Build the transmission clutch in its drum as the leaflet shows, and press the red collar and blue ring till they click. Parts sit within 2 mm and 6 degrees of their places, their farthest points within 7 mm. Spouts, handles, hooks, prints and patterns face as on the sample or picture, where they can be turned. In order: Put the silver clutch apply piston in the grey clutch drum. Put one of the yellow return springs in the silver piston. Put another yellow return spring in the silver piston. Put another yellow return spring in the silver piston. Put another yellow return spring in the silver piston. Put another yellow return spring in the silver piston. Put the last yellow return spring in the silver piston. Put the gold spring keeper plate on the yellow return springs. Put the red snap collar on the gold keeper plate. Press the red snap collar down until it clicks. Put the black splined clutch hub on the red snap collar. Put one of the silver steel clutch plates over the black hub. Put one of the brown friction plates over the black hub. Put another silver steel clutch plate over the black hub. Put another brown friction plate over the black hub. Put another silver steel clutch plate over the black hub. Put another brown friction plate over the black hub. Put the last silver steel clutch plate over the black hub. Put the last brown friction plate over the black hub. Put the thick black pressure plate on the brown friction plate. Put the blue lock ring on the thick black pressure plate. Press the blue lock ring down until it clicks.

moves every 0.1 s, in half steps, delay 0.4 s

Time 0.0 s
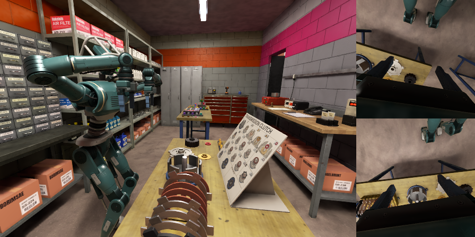C512 R440524439500600500506500600110e376483403 L453530521500600500506500600110e454487595

hold
B503498497
B509493490
B519486481
B528479471
B536473463
B542468457
B546464453
B548462450
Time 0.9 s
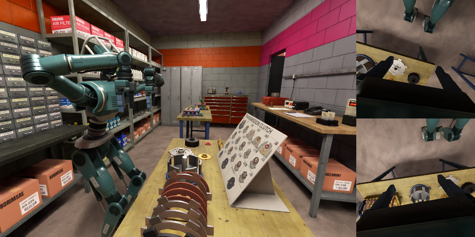C512 R442523431501600499510501599110e376483397 L458530512501600500511500599110e464487585

B549462448
B547463450
B544466454
B539470460
B532476467
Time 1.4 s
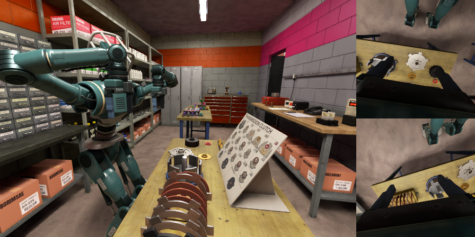C512 R445524398500600500527500596110e374483376 L475530475500600500528500596110e493487547

B523483476
B514490485
hold
hold
hold
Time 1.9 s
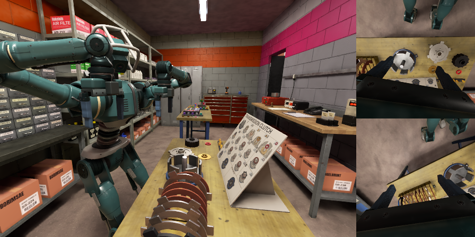C512 R444524370500600500541500591110e371483360 L484530443500600500541500591110e511487513

hold
hold
hold
hold
L504508508500494500500
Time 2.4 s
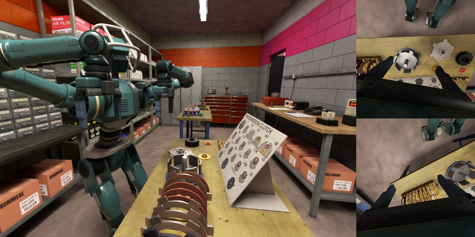C512 R443524370500600499541500591110e370483359 L484530442500600500542500591110e512487511

L509520517500488500500
L516536531500480500500
L522550543500472500460
L526558551500466500460
L526560554500464500460
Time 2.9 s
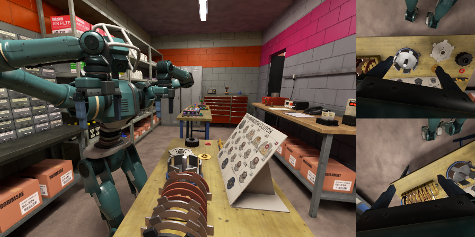C512 R443524370500600500541500591110e370483359 L485532444501600499538500593110e513488513

L526560554500464500460
L526560554502464501500
L528560555502464501500
L528560555500464500500
L528560555500464500500
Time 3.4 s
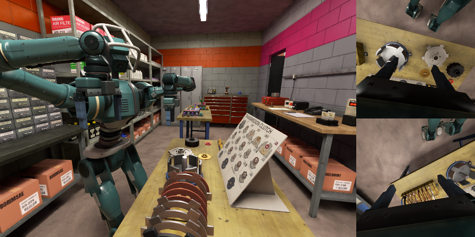C512 R443524370500600500541500591110e370483359 L491546456501600499509501600078e517496527

L527560552500464500500e495524557
L527560552501464498500
L526560551501462498500
L524558550500462500500
L522554546500464500500
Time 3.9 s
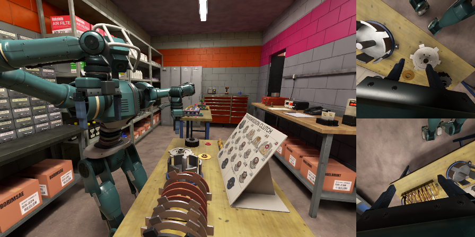C512 R443524370500600500541500591110e370483359 L499562471500600500476500597056e518504543

L520546539500466500500
L516540531500468500500
L513530523500476500500
L508520516500484500500
L504510508
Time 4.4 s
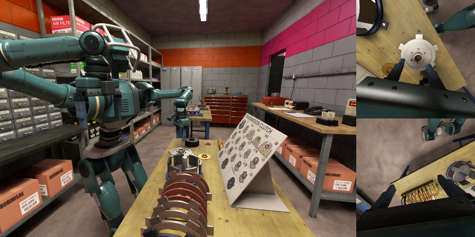C512 R443524370500600500541500591110e370483359 L505577483500600500446500584056e515511557

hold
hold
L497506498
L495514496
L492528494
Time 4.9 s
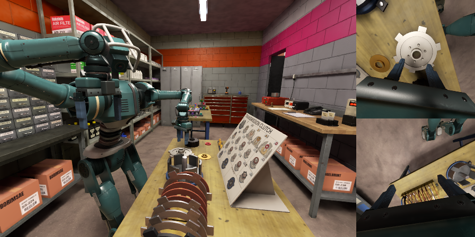C512 R443524370500600499541500591110e370483359 L507582487500600500435500576056e513513560

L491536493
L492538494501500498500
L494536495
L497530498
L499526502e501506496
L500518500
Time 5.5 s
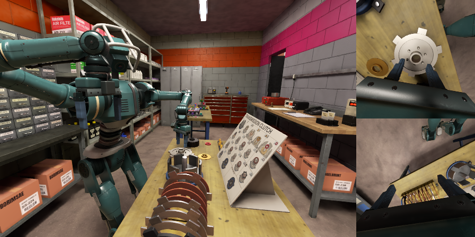C512 R443524370500600499541500591110e370483359 L505588485500600500435500576056e514517557

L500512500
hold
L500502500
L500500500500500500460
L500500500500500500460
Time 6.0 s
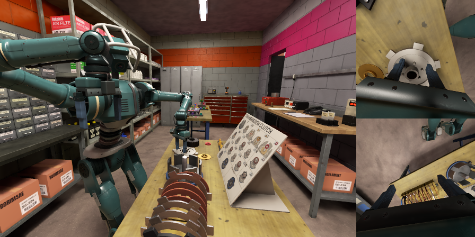C512 R443524370500600499541500591110e370483359 L505594485501600500435500576056e515519556

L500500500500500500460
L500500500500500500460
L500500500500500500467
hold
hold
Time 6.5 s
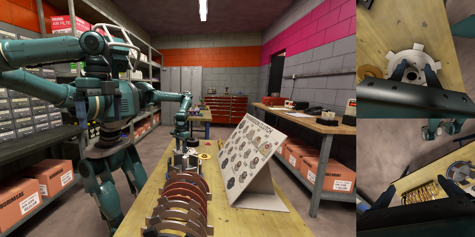C512 R443524370500600499541500591110e370483359 L505595485501600500435500576033e515519556

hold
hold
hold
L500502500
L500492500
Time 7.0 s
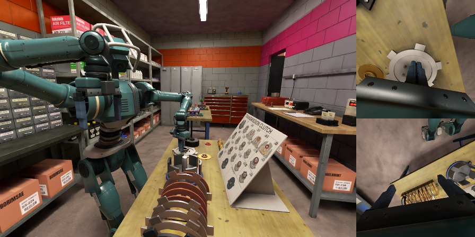C512 R443524370500600499541500591110e370483359 L505595485501600500435500576000e515519556

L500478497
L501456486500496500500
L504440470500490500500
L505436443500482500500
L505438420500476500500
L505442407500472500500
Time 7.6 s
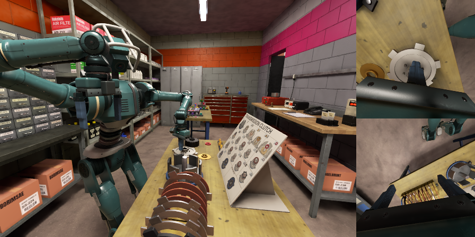C512 R443524370500600499541500591110e370483359 L505588483501600500434500575000e515517556

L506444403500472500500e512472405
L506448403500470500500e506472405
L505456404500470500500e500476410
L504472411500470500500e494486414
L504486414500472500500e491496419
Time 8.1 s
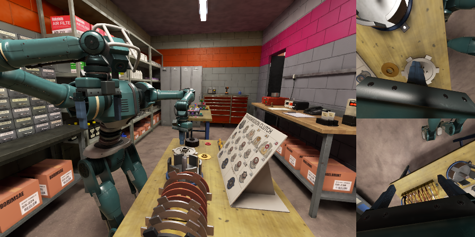C512 R443524370500600499541500591110e370483359 L506574464500600500420500560000e519511537

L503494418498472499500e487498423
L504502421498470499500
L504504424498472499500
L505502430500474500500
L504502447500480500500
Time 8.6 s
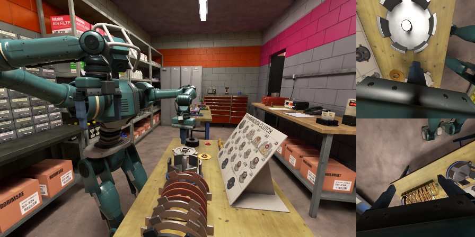C512 R443524370500600499541500591110e370483359 L507567441500600501407499537000e517507514

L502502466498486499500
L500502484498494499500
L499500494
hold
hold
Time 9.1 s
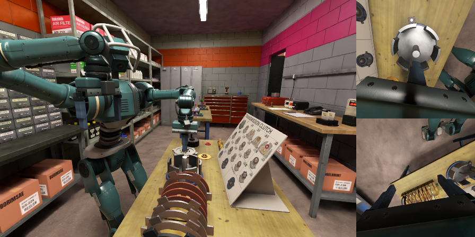C512 R443524370500600499541500591110e370483359 L508568424500600501401500517000e513508499

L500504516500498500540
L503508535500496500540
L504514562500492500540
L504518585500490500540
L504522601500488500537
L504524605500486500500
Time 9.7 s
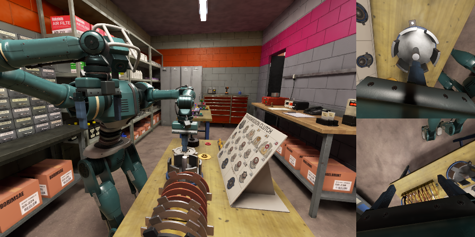C512 R443524370500600500541500591110e370483359 L508568427500600501401500515010e514508502

L504524608500486500500
L504524608502486501500
L504522608502486501500
L504524605502486501500
L504524605500486500500e482504603
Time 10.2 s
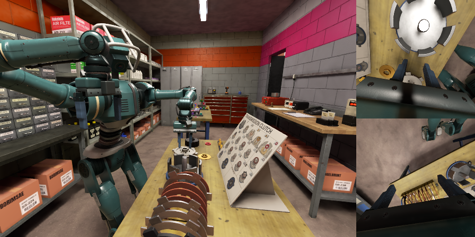C512 R443524370500600500541500591110e370483359 L509574452501600500400501504055e519510526

L504524601500486500500e476500598
L505524591500488500500e472506590
L503526577502488501500
L501522554502492501500
L500514533500494500500
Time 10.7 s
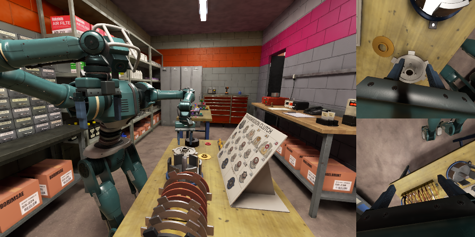C512 R443524370500600500541500591110e370483359 L510580480500600500400500491056e516512554

L500506516
hold
hold
hold
L501508493
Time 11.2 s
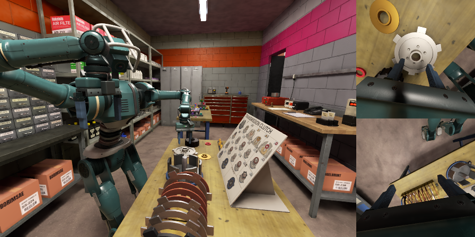C512 R443524370500600500541500591110e370483359 L510585493500600499401500484056e511514566

L502516488
L501526486503500500500
L501532486
L500534490
L501532496
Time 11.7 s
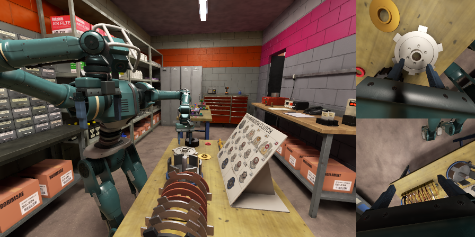C512 R443524370500600499541500591110e370483359 L510587492500600500401500485056e511515565

L501522498
L500514500
L500506500
hold
hold
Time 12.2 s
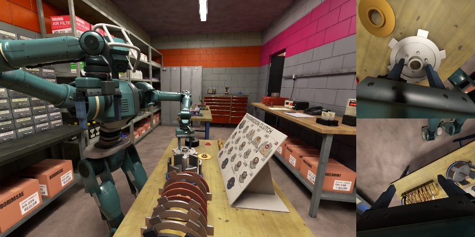C512 R443524370500600499541500591110e370483359 L511594489500600501401500484056e513518561

L500500500500500500460
L500500500500500500460
L500500500500500500460
L500500500500500500460
L500500500500500500462
hold
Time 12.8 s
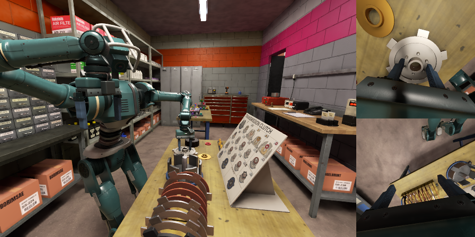C512 R443524370500600499541500591110e370483359 L511595489500600501401500484050e513519561

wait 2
L500488500
L500474497
L501454483498502499500
L500440467500504500500e511472476
L497438439500508500500e522470446
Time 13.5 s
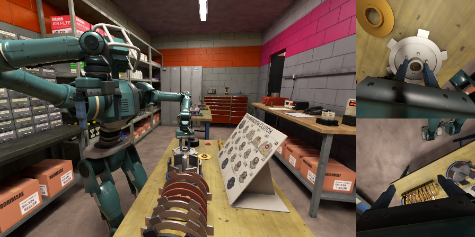C512 R443524370500600499541500591110e370483359 L511595490500600501401500484038e513518561

L496444418500512500500e525474417
L496450402500514500500e524478409
L497452398500512500500e518480400
L495452394498512499500e511480396
L494452395498514499500e503476400
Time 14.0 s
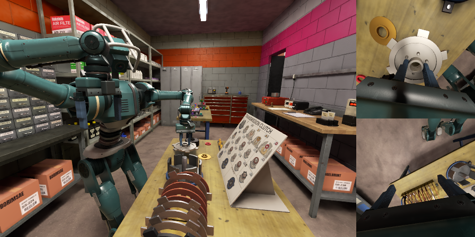C512 R443523370500600499541500591110e370483359 L510582478500600501401500490038e517513551

L494454398500514500500
L497454398500514500500
L497468403498514499500
L495484409498514499500
L497500421498512499500
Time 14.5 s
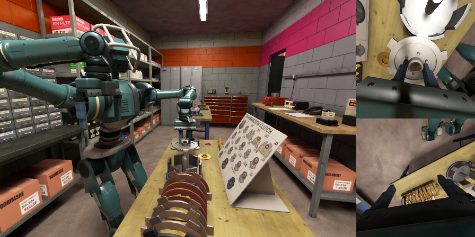C512 R443524370500600499541500591110e370483359 L509568448500600501400500503038e519507525

L496510431498512499500
L499512450500508500500
L500508467500506500500
L501502486
hold
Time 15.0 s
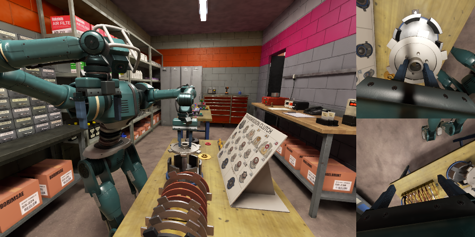C512 R443524370500600499541500591110e370483359 L508567429500600501401500514038e514507503

hold
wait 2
L498498496
L499500492
L497506488
L497512488497500500500
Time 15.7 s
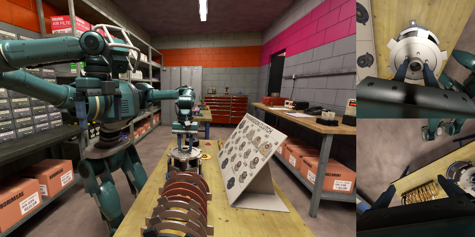C512 R443524370500600499541500591110e370483359 L508568424500600501401500517038e512508499

L498520493
L500526497
L500530500
L500534500
L500542500
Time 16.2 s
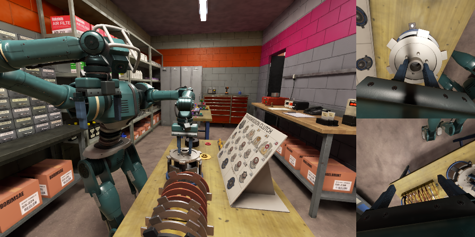C512 R443524370500600500541500591110e370483359 L507571422500600500401500517038e511510497

L500548500
L500548500
L499544502
L500544500
L500546500
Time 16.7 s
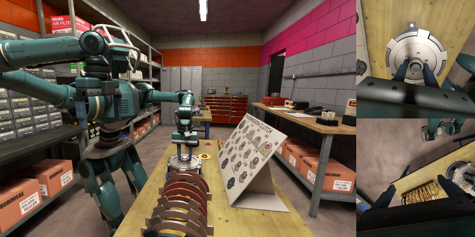C512 R443524370500600499541500591110e370483359 L507582422500600500401500516038e511516496

L500538500
L500534500
L500528500
L500528500
hold
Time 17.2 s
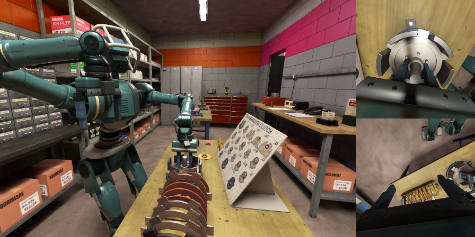C512 R443524370500600499541500591110e370483359 L507589422501600500401501516038e511520495

hold
L500514500
L500502500
L500500500
L500500500502500501511
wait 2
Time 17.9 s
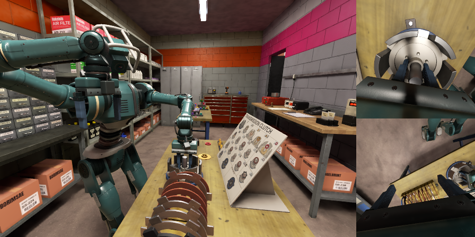C512 R443524370500600499541500591110e370483359 L507589421501600499401501516038e511520495

hold
L499498502
L499486502
L500470500
L500444500
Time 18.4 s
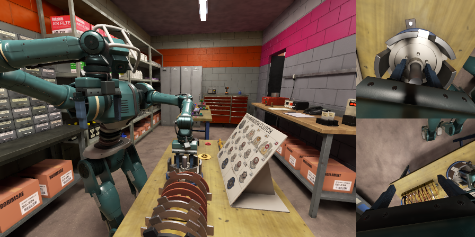C512 R443524370500600499541500591110e370483359 L508589421500600500401500516049e510520495

L500422500
L504410501
L506410505500502500500
L518426519
L533444536497504500479
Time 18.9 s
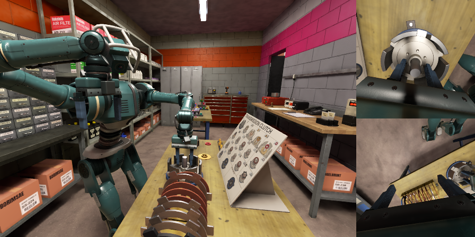C512 R443524370500600499541500591110e370483359 L507578422500600500401500516049e511514496

L552470557494504501500
L566488571493506502500
L572498577495506503500
L572498580495506503500
L572498580493506502500e513500587
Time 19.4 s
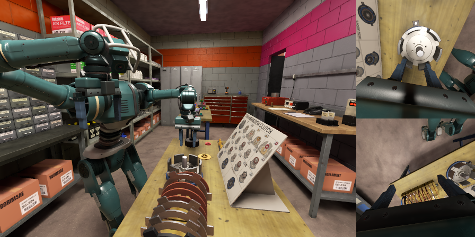C512 R443524370500600500541500591110e370483359 L514561429500600498402501519038e515506505

L572498580493506502500
L573498581493506502500
L575500580493506502500
L573498578493506502500
L570498579493508502500
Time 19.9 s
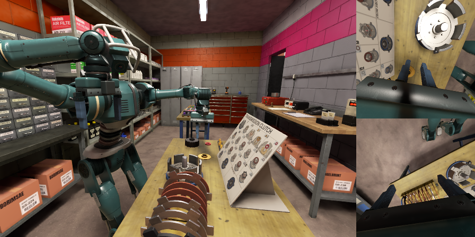C512 R443523370500600499541500591110e370483359 L533560449498600491403500524028e519507528

L572498580493508502500
L572500577495506503500
L562512567496506502500
L551526555494506501500
L537546540493506502500
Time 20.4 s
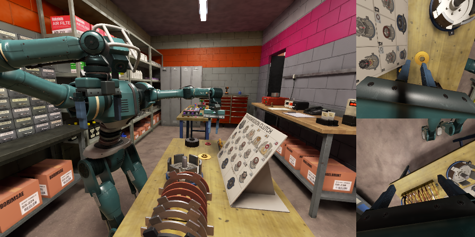C512 R443524370500600500541500591110e370483359 L554560473494599484405499531028e518510544

L524560527493506502500
L518568519493506502500
L516570518494506501500
L516568518494506501500
L515564517494506501500
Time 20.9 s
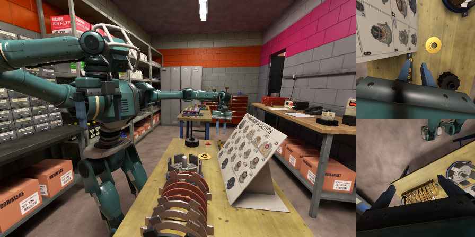C512 R443524370500600499541500591110e370483359 L564568484491598480407499536028e517515549

L511548512494504501500
L507532508
L503514502497502500500
hold
L500500500500500500500
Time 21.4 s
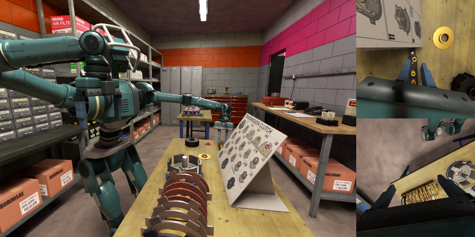C512 R443524370500600499541500591110e370483359 L568585488489596475409500541028e517523549

hold
L500500500
L498504496
L498510493
L496520492503500500500
L496524492
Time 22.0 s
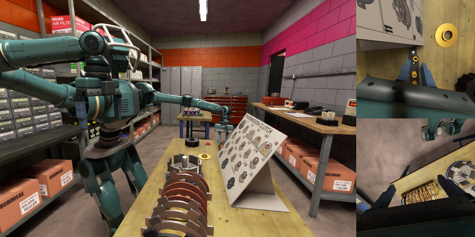C512 R443524370500600499541500591110e370483359 L568587488489596474409500541028e516524549

L498526493
L501524498
L500518500
L500512500
hold
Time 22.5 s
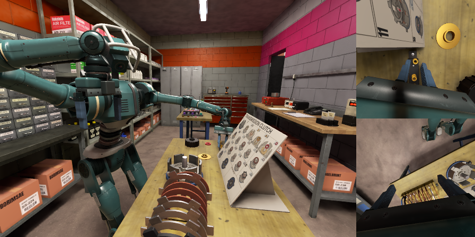C512 R443524370500600499541500591110e370483359 L568591487489596476409500541028e517526547

L500502500
hold
L500500500500500500472
hold
hold
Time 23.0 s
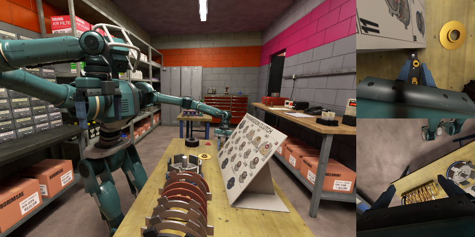C512 R443524370500600499541500591110e370483359 L568594486489596476409500541028e516527546

hold
hold
hold
L500494500
L500482500
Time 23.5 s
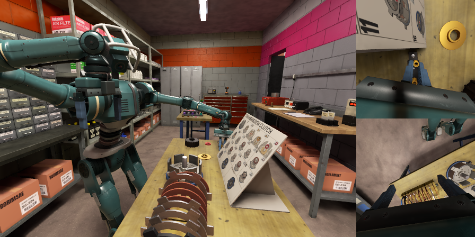C512 R443524370500600499541500591110e370483359 L568594486489596476409500541013e516527546

L500464500e501476508
L500444500
L500430500
L498424499
L486432489500498500500
L471448472500496500500
L452468454500494500500
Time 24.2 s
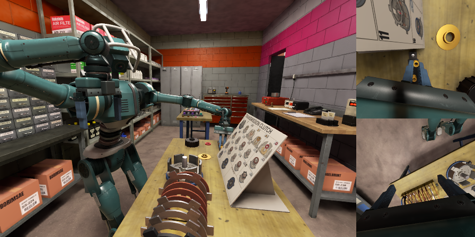C512 R443524370500600499541500591110e370483359 L568583486489596475409500541013e517522548

L436484439499492502500
L425496428499492502500
L421500422500490500500
L418500423500490500500
L420498424500490500500
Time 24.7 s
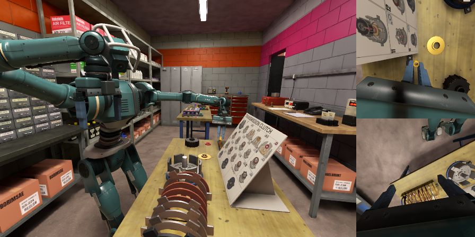C512 R443524370500600499541500591110e370483359 L560572480490596475408500538013e517517550

L420500424499490502500e507494462
L420500424499490502500e508488455
L422500425500490500500e507492447
L422498425500490500500
L423498423500490500500
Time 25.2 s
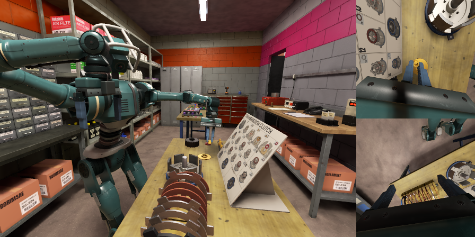C512 R443524370500600499541500591110e370483359 L540571460492596474405500530013e518516543

L422500425500490500500
L430508434500492500500
L446520449499494502500
L465536467499496502500
L484550485
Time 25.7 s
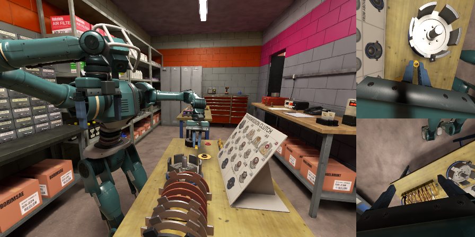C512 R443524370500600499541500591110e370483359 L519571440495596474402500521013e519515527

L495548496500498500500
L500536500
L500522500
L500510500
hold
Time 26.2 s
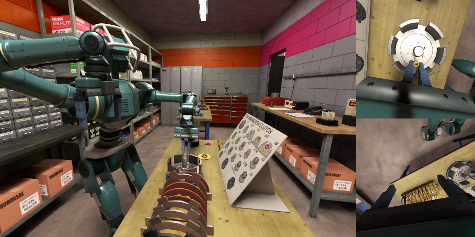C512 R443524370500600499541500591110e370483359 L509581430495596473401500517013e518520519

hold
hold
hold
L502502501498500499500
L503506500
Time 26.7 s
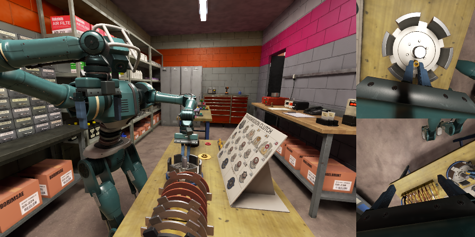C512 R443524370500600499541500591110e370483359 L509584430495596473401500517013e518521519

L500510500
L500512500
L500512500
L501514498498500499500
L500514500
L500512500
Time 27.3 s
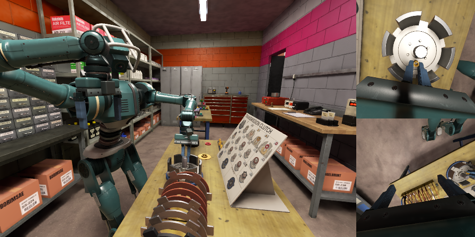C512 R443524370500600499541500591110e370483359 L509585430496596473401500517013e518522519

L500508500
hold
hold
hold
L500500500500500500510
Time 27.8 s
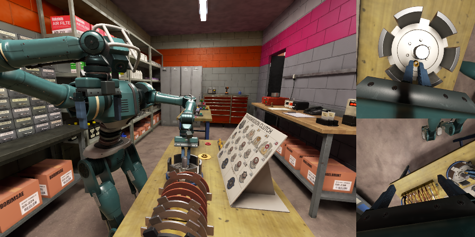C512 R443524370500600499541500591110e370483359 L509588430496596472401501517013e518524519

L500500500500500500506
hold
hold
L500492500
L500480500
L502460501
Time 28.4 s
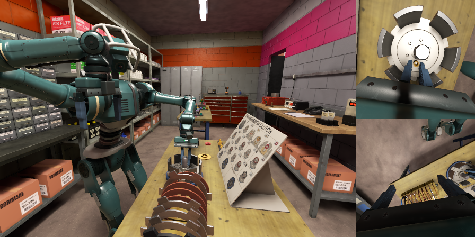C512 R443524370500600499541500591110e370483359 L509588430496596472401501517019e518524519

L502438504
L512434514503500500509
L524448534e506462528
L541470555506500499500e505474545
L553492575506500499500e503490567
L560506586508500499500
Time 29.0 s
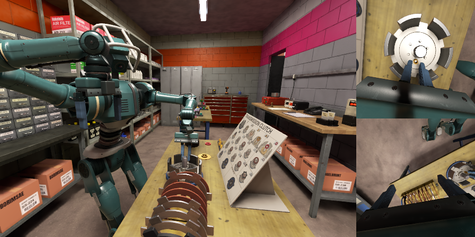C512 R443524370500600499541500591110e370483359 L509579430496596472401501517019e519518521

L563514591508500499500
L563512588508500499500
L563512588508500499500
L563512588508500499500
L563512591508500499500
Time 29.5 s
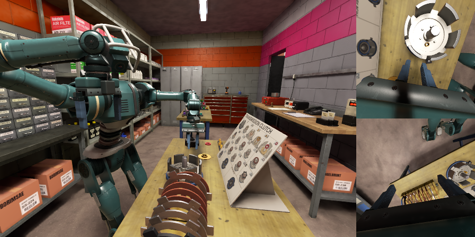C512 R443524370500600499541500591110e370483359 L522574448497597477401501516028e519515537

L564512589508500499500
L563512588508500499500
L563510588508500499500e486494543
L563510588508500499500e487490536
L563510588508500499500e487496533
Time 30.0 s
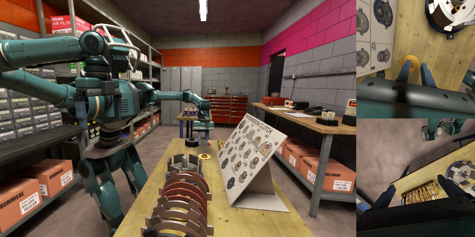C512 R443524370500600500541500591110e370483359 L538577471498599484401501517028e516515552

L563510588508500499500
L563512588510500497500
L562512585508500496500
L556516580507500498500
L550520573508500499500
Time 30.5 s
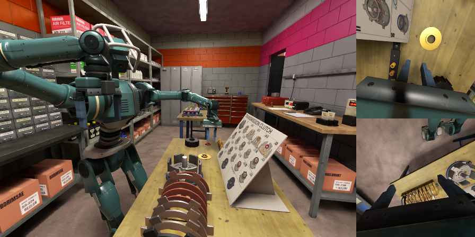C512 R443524370500600499541500591110e370483359 L556580497498600492401500517028e513515561

L539520554
L525516536506500499500
L514508518
L505504507
hold
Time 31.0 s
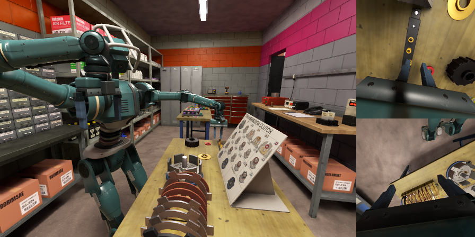C512 R443524370500600499541500591110e370483359 L569584515500600498401500517028e512517563

hold
hold
L498502493
L498508486
L498516480501502498500
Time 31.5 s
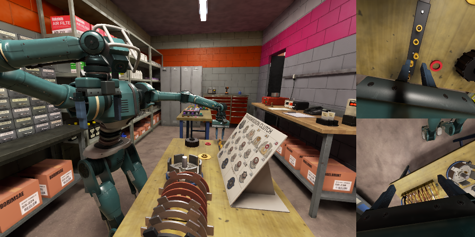C512 R443524370500600499541500591110e370483359 L572586519500600500401500517028e512517563

L498522480
L500526487
L501526496
L500520500
L500512500
L500506500
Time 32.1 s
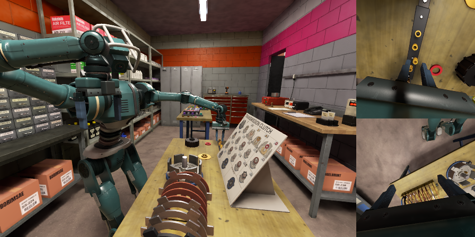C512 R443524370500600499541500591110e370483359 L571589515501600500402500518028e513519560

hold
hold
L500500500500500500472
hold
hold
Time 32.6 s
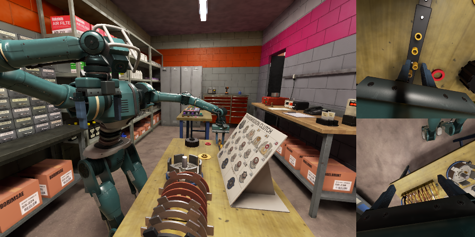C512 R443524370500600499541500591110e370483359 L571593514501600500402501518028e514520559

hold
hold
hold
L500494500
L500484500
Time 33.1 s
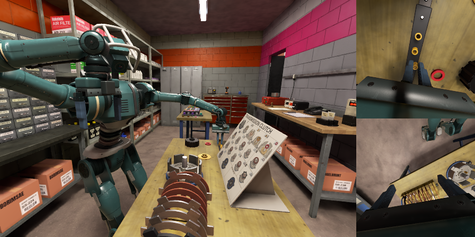C512 R443524370500600499541500591110e370483359 L571593514501600500402501518013e514520559

L497466498
L495450491
L483446474
L469456450
L456468430e507478485
L446478417
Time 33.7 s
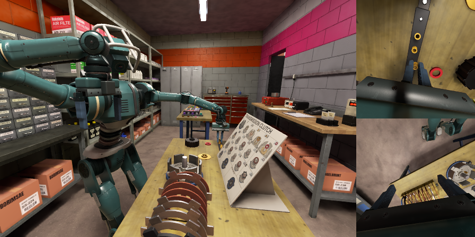C512 R443524370500600499541500591110e370483359 L571587514501600500402501517013e513518560

L441482410
L440484409
L441484407
L439484406
L441482407
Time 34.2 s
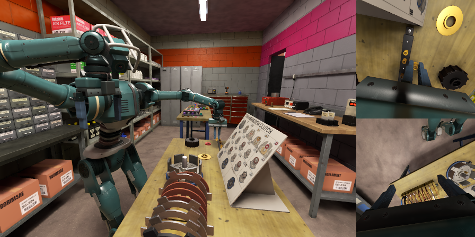C512 R443524370500600499541500591110e370483359 L559579496501600501402501518013e515514556

L441482407
L441484407
L440484409
L441484407e502486427
L441484407
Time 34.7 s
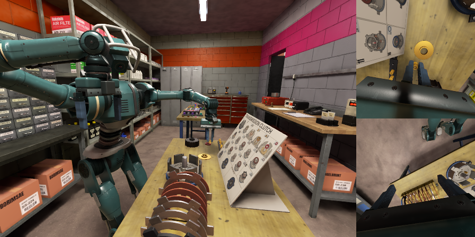C512 R443524370500600499541500591110e370483359 L543574471501600501402501517013e519512542

L442484408
L441484407
L442482408497498500500
L441482410
L441484410
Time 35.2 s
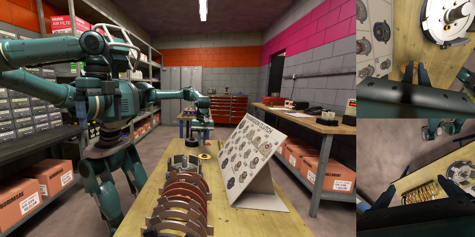C512 R443524370500600499541500591110e370483359 L526570445501600501402500518013e519510521

L440484409
L448494418
L460508435
L472530458
L486548479
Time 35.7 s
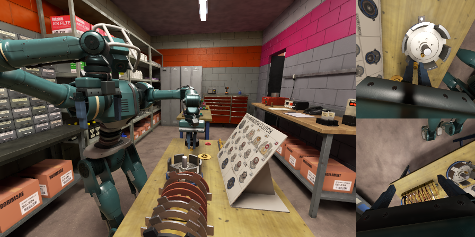C512 R443524370500600499541500591110e370483359 L512566423500600500401500517013e512508498

L497560495
L500564500
L500554500
L500538500
L500522500501500498500
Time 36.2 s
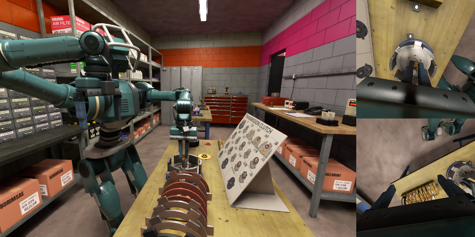C512 R443524370500600499541500591110e370483359 L506576413500600500401500517013e507513488

L500508500
hold
hold
hold
L500502500
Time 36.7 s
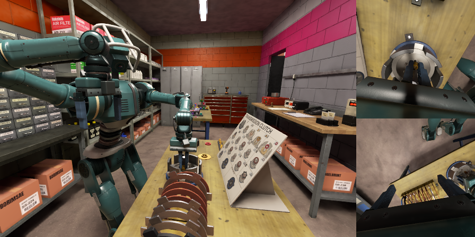C512 R443524370500600499541500591110e370483359 L506583413501600500401501517013e506518487

L502504501
L502506501499500502500
L502508501
L500512500
L500514500
L500514500
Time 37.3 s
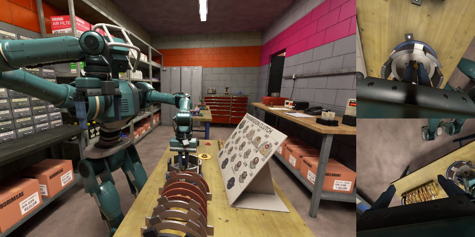C512 R443524370500600499541500591110e370483359 L506584413501600500401501517013e506518488

L500514500
L500512500
L500510500
hold
hold
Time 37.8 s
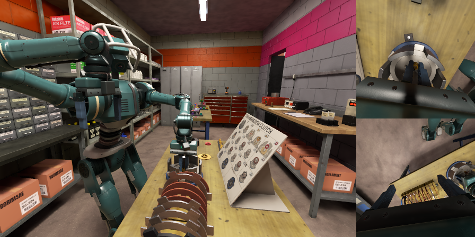C512 R443524370500600499541500591110e370483359 L506587413500600499401500517013e506520488

hold
L500506503500500500510
L500506503500500500506
L500504500
hold
L498492499
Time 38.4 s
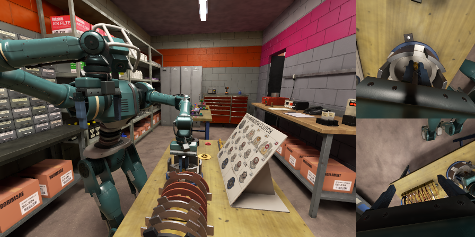C512 R443524370500600499541500591110e370483359 L506587413500600500401500517013e506520488

L500478500
L501456498
L501432498
L502414501
L503408505
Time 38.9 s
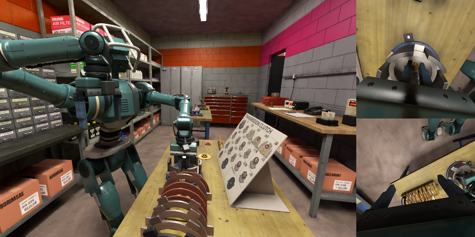C512 R443524370500600500541500591110e370483359 L506587413500600500401500517019e506520488

L512422517500502500509
L528450535500504500500
L543480555500504500500
L557504573502506501500
L564518584502508501500
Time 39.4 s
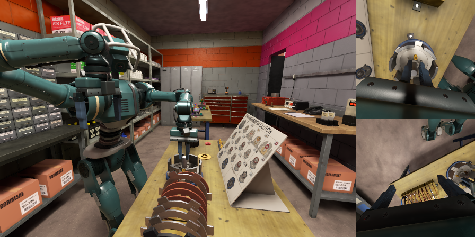C512 R443524370500600499541500591110e370483359 L507568414501600499401501517019e508509490

L566524588500508500500
L566524588500508500500
L566522588500508500500
L567522586502506501500
L566522588502506501500
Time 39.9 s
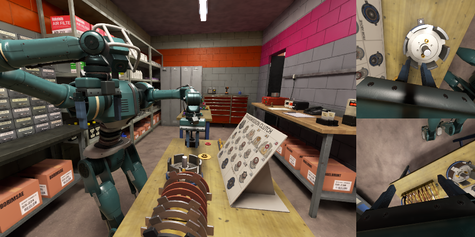C512 R443524370500600500541500591110e370483359 L520566431500600500402500522028e516509509

L566522588500508500500
L566522588500508500500
L565522585500508500500e500506561
L565522585500508500500e498504554
L567522586500508500500e495504552
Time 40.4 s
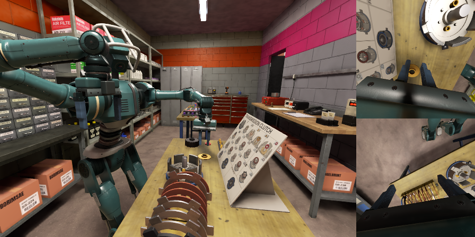C512 R443524370500600500541500591110e370483359 L537572454500600500404500528028e519512529

L566522588500506500500
L564522587500506500500
L565522585501508498500
L560524578501508498500
L553526568500506500500
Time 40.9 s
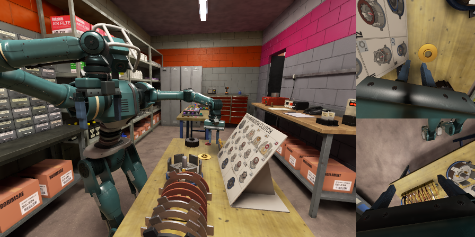C512 R443524370500600500541500591110e370483359 L556578479500600499407500536028e518514544

L540524552500506500500
L527516534
L514510518
hold
hold
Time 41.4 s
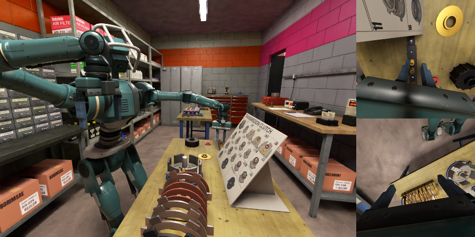C512 R443524370500600499541500591110e370483359 L570584497500600499409500541028e517517550

L500500500
hold
L498502499
L497508495
L496516492
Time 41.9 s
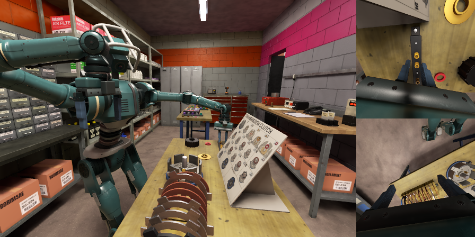C512 R443524370500600499541500591110e370483359 L572585500500600499409500542028e517518550

L496524489503502500500
L496528492
L497528495500500500500
L498522499
L500516500
L500510500
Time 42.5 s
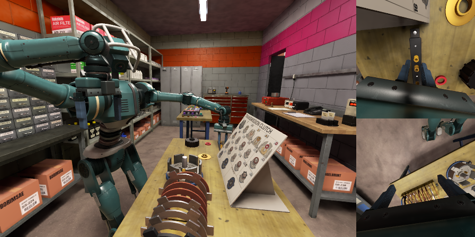C512 R443524370500600499541500591110e370483359 L571590498500600501410500543028e517520548

hold
hold
L500500500500500500472
hold
hold
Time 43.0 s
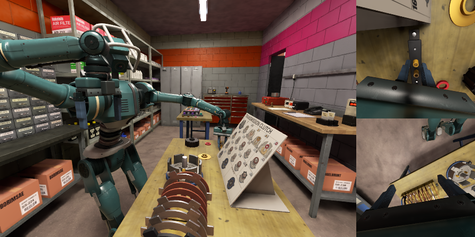C512 R443524370500600499541500591110e370483359 L571594498500600500410500543028e517522548

hold
L500498500
L500488500
L500474500
L495456493500502500500
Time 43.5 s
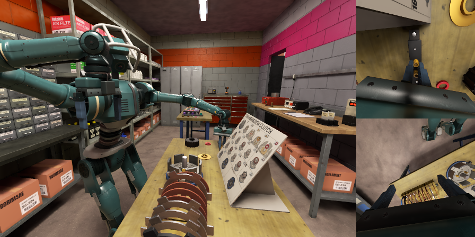C512 R443524370500600499541500591110e370483359 L571594498500600500410500543013e517522548

L486446482500506500500
L470450458500512500500
L453464437502518501500
L440478422502524501500
L433484411500528500500
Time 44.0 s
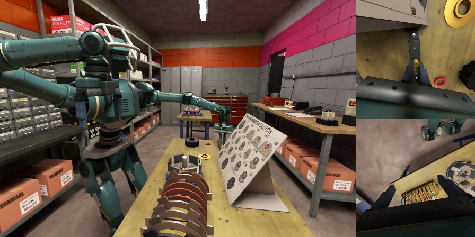C512 R443524370500600499541500591110e370483359 L569584496500600500411500545013e517518549

L430486408500528500500e507486459
L431486407499528502500
L431486407499528502500
L430486408499528502500
L431486410500528500500
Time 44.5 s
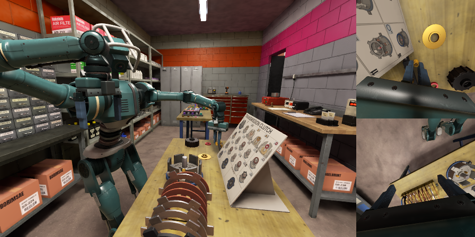C512 R443524370500600499541500591110e370483359 L553579474501600501423500564013e519515542

L430486408500528500500
L431486407500528500500
L432486408499528502500
L431486410499528502500
L433490411498526499500
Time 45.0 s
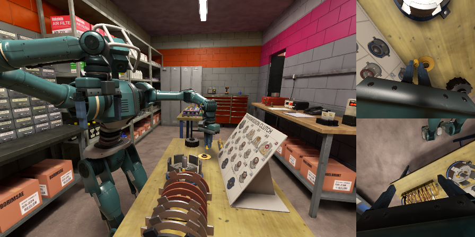C512 R443524370500600499541500591110e370483359 L534575450500600501442500581013e519513525

L441500423498524499500
L454514438500518500500
L472534465499510502500
L487548484499506502500
L498544496
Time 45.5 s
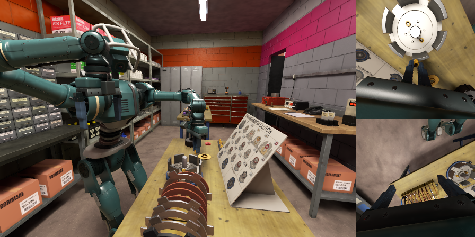C512 R443524370500600499541500591110e370483359 L519573430501600500461500592013e515513504

L500532500
L500516500
hold
hold
hold
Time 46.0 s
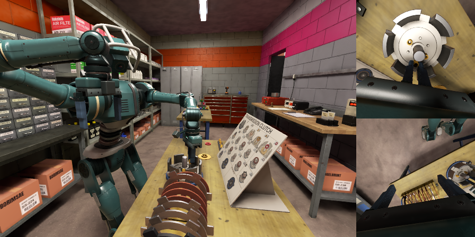C512 R443524370500600499541500591110e370483359 L515582425500600500466500594013e512518499

L500500500
L500502500500500497500
L500506500
L502508501
L502512501
L500514500
L500514500
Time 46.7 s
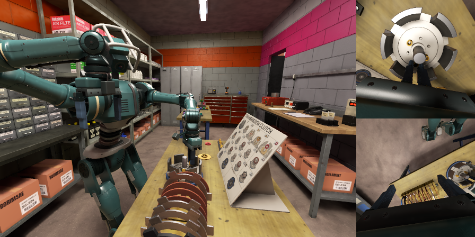C512 R443524370500600499541500591110e370483359 L515584425501600500466500594013e512519499

L500514500
L500512500
L500508500
L500504500
hold
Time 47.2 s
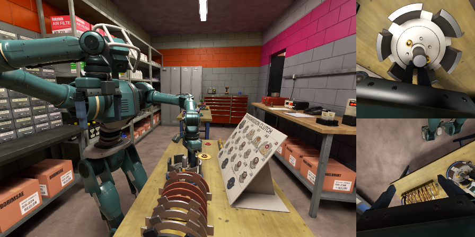C512 R443524370500600499541500591110e370483359 L515587425501600500466500594013e512520499

hold
L500502500500500500510
L500502500500500500506
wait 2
L500492500
L500478500
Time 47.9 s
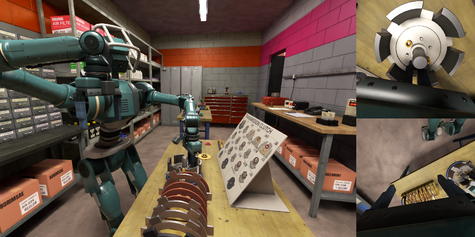C512 R443524370500600499541500591110e370483359 L515588425501600500466500594019e512521499

L502456501
L505436507
L518434522500500500509
L534452545
L549474567
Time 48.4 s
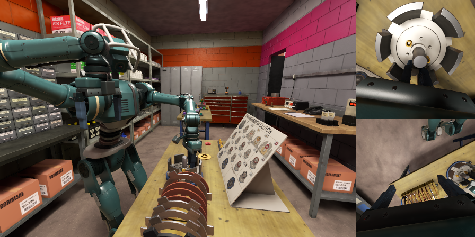C512 R443524370500600499541500591110e370483359 L515585425501600500466501594019e513519499

L559492583
L566504591e518492586
L568508595
L569506596
L568506595
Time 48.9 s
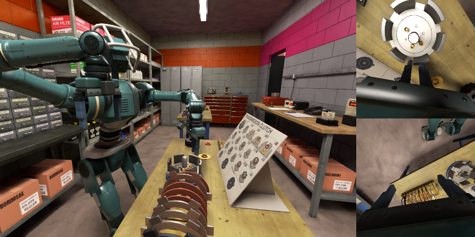C512 R443524370500600500541500591110e370483359 L523573435501600500466501594019e517513513

L569506593
L569506593500498500500
L569504593
L569504593
L569506593
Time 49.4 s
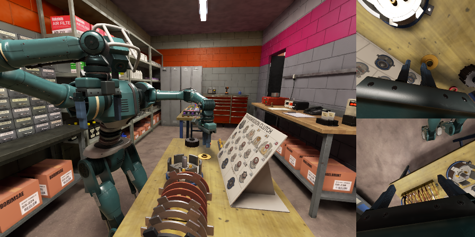C512 R443524370500600500541500591110e370483359 L541575460501600499466501594028e519513534

L568506595
L566508591
L562514585
L554526574
L542538559
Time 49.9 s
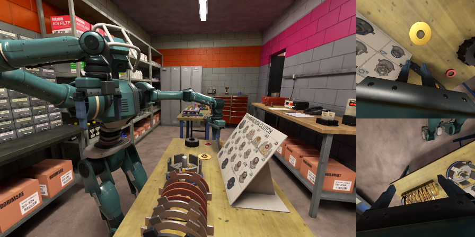C512 R443524370500600500541500591110e370483359 L561576487501600499465501594028e517514549

L530538542503500500500
L520530526
L510518513
L505508507
L500502503
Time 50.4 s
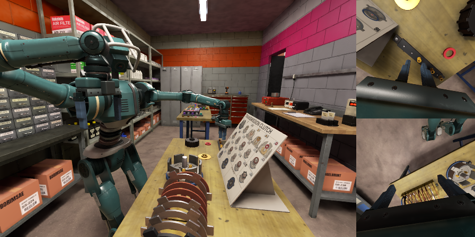C512 R443524370500600499541500591110e370483359 L574583505500600500465500594028e516518552

hold
hold
L494504498
L487510494499500502500
L482520494
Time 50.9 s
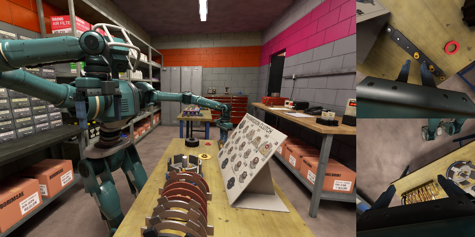C512 R443524370500600499541500591110e370483359 L575585507501600500465500594028e516519552

L482524494
L487528494
L492526497
L497522498
L501514498
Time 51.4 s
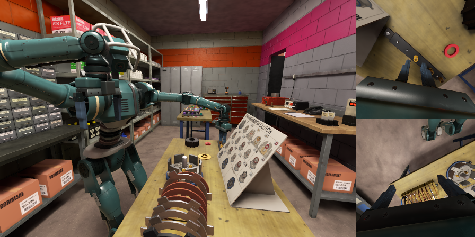C512 R443524370500600499541500591110e370483359 L572588506500600500465500594028e516520553

hold
L500502500
hold
L500500500500500500472
hold
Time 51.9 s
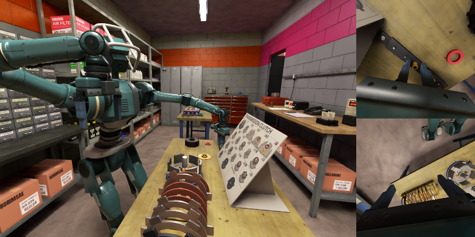C512 R443524370500600499541500591110e370483359 L571594505500600500466500594028e516522553

L500500500
hold
hold
hold
L500494500
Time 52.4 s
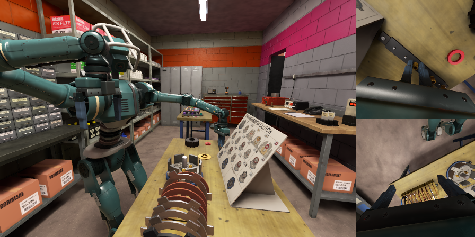C512 R443524370500600499541500591110e370483359 L571594505500600500466500594013e516522553

L500482500
L498464496e502478504
L492448491
L479446475
L460454453
L445468434
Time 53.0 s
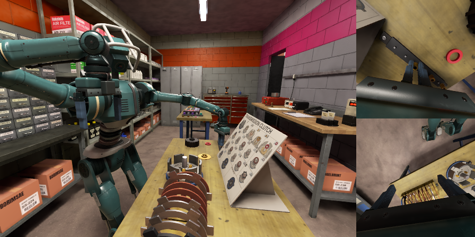C512 R443524370500600499541500591110e370483359 L571590505500600500466500594013e516520554

L435476421
L430482414
L429482413
L429482413
L429482413
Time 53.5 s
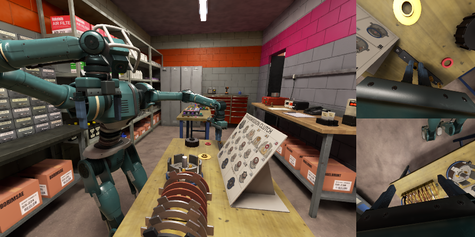C512 R443524370500600499541500591110e370483359 L558579490500600500466500594013e516515552

L429482413e509488443
L428482414e507484437
L429482416
L429482416
L430480414
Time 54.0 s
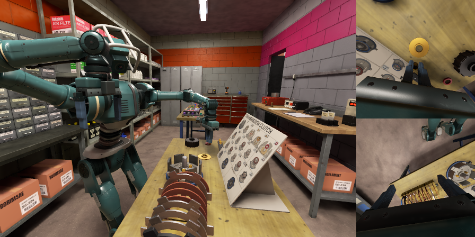C512 R443524370500600499541500591110e370483359 L541575469500600500465500594013e519513540

L429482413
L429482413
L430482414
L430480414
L429482416
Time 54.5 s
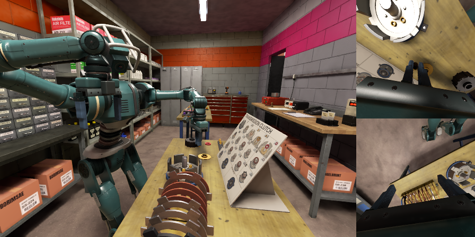C512 R443524370500600499541500591110e370483359 L523570447500600500466500594013e519510521

L434490422
L447506438
L465526457
L483548479
L495562493
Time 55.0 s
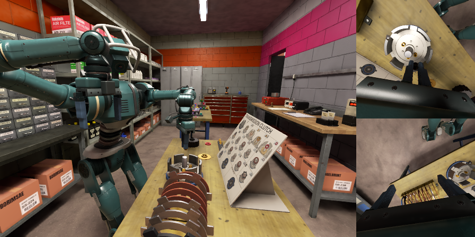C512 R443524370500600499541500591110e370483359 L503566423500600500466500594013e512509499

L500564500
L500554500
L500540500
L500524500
hold
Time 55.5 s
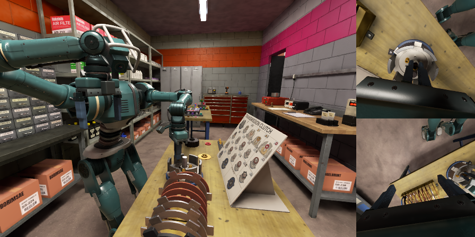C512 R443524370500600499541500591110e370483359 L500578419500600500465500594013e509515493

hold
hold
L500500500
L500502500
L500506500
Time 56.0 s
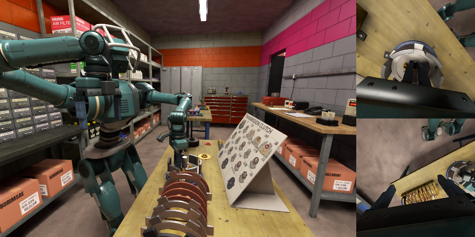C512 R443524370500600499541500591110e370483359 L500583419500600500466500594013e509518492

L502508501498498499500
L500510500
L500512500
L500514500
L500514500
L500512500
L500508500
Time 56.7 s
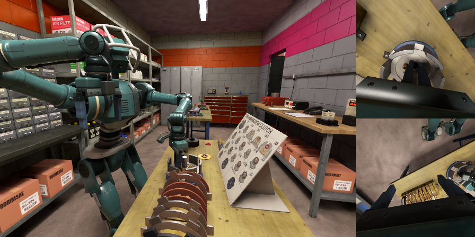C512 R443524370500600499541500591110e370483359 L500586419501600499465501594013e509519493

L500504500
hold
hold
L500502500500500500510
L500502500500500500506
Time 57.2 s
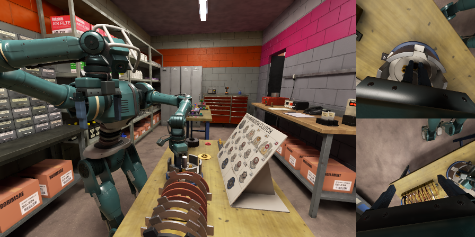C512 R443524370500600499541500591110e370483359 L500588419501600499465501594013e509520492

hold
hold
L500492500
L500478500
L502456501
L502432501
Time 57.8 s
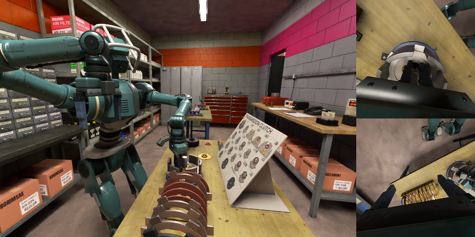C512 R443524370500600499541500591110e370483359 L500588419501600499465501594019e509521492

L502416501
L503410502
L512422514500496500509
L522444533500490500500
L539474557502486501500
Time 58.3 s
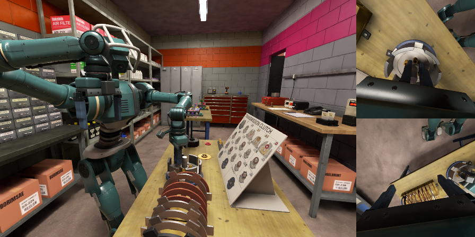C512 R443524370500600499541500591110e370483359 L500573419501600499465501594019e510514494

L554500574502480501500
L561514584500478500500
L563520588500476500500
L563518588502476501500e518502586
L563520588502476501500
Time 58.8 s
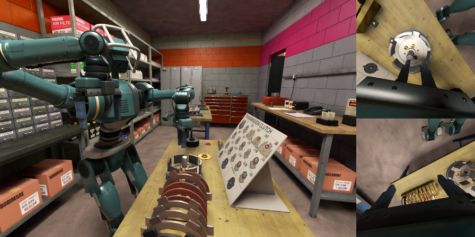C512 R443524370500600500541500591110e370483359 L507563430501600499456501590028e515508505

L561518587500476500500
L562520590500476500500
L563518591500476500500
L564518589503476500500
L563518588503476500500
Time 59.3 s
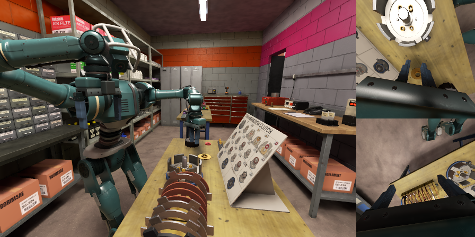C512 R443524370500600500541500591110e370483359 L524568452500600499437501578028e519509528

L563518588500476500500
L563518588500476500500
L563518588500476500500
L563518588501476498500e487502548
L563518588501476498500e486502543
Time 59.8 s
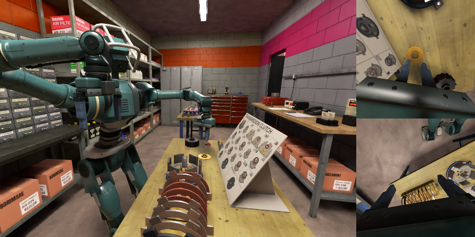C512 R443524370500600500541500591110e370483359 L540573476500600499422501563028e518512548

L563518588500476500500e487502536
L563518588502476501500
L562518585500476500500
L561520587501476498500
L556520580501476498500
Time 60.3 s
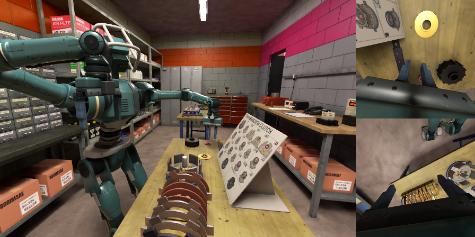C512 R443524370500600500541500591110e370483359 L558578501500600500409500542028e514513560

L549522570500478500500
L537522553500482500500
L525516533501486498500
L513510516501492498500
L505504507
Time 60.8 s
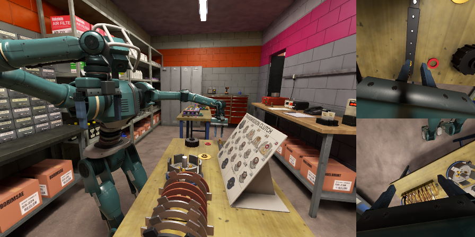C512 R443524370500600499541500591110e370483359 L573584522500600500402500522028e512516564

hold
hold
L500506497
L501512493
L500522490
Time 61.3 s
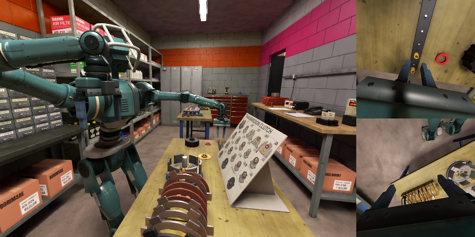C512 R443524370500600499541500591110e370483359 L575585525500600500401500517028e512517564

L499526492500502500500
L498528493
L498524496
L500518500
L502512501
L500506500
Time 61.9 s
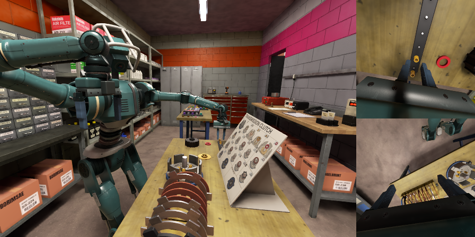C512 R443524370500600499541500591110e370483359 L575590524500600500402500518028e513520562

hold
hold
hold
L500500500500500500472
hold
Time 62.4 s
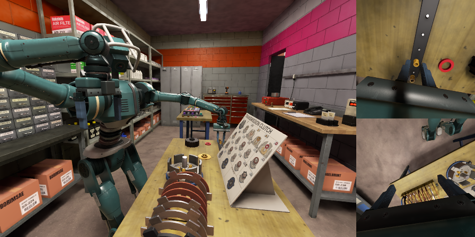C512 R443524370500600499541500591110e370483359 L575594523500600500402500518028e513521561

hold
hold
hold
hold
L500494500
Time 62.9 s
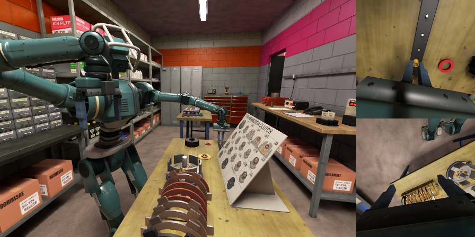C512 R443524370500600499541500591110e370483359 L575594523500600500402500518013e513521561

L500482500
L498466499500498500500
L493452492500496500500
L481450475500492500500
L466460453500486500500
L450474435500480500500
Re500502500 L438484420499476502500e505486491
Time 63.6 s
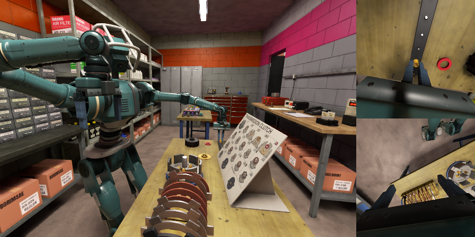C512 R443524370500600499541500591110e370483359 L575589523501600500401501517013e512518563

L433488414499474502500
L432490412502472501500
L433490414502472501500
L434490412500472500500
L434490412497472500500
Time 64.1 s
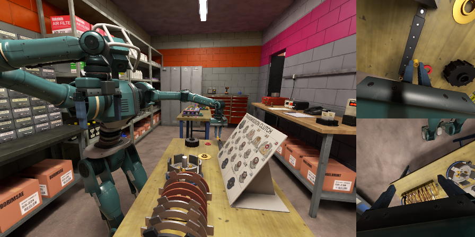C512 R443524370500600499541500591110e370483359 L563581508501600500400501501013e513514562

L432490412499472502500
L432492412500472500500e517494447
L432492412500472500500e514492437
L433490414500472500500e512494433
L433490414500472500500e509496431
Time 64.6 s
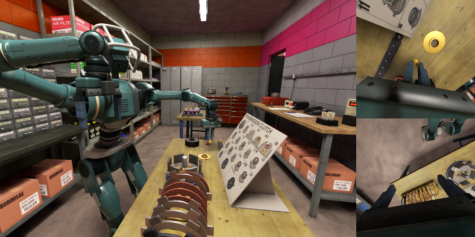C512 R443524370500600499541500591110e370483359 L546578485501600500403500476013e516514552

L434490412500472500500e507494421
L434490412499472502500
L433490411499472502500
L433492414500472500500
L433490414500472500500
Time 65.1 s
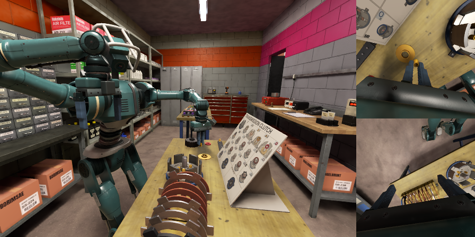C512 R443524370500600499541500591110e370483359 L528576462501600501412501453013e519512534

L433490414498472499500
L440498422498474499500
L453510437500480500500
L467528458500486500500
L483546479
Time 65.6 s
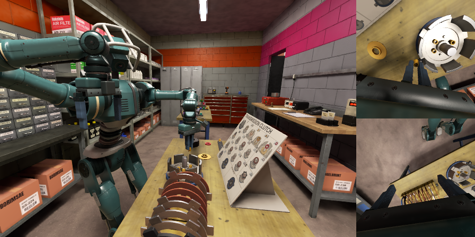C512 R443524370500600499541500591110e370483359 L510573439500600501426500432013e517512511

L495548493
L500536500
L500522500
hold
hold
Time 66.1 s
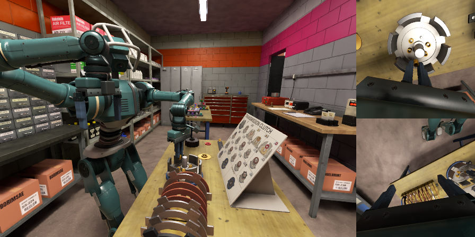C512 R443524370500600499541500591110e370483359 L501580427500600500436500423013e513516500

hold
L500500500
L500502500
L500506500
L500510500497500500500
L500512500
L499512502
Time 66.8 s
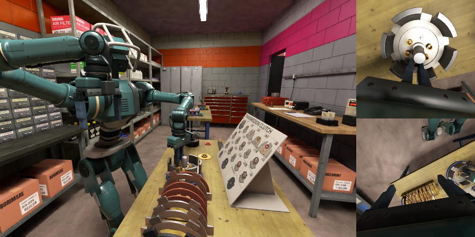C512 R443524370500600499541500591110e370483359 L501583427500600500436500423013e513517500

L500514500
L500514500
L500512500
L500508500
hold
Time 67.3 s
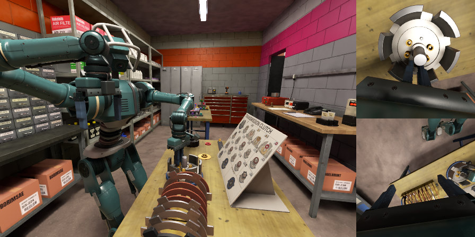C512 R443524370500600499541500591110e370483359 L501586427500600499436499423013e513519501

hold
hold
L500504500500500500510
L500504500500500500506
hold
hold
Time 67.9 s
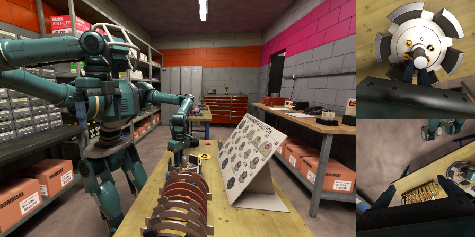C512 R443524370500600499541500591110e370483359 L501588427500600499436499423013e513520500

L500492500
L500480500
L502460501
L503438505
L512434517500500500509
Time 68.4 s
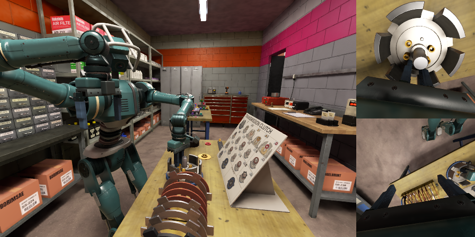C512 R443524370500600500541500591110e370483359 L501588427500600499436499423019e513520500

L526450538
L541474561
L553492578
Re499500502 L559504590e519492589
L562508593
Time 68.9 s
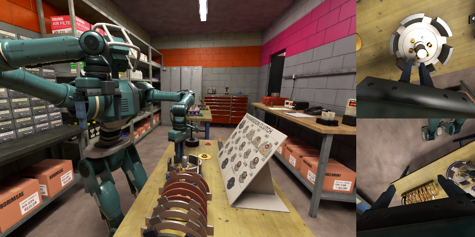C512 R443524370500600500541500591110e370483359 L504575431500600499436499423028e515513505

L560508591
L560508591
L560510591
L562510590
L562510590
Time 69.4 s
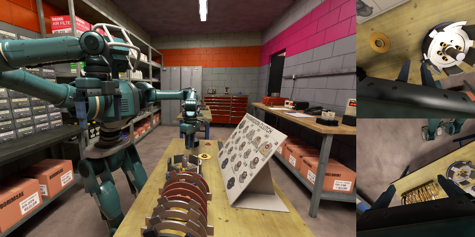C512 R443524370500600500541500591110e370483359 L518575453500600499436499423028e519512529

L560508591
L560508591
L562508590
L562508590
L560508591e481498549
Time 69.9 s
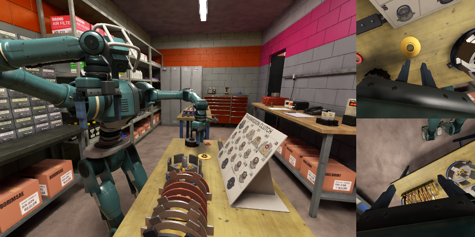C512 R443524370500600500541500591110e370483359 L534577477500600499436499423028e517513550

L560508591e481496543
L562506590
L560508591
L560508591
L560510588
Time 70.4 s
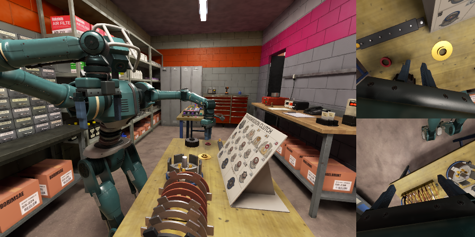C512 R443524370500600500541500591110e370483359 L550579501500600499436499423028e511513565

L560510588
L555512582
L548518571
L536518554503502500500
L525516536
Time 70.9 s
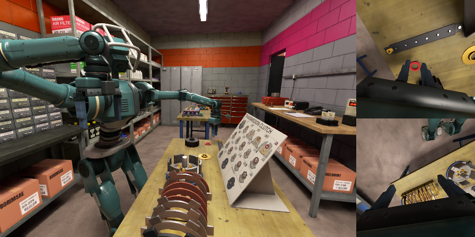C512 R443524370500600500541500591110e370483359 L568582527500600499436499423028e508515571

L514510518
hold
hold
L500500500
hold
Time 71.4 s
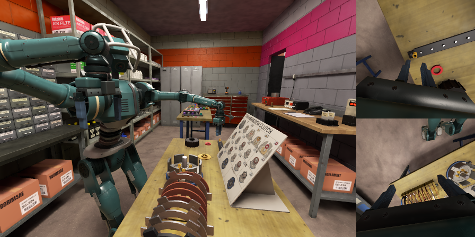C512 R443524370500600499541500591110e370483359 L575585537500600500435500424028e509517570

L504502498
L508506493
L512514489500498500500
L516522487
L513526490
L508528493
L501524498
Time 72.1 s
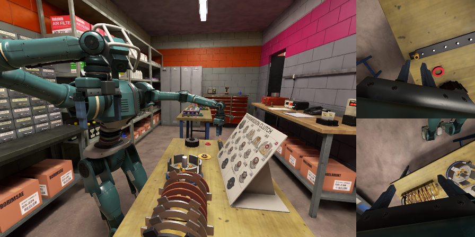C512 R443524370500600499541500591110e370483359 L576586537500600500435500424028e510518568

L500518500498500499500
L500510500
hold
hold
L500500500500500500472
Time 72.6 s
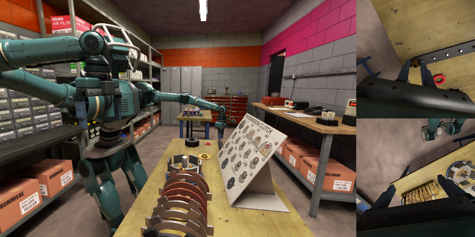C512 R443524370500600499541500591110e370483359 L578593535500600500436500423028e511521565

hold
hold
hold
hold
hold
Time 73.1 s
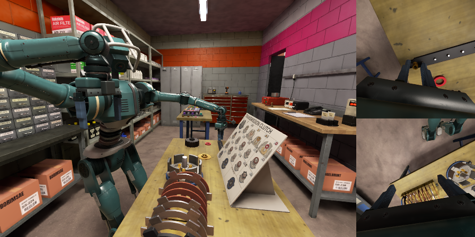C512 R443524370500600499541500591110e370483359 L578593535500600499436500423019e511521565

L500498500
L500488500
L500474500
L498458493
L491448483e499470507
L478454460
L466466437
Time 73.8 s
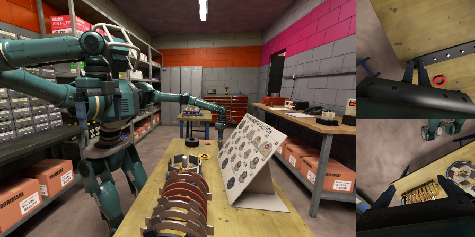C512 R443524370500600499541500591110e370483359 L578592535500600499436500423013e511520565

L455480416
L449488406
L447492402
L447492402
L446492401
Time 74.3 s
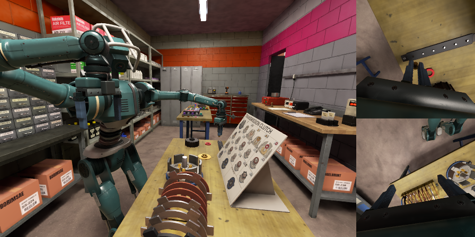C512 R443524370500600499541500591110e370483359 L573581525501600500436500423013e511514566

L447492402
L447490402
L447490402e519492444
L447492402e518492438
L447492402e515494433
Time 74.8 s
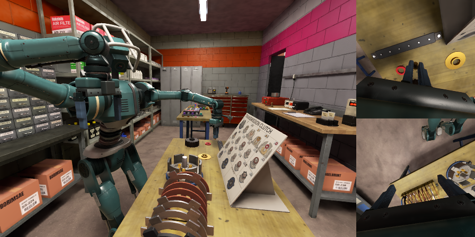C512 R443524370500600499541500591110e370483359 L559579499501600500436500423013e514514558

L447492402e513498429
L446490401e510492423
L447490402e506494418
L447492402
L448492405
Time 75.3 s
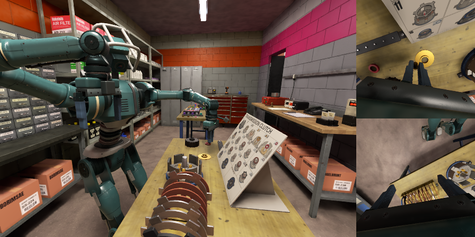C512 R443524370500600499541500591110e370483359 L545577474500600500436500423013e519512541

L447490402
L447492402
L447492402
L448492405
L449494406
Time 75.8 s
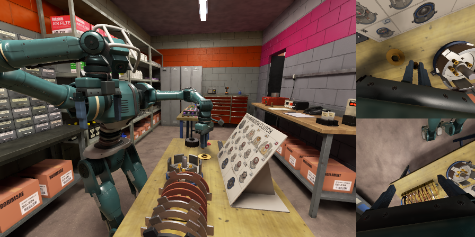C512 R443524370500600499541500591110e370483359 L530574445500600500436500423013e519512519

L455506418
L467520438
L482536465
L491546485
L498544496
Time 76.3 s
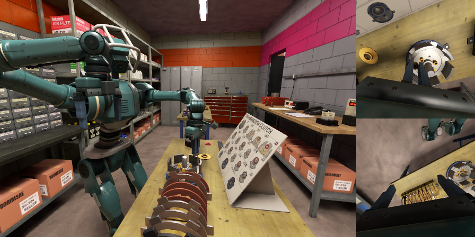C512 R443524370500600499541500591110e370483359 L518573423500600500436500423013e511512496

L501530498
L500514500
hold
hold
L502500501
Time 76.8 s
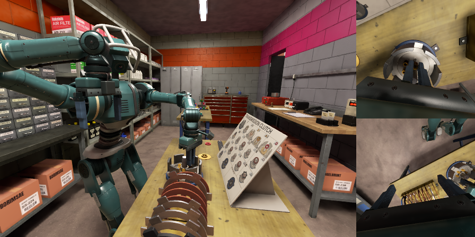C512 R443524370500600499541500591110e370483359 L514582416500600500436500423013e508518491

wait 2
L500502500
L500504500
L500506500
L500508500
L500512500
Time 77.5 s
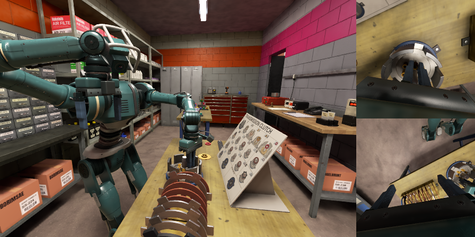C512 R443524370500600499541500591110e370483359 L514583416500600499436500423013e508518491

L500514500
L500514500
L500514500
L500512500
L500508500
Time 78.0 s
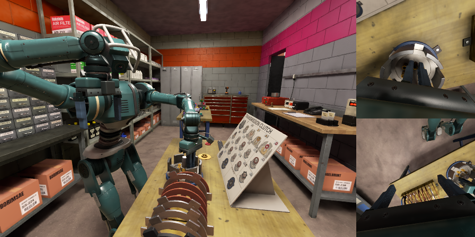C512 R443524370500600499541500591110e370483359 L514585416500600499436500423013e508519491

hold
hold
L500506500502500501510
L500506500502500501506
hold
hold
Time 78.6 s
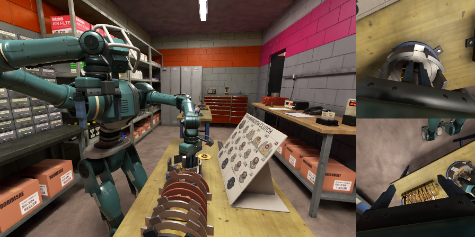C512 R443524370500600499541500591110e370483359 L514588416500600499436500423013e508520490

L500492500
L500480500
L500458500
L500434500
L503424505
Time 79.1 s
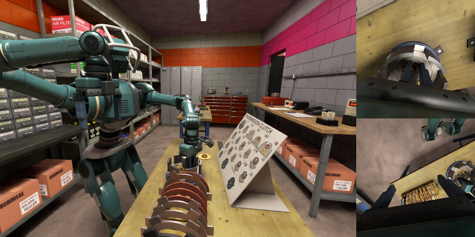C512 R443524370500600499541500591110e370483359 L514588416500600500436500423019e508521490

L508430516500502500500
L516454538500506500535
L524486563500510500500
L532512582500512500500
L536524593500514500500
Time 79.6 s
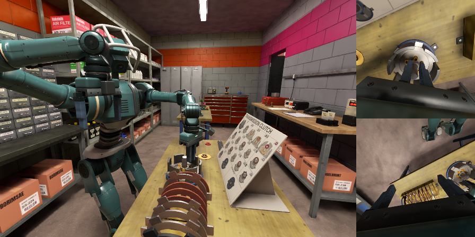C512 R443524370500600500541500591110e370483359 L515573418500600500436500423019e509512493

L537528595502514501500
L538528597502514501500
L538528594500516500500
L538528594500516500500
L538528594502514501500e504502582
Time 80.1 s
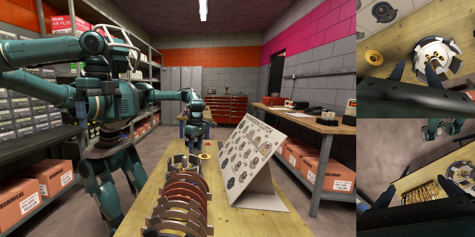C512 R443524370500600500541500591110e370483359 L523574438500600500428500431054e517512513

L538528594502514501500
L534528586500514500500
L527530575500514500500
L522524559500512500500
L516518538502508501500
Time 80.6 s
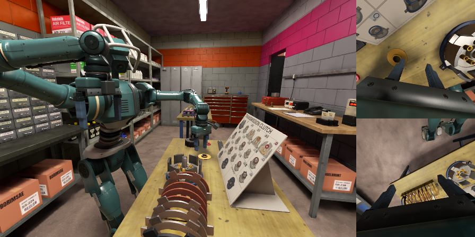C512 R443524370500600500541500591110e370483359 L533581463500600500419500441054e519514536

L508510519502504501500
L502506507500502500500
hold
L500500500
hold
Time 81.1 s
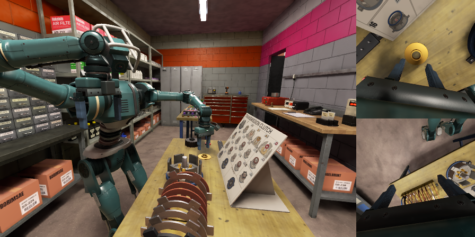C512 R443524370500600500541500591110e370483359 L538587476500600500414500449054e518516547

L502502497
L503510492
L504522488
L504532485
L503536487
L503534492
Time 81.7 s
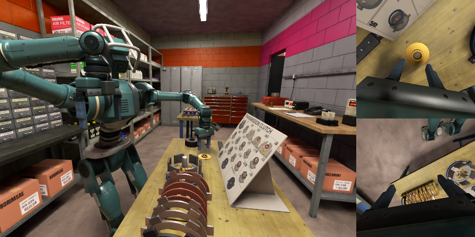C512 R443524370500600499541500591110e370483359 L538589476500600500414500449054e518517546

L502526497
L500520500
L500512500
L500504500
hold
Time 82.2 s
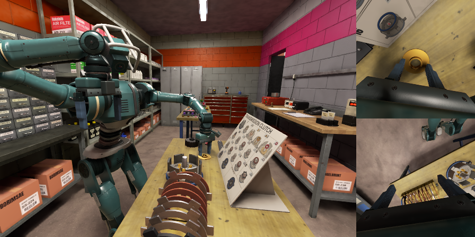C512 R443524370500600499541500591110e370483359 L539596473500600500414500449054e518521542

L500500500500500500460
L500500500500500500460
L500500500500500500460
L500500500500500500462
hold
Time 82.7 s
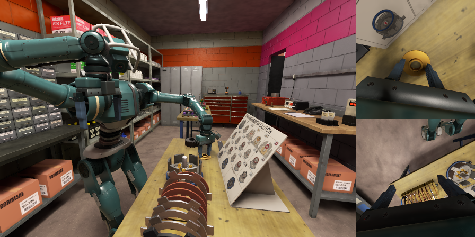C512 R443524370500600499541500591110e370483359 L539598473500600500414500449048e518522542

hold
L500494500
L500484500
L497466495500502500500
L491452485500504500500
L481444467500508500500
L468448444500514500500
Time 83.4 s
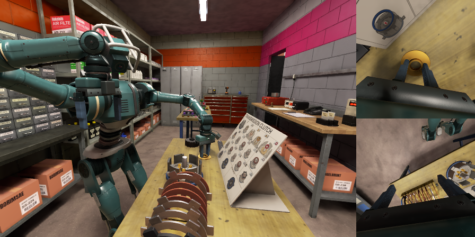C512 R443524370500600499541500591110e370483359 L539596473500600500414500449035e518521543

L456452427500518500500
L451456420500520500500
L449458419500520500500e502476427
L449458416500522500500
L450458415500522500500
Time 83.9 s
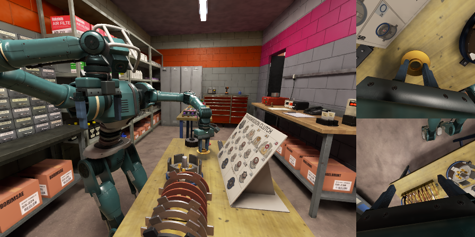C512 R443524370500600499541500591110e370483359 L534585465500600500410500456035e519516535

L451462417500520500500
L453466421500520500500
L454476426498522499500
L459488432497520500500
L463496437499518502500
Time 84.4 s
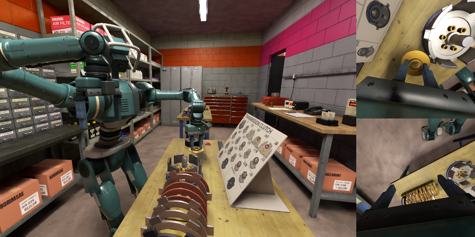C512 R443524370500600499541500591110e370483359 L520573441500600501403500475035e518511516

L470502451500516500500
L479502465500512500500
L488500480500508500500
hold
L498500499
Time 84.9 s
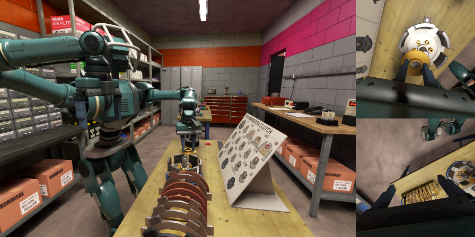C512 R443524370500600499541500591110e370483359 L510570425500600500400500491035e512510499

hold
hold
hold
hold
L500502500498500499500
L499506502
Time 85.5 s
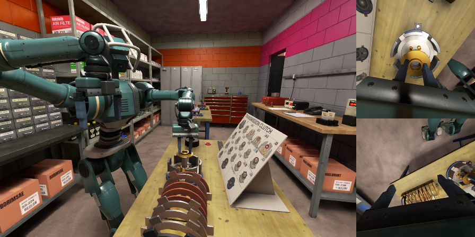C512 R443524370500600499541500591110e370483359 L508570422500600500400500496035e511511496

L500510503
L502514501
L500520500
L500528500
L500534500
L500538500
L500538500
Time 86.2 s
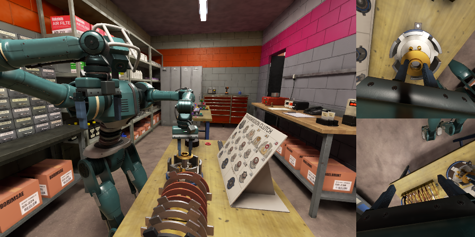C512 R443524370500600499541500591110e370483359 L507573422501600500400501496035e512512497

L500532500
L500526500
L500516500498500499500
L500510500
hold
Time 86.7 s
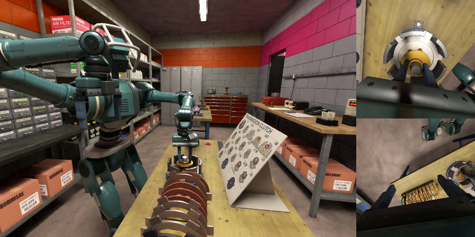C512 R443524370500600499541500591110e370483359 L508583422501600500400501496035e511517496

hold
hold
L500502500500500500511
hold
hold
hold
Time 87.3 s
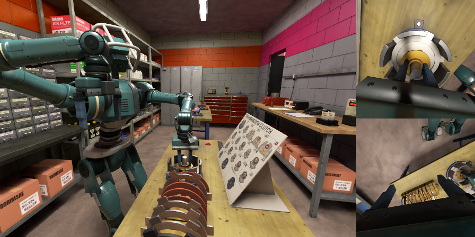C512 R443524370500600499541500591110e370483359 L508585422501600499400501496035e511518496

L498494499
L498482499
L500458500
L502434504
L507430513500500500514
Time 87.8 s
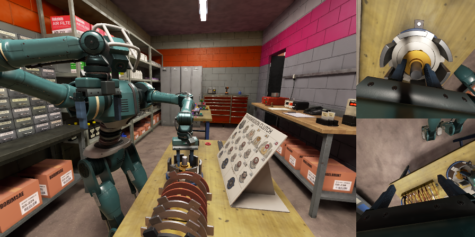C512 R443524370500600499541500591110e370483359 L508585422501600499400501496046e511518496

L514444531
L525468556
L535492579
L541510594
L543516598
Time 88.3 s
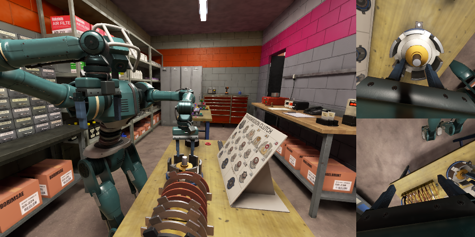C512 R443524370500600500541500591110e370483359 L509571425501600499400501496060e513511500

L543518598
L541518599
L541518599
L543516598e496500589
L543516598e490496589
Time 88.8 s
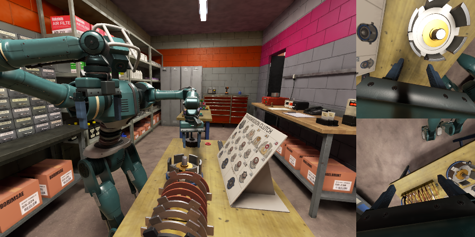C512 R443524370500600500541500591110e370483359 L520572450501600499400501496060e519511523

L543516598
L541518596
L543518598502500501500
L543516598
L543516598
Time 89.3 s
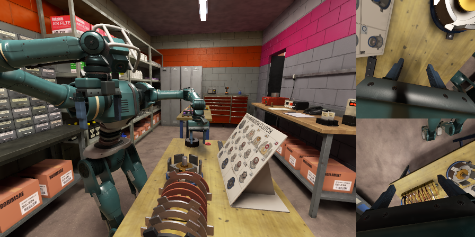C512 R443524370500600500541500591110e370483359 L530576473501600499400501496060e517512548

L541518599
L543518598
L543518598
L542518595
L537518588e475496539
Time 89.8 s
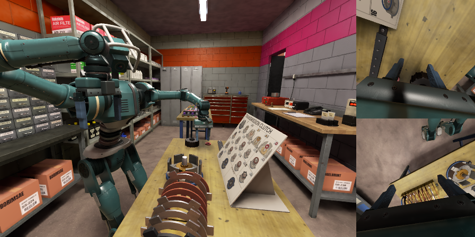C512 R443524370500600500541500591110e370483359 L541581499501600499400501496060e510514567

L533522577e479500527
L527520560e485506519
L516518541e491504511
L509510520
hold
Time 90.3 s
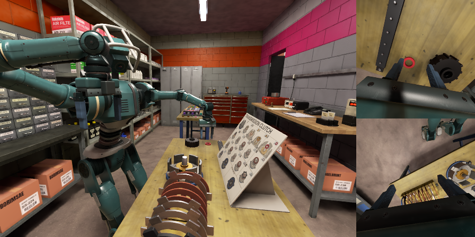C512 R443524370500600499541500591110e370483359 L551586523500600499400500496060e503515578

hold
hold
L501508496
L499516492
L499528489502498501500
L500534487
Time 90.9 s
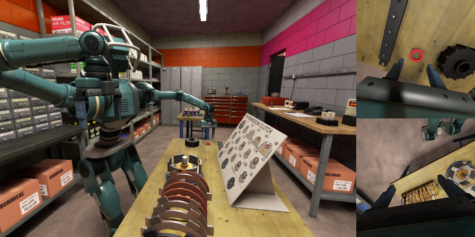C512 R443524370500600499541500591110e370483359 L553588528501600500400501496060e502515580

L500536490
L499530494
L500522497
L500514500
hold
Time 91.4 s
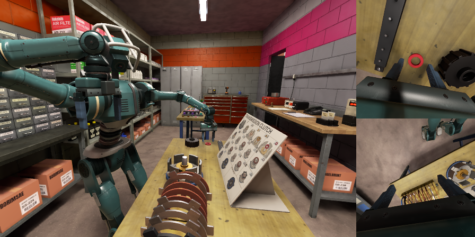C512 R443524370500600500541500591110e370483359 L553595526500600500400500495060e504518577

hold
hold
L500502500500500500460
L500502500502500501460
L500502500502500501460
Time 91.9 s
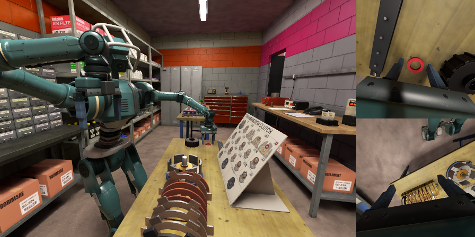C512 R443524370500600499541500591110e370483359 L553598525500600500400500495060e504519576

L499502502499500502460
L497502500499500502490
L497502500500500500490
L500496500500500500490
L500486500
L498468493
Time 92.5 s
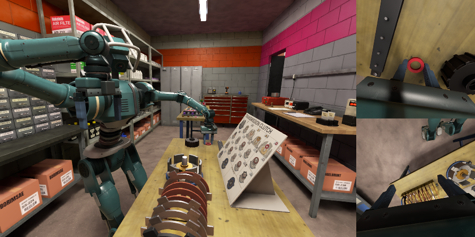C512 R443524370500600500541500591110e370483359 L554598525500600500400500495040e504519576

L491454480500502500500
L482452458
L471462431502504501500
L463470412
Re500502500 L457476402500504500500e529490454
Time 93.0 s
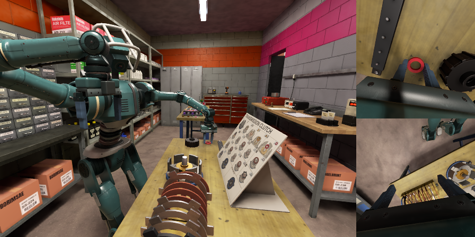C512 R443524370500600499541500591110e370483359 L553594525500600500400500495040e504517577

L456478401e530488450
L454478400500504500500e530492442
L456478398500504500500e530496437
L456478401500504500500e529492431
L456478401499504502500e527490424
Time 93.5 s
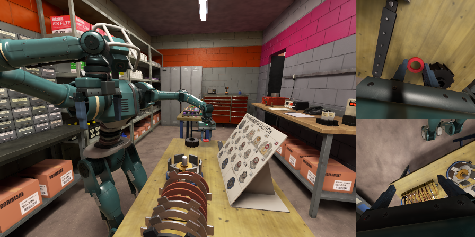C512 R443524370500600499541500591110e370483359 L544585505500600501400500499040e510515567

L456478401499504502500
L457478400500504500500
L457478400500504500500
L456478398498504499500
L454478400498504499500
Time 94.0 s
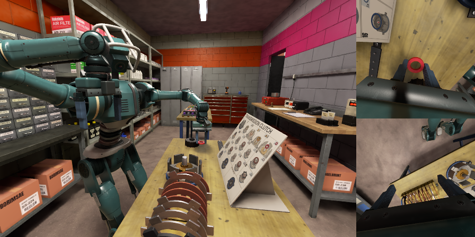C512 R443524370500600499541500591110e370483359 L531579476500600501400500502040e517513548

L456478401500504500500
L457480402500504500500
L458482405500504500500
L461488411497504500500
L465494421497504500500
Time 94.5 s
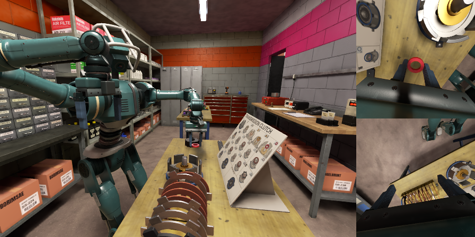C512 R443524370500600499541500591110e370483359 L521574452500600501400500505040e519511524

L469500430
L475502442500502500500
L481502459500502500500
L491500480
L496500492498502499500
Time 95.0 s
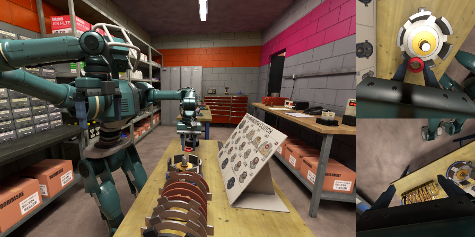C512 R443524370500600499541500591110e370483359 L511571429500600500400500509040e514511502

hold
L500500500
hold
hold
hold
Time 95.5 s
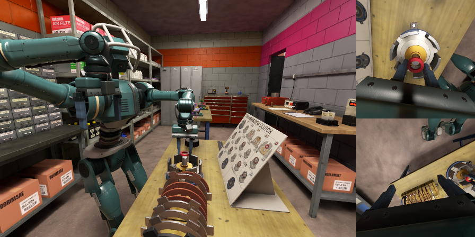C512 R443524370500600499541500591110e370483359 L507571422500600500401500510040e511512496

L502502501
L502506501
L500512500
L500520500
L500526500
L500534500
L500536500
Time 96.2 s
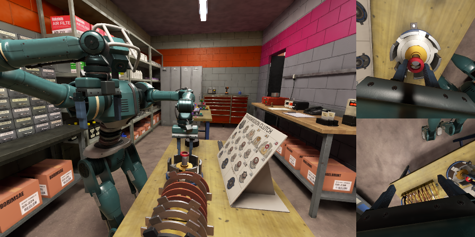C512 R443524370500600499541500591110e370483359 L508572422500600500401500511040e511512497

L500532500
L500524500
L500516500
hold
hold
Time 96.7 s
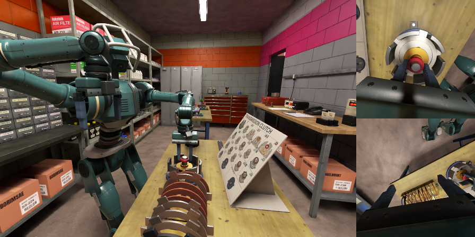C512 R443524370500600499541500591110e370483359 L508580422500600500401500511040e511517496

hold
L500500500500500497513
hold
L500500500500500500500
hold
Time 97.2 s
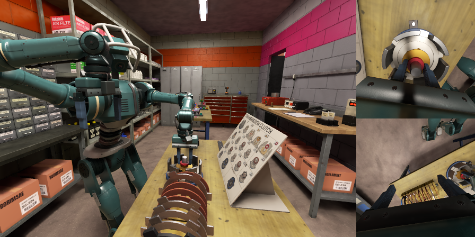C512 R443524370500600499541500591110e370483359 L508583422500600500401500511040e511518496

L500498500
L500492500
L500486500
L500484500
L499488502
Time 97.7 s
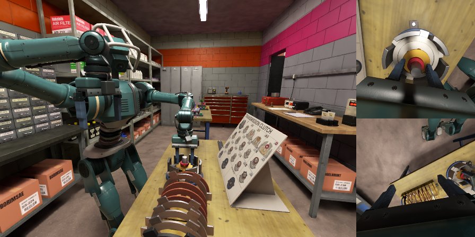C512 R443524370500600499541500591110e370483359 L508583422501600500401501511053e511517496

L499494502
hold
hold
L500500500500500500476
hold
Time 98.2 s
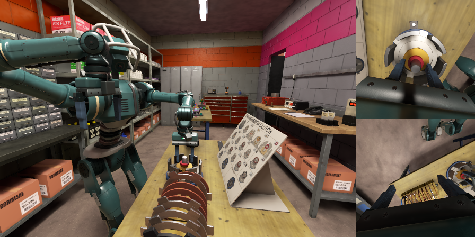C512 R443524370500600499541500591110e370483359 L507580422501600500401501511053e511516496

hold
hold
hold
hold
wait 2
L500504500
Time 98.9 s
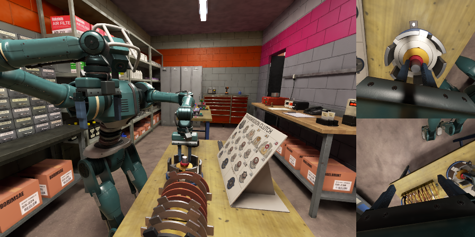C512 R443524370500600499541500591110e370483359 L507580422501600500401501511029e511516496

L500508500
L500514500
L500518500
L500522500
L500530500
L501534498
L501538498
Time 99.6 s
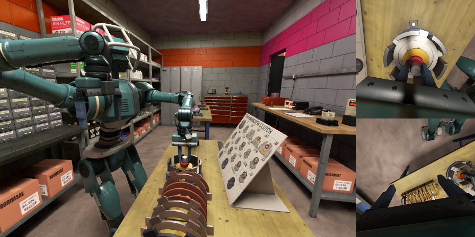C512 R443523370500600499541500591110e370483359 L507581422501600500401501511029e511517496

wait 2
L500542500
L500546500
L501550498
L501554498
hold
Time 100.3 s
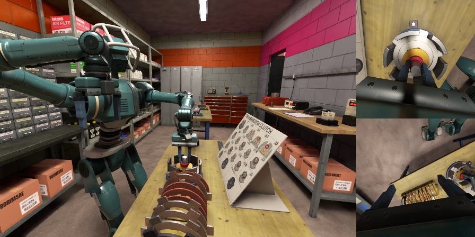C512 R443523371501600499541500591110e370483359 L507581422501600499401501511029e511517496

hold
L500540500500500500527
L502522501
L498494506502500501500e503484502
L492464517e509470515
L500448541500502497500
L512460568498504499500
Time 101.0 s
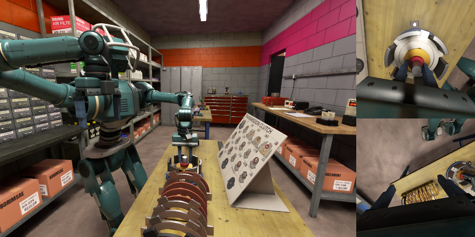C512 R443524370500600499541500591110e370483359 L509581422501600499401501510043e511517496

L519484592500504500500
L521496606500504500500
L520502613502506501500
L519502615502506501500
L520504613502506501500
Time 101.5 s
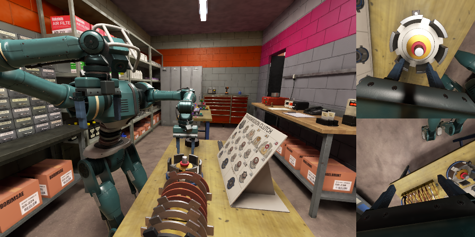C512 R443523370500600500541500591110e370483359 L510573435501600500401501513056e516511509

L520504613502506501500
L520504613502506501500
L520502613500506500500
L519502612500506500500
L519502612502504501500e461496604
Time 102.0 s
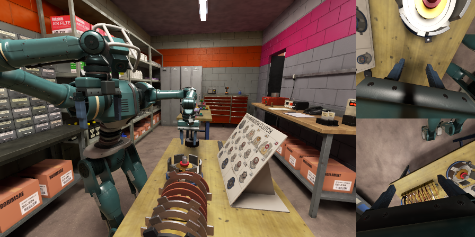C512 R443524370500600500541500591110e370483359 L515574467501600500402501518056e519510539

L521504611502504501500
L521504611502506501500
L520506610502506501500
L518506606500506500500
L517512595500506500500
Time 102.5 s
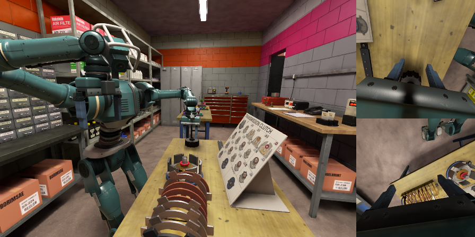C512 R443524370500600500541500591110e370483359 L520574494500600500403500522056e510510568

L513516580
L509518556503502500500
L505514535503502500500
L503508515
hold
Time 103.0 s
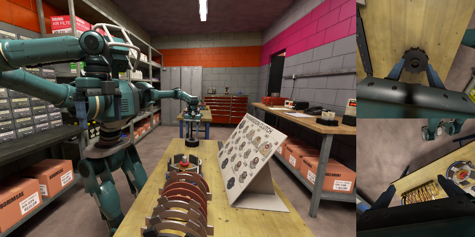C512 R443524370500600500541500591110e370483359 L525576520500600499404500527056e494513588

L500500500500500500500
L500500500
hold
L500502500
L498508496
L497516490
L497526488
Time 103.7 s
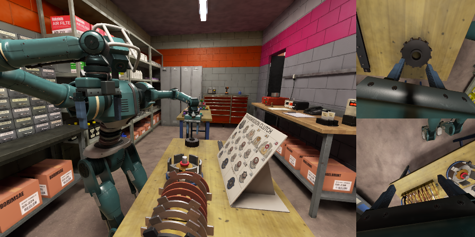C512 R443524370500600499541500591110e370483359 L525578524500600500404500529056e491513590

L497534488
L496536492
L498532496
L498522499
L501514498498500499500
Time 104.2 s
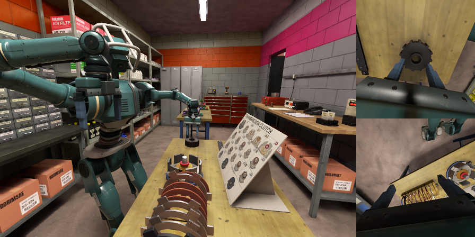C512 R443524370500600499541500591110e370483359 L525583522500600501404500529056e493514589

hold
hold
L500500500
L500500500500500500460
L500500500500500500460
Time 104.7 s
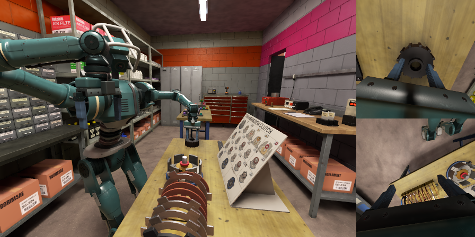C512 R443524370500600499541500591110e370483359 L525589522501600500404500528056e494516588

L500500500500500500460
L500500500500500500460
L500500500500500500490
L500500500500500500490
L500494500500500500490
L500484500
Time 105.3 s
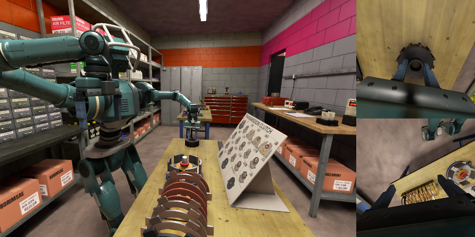C512 R443524370500600499541500591110e370483359 L525589522500600500404500528038e494516588

L499466492
L497448478
Re500502500 L492440453500498500500e527480476
L487450426e547480450
L485460406500498500500e558484434
L482468397498496499500e559486422
L483470392498496499500
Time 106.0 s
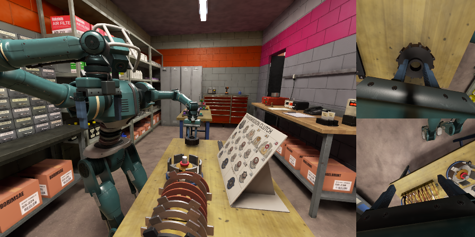C512 R443524370500600499541500591110e370483359 L524582519500600500404500528038e496514586

L481472393500496500500
L481470393
L482470391498498499500
L483470392498496499500
L483470392e523482391
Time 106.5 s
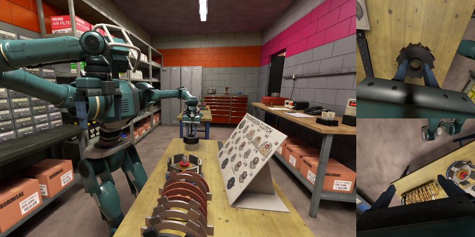C512 R443524370500600499541500591110e370483359 L520573494500600500403500525038e511510565

L482470394500496500500e515480392
L482470394e506480395
L481472395498496499500
L482470394
L481474398500496500500
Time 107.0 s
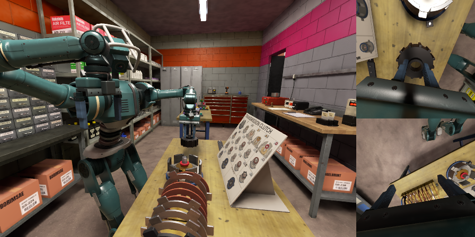C512 R443524370500600499541501591110e370483359 L515567466500600500403500522038e519506537

L483482405
L486488415498498499500
L487494426498498499500
L489496440498496499500
L492498458
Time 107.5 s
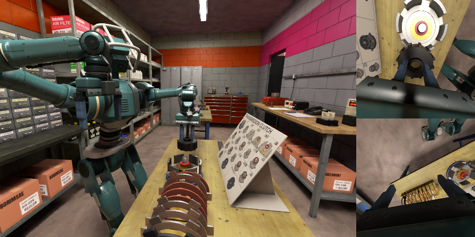C512 R443524370500600499541500591110e370483359 L510561436500600501402500519038e516504510

L497498478
L499496492
hold
hold
hold
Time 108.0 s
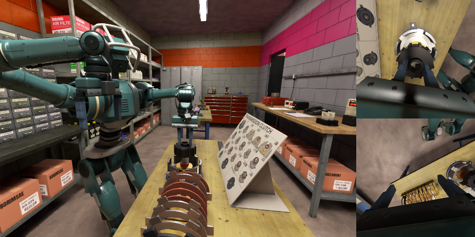C512 R443524370500600499541500591110e370483359 L507561422500600500401500517038e511505497

hold
L500494503
hold
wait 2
L500496500
L499498502
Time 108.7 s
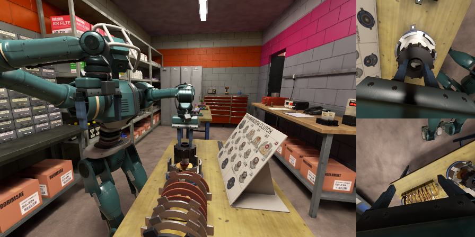C512 R443524370500600500541500591110e370483359 L508561422500600500401500517038e511505497

L497502500
L497508500
L497516500
L499522502
L499530502
L500536500
L499542502
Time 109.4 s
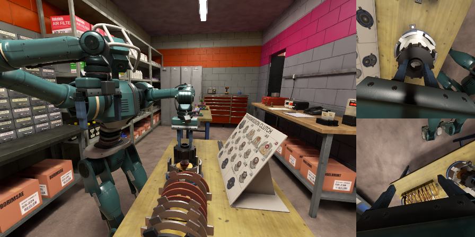C512 R443524370500600500541500591110e370483359 L507564422500600500401500517038e511506497

L500542500
L500536500
L500528500
L500516500
L497506500
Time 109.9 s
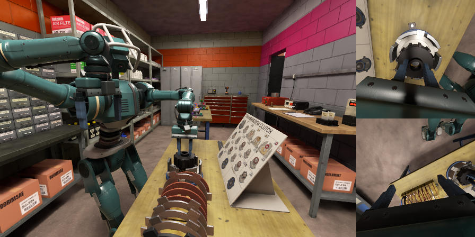C512 R443524370500600500541500591110e370483359 L507574422500600500401500517038e511512497

hold
hold
hold
L500500500500500500511
hold
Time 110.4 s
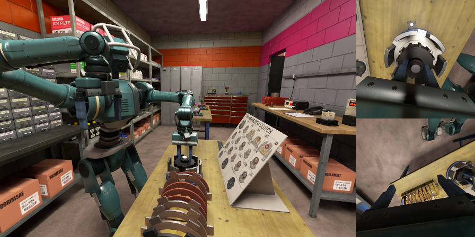C512 R443524370500600500541500591110e370483359 L507580422500600500401500517038e511514496

hold
hold
L500498500
L500488500
L500472503
L506452512500504500500
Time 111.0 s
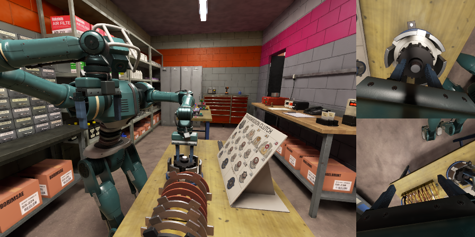C512 R443524370500600499541500591110e370483359 L507580422500600500401501517049e511514496

L514438527500506500540
L530436549500512500540
L539440569502516501540
L549444583502518501540
L550446585502520501540
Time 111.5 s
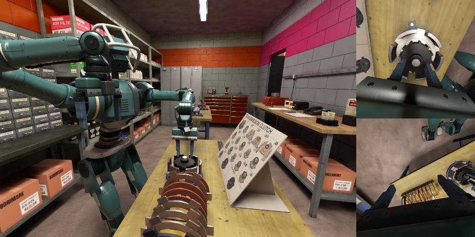C512 R443524370500600500541500591110e370483359 L509570424501600499402501519052e513510499

L548448584502520501500
L545452579500518500500
L534464560500514500500
L522476540502510501500
L511488519
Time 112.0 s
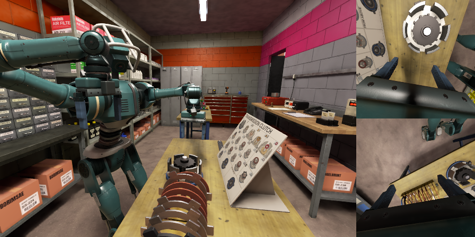C512 R443524370500600500541500591110e370483359 L520556445500600500406500535097e518503520

hold
hold
hold
hold
hold
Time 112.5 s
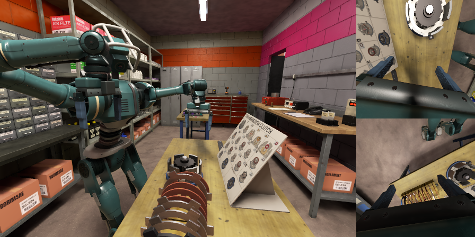C512 R443524370500600499541500591110e370483359 L526550454500600500409500542110e518501529

B499498501
B498495503
B498490505
B497485507
B496481509
B495478510
B494475512
B494471514
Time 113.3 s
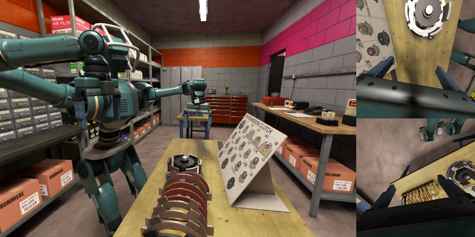C512 R443524368500600499540501592110e370483356 L524550453500600500409500541110e515501527

B493468515
B493466516
B492464518
B492462519
B492461519
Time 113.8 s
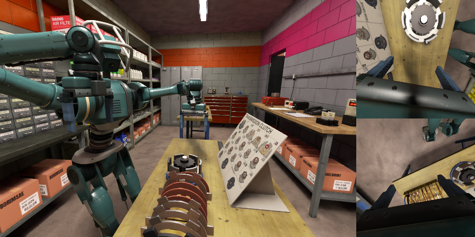C512 R439524358500600499536500593110e367483343 L517550447500600500407500537110e505501520

B492460519
B492460519
B491460519
B491461519
B492462518
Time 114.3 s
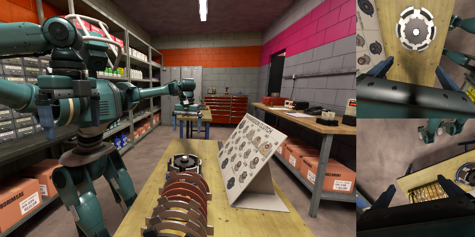C512 R436524346500600500530500595110e365483324 L508550439500600500405500531110e491501511

B493464517
B493466517
B493468516
B493471514
B494474512
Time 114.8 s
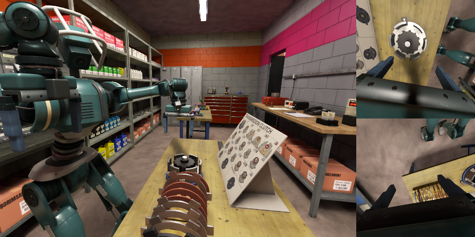C512 R433524331500600500523500597110e364483305 L498550429500600500403500524110e477501499

B495477511
B496481509
B497485507
B498489505
B498493504
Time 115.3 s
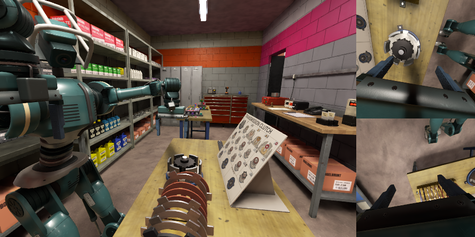C512 R432524320500600500518500598110e364483291 L492550421500600500402500519110e467501491

hold
hold
hold
hold
hold
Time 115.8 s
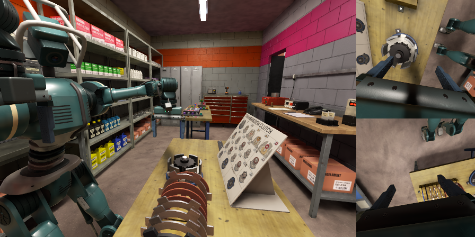C512 R432524315500600500516500599110e364483286 L489550417500600500401500517110e463501487

hold
hold
hold
R502502504504500498500
R503502512508502496500
R507502521515504494500e491504498
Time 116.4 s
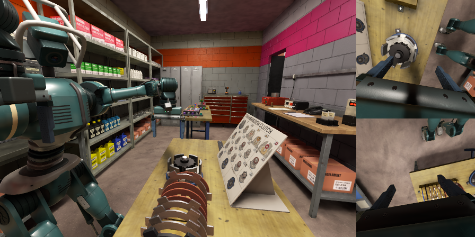C512 R432524315500600500516500599110e364483286 L489550418500600500401500517110e463501488

R510502529522504492500e486504499
R514500537528506487500e486510499
R518496548535508485500e484518495
R521490555541510484500e485522493
R526484561546512483500e485524493
R530472565553514481500e482528494
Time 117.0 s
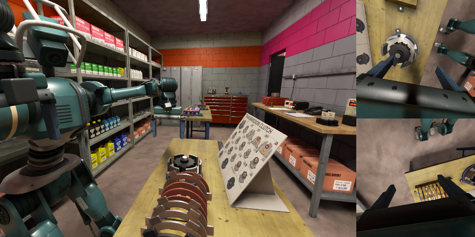C512 R434524321507599515519484597110e361485285 L489550418500600500401500517110e463501488

R535458566560516479500e482532494
R537444565565520480500e483536492
R543430562572522480500e489540491
R546416552575526483500e492542491
R550406537578528485500e499544492
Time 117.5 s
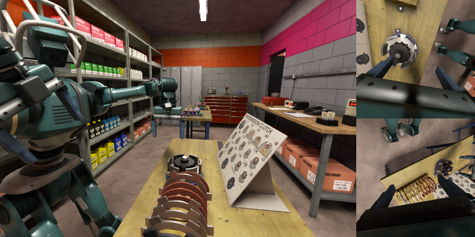C512 R440520336524584549523446581110e357491284 L489550418500600500401500517110e463501488

R551398523583530489500e502548491
R552398505583532495500e506546492
R556402488586532502500
R561414472585532509500
R566432458584534516500
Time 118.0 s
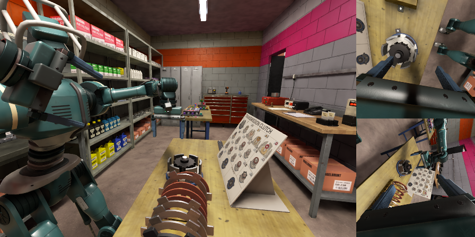C512 R451499349548533581523406524110e356502282 L489550418500600500401500517110e463501488

R569454452583534525500
R570480451579530532500
R570506453573528537500
R571532462566528545500e544516496
R569558471559528554500e548510497
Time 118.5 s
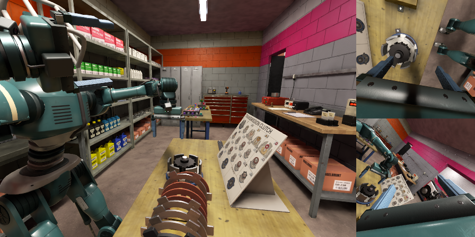C512 R468476342574476562526425439110e361512280 L489550418500600500401500517110e463501488

R565584480551526561500e553506501
R554594489541524561500e548502500
R541602497534522560500e549498503
R529606502526522561500e552496505
R517608508517520562500e555494508
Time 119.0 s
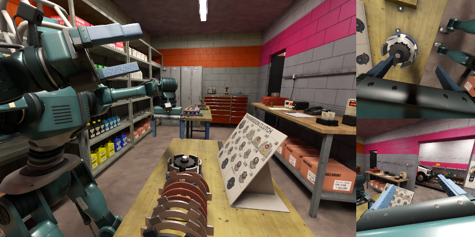C512 R484484333593482531527477406110e372516280 L489550418500600500401500517110e463501488

R504604511511518560500e549490509
R493596512505518558500e548488510 Le500498500
R483586512501516554500e547486512 Le500498500
R476578511497512552500e541488512 Le500502500
R470566509496510547500e536484513
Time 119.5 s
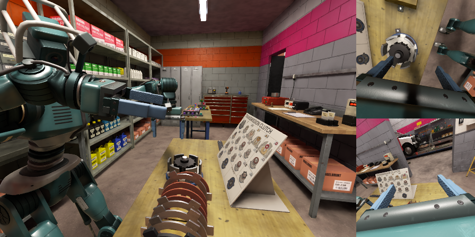C512 R492513334593534512508514401110e385515281 L489550418500600500401500517110e463501488

R467554507494510543500e533486510
R465544505491508537500e530488511
R466536504492506532500e524486511
R470528502492506527500
R476520501493504522500
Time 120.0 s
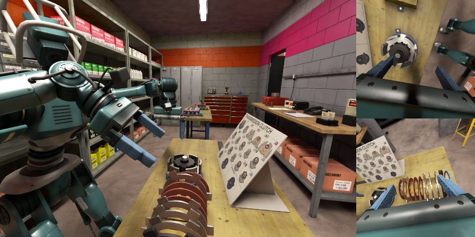C512 R487531336573569502491512401110e396511284 L489550418500600500401500517110e463501488

R482512501495502516500
R486510499496502512500
R493506499
hold
hold
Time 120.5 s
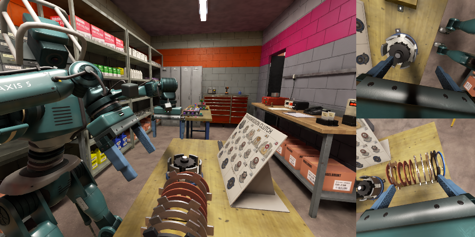C512 R479539337552585493484501401110e401509287 L489550418500600500401500517110e463501487

hold
R503502505500500500460 L511500506
R507508513500500500460 L524500511
R511514524500500500460 L547500522
R518520532500500500460 L562502528
R521522537500500500460 L569502532
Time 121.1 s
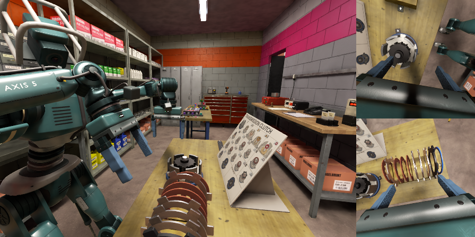C512 R478540337550586492484500401110e402509287 L489550418500600500401500517110e463501488

R522524540500500500460 L566502532
R520524539500500500460 L551500525
R520524539500500500460 L535500517
R522524540500500500465 L517500508
R522524540
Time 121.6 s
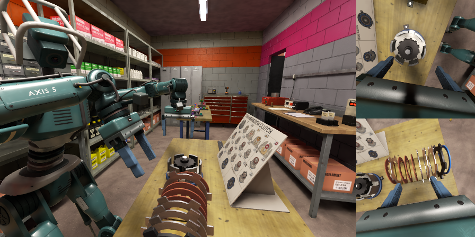C512 R482544344550586492484500401065e410510291 L503550424499600500401499517110e464503487

R522524540 L500500500
R520524539
R520522539
R518520535
R514516527
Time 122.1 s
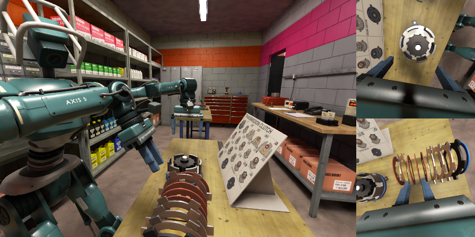C512 R488551356549587492484500401017e420513298 L510550427499600500401499517110e464503486

R509512517e511498512
hold
hold
R500500500
hold
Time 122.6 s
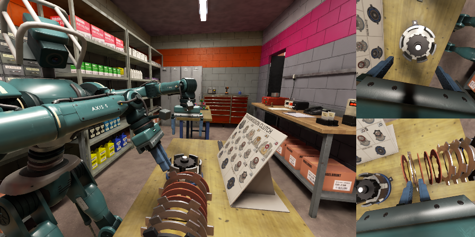C512 R492556363549587492484500401017e426514305 L510550427500600500401500517110e464503486

hold
hold
L501500498
hold
L501500498
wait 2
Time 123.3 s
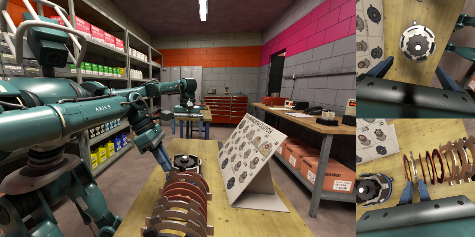C512 R492556364549587492484500401017e426514305 L510550427500600500401500517110e464502486

R503506500
R507512498
R512522497
R515526497
R514528498
R514524498
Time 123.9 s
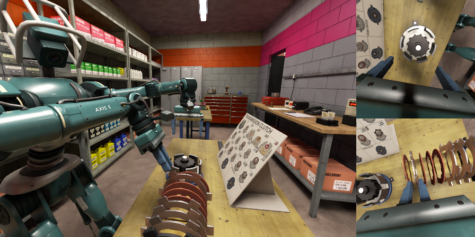C512 R493557364549587492484500401017e426514305 L510550427500600500401500517110e464502486

R511518499501498498500
R506512499
R501506498
hold
hold
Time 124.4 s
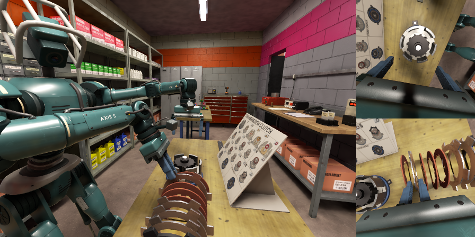C512 R497564363550586493484500401017e427517306 L510550427500600500401500517110e464502486

R500498500500500500483
hold
hold
hold
R500494500
R502484501
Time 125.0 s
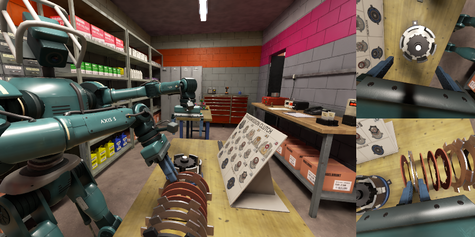C512 R497564363550586493485501401009e427518306 L510550427500600500401500517110e464502486

R502462501
R500438500
R500414500
R500398500
R502390501
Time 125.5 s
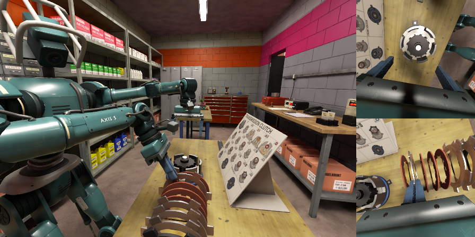C512 R497562363549587493485500401003e427516306 L510550427500600500401500517110e464502486

R502386501501502498500
R499396504504502498500
R496422512509502495500e499464507
R495458522517506491500e494488495
R494496533526508487500e493510489
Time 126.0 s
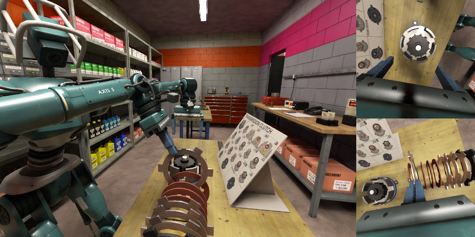C512 R497538363549587493485501401003e428505307 L510550427500600500401500517110e464502486

R492522542530508485500
R490534545532510485500
R491536547535510485500
R494536546535510485500
R496534547535510485500
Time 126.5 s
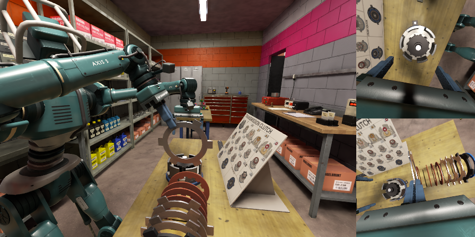C512 R496526369555583503480516403003e427503306 L510550427500600500401500517110e464502486

R497534546534510483500
R498534547534510483500
R498534547535510485500
R498532547535510485500
R497532546535510485500
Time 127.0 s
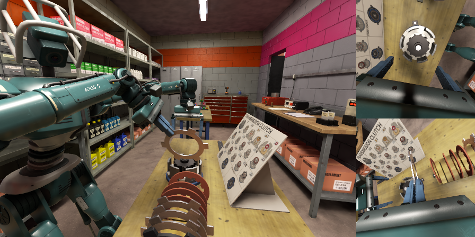C512 R494535381567571522477548415003e425516304 L510550427500600500401500517110e464502486

R497532546535510482500
R498532544535510482500
R498532544534510483500
R498532544535510485500
R498532544535510485500
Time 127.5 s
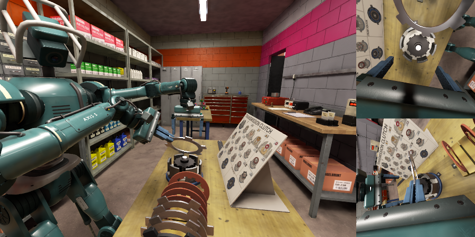C512 R494544393579551534478575437003e424532306 L510550427500600500401500517110e464502486

R498532542534510483500
R498530542535510482500
R498530542535510482500
R496532540534508483500
R495534535530508485500
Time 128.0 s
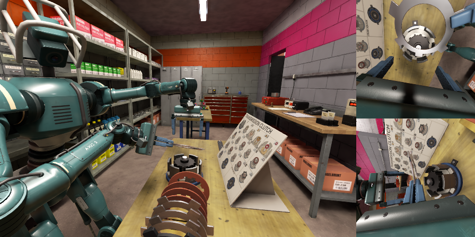C512 R494553405588528539486593466003e419555315 L510550427500600500401500517110e464502486

R496540528523508487500
R496546518513504493500
R498542509507502495500
R499532502
R499520502
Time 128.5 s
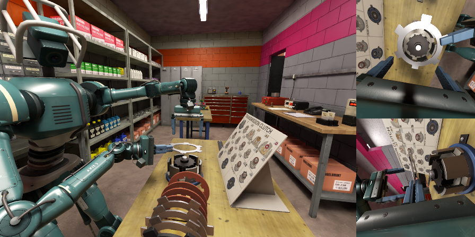C512 R493562414593504536498600495003e407575330 L510550427500600500401500517110e464502486

hold
hold
hold
hold
hold
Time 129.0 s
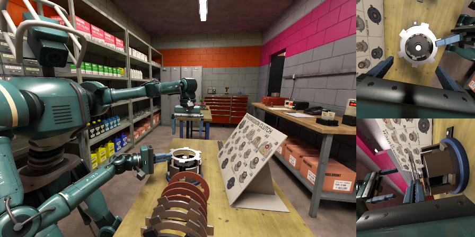C512 R493571416594500535500600500003e403579333 L510550427500600500401500517110e464502486

R501496498
hold
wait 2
R500502500
R500508500
R499514502502500497500
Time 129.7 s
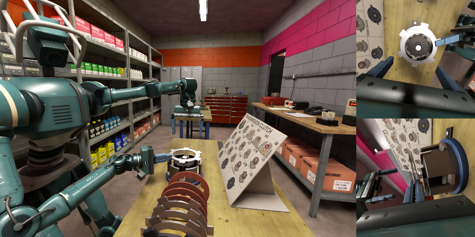C512 R493571416594500535500600500003e403579333 L510550427500600500401500517110e464502486

R499520502
R500526503e495504503
R502526501e496502502
R502528501500500500500e495504503
R499530502499500504500e492506504
R500532500498500509500
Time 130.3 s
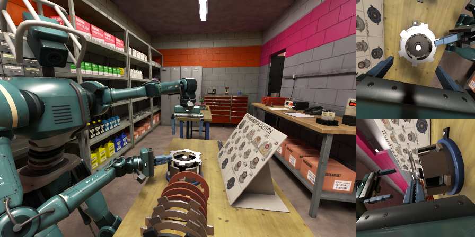C512 R493575416594499535501600501003e401580334 L510550427500600500401500517110e464502486

R500530500496500512500
R500522500494500511500
R500512500497500508500
R500504500
hold
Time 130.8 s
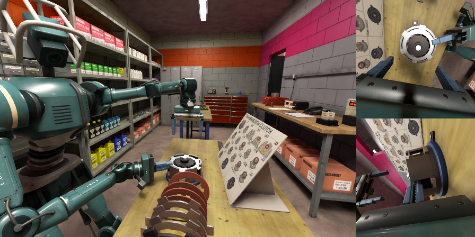C512 R493583417594504535496600499003e401581335 L510550427500600500401500517110e464502486

hold
hold
R500500500500500500510
R500500500500500500509
hold
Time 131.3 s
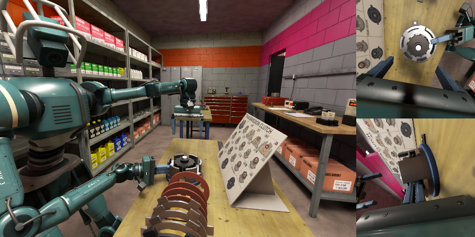C512 R493585417593510535491600497003e402580334 L510550427500600500401500517110e464502486

hold
R498502499
R492502497
R484502495
R470500489
R458498485
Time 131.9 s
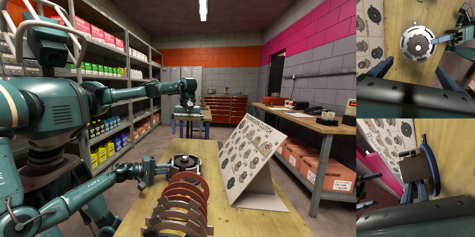C512 R493585417593509535491600497012e402580334 L510550427500600500401500517110e464502486

R458492485493498502500
R466482488486496504500
R479472488477494507500
R490466487470492509505
R499464479466492511500
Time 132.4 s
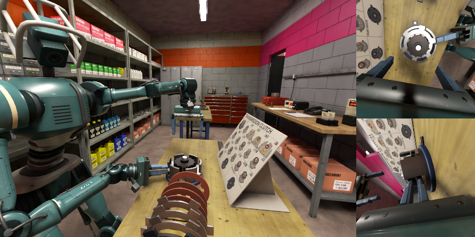C512 R485584414593512535490599494012e397580330 L510550427500600500401500517110e464502486

R502468471463492511500
R505472461463490511500
R508474455463490514500
R509474453463490514500
R510474455463490511500
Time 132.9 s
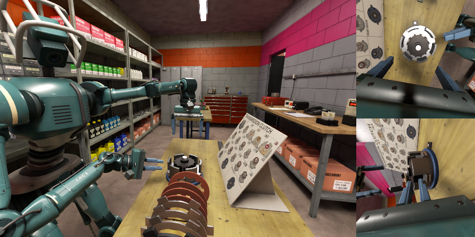C512 R483577409589528536483593468017e407570320 L510550427500600500401500517110e464502486

R510474452463492511500
R510474452463492514500
R510474452463492514500
R510472452463490511500
R509474451463490511500
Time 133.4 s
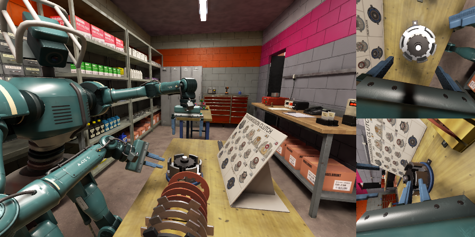C512 R485570397582549530478575438017e417553310 L510550427500600500401500517110e464502486

R510474449463490514500
R511474450463492514500
R514474450463492511500
R513478452463490511500
R514484457463492511500
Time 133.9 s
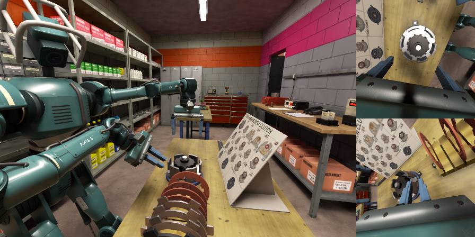C512 R487563384573566517477547415017e422536305 L510550427500600500401500517110e464502486

R515496468464492513500
R515508478467492512500 L500500500
R513512487475494509500
R508512493483496505500
R504506498492498501500
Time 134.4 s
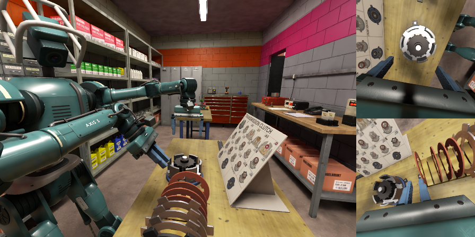C512 R491558373565576499481514403017e426525305 L510550427500600500401500517110e464502486

hold
R500500500500500500500
hold
hold
R504504501
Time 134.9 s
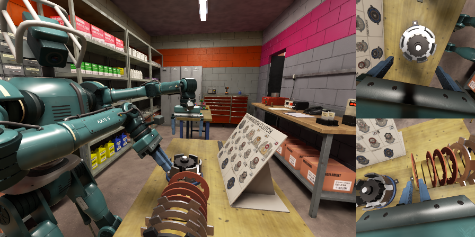C512 R493560371562578490484500401017e428523308 L510550427500600500401500517110e464502486

R508512499
R515520497
R521526496
R522526497
R518524496498502499500
R512516497
R508510499500500500500
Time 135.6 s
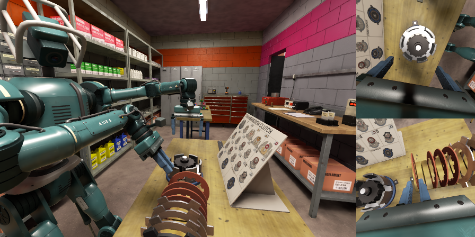C512 R495563371562578490484500401017e429525309 L510550427500600500401500517110e464502486

R506504499
hold
hold
R500500500500500500483
hold
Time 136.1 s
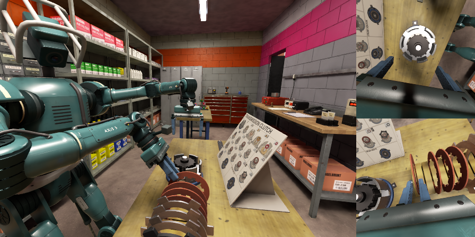C512 R499568370562578490484500401017e429527310 L510550427500600500401500517110e464502486

hold
hold
R500498500
R500488500e501488498
R500474500e504478501
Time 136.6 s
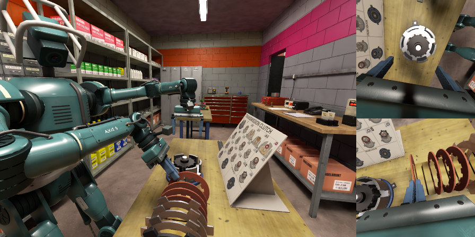C512 R499568370562578490484500401003e429527310 L510550427500600500401500517110e464502486

R500450500e504470498
R497432500501500498500e502468497
R492426501507502498500
R482434504514502496500
R469450506523504490500
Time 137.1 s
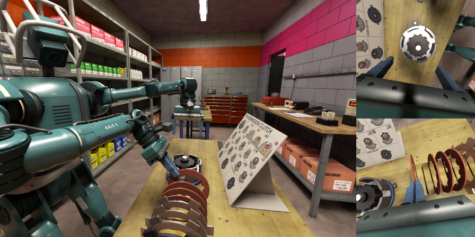C512 R499563370562578490484500401003e430523310 L510550427500600500401500517110e464502486

R458468508530506488500
R454480512534508486500
R459484516536508487500
R470494525536506487500
R485504532536506487500
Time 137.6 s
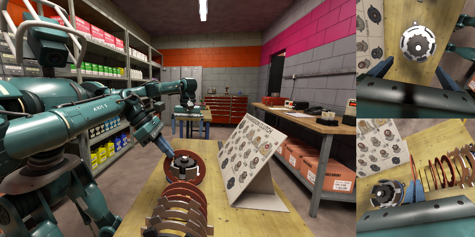C512 R492548371567574502481519404003e425519304 L510550427500600500401500517110e464502486

R498514542537506486500
R505522548537508486500
R509524550536508487500
R510524551536506487500
R510524549537506486500
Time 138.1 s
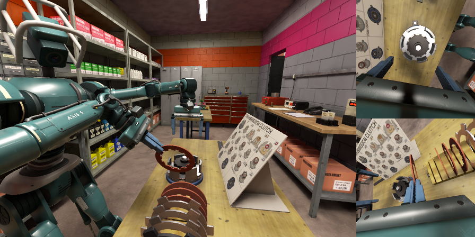C512 R487548379576562520480552417003e419527300 L510550427500600500401500517110e464502486

R509524550537506486500
R508522547536508487500
R510522549534508486500
R508522547535508485500
R508522547537506486500
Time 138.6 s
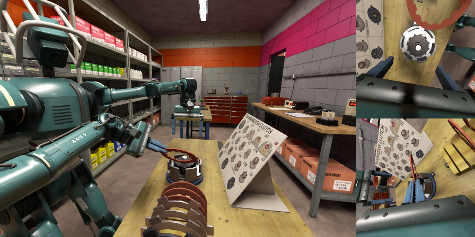C512 R489554391583546531482576437003e418543305 L510550427500600500401500517110e464502486

R508522547537506486500
R508522547534506486500
R507522546534508486500
R508520545536508487500
R508524542534506486500
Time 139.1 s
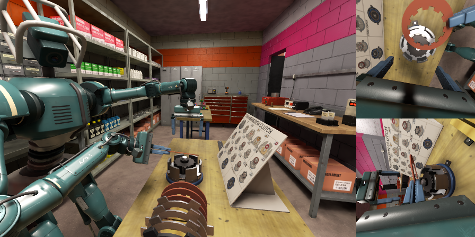C512 R492560404590524537489593466003e414562316 L510550427500600500401500517110e464502486

R505530535527506488500
R501540524519504492500
R500542513511502496500
R501538506
R500526500
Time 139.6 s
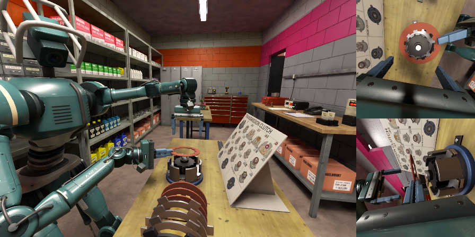C512 R494567415594502535499600497003e403578332 L510550427500600500401500517110e464502486

R500514500
hold
hold
R500498500501500498500
hold
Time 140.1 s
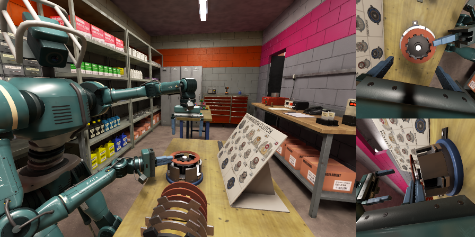C512 R494575417594500535500600500003e398583337 L510550427500600500401500517110e464502486

hold
hold
R500502497
R500508497500498497500
R500514497498496499500
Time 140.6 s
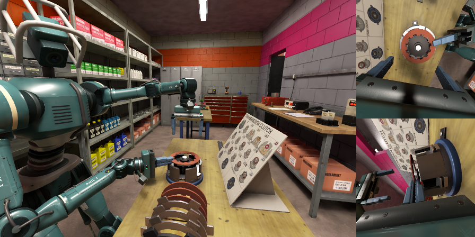C512 R494575417594499535501600501003e398583338 L510550427500600500401500517110e464502486

R500522500
R500528500500500503500
R500532500498500509500
R500528500494500513500
R500522500494500513500
R500514500497500510500
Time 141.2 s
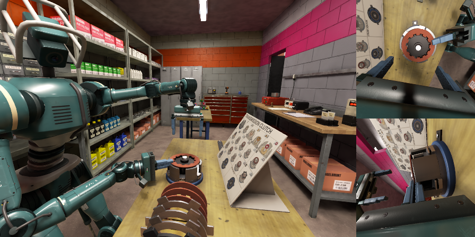C512 R494580416593500537500600500003e396584338 L510550427500600500401500517110e464502486

R500506500
hold
hold
hold
R500500500500500500510
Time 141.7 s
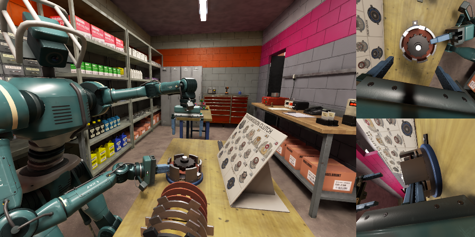C512 R494584416593510536491600497003e398582336 L510550427500600500401500517110e464502486

R500500500500500500509
hold
hold
R497502498
R491502495
R479502491e490498484
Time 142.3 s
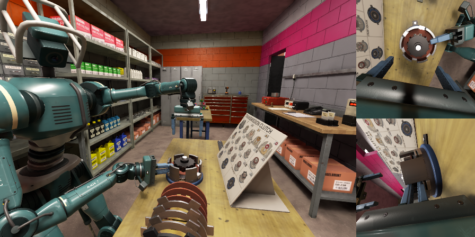C512 R494584416593510536491600497012e398582336 L510550427500600500401500517110e464502486

R467502487
R460496483497498500500
R461488485493498502500
R470474484488496506500
R482462481478494508500
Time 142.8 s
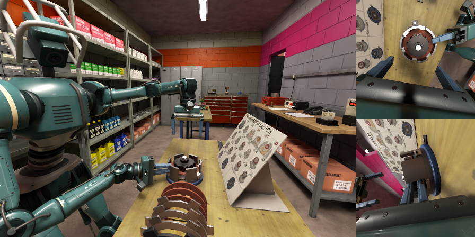C512 R491584415593509536491600497012e396582334 L510550427500600500401500517110e464502486

R492462465470490512505
R497468449469488514500
R501474434468488515500
R503478428466490514500
R504480424466490514500
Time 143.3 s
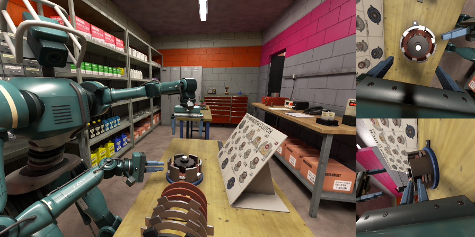C512 R484578409590521539486597481014e400575322 L510550427500600500401500517110e464502486

R503482423466490514500
R503480423468488515500
R503480423468488515500
R504478421468490515500
R503480423466490514500
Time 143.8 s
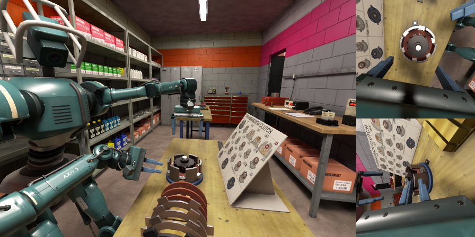C512 R484572390582543537478585451017e407554303 L510550427500600500401500517110e464502486

R503478423466488514500
R503476426468488515500
R504472424468490515500
R504470424466490514500
R504470424466488514500
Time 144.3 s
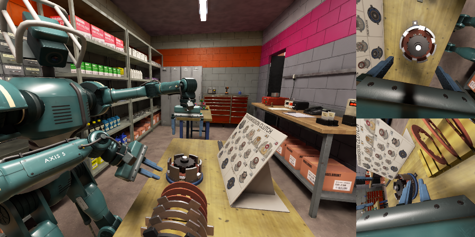C512 R484566370572563529475563426017e405533291 L510550427500600500401500517110e464502486

R504468424466488514500
R503468426466490514500
R504470427466490514500
R507480437467490512500
R510494449469490514500
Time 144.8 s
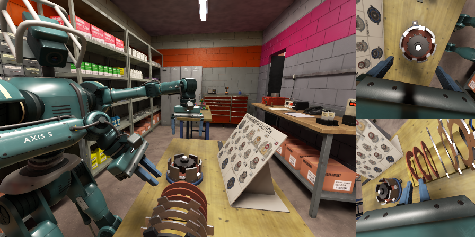C512 R485558350561578514477535409017e402521287 L510550427500600500401500517110e464502486

R510506467473492512500
R510510485481494508500
R507510495489496504500e513490506
Re506492502 Le500502500
hold
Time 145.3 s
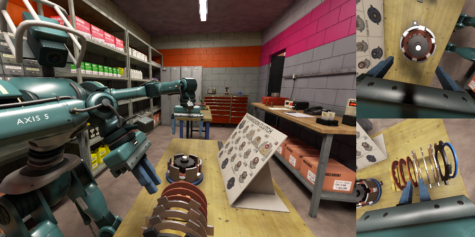C512 R487555336551586496483505402017e404516288 L510550427500600500401500517110e464502486

hold
hold
hold
hold
R500502500
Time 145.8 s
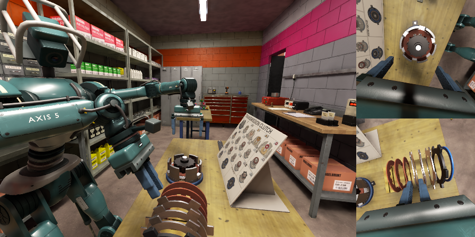C512 R488556335549587492484500401017e406514289 L510550427500600500401500517110e464502486

R500504500
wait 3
R503504500
R507510501
R510520500
R513524500
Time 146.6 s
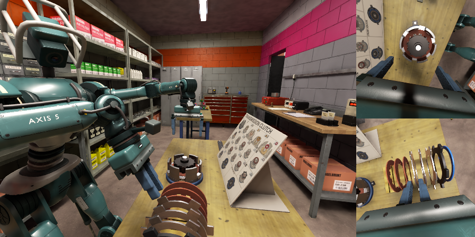C512 R488556335550587493484500401017e406515289 L510550427500600500401500517110e464502486

R514526498
R512524497
R510518497
R506510499
hold
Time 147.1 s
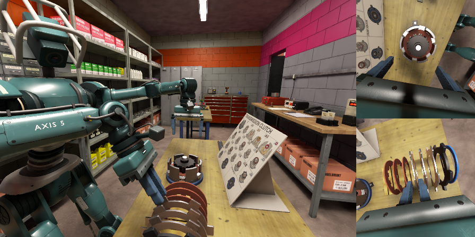C512 R491561335549587493484500401017e407517290 L510550427500600500401500517110e464502486

hold
R500500500500502500483
hold
R502500501500500500500
hold
R500498500
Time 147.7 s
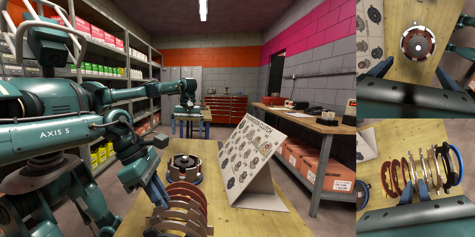C512 R492564335550587493484500401017e408518290 L510550427500600500401500517110e464502486

R500490500
R500474500
R502448501
R502424501
R500404500
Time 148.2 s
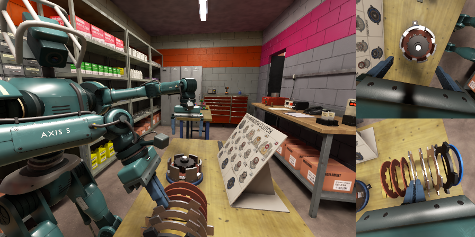C512 R492564335549587492484500401003e408517290 L510550427500600500401500517110e464502486

R501392498
R501386498
R500390503501500498500e508452509
R500410516507502495500
R500438528512504492500
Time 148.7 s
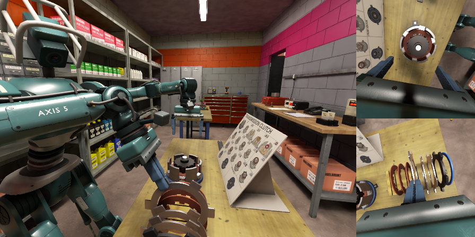C512 R492546335549587492484500401003e409510291 L510550427500600500401500517110e464502486

R500480546522506489500
R500510561528508487500
R498530570532510485500
R499532576534510483500
R499534576535510485500
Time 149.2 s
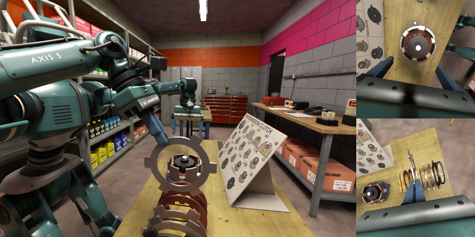C512 R492524340553585499482510402003e411503293 L510550427500600500401500517110e464502486

R500536574535510485500
R501538572535510485500
R501538570535510482500
R501538570536510483500
R501540570535510485500
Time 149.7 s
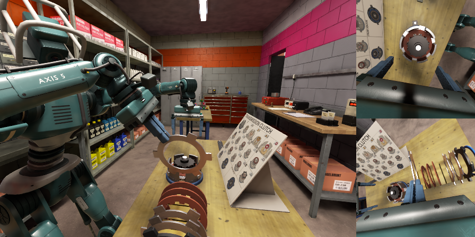C512 R492532357563576516477538411003e412512292 L510550427500600500401500517110e464502486

R502540568535510485500
R501538570534510483500
R501536567534510483500
R501536567535508485500
R502536565536508483500
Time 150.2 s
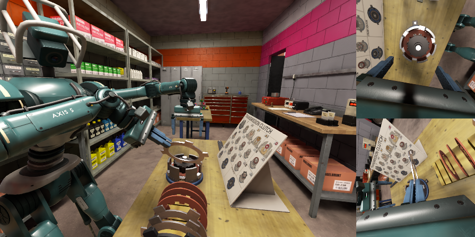C512 R493542376576558531477568430003e414526295 L510550427500600500401500517110e464502486

R501536567535510482500e497594552
R499536566534510483500
R499536566534510483500
R501536562535510482500
R500536564535510482500
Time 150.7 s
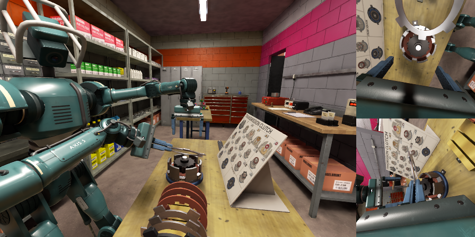C512 R493552393585535539484589457003e416548306 L510550427500600500401500517110e464502486

R498538557532510485500
R499540550528508487500
R498546534519506489500
R498548519509502495500
R498540506e480514515
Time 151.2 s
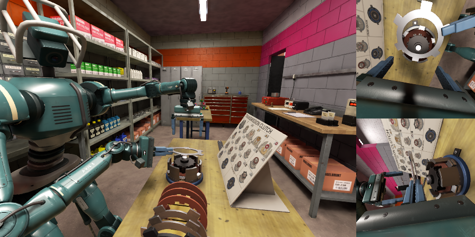C512 R494562410592509538495599488003e408573326 L510550427500600500401500517110e464502486

R499526502501500498500e491506505
R499512502
hold
R500498500
hold
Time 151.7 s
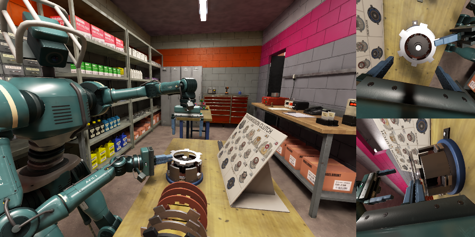C512 R493574416594500535500600500003e400581335 L510550427500600500401500517110e464502486

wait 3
R501496498
R501496498501500496500
hold
R499500502501500498500
R500498500
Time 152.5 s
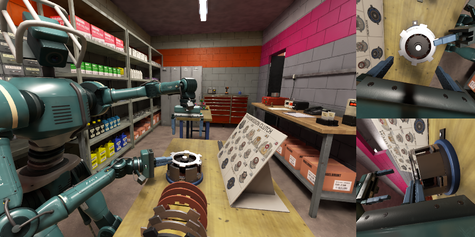C512 R493575416594500535500600500003e400581335 L510550427500600500401500517110e464502486

hold
R498500499
R497504500
R497510500
R499516502500500500500
R499524502
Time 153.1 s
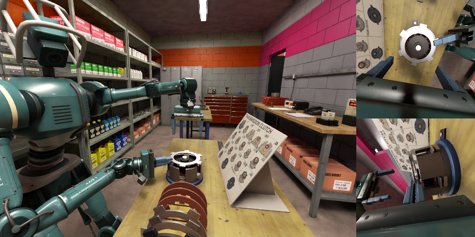C512 R493575416594499535501600500003e399581335 L510550427500600500401500517110e464502486

R499526502498500506500
R500528500496500512500
R500520500494500513500
R500514500495500509500
R500506500499500504500
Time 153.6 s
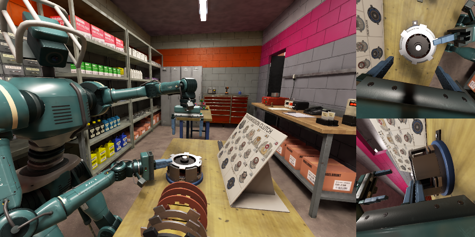C512 R493580416594501535499600500003e398582336 L510550427500600500401500517110e464502486

hold
hold
hold
R500500500499500502510
R500500500499500502509
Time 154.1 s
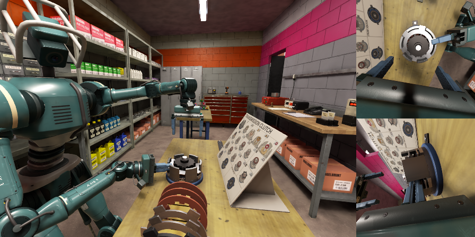C512 R493583416593510535491600497003e400581335 L510550427500600500401500517110e464502486

hold
hold
R496500499
R490500497
R478500493
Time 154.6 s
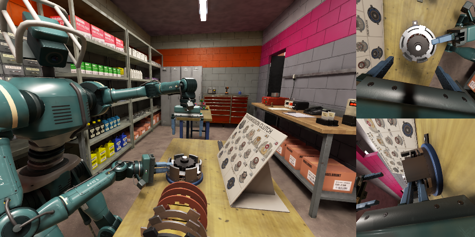C512 R493583416593510535490599496012e400581335 L510550427500600500401500517110e464502486

R464500487
R460494483497500500500
R463484486490498503500
R473474486483496505500
R484466485474494507500
R491464475467492510505
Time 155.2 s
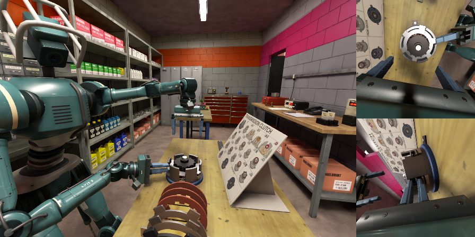C512 R486583414593511535490599495012e396582332 L510550427500600500401500517110e464502486

R494468462463492511500
R499474450463492511500e546434442
R502478443463490511500e540428440
R504478440463490511500
R503478438463492514500
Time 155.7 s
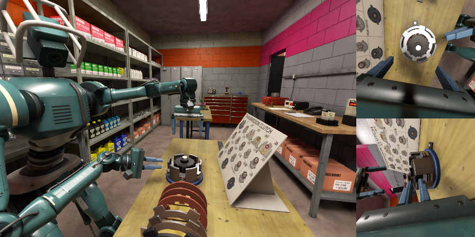C512 R482575408590526535484594471017e403573321 L510550427500600500401500517110e464502486

R502476440463492514500
R501478437463492511500
R503478436463492511500
R504478437464492513500
R506478438464492513500
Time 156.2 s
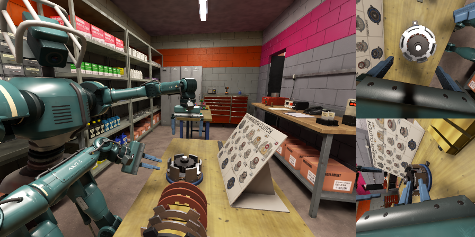C512 R482569393583547530478577440017e411554307 L510550427500600500401500517110e464502486

R506478438463490511500
R507478437462490513500
R508476435462492513500
R509478438463492511500
R509480441463492511500
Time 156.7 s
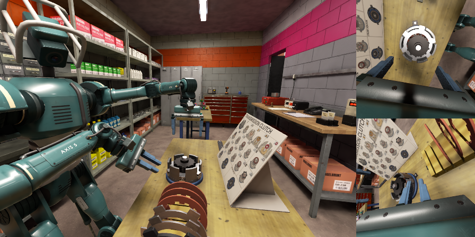C512 R483563375575564516478547415017e413538298 L510550427500600500401500517110e464502486

R513490449464492513500
R514500463466492511500
R513510477471494508500
R512512489478496505500
R507508495486498504500
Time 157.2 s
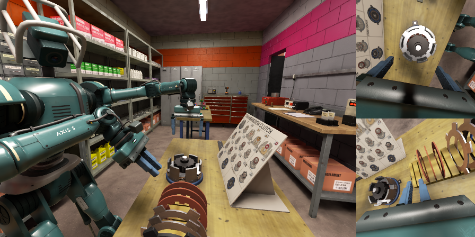C512 R485558361567574500480517404017e414526295 L510550427500600500401500517110e464502486

hold
hold
hold
hold
R502502501
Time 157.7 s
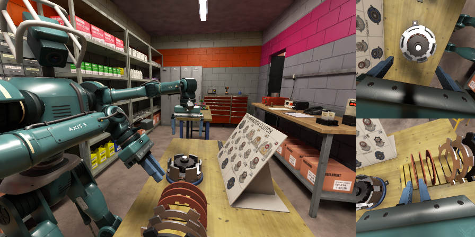C512 R488560357564576489483500401017e417525298 L510550427500600500401500517110e464502486

hold
R500502500
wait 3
R506506499
R510512497500498500500
R515520497
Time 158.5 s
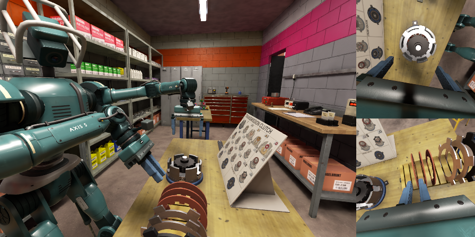C512 R488560357564576489483500401017e417525298 L510550427500600500401500517110e464502486

R521526496
R522526497
R520522498
R514516498
R508512499
hold
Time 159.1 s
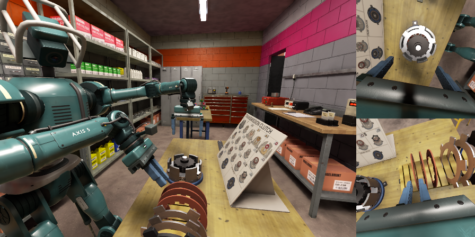C512 R492565357564576490484500401017e418527298 L510550427500600500401500517110e464502486

hold
hold
R500498500500500500483
hold
hold
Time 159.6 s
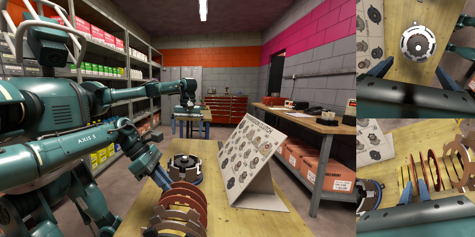C512 R494568356564576490484500401017e418528299 L510550427500600500401500517110e464502486

hold
hold
hold
R500494500
R500484500
R500464500501500498500
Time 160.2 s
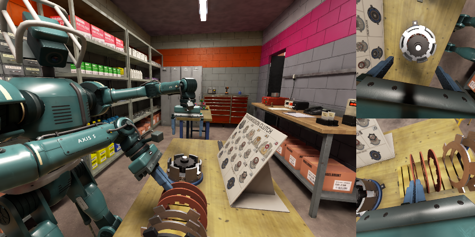C512 R494568356564576490484500401003e418528299 L510550427500600500401500517110e464502486

R500442500
R501428506504500498500
R502426517510502497500
R502440530518504494500
R502456542526506490500
R503472551533506488500
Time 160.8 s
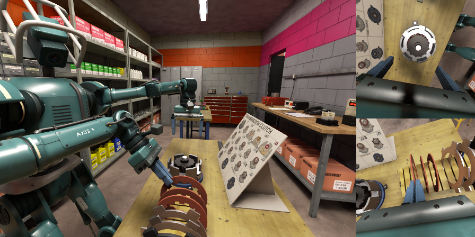C512 R494559356564576490484501401003e419524299 L510550427500600500401500517110e464502486

R504482557536506487500
R504492557537506486500
R502502555537506486500
R500512551536506487500
R499518553536506487500
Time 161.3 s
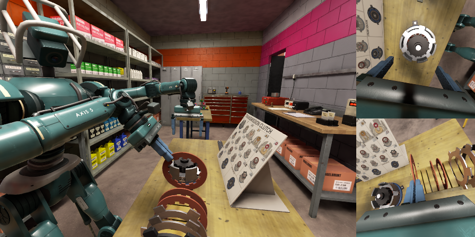C512 R495547367570571505481526405003e421524300 L510550427500600500401500517110e464502486

R499522553537506486500
R497524552537506486500
R497524549536506487500
R499524550536506487500
R499522550536506487500
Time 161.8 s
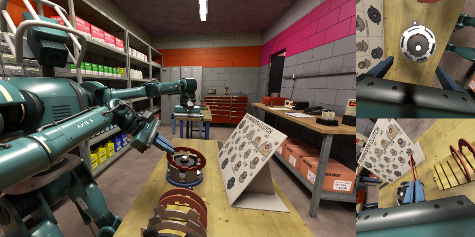C512 R495549380578559521480555419003e420535303 L510550427500600500401500517110e464502486

R499522550536508487500
R497522549536508487500
R496522550537506486500
R497522549535506485500
R498520547534506486500
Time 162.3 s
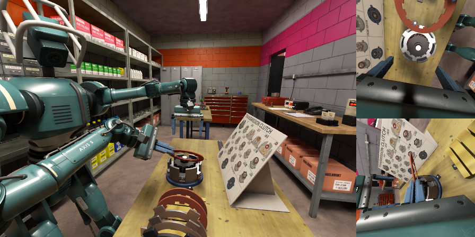C512 R495555393585541533484580442003e417551310 L510550427500600500401500517110e464502486

R498520547536506487500
R498520547536506487500
R496524543534506486500e454562568
R496526540530506488500
R496534530525504491500
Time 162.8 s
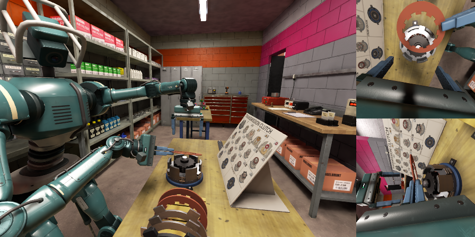C512 R495561406591519537492595471003e409570323 L510550427500600500401500517110e464502486

R498542519515504494500
R498542509507502498500
R499532504
R500520500
hold
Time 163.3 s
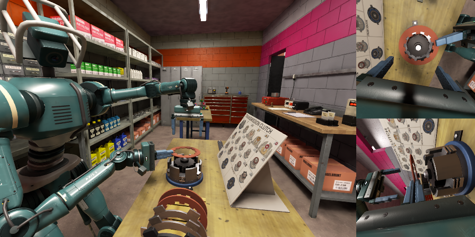C512 R494569416593500536500600498003e397583339 L510550427500600500401500517110e464502486

hold
hold
hold
hold
hold
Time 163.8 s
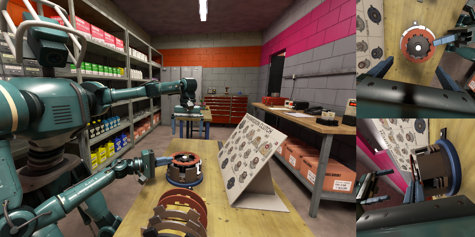C512 R494575416594499535501600500003e394585341 L510550427500600500401500517110e464502486

R501498498
hold
R500498500
hold
R499498502501500498500
R500500500
R500504500
R499508502501502498500
R499514502
R499522502
R500526500499500502500
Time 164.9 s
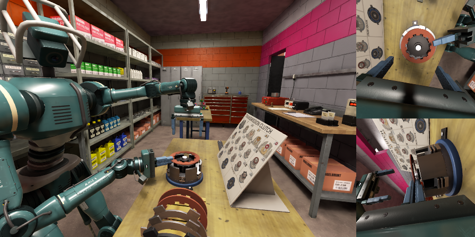C512 R494575416594499535501600500003e394585341 L510550427500600500401500517110e464502486

R500524500498500509500
R500520500494500513500
R500514500494500513500
R500510500495500509500
hold
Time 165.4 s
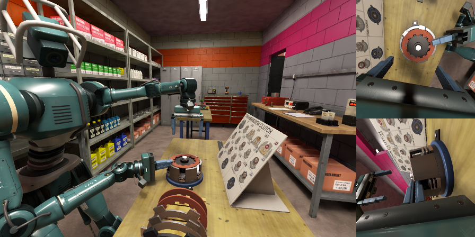C512 R494580417594500534500600500003e392586343 L510550427500600500401500517110e464502486

hold
hold
R500498500500500500510
hold
hold
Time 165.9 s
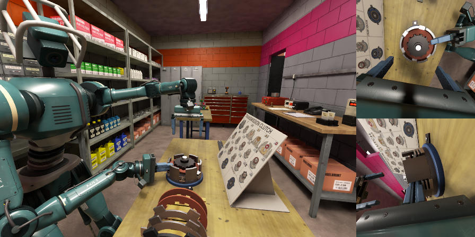C512 R494583417594509534492600497003e394585341 L510550427500600500401500517110e464502486

hold
R496502499
R490502497
R478502493
R467500487
R461496485499498502500
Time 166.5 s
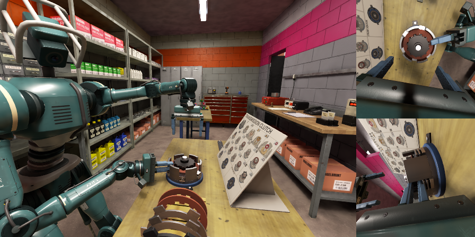C512 R494582417594509534492600497012e394585341 L510550427500600500401500517110e464502486

R461486485495498503500
R470474484486496504500
R481462475478492508500
R491462460472490513504
R498470442468490515500
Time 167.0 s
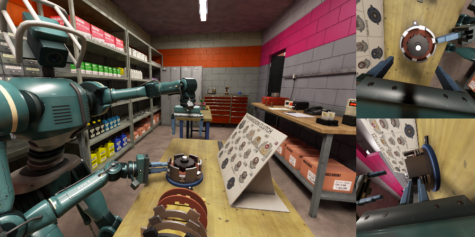C512 R485581413593511535490599494013e390585335 L510550427500600500401500517110e464502486

R500478429466488514500
R502482420466488514500
R503484418468488515500
R505484417468488515500
R502484417468490515500
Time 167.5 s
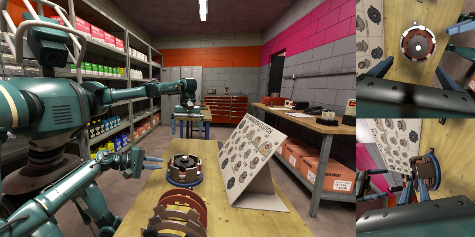C512 R483573402588529537482593469017e400572316 L510550427500600500401500517110e464502486

R502484417468490515500
R502484417468488515500
R502482414468488515500
R500482416468488515500
R503478416468488515500
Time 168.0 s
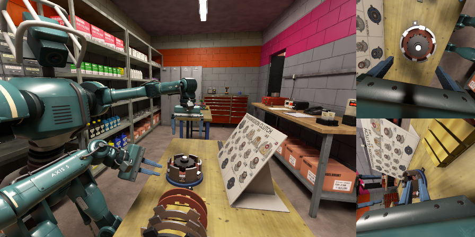C512 R483569380579551533476577441017e403549297 L510550427500600500401500517110e464502486

R503476418466490514500
R502472420466490514500
R501470419468488515500
R502466417468488515500
R503468418466488514500
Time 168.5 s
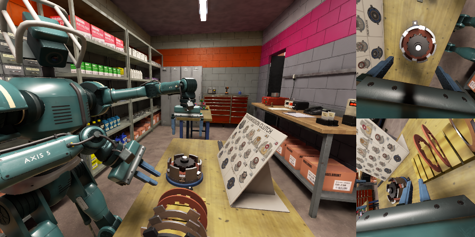C512 R484563356568570522475550417017e399531288 L510550427500600500401500517110e464502486

R504470421466488514500
R506478428468490515500
R508492442469490514500
R509506463473492512500
R509512482481494508500
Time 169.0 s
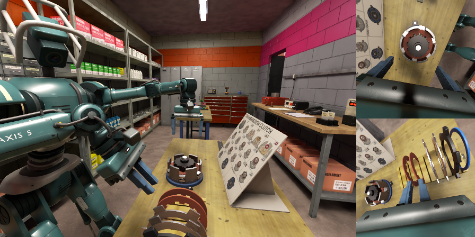C512 R484555337557582507479523405017e396522285 L510550427500600500401500517110e464502486

R508512493489496504500
R504506498494498501500
hold
hold
R500500500
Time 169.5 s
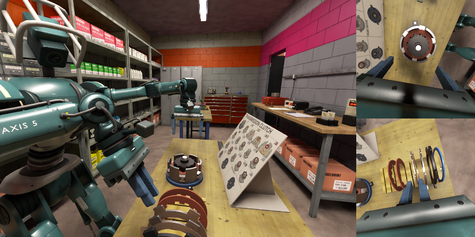C512 R487556328550586494484502401017e400520287 L510550427500600500401500517110e464502486

hold
R500502500
hold
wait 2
R503506500e502496501
R506512499e502496501
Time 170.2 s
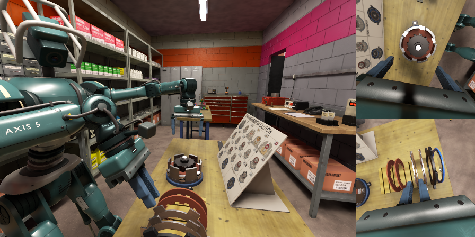C512 R487556328550586493485501401017e401520287 L510550427500600500401500517110e464502486

R511520499499502502500
R514526498
R514526498
R512524497
R510518497
R506512499
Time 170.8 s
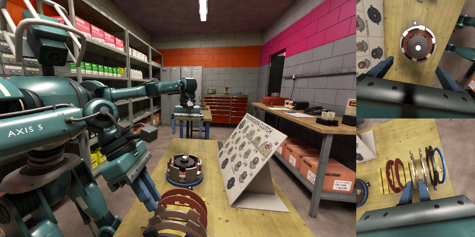C512 R488559328549587492484500401017e402521288 L510550427500600500401500517110e464502486

R503504500
hold
hold
R500500500500500500483
hold
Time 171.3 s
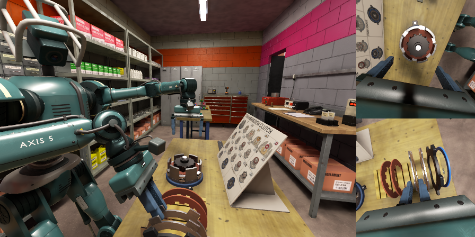C512 R491564328549587492484500401017e403522288 L510550427500600500401500517110e464502486

hold
hold
R500498500
R500488500
R500474500
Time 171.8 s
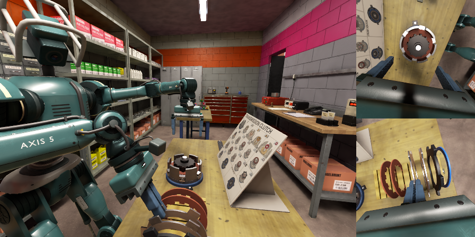C512 R491564328549587492484500401003e403522288 L510550427500600500401500517110e464502486

R500448500
R500424500
R502404501
R502394501
R502388501
R500390503502500497500
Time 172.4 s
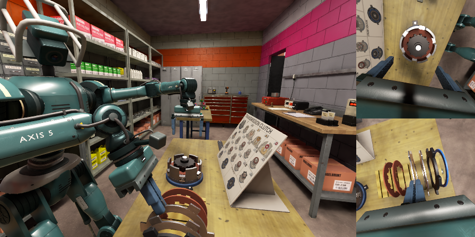C512 R491557327549587492484500401003e404519288 L510550427500600500401500517110e464502486

R500410513507502495500
R502440527513504493500
R505480548522506489500e503496502
R507512565527508486500
R506532576532510485500
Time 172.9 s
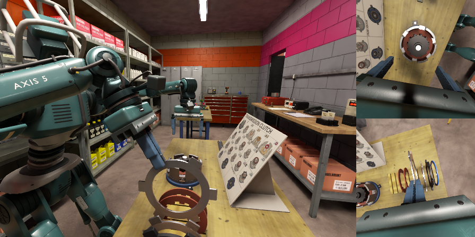C512 R491530328550587493484502401003e408510290 L510550427500600500401500517110e464502486

R506538579535510485500
R505540578535510485500
R506538576534510483500
R507536577534510483500
R507538577535510485500
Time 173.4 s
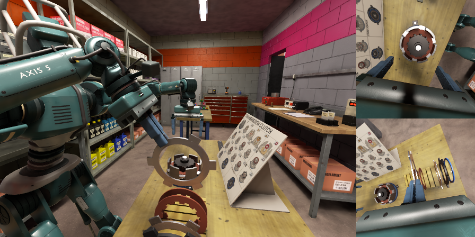C512 R492529343559581509479526406003e409514291 L510550427500600500401500517110e464502486

R506538576535510485500
R504536575534510483500
R502536575534508483500
R499536576535508485500
R499536576536510483500
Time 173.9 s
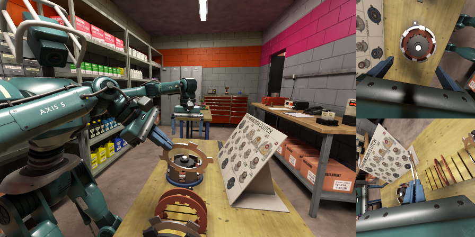C512 R494541365572564527476559423003e411525293 L510550427500600500401500517110e464502486

R497534574536510483500
R497534574534510483500
R497534572534510483500
R497536572534510483500
R497536572534510483500
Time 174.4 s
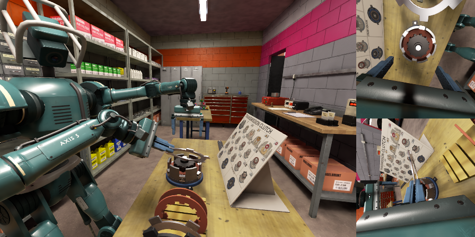C512 R495549383582544537480581445003e413544301 L510550427500600500401500517110e464502486

R497534572535510482500
R495534570535510482500
R495536565532508485500
R495538555526506487500
R496544537517506491500
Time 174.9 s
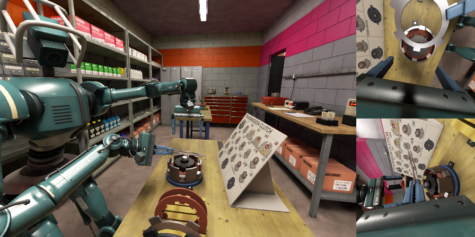C512 R494560404591517539491597478003e407570320 L510550427500600500401500517110e464502486

R495548522511504493500e458528546
R498540509e474514523
R500528503e484508510
R500512500e492504504
R498502499500500500500e497502500
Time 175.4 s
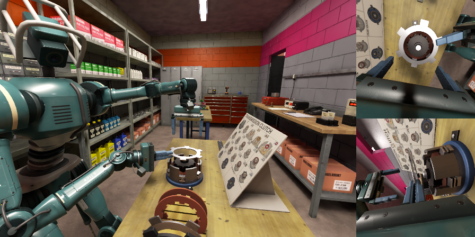C512 R493570416594501535499600499003e394585341 L510550427500600500401500517110e464502486

Re497500500
hold
hold
hold
R501500498501500496500
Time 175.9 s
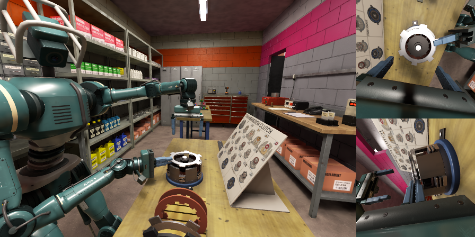C512 R493575416594501535500600500003e392586342 L510550427500600500401500517110e464502486

R501504498
R500512500502498497500
R499518502501498498500
R500522500499500502500
R501520498497500508500
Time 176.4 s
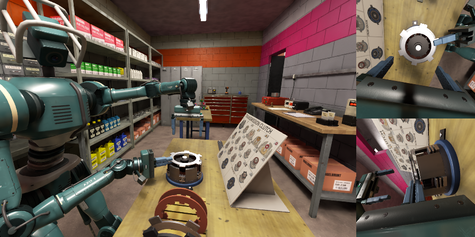C512 R493576416594499535501600500003e391586342 L510550427500600500401500517110e464502486

R501516498496500515500
R501508498496500512500
R500506500497500508500
hold
hold
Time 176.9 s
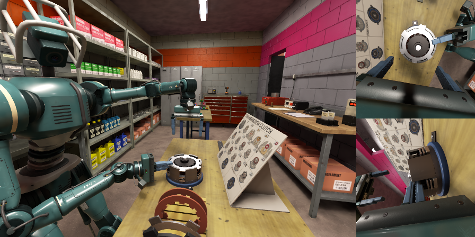C512 R493581416593507536494600498003e392586341 L510550427500600500401500517110e464502486

hold
hold
hold
R501496498
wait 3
R501498498500500500510
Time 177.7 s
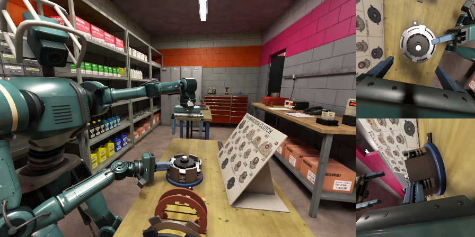C512 R493582416593509536491600497003e394585340 L510550427500600500401500517110e464502486

R501498498500500500509
hold
hold
R496500499
R490498497
R478498493
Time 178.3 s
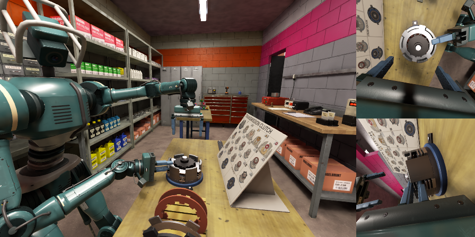C512 R494581416593510536491600497012e394584340 L510550427500600500401500517110e464502486

R466500488
R460494486497500500500
R463484486490498503500
R470474484482496506500
R482466481474494507500
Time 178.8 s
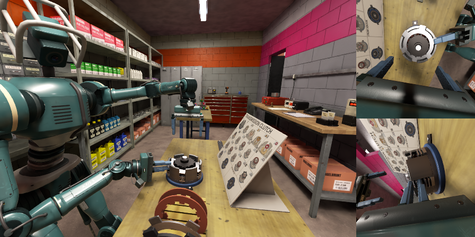C512 R490581415593510536491600496012e391585338 L510550427500600500401500517110e464502486

R491466470467492510505
R498472455463492511500
R499478443463492511500
R500480436463490511500
R501482432464490513500
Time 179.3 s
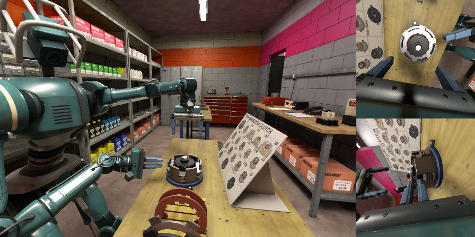C512 R483574409591521537487597478017e396579326 L510550427500600500401500517110e464502486

R502482430464492513500
R501482432463492511500
R499482433463492511500
R501482432462492513500
R502480430462492513500
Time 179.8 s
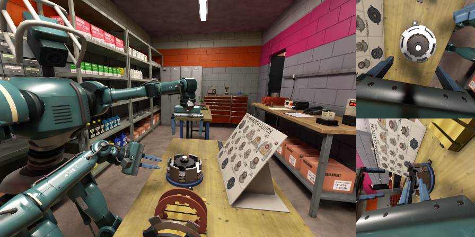C512 R482569393585542533480582446017e405562308 L510550427500600500401500517110e464502486

R502478430464492513500
R505478430464492513500
R506478431463490511500
R506480431463490511500
R508480432463492511500
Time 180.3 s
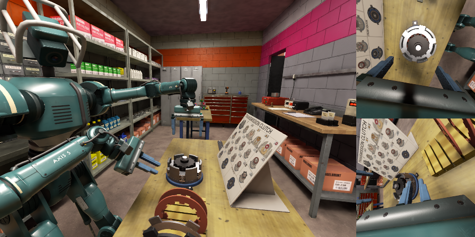C512 R482564375577560521478557421017e407544297 L510550427500600500401500517110e464502486

R508480432463492511500
R510488442464492513500
R513500454466492511500
R516508474470494509500
R513510487478496505500
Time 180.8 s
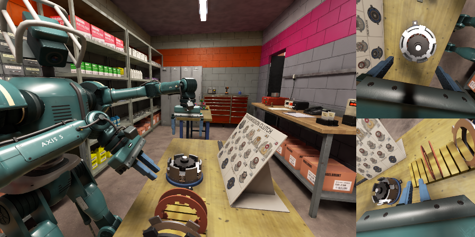C512 R484558357569572505481525405017e407532292 L510550427500600500401500517110e464502486

R508510496488498503500
hold
hold
R500498500500500500500
hold
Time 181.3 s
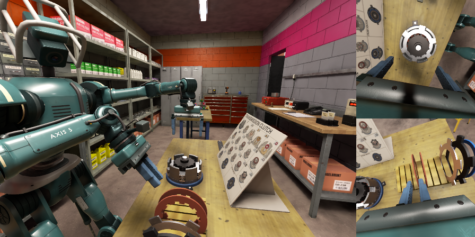C512 R487560350564577491484501401017e411529294 L510550427500600500401500517110e464502486

R503502500
R506510499
R511518499499500502500
R518524496
R521528496
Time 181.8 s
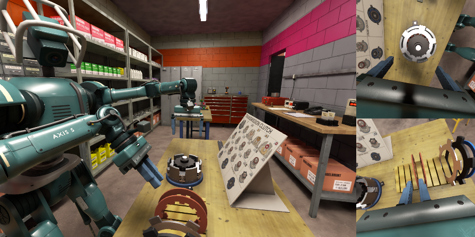C512 R487560350564577490484501401017e411529294 L510550427500600500401500517110e464502486

R520528498
R515522497
R511514496
R506508499
hold
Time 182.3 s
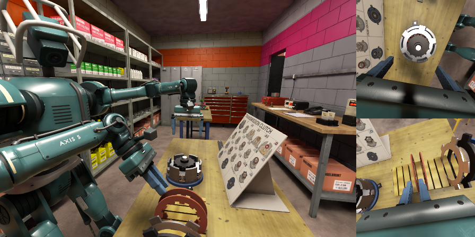C512 R492566349563577490484500401017e412531295 L510550427500600500401500517110e464502486

hold
R500500500500500500483
hold
hold
hold
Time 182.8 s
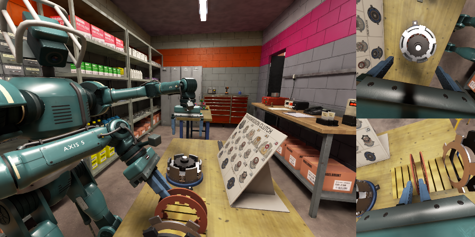C512 R493568349563577490484500401017e412532296 L510550427500600500401500517110e464502486

R500496500
R500488500
R500474500
R502452501
R503432502501500498500
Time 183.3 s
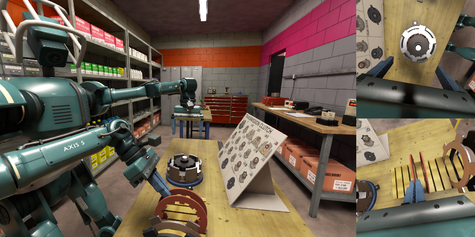C512 R493568349563577490484500401003e412532296 L510550427500600500401500517110e464502486

R503430512507502498500
R503442525514502496500
R503464541522504492500
R506486553530506488500
R508498560534506486500
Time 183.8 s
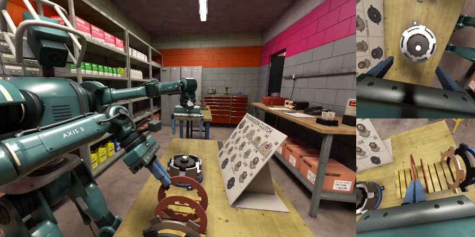C512 R494555350563577491484502401003e415527296 L510550427500600500401500517110e464502486

R509502563536506487500
R507502565537508486500
R507502565537508486500
R507500562536506487500
R507500562536506487500
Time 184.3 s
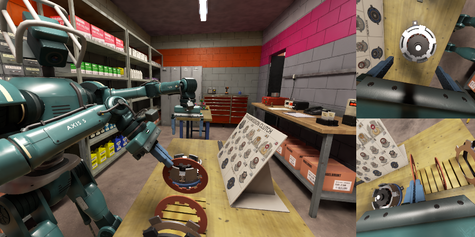C512 R495551363570571507481529406003e417531299 L510550427500600500401500517110e464502486

R504504562537506486500
R503508561537506486500
R499514556536508487500
R496520556536508487500
R495522555534506486500
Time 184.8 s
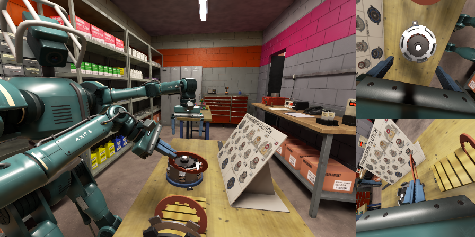C512 R497552380579557524481560422003e418541304 L510550427500600500401500517110e464502486

R495522552534506486500
R495522552536506487500
R493522553537506486500
R493520553537508486500
R493520551536508487500
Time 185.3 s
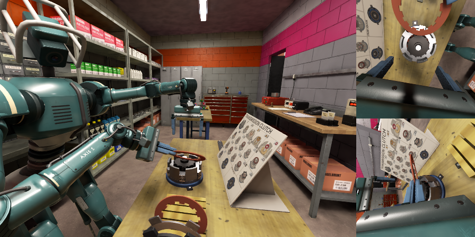C512 R497556394586538534485583447003e414557312 L510550427500600500401500517110e464502486

R493520551536506487500
R494522549534506486500
R494526546531506486500
R495530539527506488500
R496538525519504492500
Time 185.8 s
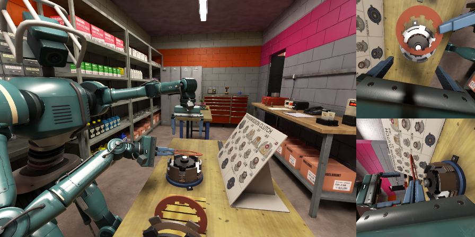C512 R495562408591515537493597478003e404576328 L510550427500600500401500517110e464502486

R496544515511502496500
R498538506
R499526502
R500512500
hold
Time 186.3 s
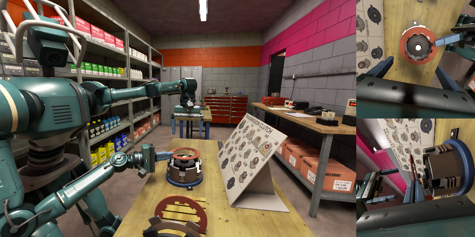C512 R494571416594500535501600499003e390587345 L510550427500600500401500517110e464502486

R500500500
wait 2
R501500498501500498500
R501502498
R500508500
R500514500502500501500
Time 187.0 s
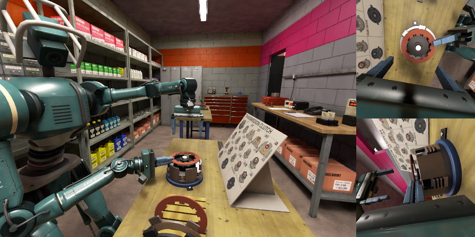C512 R494575417594500535501600499003e388588347 L510550427500600500401500517110e464502486

R500520500499500507500
R501524498496500515500
R500520500494500513500
R500514500495500509500
R500508500
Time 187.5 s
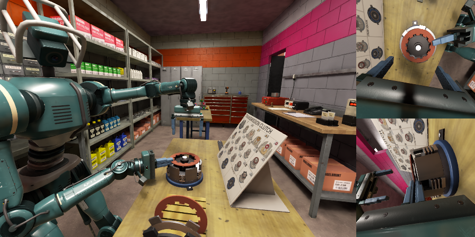C512 R494578416594502535499600499003e387588348 L510550427500600500401500517110e464502486

hold
hold
hold
hold
hold
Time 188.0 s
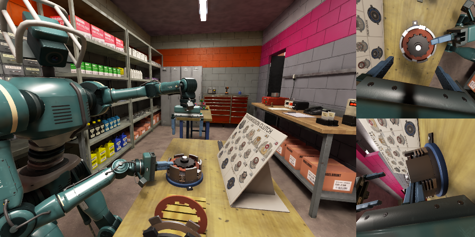C512 R494581416593509535491600496003e390587345 L510550427500600500401500517110e464502486

hold
hold
R500502500500500500510
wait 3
R496504499
R490504497
R478504493
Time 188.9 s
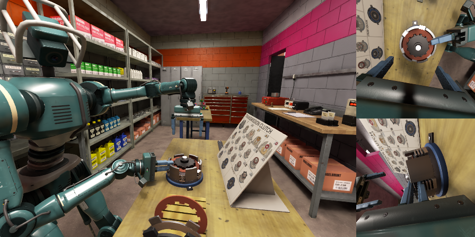C512 R494581416593509535492600497012e390587345 L510550427500600500401500517110e464502486

R464504487
R460498483498500503500
R460488483493498505500
R469474481485496506500
R481464472478492508500
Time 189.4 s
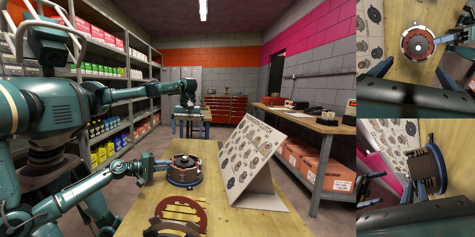C512 R491581415593509535492600497012e387587343 L510550427500600500401500517110e464502486

R489466456473490512504
R495474435469490514500
R499480420466490514500
R502484414466488514500
R501486412468488515500
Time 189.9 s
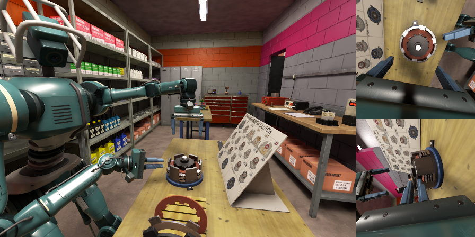C512 R483574408591520537486597482016e391582328 L510550427500600500401500517110e464502486

R501488412468488515500
R501486412468490515500
R502486410468490515500
R501488409468488515500
R501486409468488515500
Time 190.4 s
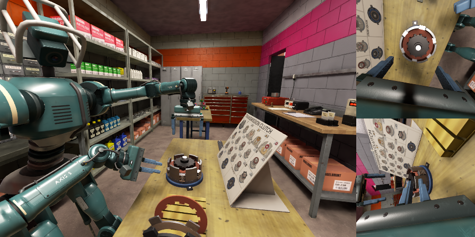C512 R483570386583543536478585452017e399561304 L510550427500600500401500517110e464502486

R500482410468490515500
R501480412468490515500
R501476412466488514500
R500472413466488514500
R501470412466488514500
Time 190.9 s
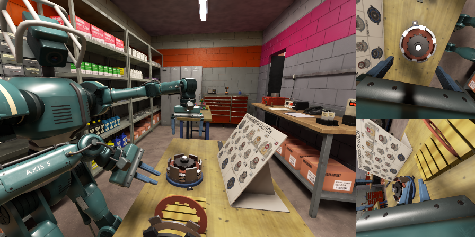C512 R483566363573563528474563427017e396539289 L510550427500600500401500517110e464502486

R501470412468488515500
R502470414468490515500
R502468414466490514500
R504478424467488512500
R509492438469490514500
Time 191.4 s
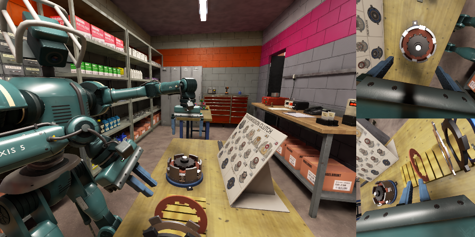C512 R483558337560579512477532408017e392527284 L510550427500600500401500517110e464502486

R510506459473492512500
R511510480481494508500
R506512492489496504500
hold
hold
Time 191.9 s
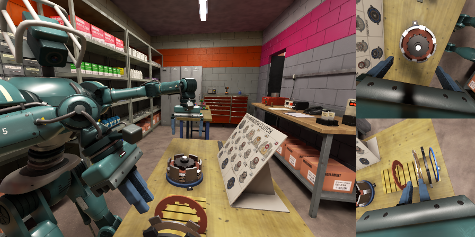C512 R485555322551586496482506402017e395523285 L510550427500600500401500517110e464502486

hold
R503504500
R507512501
R511520499499500502500
R514524498
R514526498
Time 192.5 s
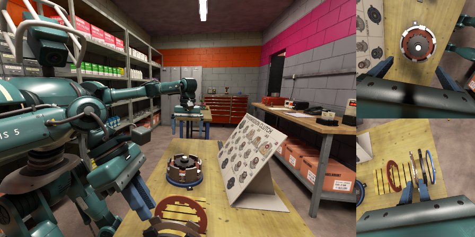C512 R486556321550586493484501401017e396523285 L510550427500600500401500517110e464502486

R513524500
R510518497
R507510498
R503504500
hold
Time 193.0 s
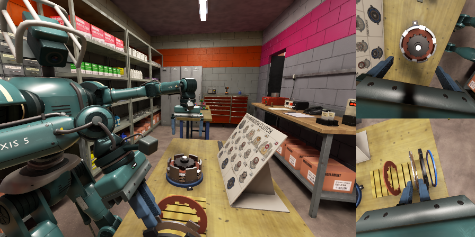C512 R489562321549587492484500401017e398525286 L510550427500600500401500517110e464502486

R500500500500500500483
hold
hold
hold
hold
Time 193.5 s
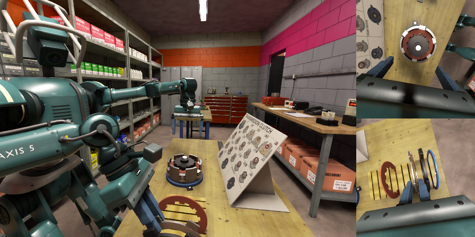C512 R490564320549587492484500401017e399526287 L510550427500600500401500517110e464502486

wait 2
R500488500
R499474502
R502448501
R502424501
R500404500
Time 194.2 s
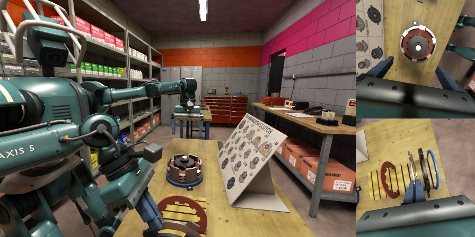C512 R490563320549587492484500401003e399526287 L510550427500600500401500517110e464502486

R500394500
R500388500
R500390503501502498500e524456509
R503410515507502495500
R504440531513504493500
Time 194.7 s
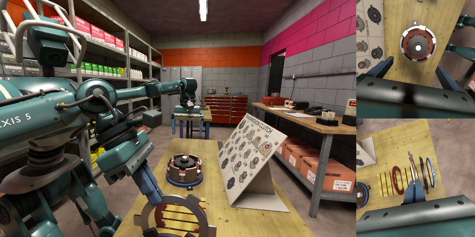C512 R490544320549587492484500401003e402519287 L510550427500600500401500517110e464502486

R507482552522506489500
R508512570528508487500
R509534581532510485500
R508538583534510483500
R508538583534510483500
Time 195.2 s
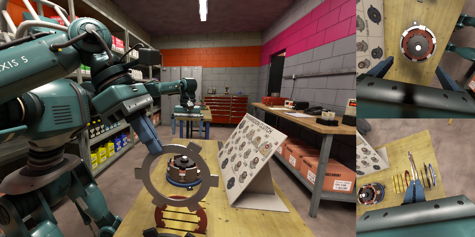C512 R490525326553585499481510402003e407513290 L510550427500600500401500517110e464502486

R508538583536510483500
R510538584535510485500
R509538581534510483500
R509538581534510483500
R508538583535510485500
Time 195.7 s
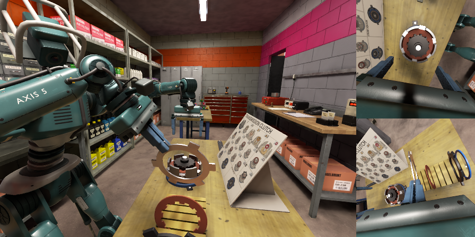C512 R493536350566572520477545414003e407523290 L510550427500600500401500517110e464502486

R507536582535508485500
R507536582535508485500
R505536581535510482500
R504536582535510482500
R499534581535510485500
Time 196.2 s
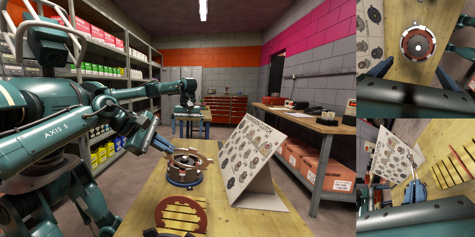C512 R496545369576556532478570432003e410536295 L510550427500600500401500517110e464502486

R495532577535510485500
R492534578534510483500
R492536578535510482500
R492534578535510482500
R489534575534510483500
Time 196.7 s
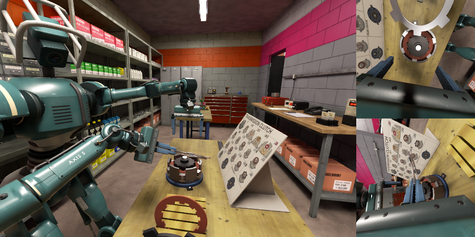C512 R496554390586533539484590459003e410558309 L510550427500600500401500517110e464502486

R488536570530508485500
R490540561527508486500
R495546542519506489500
R497548523509504495500
R498538509504500498500
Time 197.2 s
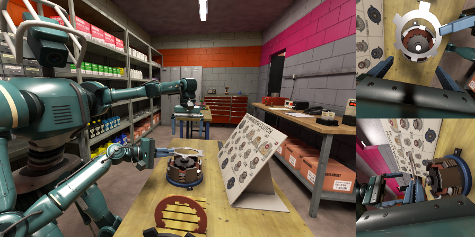C512 R494564410593508537496599490003e397582335 L510550427500600500401500517110e464502486

R498528503
hold
hold
R500498500
hold
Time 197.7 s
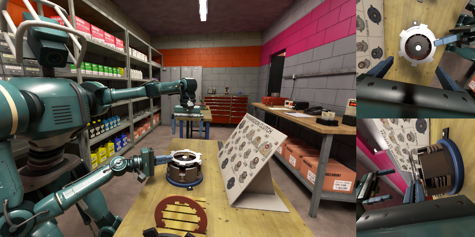C512 R493574416594500535500600500003e386589349 L510550427500600500401500517110e464502486

hold
R498498499502500497500
R498500499
R500508500
R500512500500502500500
R500516500498502506500
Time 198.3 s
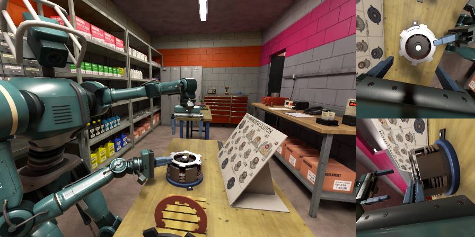C512 R493575416594500535500600500003e385589349 L510550427500600500401500517110e464502486

R501518498496500512500
R501514498496500512500
R498510499497500508500
hold
hold
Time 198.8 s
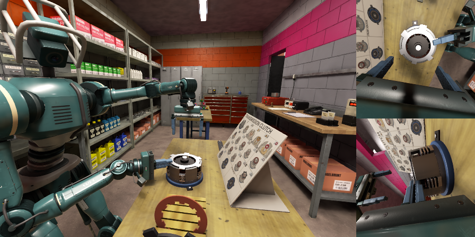C512 R493579416594505535496600499003e386589349 L510550427500600500401500517110e464502486

R501500498
hold
R500500500500500500510
R500498500500500500509
hold
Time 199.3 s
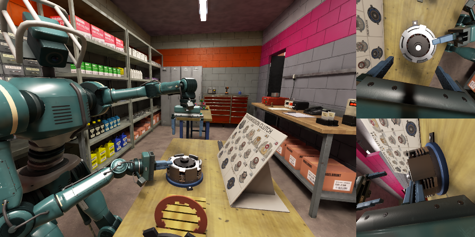C512 R493580416593509535492600497003e388588347 L510550427500600500401500517110e464502486

hold
R498502499
R492502497
R484502495
R470500489
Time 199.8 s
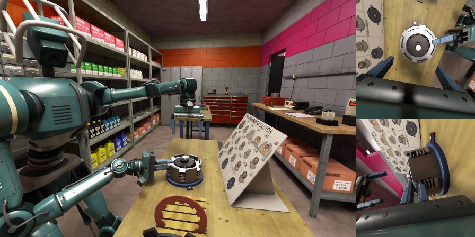C512 R493580416593509535492600497012e388588347 L510550427500600500401500517110e464502486

R458498485499500502500
R460486483493500502500
R466476485488498503500
R478468483478494505500
R487464472470492509505
R493468454464492513500
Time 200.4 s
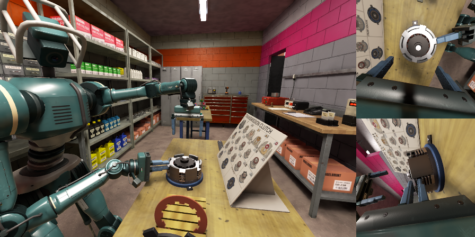C512 R487580414593510535491600496012e383588342 L510550427500600500401500517110e464502486

R496478441463492514500
R498484432463490511500
R499486428463490511500
R501484424463492511500
R501484424463492511500
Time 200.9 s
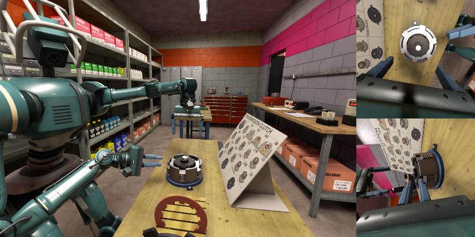C512 R482571404590528535484593468017e394579325 L510550427500600500401500517110e464502486

R498486425464492513500
R498486425464492513500
R500484423463490511500
R501482422462490513500
R503482423462492513500
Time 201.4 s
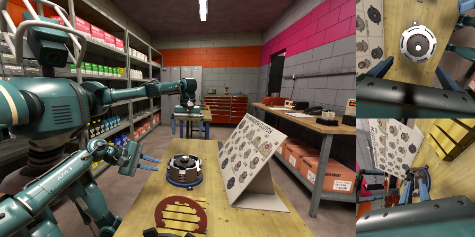C512 R482568386584546530479578440017e400562305 L510550427500600500401500517110e464502486

R504480424463492511500
R506480425464492513500
R507478424464492513500
R506480425463492511500
R506484428463492511500
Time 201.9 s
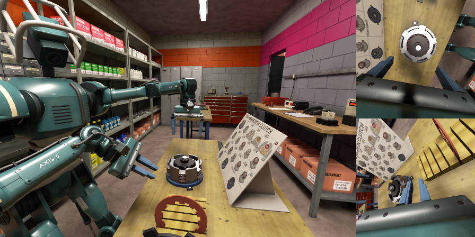C512 R482563366576563518478551417017e401545294 L510550427500600500401500517110e464502486

R509492443463492511500
R515504458466492511500
R515510478475494509500
R510512490483496505500
hold
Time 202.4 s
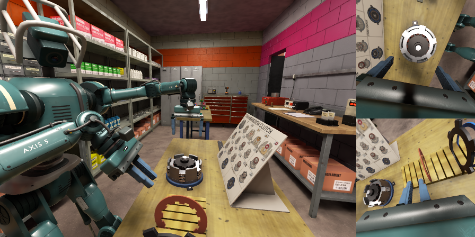C512 R483558347568573500481518404017e401534290 L510550427500600500401500517110e464502486

R501502498497500500500
R500500500
hold
hold
R500500500
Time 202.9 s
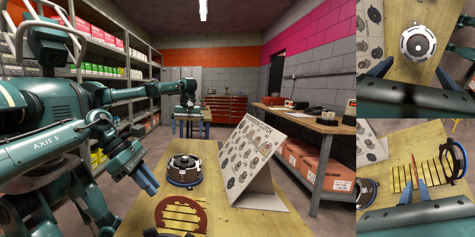C512 R486560343564576490485501401017e404534291 L510550427500600500401500517110e464502486

R503502500
R507508498499500502500
R514516498
R521524496
R521526496
R521526496
R517520498
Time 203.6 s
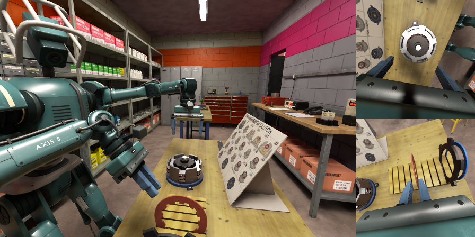C512 R487562343563577490484500401017e405534292 L510550427500600500401500517110e464502486

R511514499
R507508498
hold
hold
R499500502499500502483
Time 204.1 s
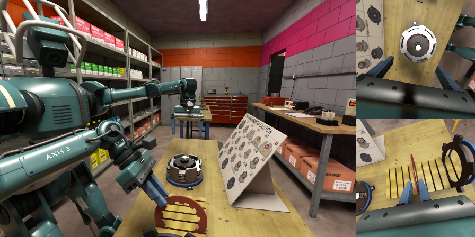C512 R492568342563577490484500401017e406537293 L510550427500600500401500517110e464502486

hold
hold
hold
R501496498
R501488498
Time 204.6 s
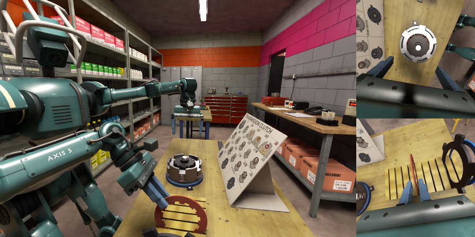C512 R492568342563577490484499401004e407537294 L510550427500600500401500517110e464502486

R500474500
R500450500501500498500
R500432503503500500500
R502432514507502498500
R503442528515504494500
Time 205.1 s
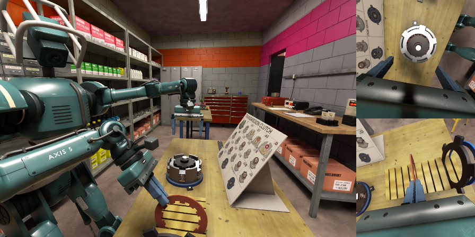C512 R492566342563577489484499401003e407536294 L510550427500600500401500517110e464502486

R506464543523504490500
R510484559530506488500
R509498569533506488500
R509502569536506487500
R509500569537506486500
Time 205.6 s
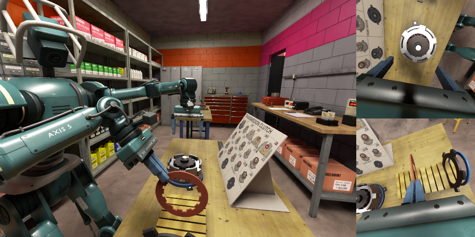C512 R493551347565576496482510402003e411532294 L510550427500600500401500517110e464502486

R509500569537506486500
R509500569536506487500
R509500569536508487500
R508500567536508487500
R505504568537506486500
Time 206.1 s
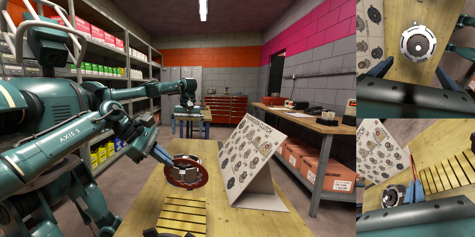C512 R495551365574566515480542412003e413540299 L510550427500600500401500517110e464502486

R503508564537506486500
R499514563536506487500
R497520562536506487500
R494524559534506486500
R494526556534508486500
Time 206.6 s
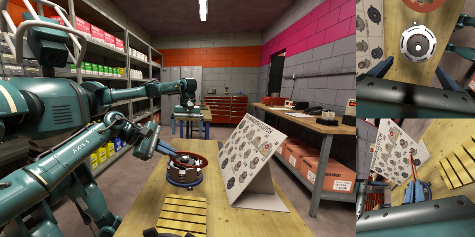C512 R497552382582549529482571432003e414552307 L510550427500600500401500517110e464502486

R494524556536508487500
R494524559537506486500
R492522558537506486500
R491524557536506487500
R492524555536506487500
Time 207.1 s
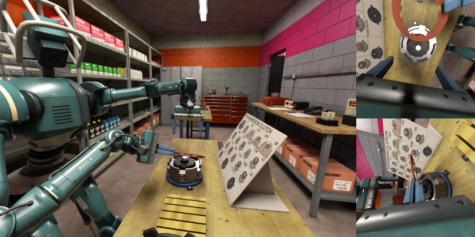C512 R496558398589529536487590459003e408569320 L510550427500600500401500517110e464502486

R494528549533506488500
R495532542527506488500
R496540530519504492500
R496544518511502496500
R498538506
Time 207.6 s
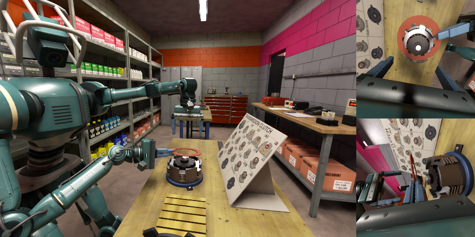C512 R495566413593504537498600493003e394585341 L510550427500600500401500517110e464502486

R499526502
R500514500
hold
hold
hold
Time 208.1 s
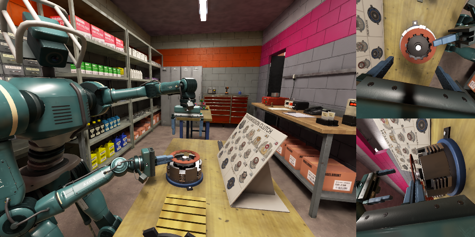C512 R494575416593499536501600500003e383590354 L510550427500600500401500517110e464502486

hold
R500500500
R500502500
R500506500
R500512500502500501500
R500514500499500507500
R500516500494500513500
R500512500494500513500
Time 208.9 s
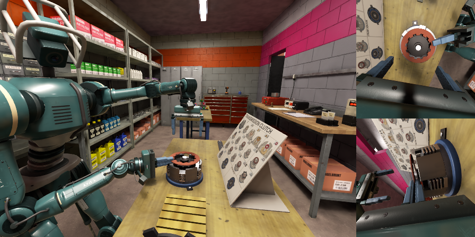C512 R494575416593499536501600500003e382590354 L510550427500600500401500517110e464502486

R500508500497500508500
R500504500498500503500
hold
hold
R500500500500500500510
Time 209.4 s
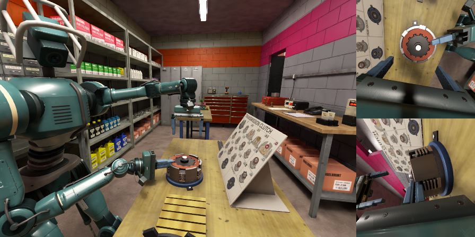C512 R494579416593509535492600497003e386589350 L510550427500600500401500517110e464502486

hold
hold
hold
R498504499
R492502497
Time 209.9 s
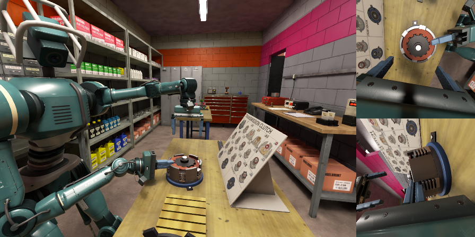C512 R494579416593510535491600496004e386589350 L510550427500600500401500517110e464502486

R485502493
R473502489
R463500486
R458490485496498502500
R462480483491496505500
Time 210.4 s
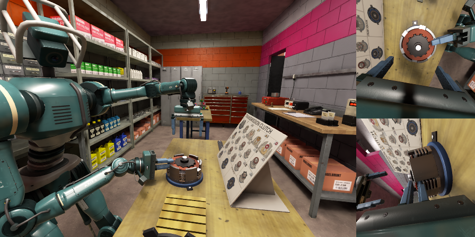C512 R493579416593509535492600497012e385589349 L510550427500600500401500517110e464502486

R476466473481494508500
R485462460474492510508
R494470439470490512500
R498482422469490514500
R501486409466488514500
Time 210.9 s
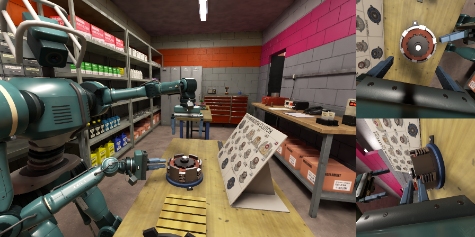C512 R485576412592513536489599492013e383588339 L510550427500600500401500517110e464502486

R501488406466488514500
R499490405468490515500
R499490405468490515500
R499490405468488515500e497414423
R500488403466488514500
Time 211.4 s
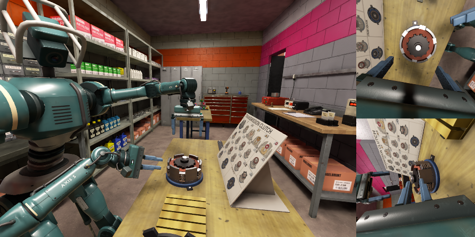C512 R483570394586534538481591463021e394571312 L510550427500600500401500517110e464502486

R499488405466488514500
R499488405468490515500
R499486405468490515500
R499480405468490515500
R501474406468488515500
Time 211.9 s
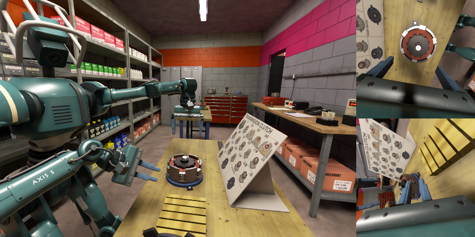C512 R483567366576557531475570433021e393548292 L510550427500600500401500517110e464502486

R501472406466488514500
R501470406466488514500
R499468408466490514500
R501468409466490514500
R501472412467490512500
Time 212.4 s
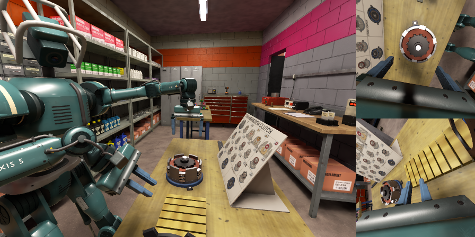C512 R483562344566572520475547415021e389533285 L510550427500600500401500517110e464502486

R504484424469488514500
R508498442472490513500
R509508466477492510500
R510512485483496505500
R507510495490498503500
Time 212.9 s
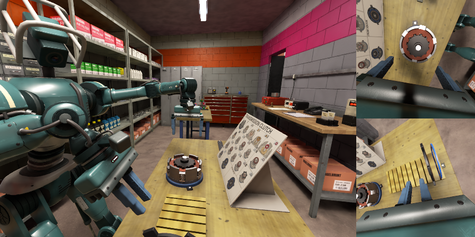C512 R483554318554584501481514403021e389526283 L510550427500600500401500517110e464502486

hold
R500500500
hold
R500500500
R503506500
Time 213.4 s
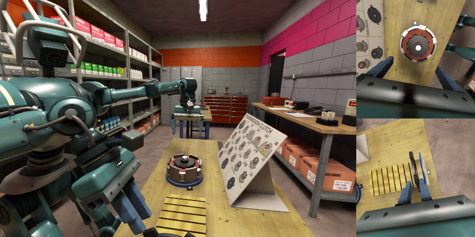C512 R485556314550586492484500401021e392526284 L510550427500600500401500517110e464502486

R506512499
R510520497
R514526498
R514528498
R511526499
R508518499
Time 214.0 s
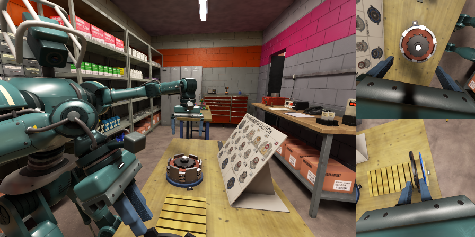C512 R485557314550586492484500401021e393527285 L510550427500600500401500517110e464502486

R508510499
hold
R500502500
hold
R500500500500500500479
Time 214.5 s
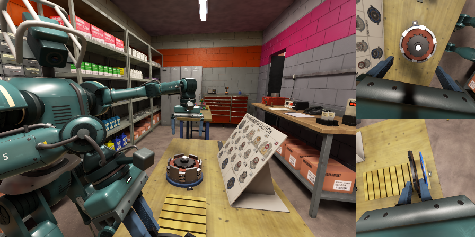C512 R488563313550586492484500401021e394529286 L510550427500600500401500517110e464502486

hold
hold
hold
hold
hold
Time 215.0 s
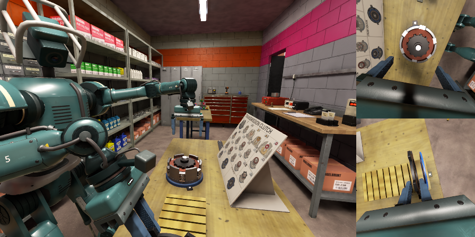C512 R489564313550586492484500401015e395529286 L510550427500600500401500517110e464502486

R500494500
R500482500
R500460500
R502434501
R501426511504502495500
R503430528511504493500
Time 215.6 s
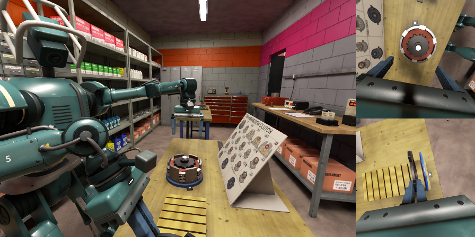C512 R489563313549587492484500401007e395529286 L510550427500600500401499517110e464502486

R506450551519506489500
R510476571527508486500
R510496587531508484500
R509504594534508483500
R511504593534510483500
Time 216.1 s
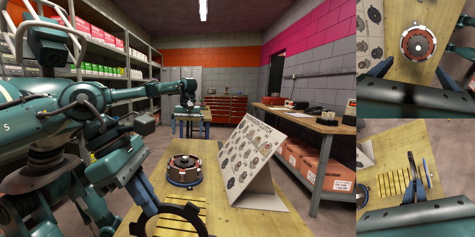C512 R489547320553585499481510402007e398526286 L510550427500600500401500517110e464502486

R509504594536510483500
R509502594536510483500
R509502591534510483500
R509502591534510483500
R509502591536508483500
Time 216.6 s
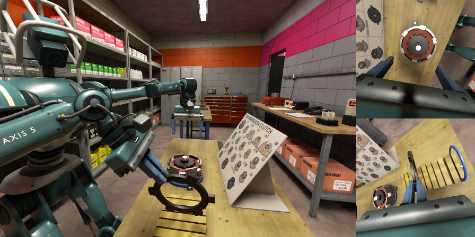C512 R492549342564575517477539411007e401532289 L510550427500600500401500517110e464502486

R509500591536508483500
R510500590535510482500
R508504590534510483500
R505510591535510485500
R501514585536508483500
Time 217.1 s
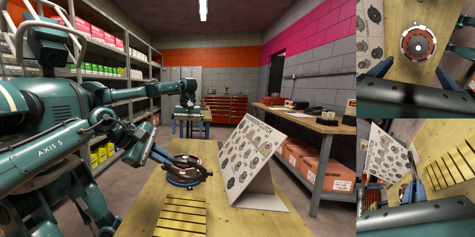C512 R495550368577555532478570432007e406544296 L510550427500600500401500517110e464502486

R497522582535508482500
R492528578535510482500
R491532579535510482500
R489532578535508482500
R490532577534508483500
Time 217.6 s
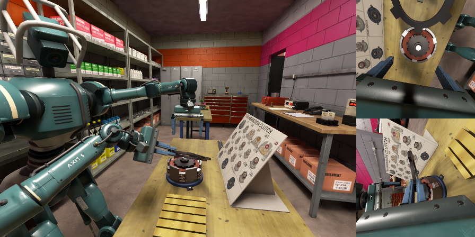C512 R496553388586534539484589457007e408562311 L510550427500600500401500517110e464502486

R488534573534508483500
R489536565530508485500
R490542551523506487500
R494546533515504491500
R498544516507502495500
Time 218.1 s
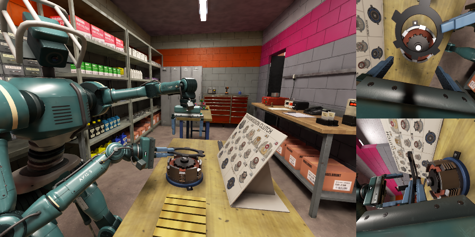C512 R494562408592509538495599488007e395584337 L510550427500600500401499517110e464502486

R498532506
R499518502
hold
hold
hold
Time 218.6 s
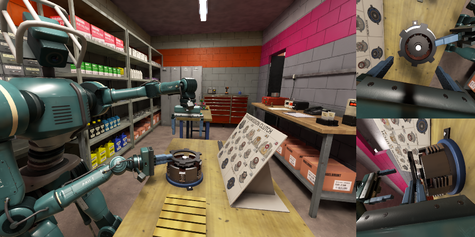C512 R493574416594500535500600500007e381590355 L510550427500600500401499517110e464502486

hold
R498496499502500497500
R498494499
R500494500501500496500
R500494500
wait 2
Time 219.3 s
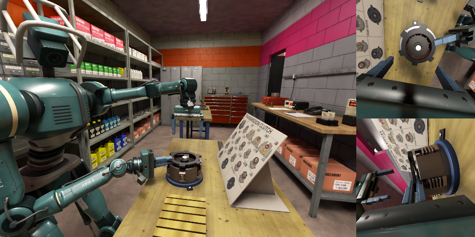C512 R493575416594500535500600500007e381590355 L510550427500600500401500517110e464502486

R500498500502500497500
hold
R500502500
R500506500500500500500
R501510498498500506500
R501508498497500510500
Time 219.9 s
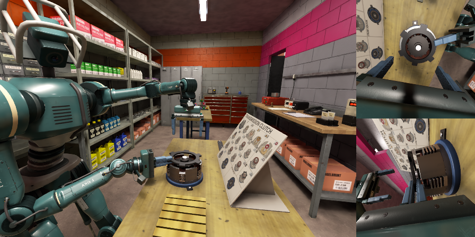C512 R493575416594499535501600500007e380590356 L510550427500600500401500517110e464502486

R500504500497500510500
R500502500498500506500
hold
hold
hold
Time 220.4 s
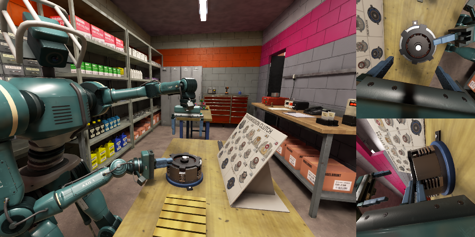C512 R493577416594506535494600498007e383590352 L510550427500600500401500517110e464502486

R500498500500500500510
R500498500500500500506
hold
hold
R496500499
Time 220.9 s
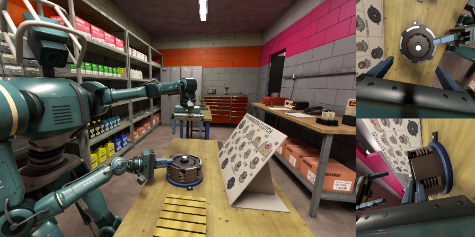C512 R494578416593510535491600497008e385589351 L510550427500600500401500517110e464502486

R490498497
R479498491
R467498487
R461492485497500500500
R460482486493498502500
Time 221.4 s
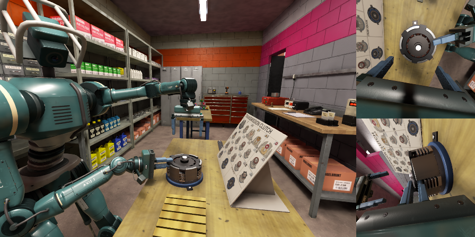C512 R492578416593509535491600497013e384589351 L510550427500600500401500517110e464502486

R469472478485496506500
R480466464477494510500
R489468446473490512505
R496478425469488514500
R502486407468488515500
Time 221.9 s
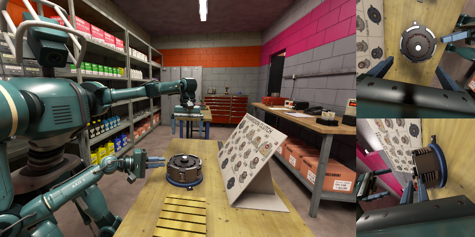C512 R484574412593513535489599492013e380589343 L510550427500600500401500517110e464502486

R503490400468490515500
R501492399466490514500
R501492399466488514500
R501492399468488515500
R501494399468488515500
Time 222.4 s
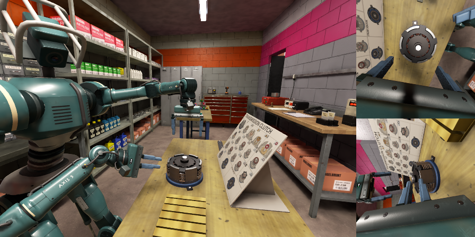C512 R483569392586534537480591464018e392575315 L510550427500600500401500517110e464502486

R500494398468488515500
R500492398468490515500
R500488398468490515500
R500486400468488515500
R500482400468488515500
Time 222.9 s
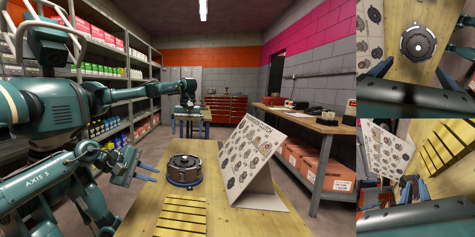C512 R482567366577555532475573436018e391550292 L510550427500600500401500517110e464502486

R500478400466488514500
R498476399466488514500
R498474399466488514500
R500474400466490514500
R500474400466490514500
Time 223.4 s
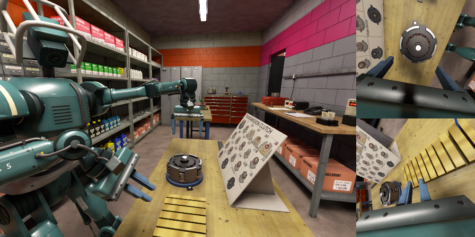C512 R482562337565574519475544414018e386533284 L510550427500600500401500517110e464502486

R501482409468490515500
R506494425469490514500
R509506451473490512500
R510512472481492508500
R507510491489496504500
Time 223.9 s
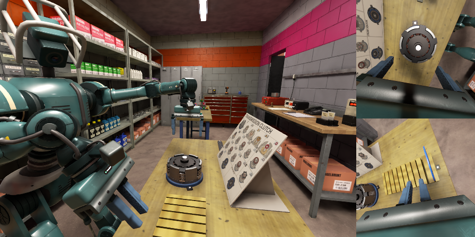C512 R482556313555583503479517404018e385526282 L510550427500600500401500517110e464502486

R504506498
hold
hold
hold
hold
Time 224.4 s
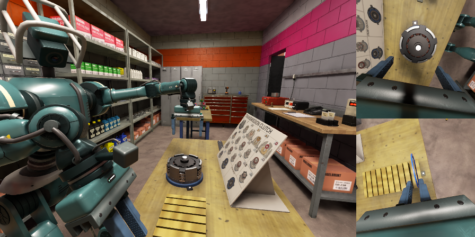C512 R484558306550587493484501401018e389526283 L510550427500600500401500517110e464502486

R499504502
hold
R500502500
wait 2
R503504500
R508512499498500499500
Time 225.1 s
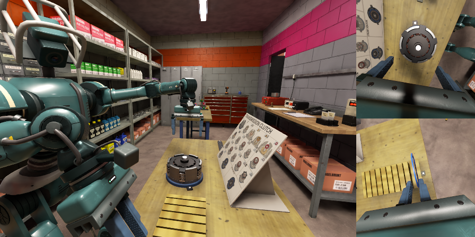C512 R484558307550586493484501401018e388527283 L510550427500600500401500517110e464502486

R514522498497502500500
R517526498
R515526497
R512524497
R508520499
R507512501
hold
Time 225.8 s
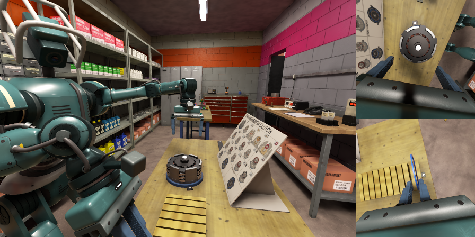C512 R487563306550586491483500401018e391529284 L510550427500600500401500517110e464502486

R501500498
hold
R500500500500500500482
hold
hold
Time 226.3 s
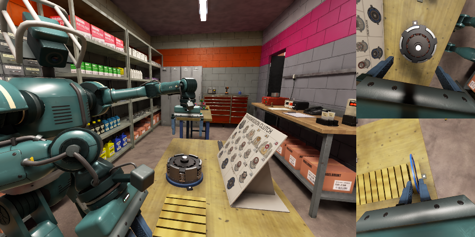C512 R489566306550586491483500401018e392530285 L510550427500600500401500517110e464502486

hold
hold
hold
R500494500
R500484500
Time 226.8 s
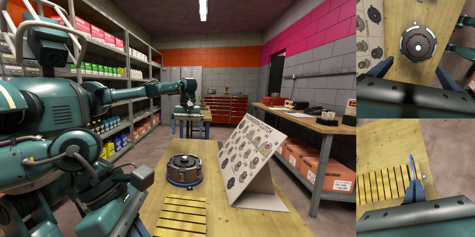C512 R489566306550586491483500401003e392530285 L510550427500600500401500517110e464502486

R500462500
R502440501
R501430511502500497500
R503434528509502495500
R506454553517506491500
R510478577526508487500
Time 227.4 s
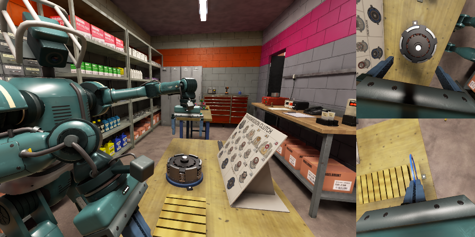C512 R489559306549587491483500401003e393528285 L510550427500600500401500517110e464502486

R511496593532508485500
R510502597535508485500
R511502598535510485500
R513502600535510485500
R512502601535510482500
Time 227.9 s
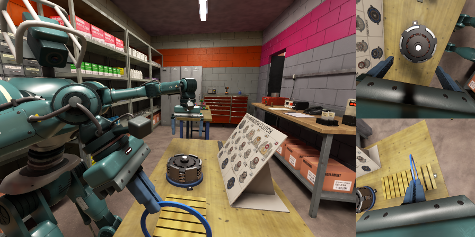C512 R491549321557582504479518404003e396528286 L510550427500600500401500517110e464502486

R510502600535510482500
R509500599535510485500
R511500598535508485500
R511500598535508485500
R510500597535510485500
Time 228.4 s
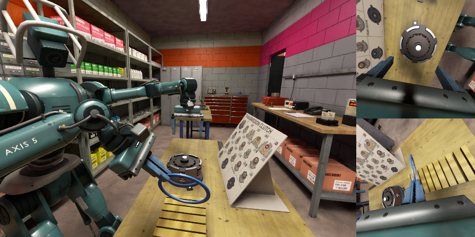C512 R494550347569569522476551417003e400537290 L510550427500600500401500517110e464502486

R508500596534510483500
R508504596534510483500
R504512595536510483500
R500520590536510483500
R494530585534510483500
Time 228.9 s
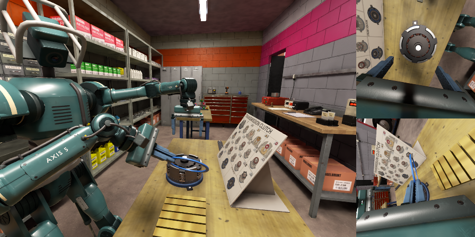C512 R496550372580549534479576439003e407550300 L510550427500600500401500517110e464502486

R491534582534510483500
R491536582534510483500
R491538582534510483500
R489540578534508483500e427572621
R490542571530508485500e420556623
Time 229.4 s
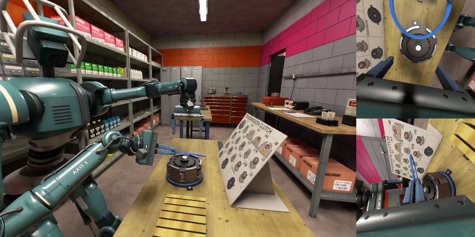C512 R496557398590522539489595471003e404572320 L510550427500600500401500517110e464502486

R491544554522506489500e428538606
R494548533513504493500e441522578
R498546516508502496500e460510545
R498536506e479504519
R499520502
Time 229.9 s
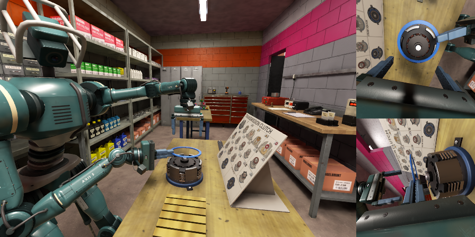C512 R494567414593503536499600496003e387588350 L510550427500600500401500517110e464502486

R500508500
hold
hold
hold
hold
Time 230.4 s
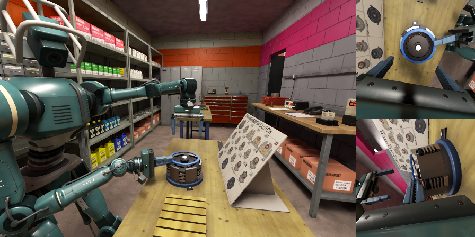C512 R494575416594500535500600499003e381590356 L510550427500600500401500517110e464502486

R501498498
R501496498
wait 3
R498500499
R498502499
R498504499
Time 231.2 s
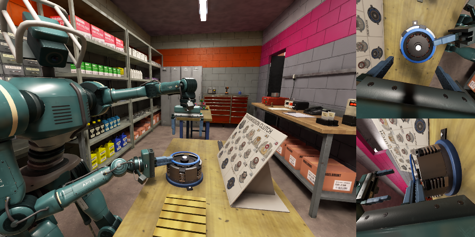C512 R494575416594500535500600499003e381590356 L510550427500600500401500517110e464502486

R500506500500500503500
R501506498498500509500
R501504498494500513500
R500504500496500512500
R499504502498500506500
hold
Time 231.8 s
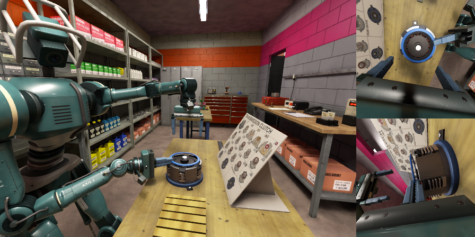C512 R494576416594503535497600499003e382590355 L510550427500600500401500517110e464502486

hold
hold
R500500500499500502500
R500500500499500502510
R500500500500500500509
R500500500500500500500
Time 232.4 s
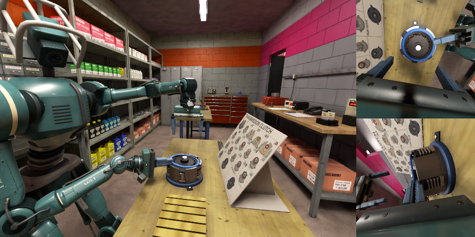C512 R494577416593509535492600497003e385589352 L510550427500600500401500517110e464502486

hold
R503502500499500504500
R503502500496500512500
R504502501492500519500
R504502501490500528500
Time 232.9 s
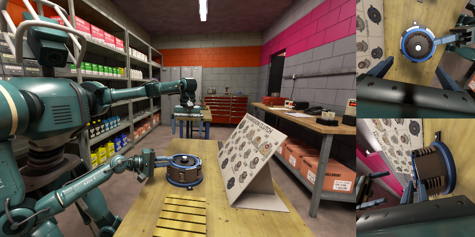C512 R494576416593510535491600496012e385589352 L510550427500600500401500517110e464502486

R501502498490500528500
R494500498491500521500
R487500494494500511500
R478500493
R476500491
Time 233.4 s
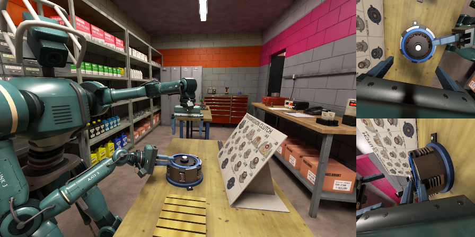C512 R494576416590528533474596490012e394586348 L510550427500600500401500517110e464502486

R478500493
R487500494
R494500498
hold
hold
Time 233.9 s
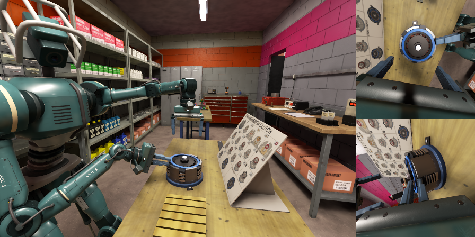C512 R489577414588533533469594488012e393586346 L510550427500600500401500517110e464502486

L498514496
L496532492498500499500
L493560487
L491580485
L489590481
L491588483500500497500
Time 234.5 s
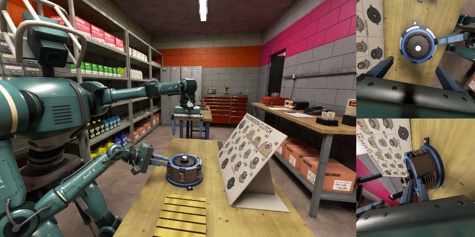C512 R488577414588533533469594488012e392587346 L509553426500600500402500517110e464504486

L494574488
L497556495
L500538497
L500526500
L500518500
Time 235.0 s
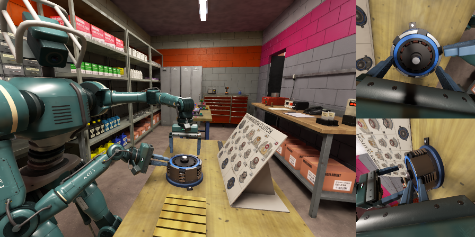C512 R489577414588533533469594488012e392587346 L507574422501600500401501517110e465514484

L500520500
L500528500
L499534502
L499540502
R503502500500500503500 L500544503
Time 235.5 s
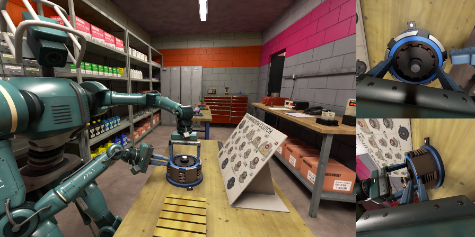C512 R488576414589533533469594488012e392586346 L507579422501600499401501517110e465516484

L500546503
L499548502
hold
hold
L500542500
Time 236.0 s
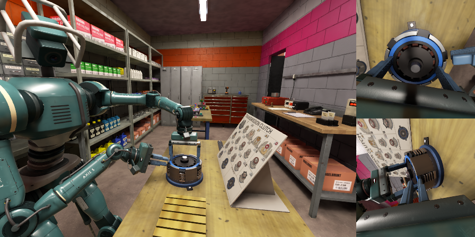C512 R488576414588534533469594488012e392586346 L507579422501600499401501517110e465517484

L500532500
L500514500
L500492500
L500462500
L500428500
L499414502e498450506
L500416500
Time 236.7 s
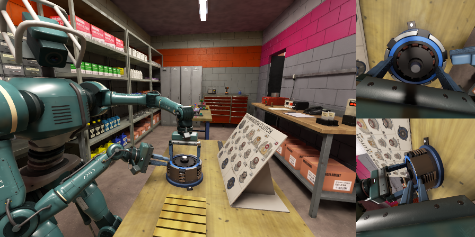C512 R488577414588534533468594488012e392587346 L507579422500600500401500517110e465516484

L502436501
L500458500
L500480500
hold
hold
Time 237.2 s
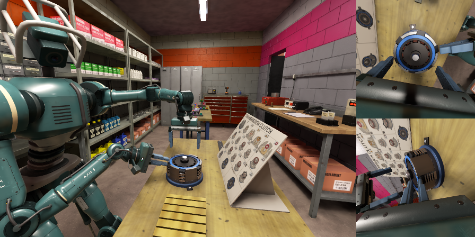C512 R488576414588534533468594488012e392586346 L507559422501600499401501517110e465506485

hold
hold
L500502500
L500504500
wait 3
R494494498500500500540
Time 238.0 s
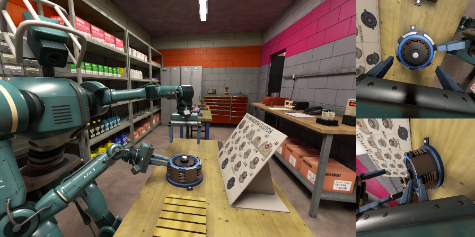C512 R488576414588534533468594488012e392586346 L507558422501600499401501517110e464505484

R488486496500500500540
R479474491500500500540
R470462489500500500538
R464454487
R464454487
R466454485
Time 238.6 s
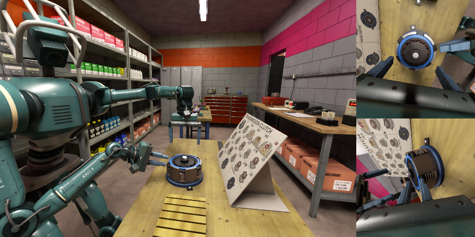C512 R486574413588534533468594488031e392586345 L507558422501600499401501517110e464505484

R467458487
R475466490
R484478495
R492490497
hold
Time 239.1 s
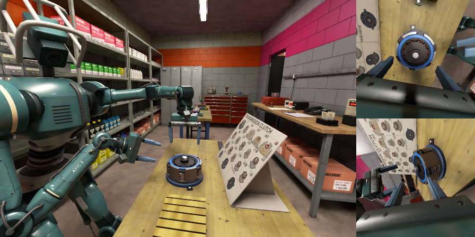C512 R476561409588534533468594488060e391586343 L507558422501600499401501517110e464505485

hold
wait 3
R500502503
hold
hold
hold
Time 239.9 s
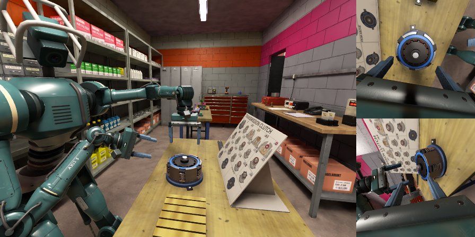C512 R474559409588534533468594488060e391586342 L507558422501600499401501517110e464505485

hold
hold
hold
hold
hold
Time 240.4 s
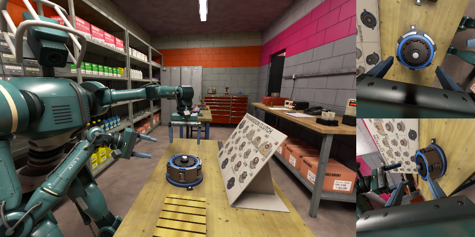C512 R474559409588534533468594488060e391586343 L507558422501600499401501517110e464505484

hold
hold
hold
hold
hold
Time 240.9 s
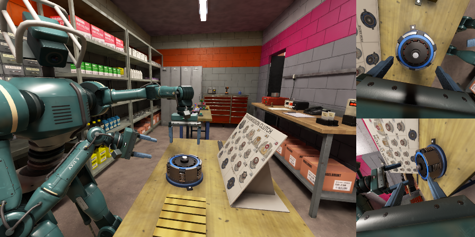C512 R474559409588534533468594488060e391586343 L507558422501600499401501517110e464505484

done
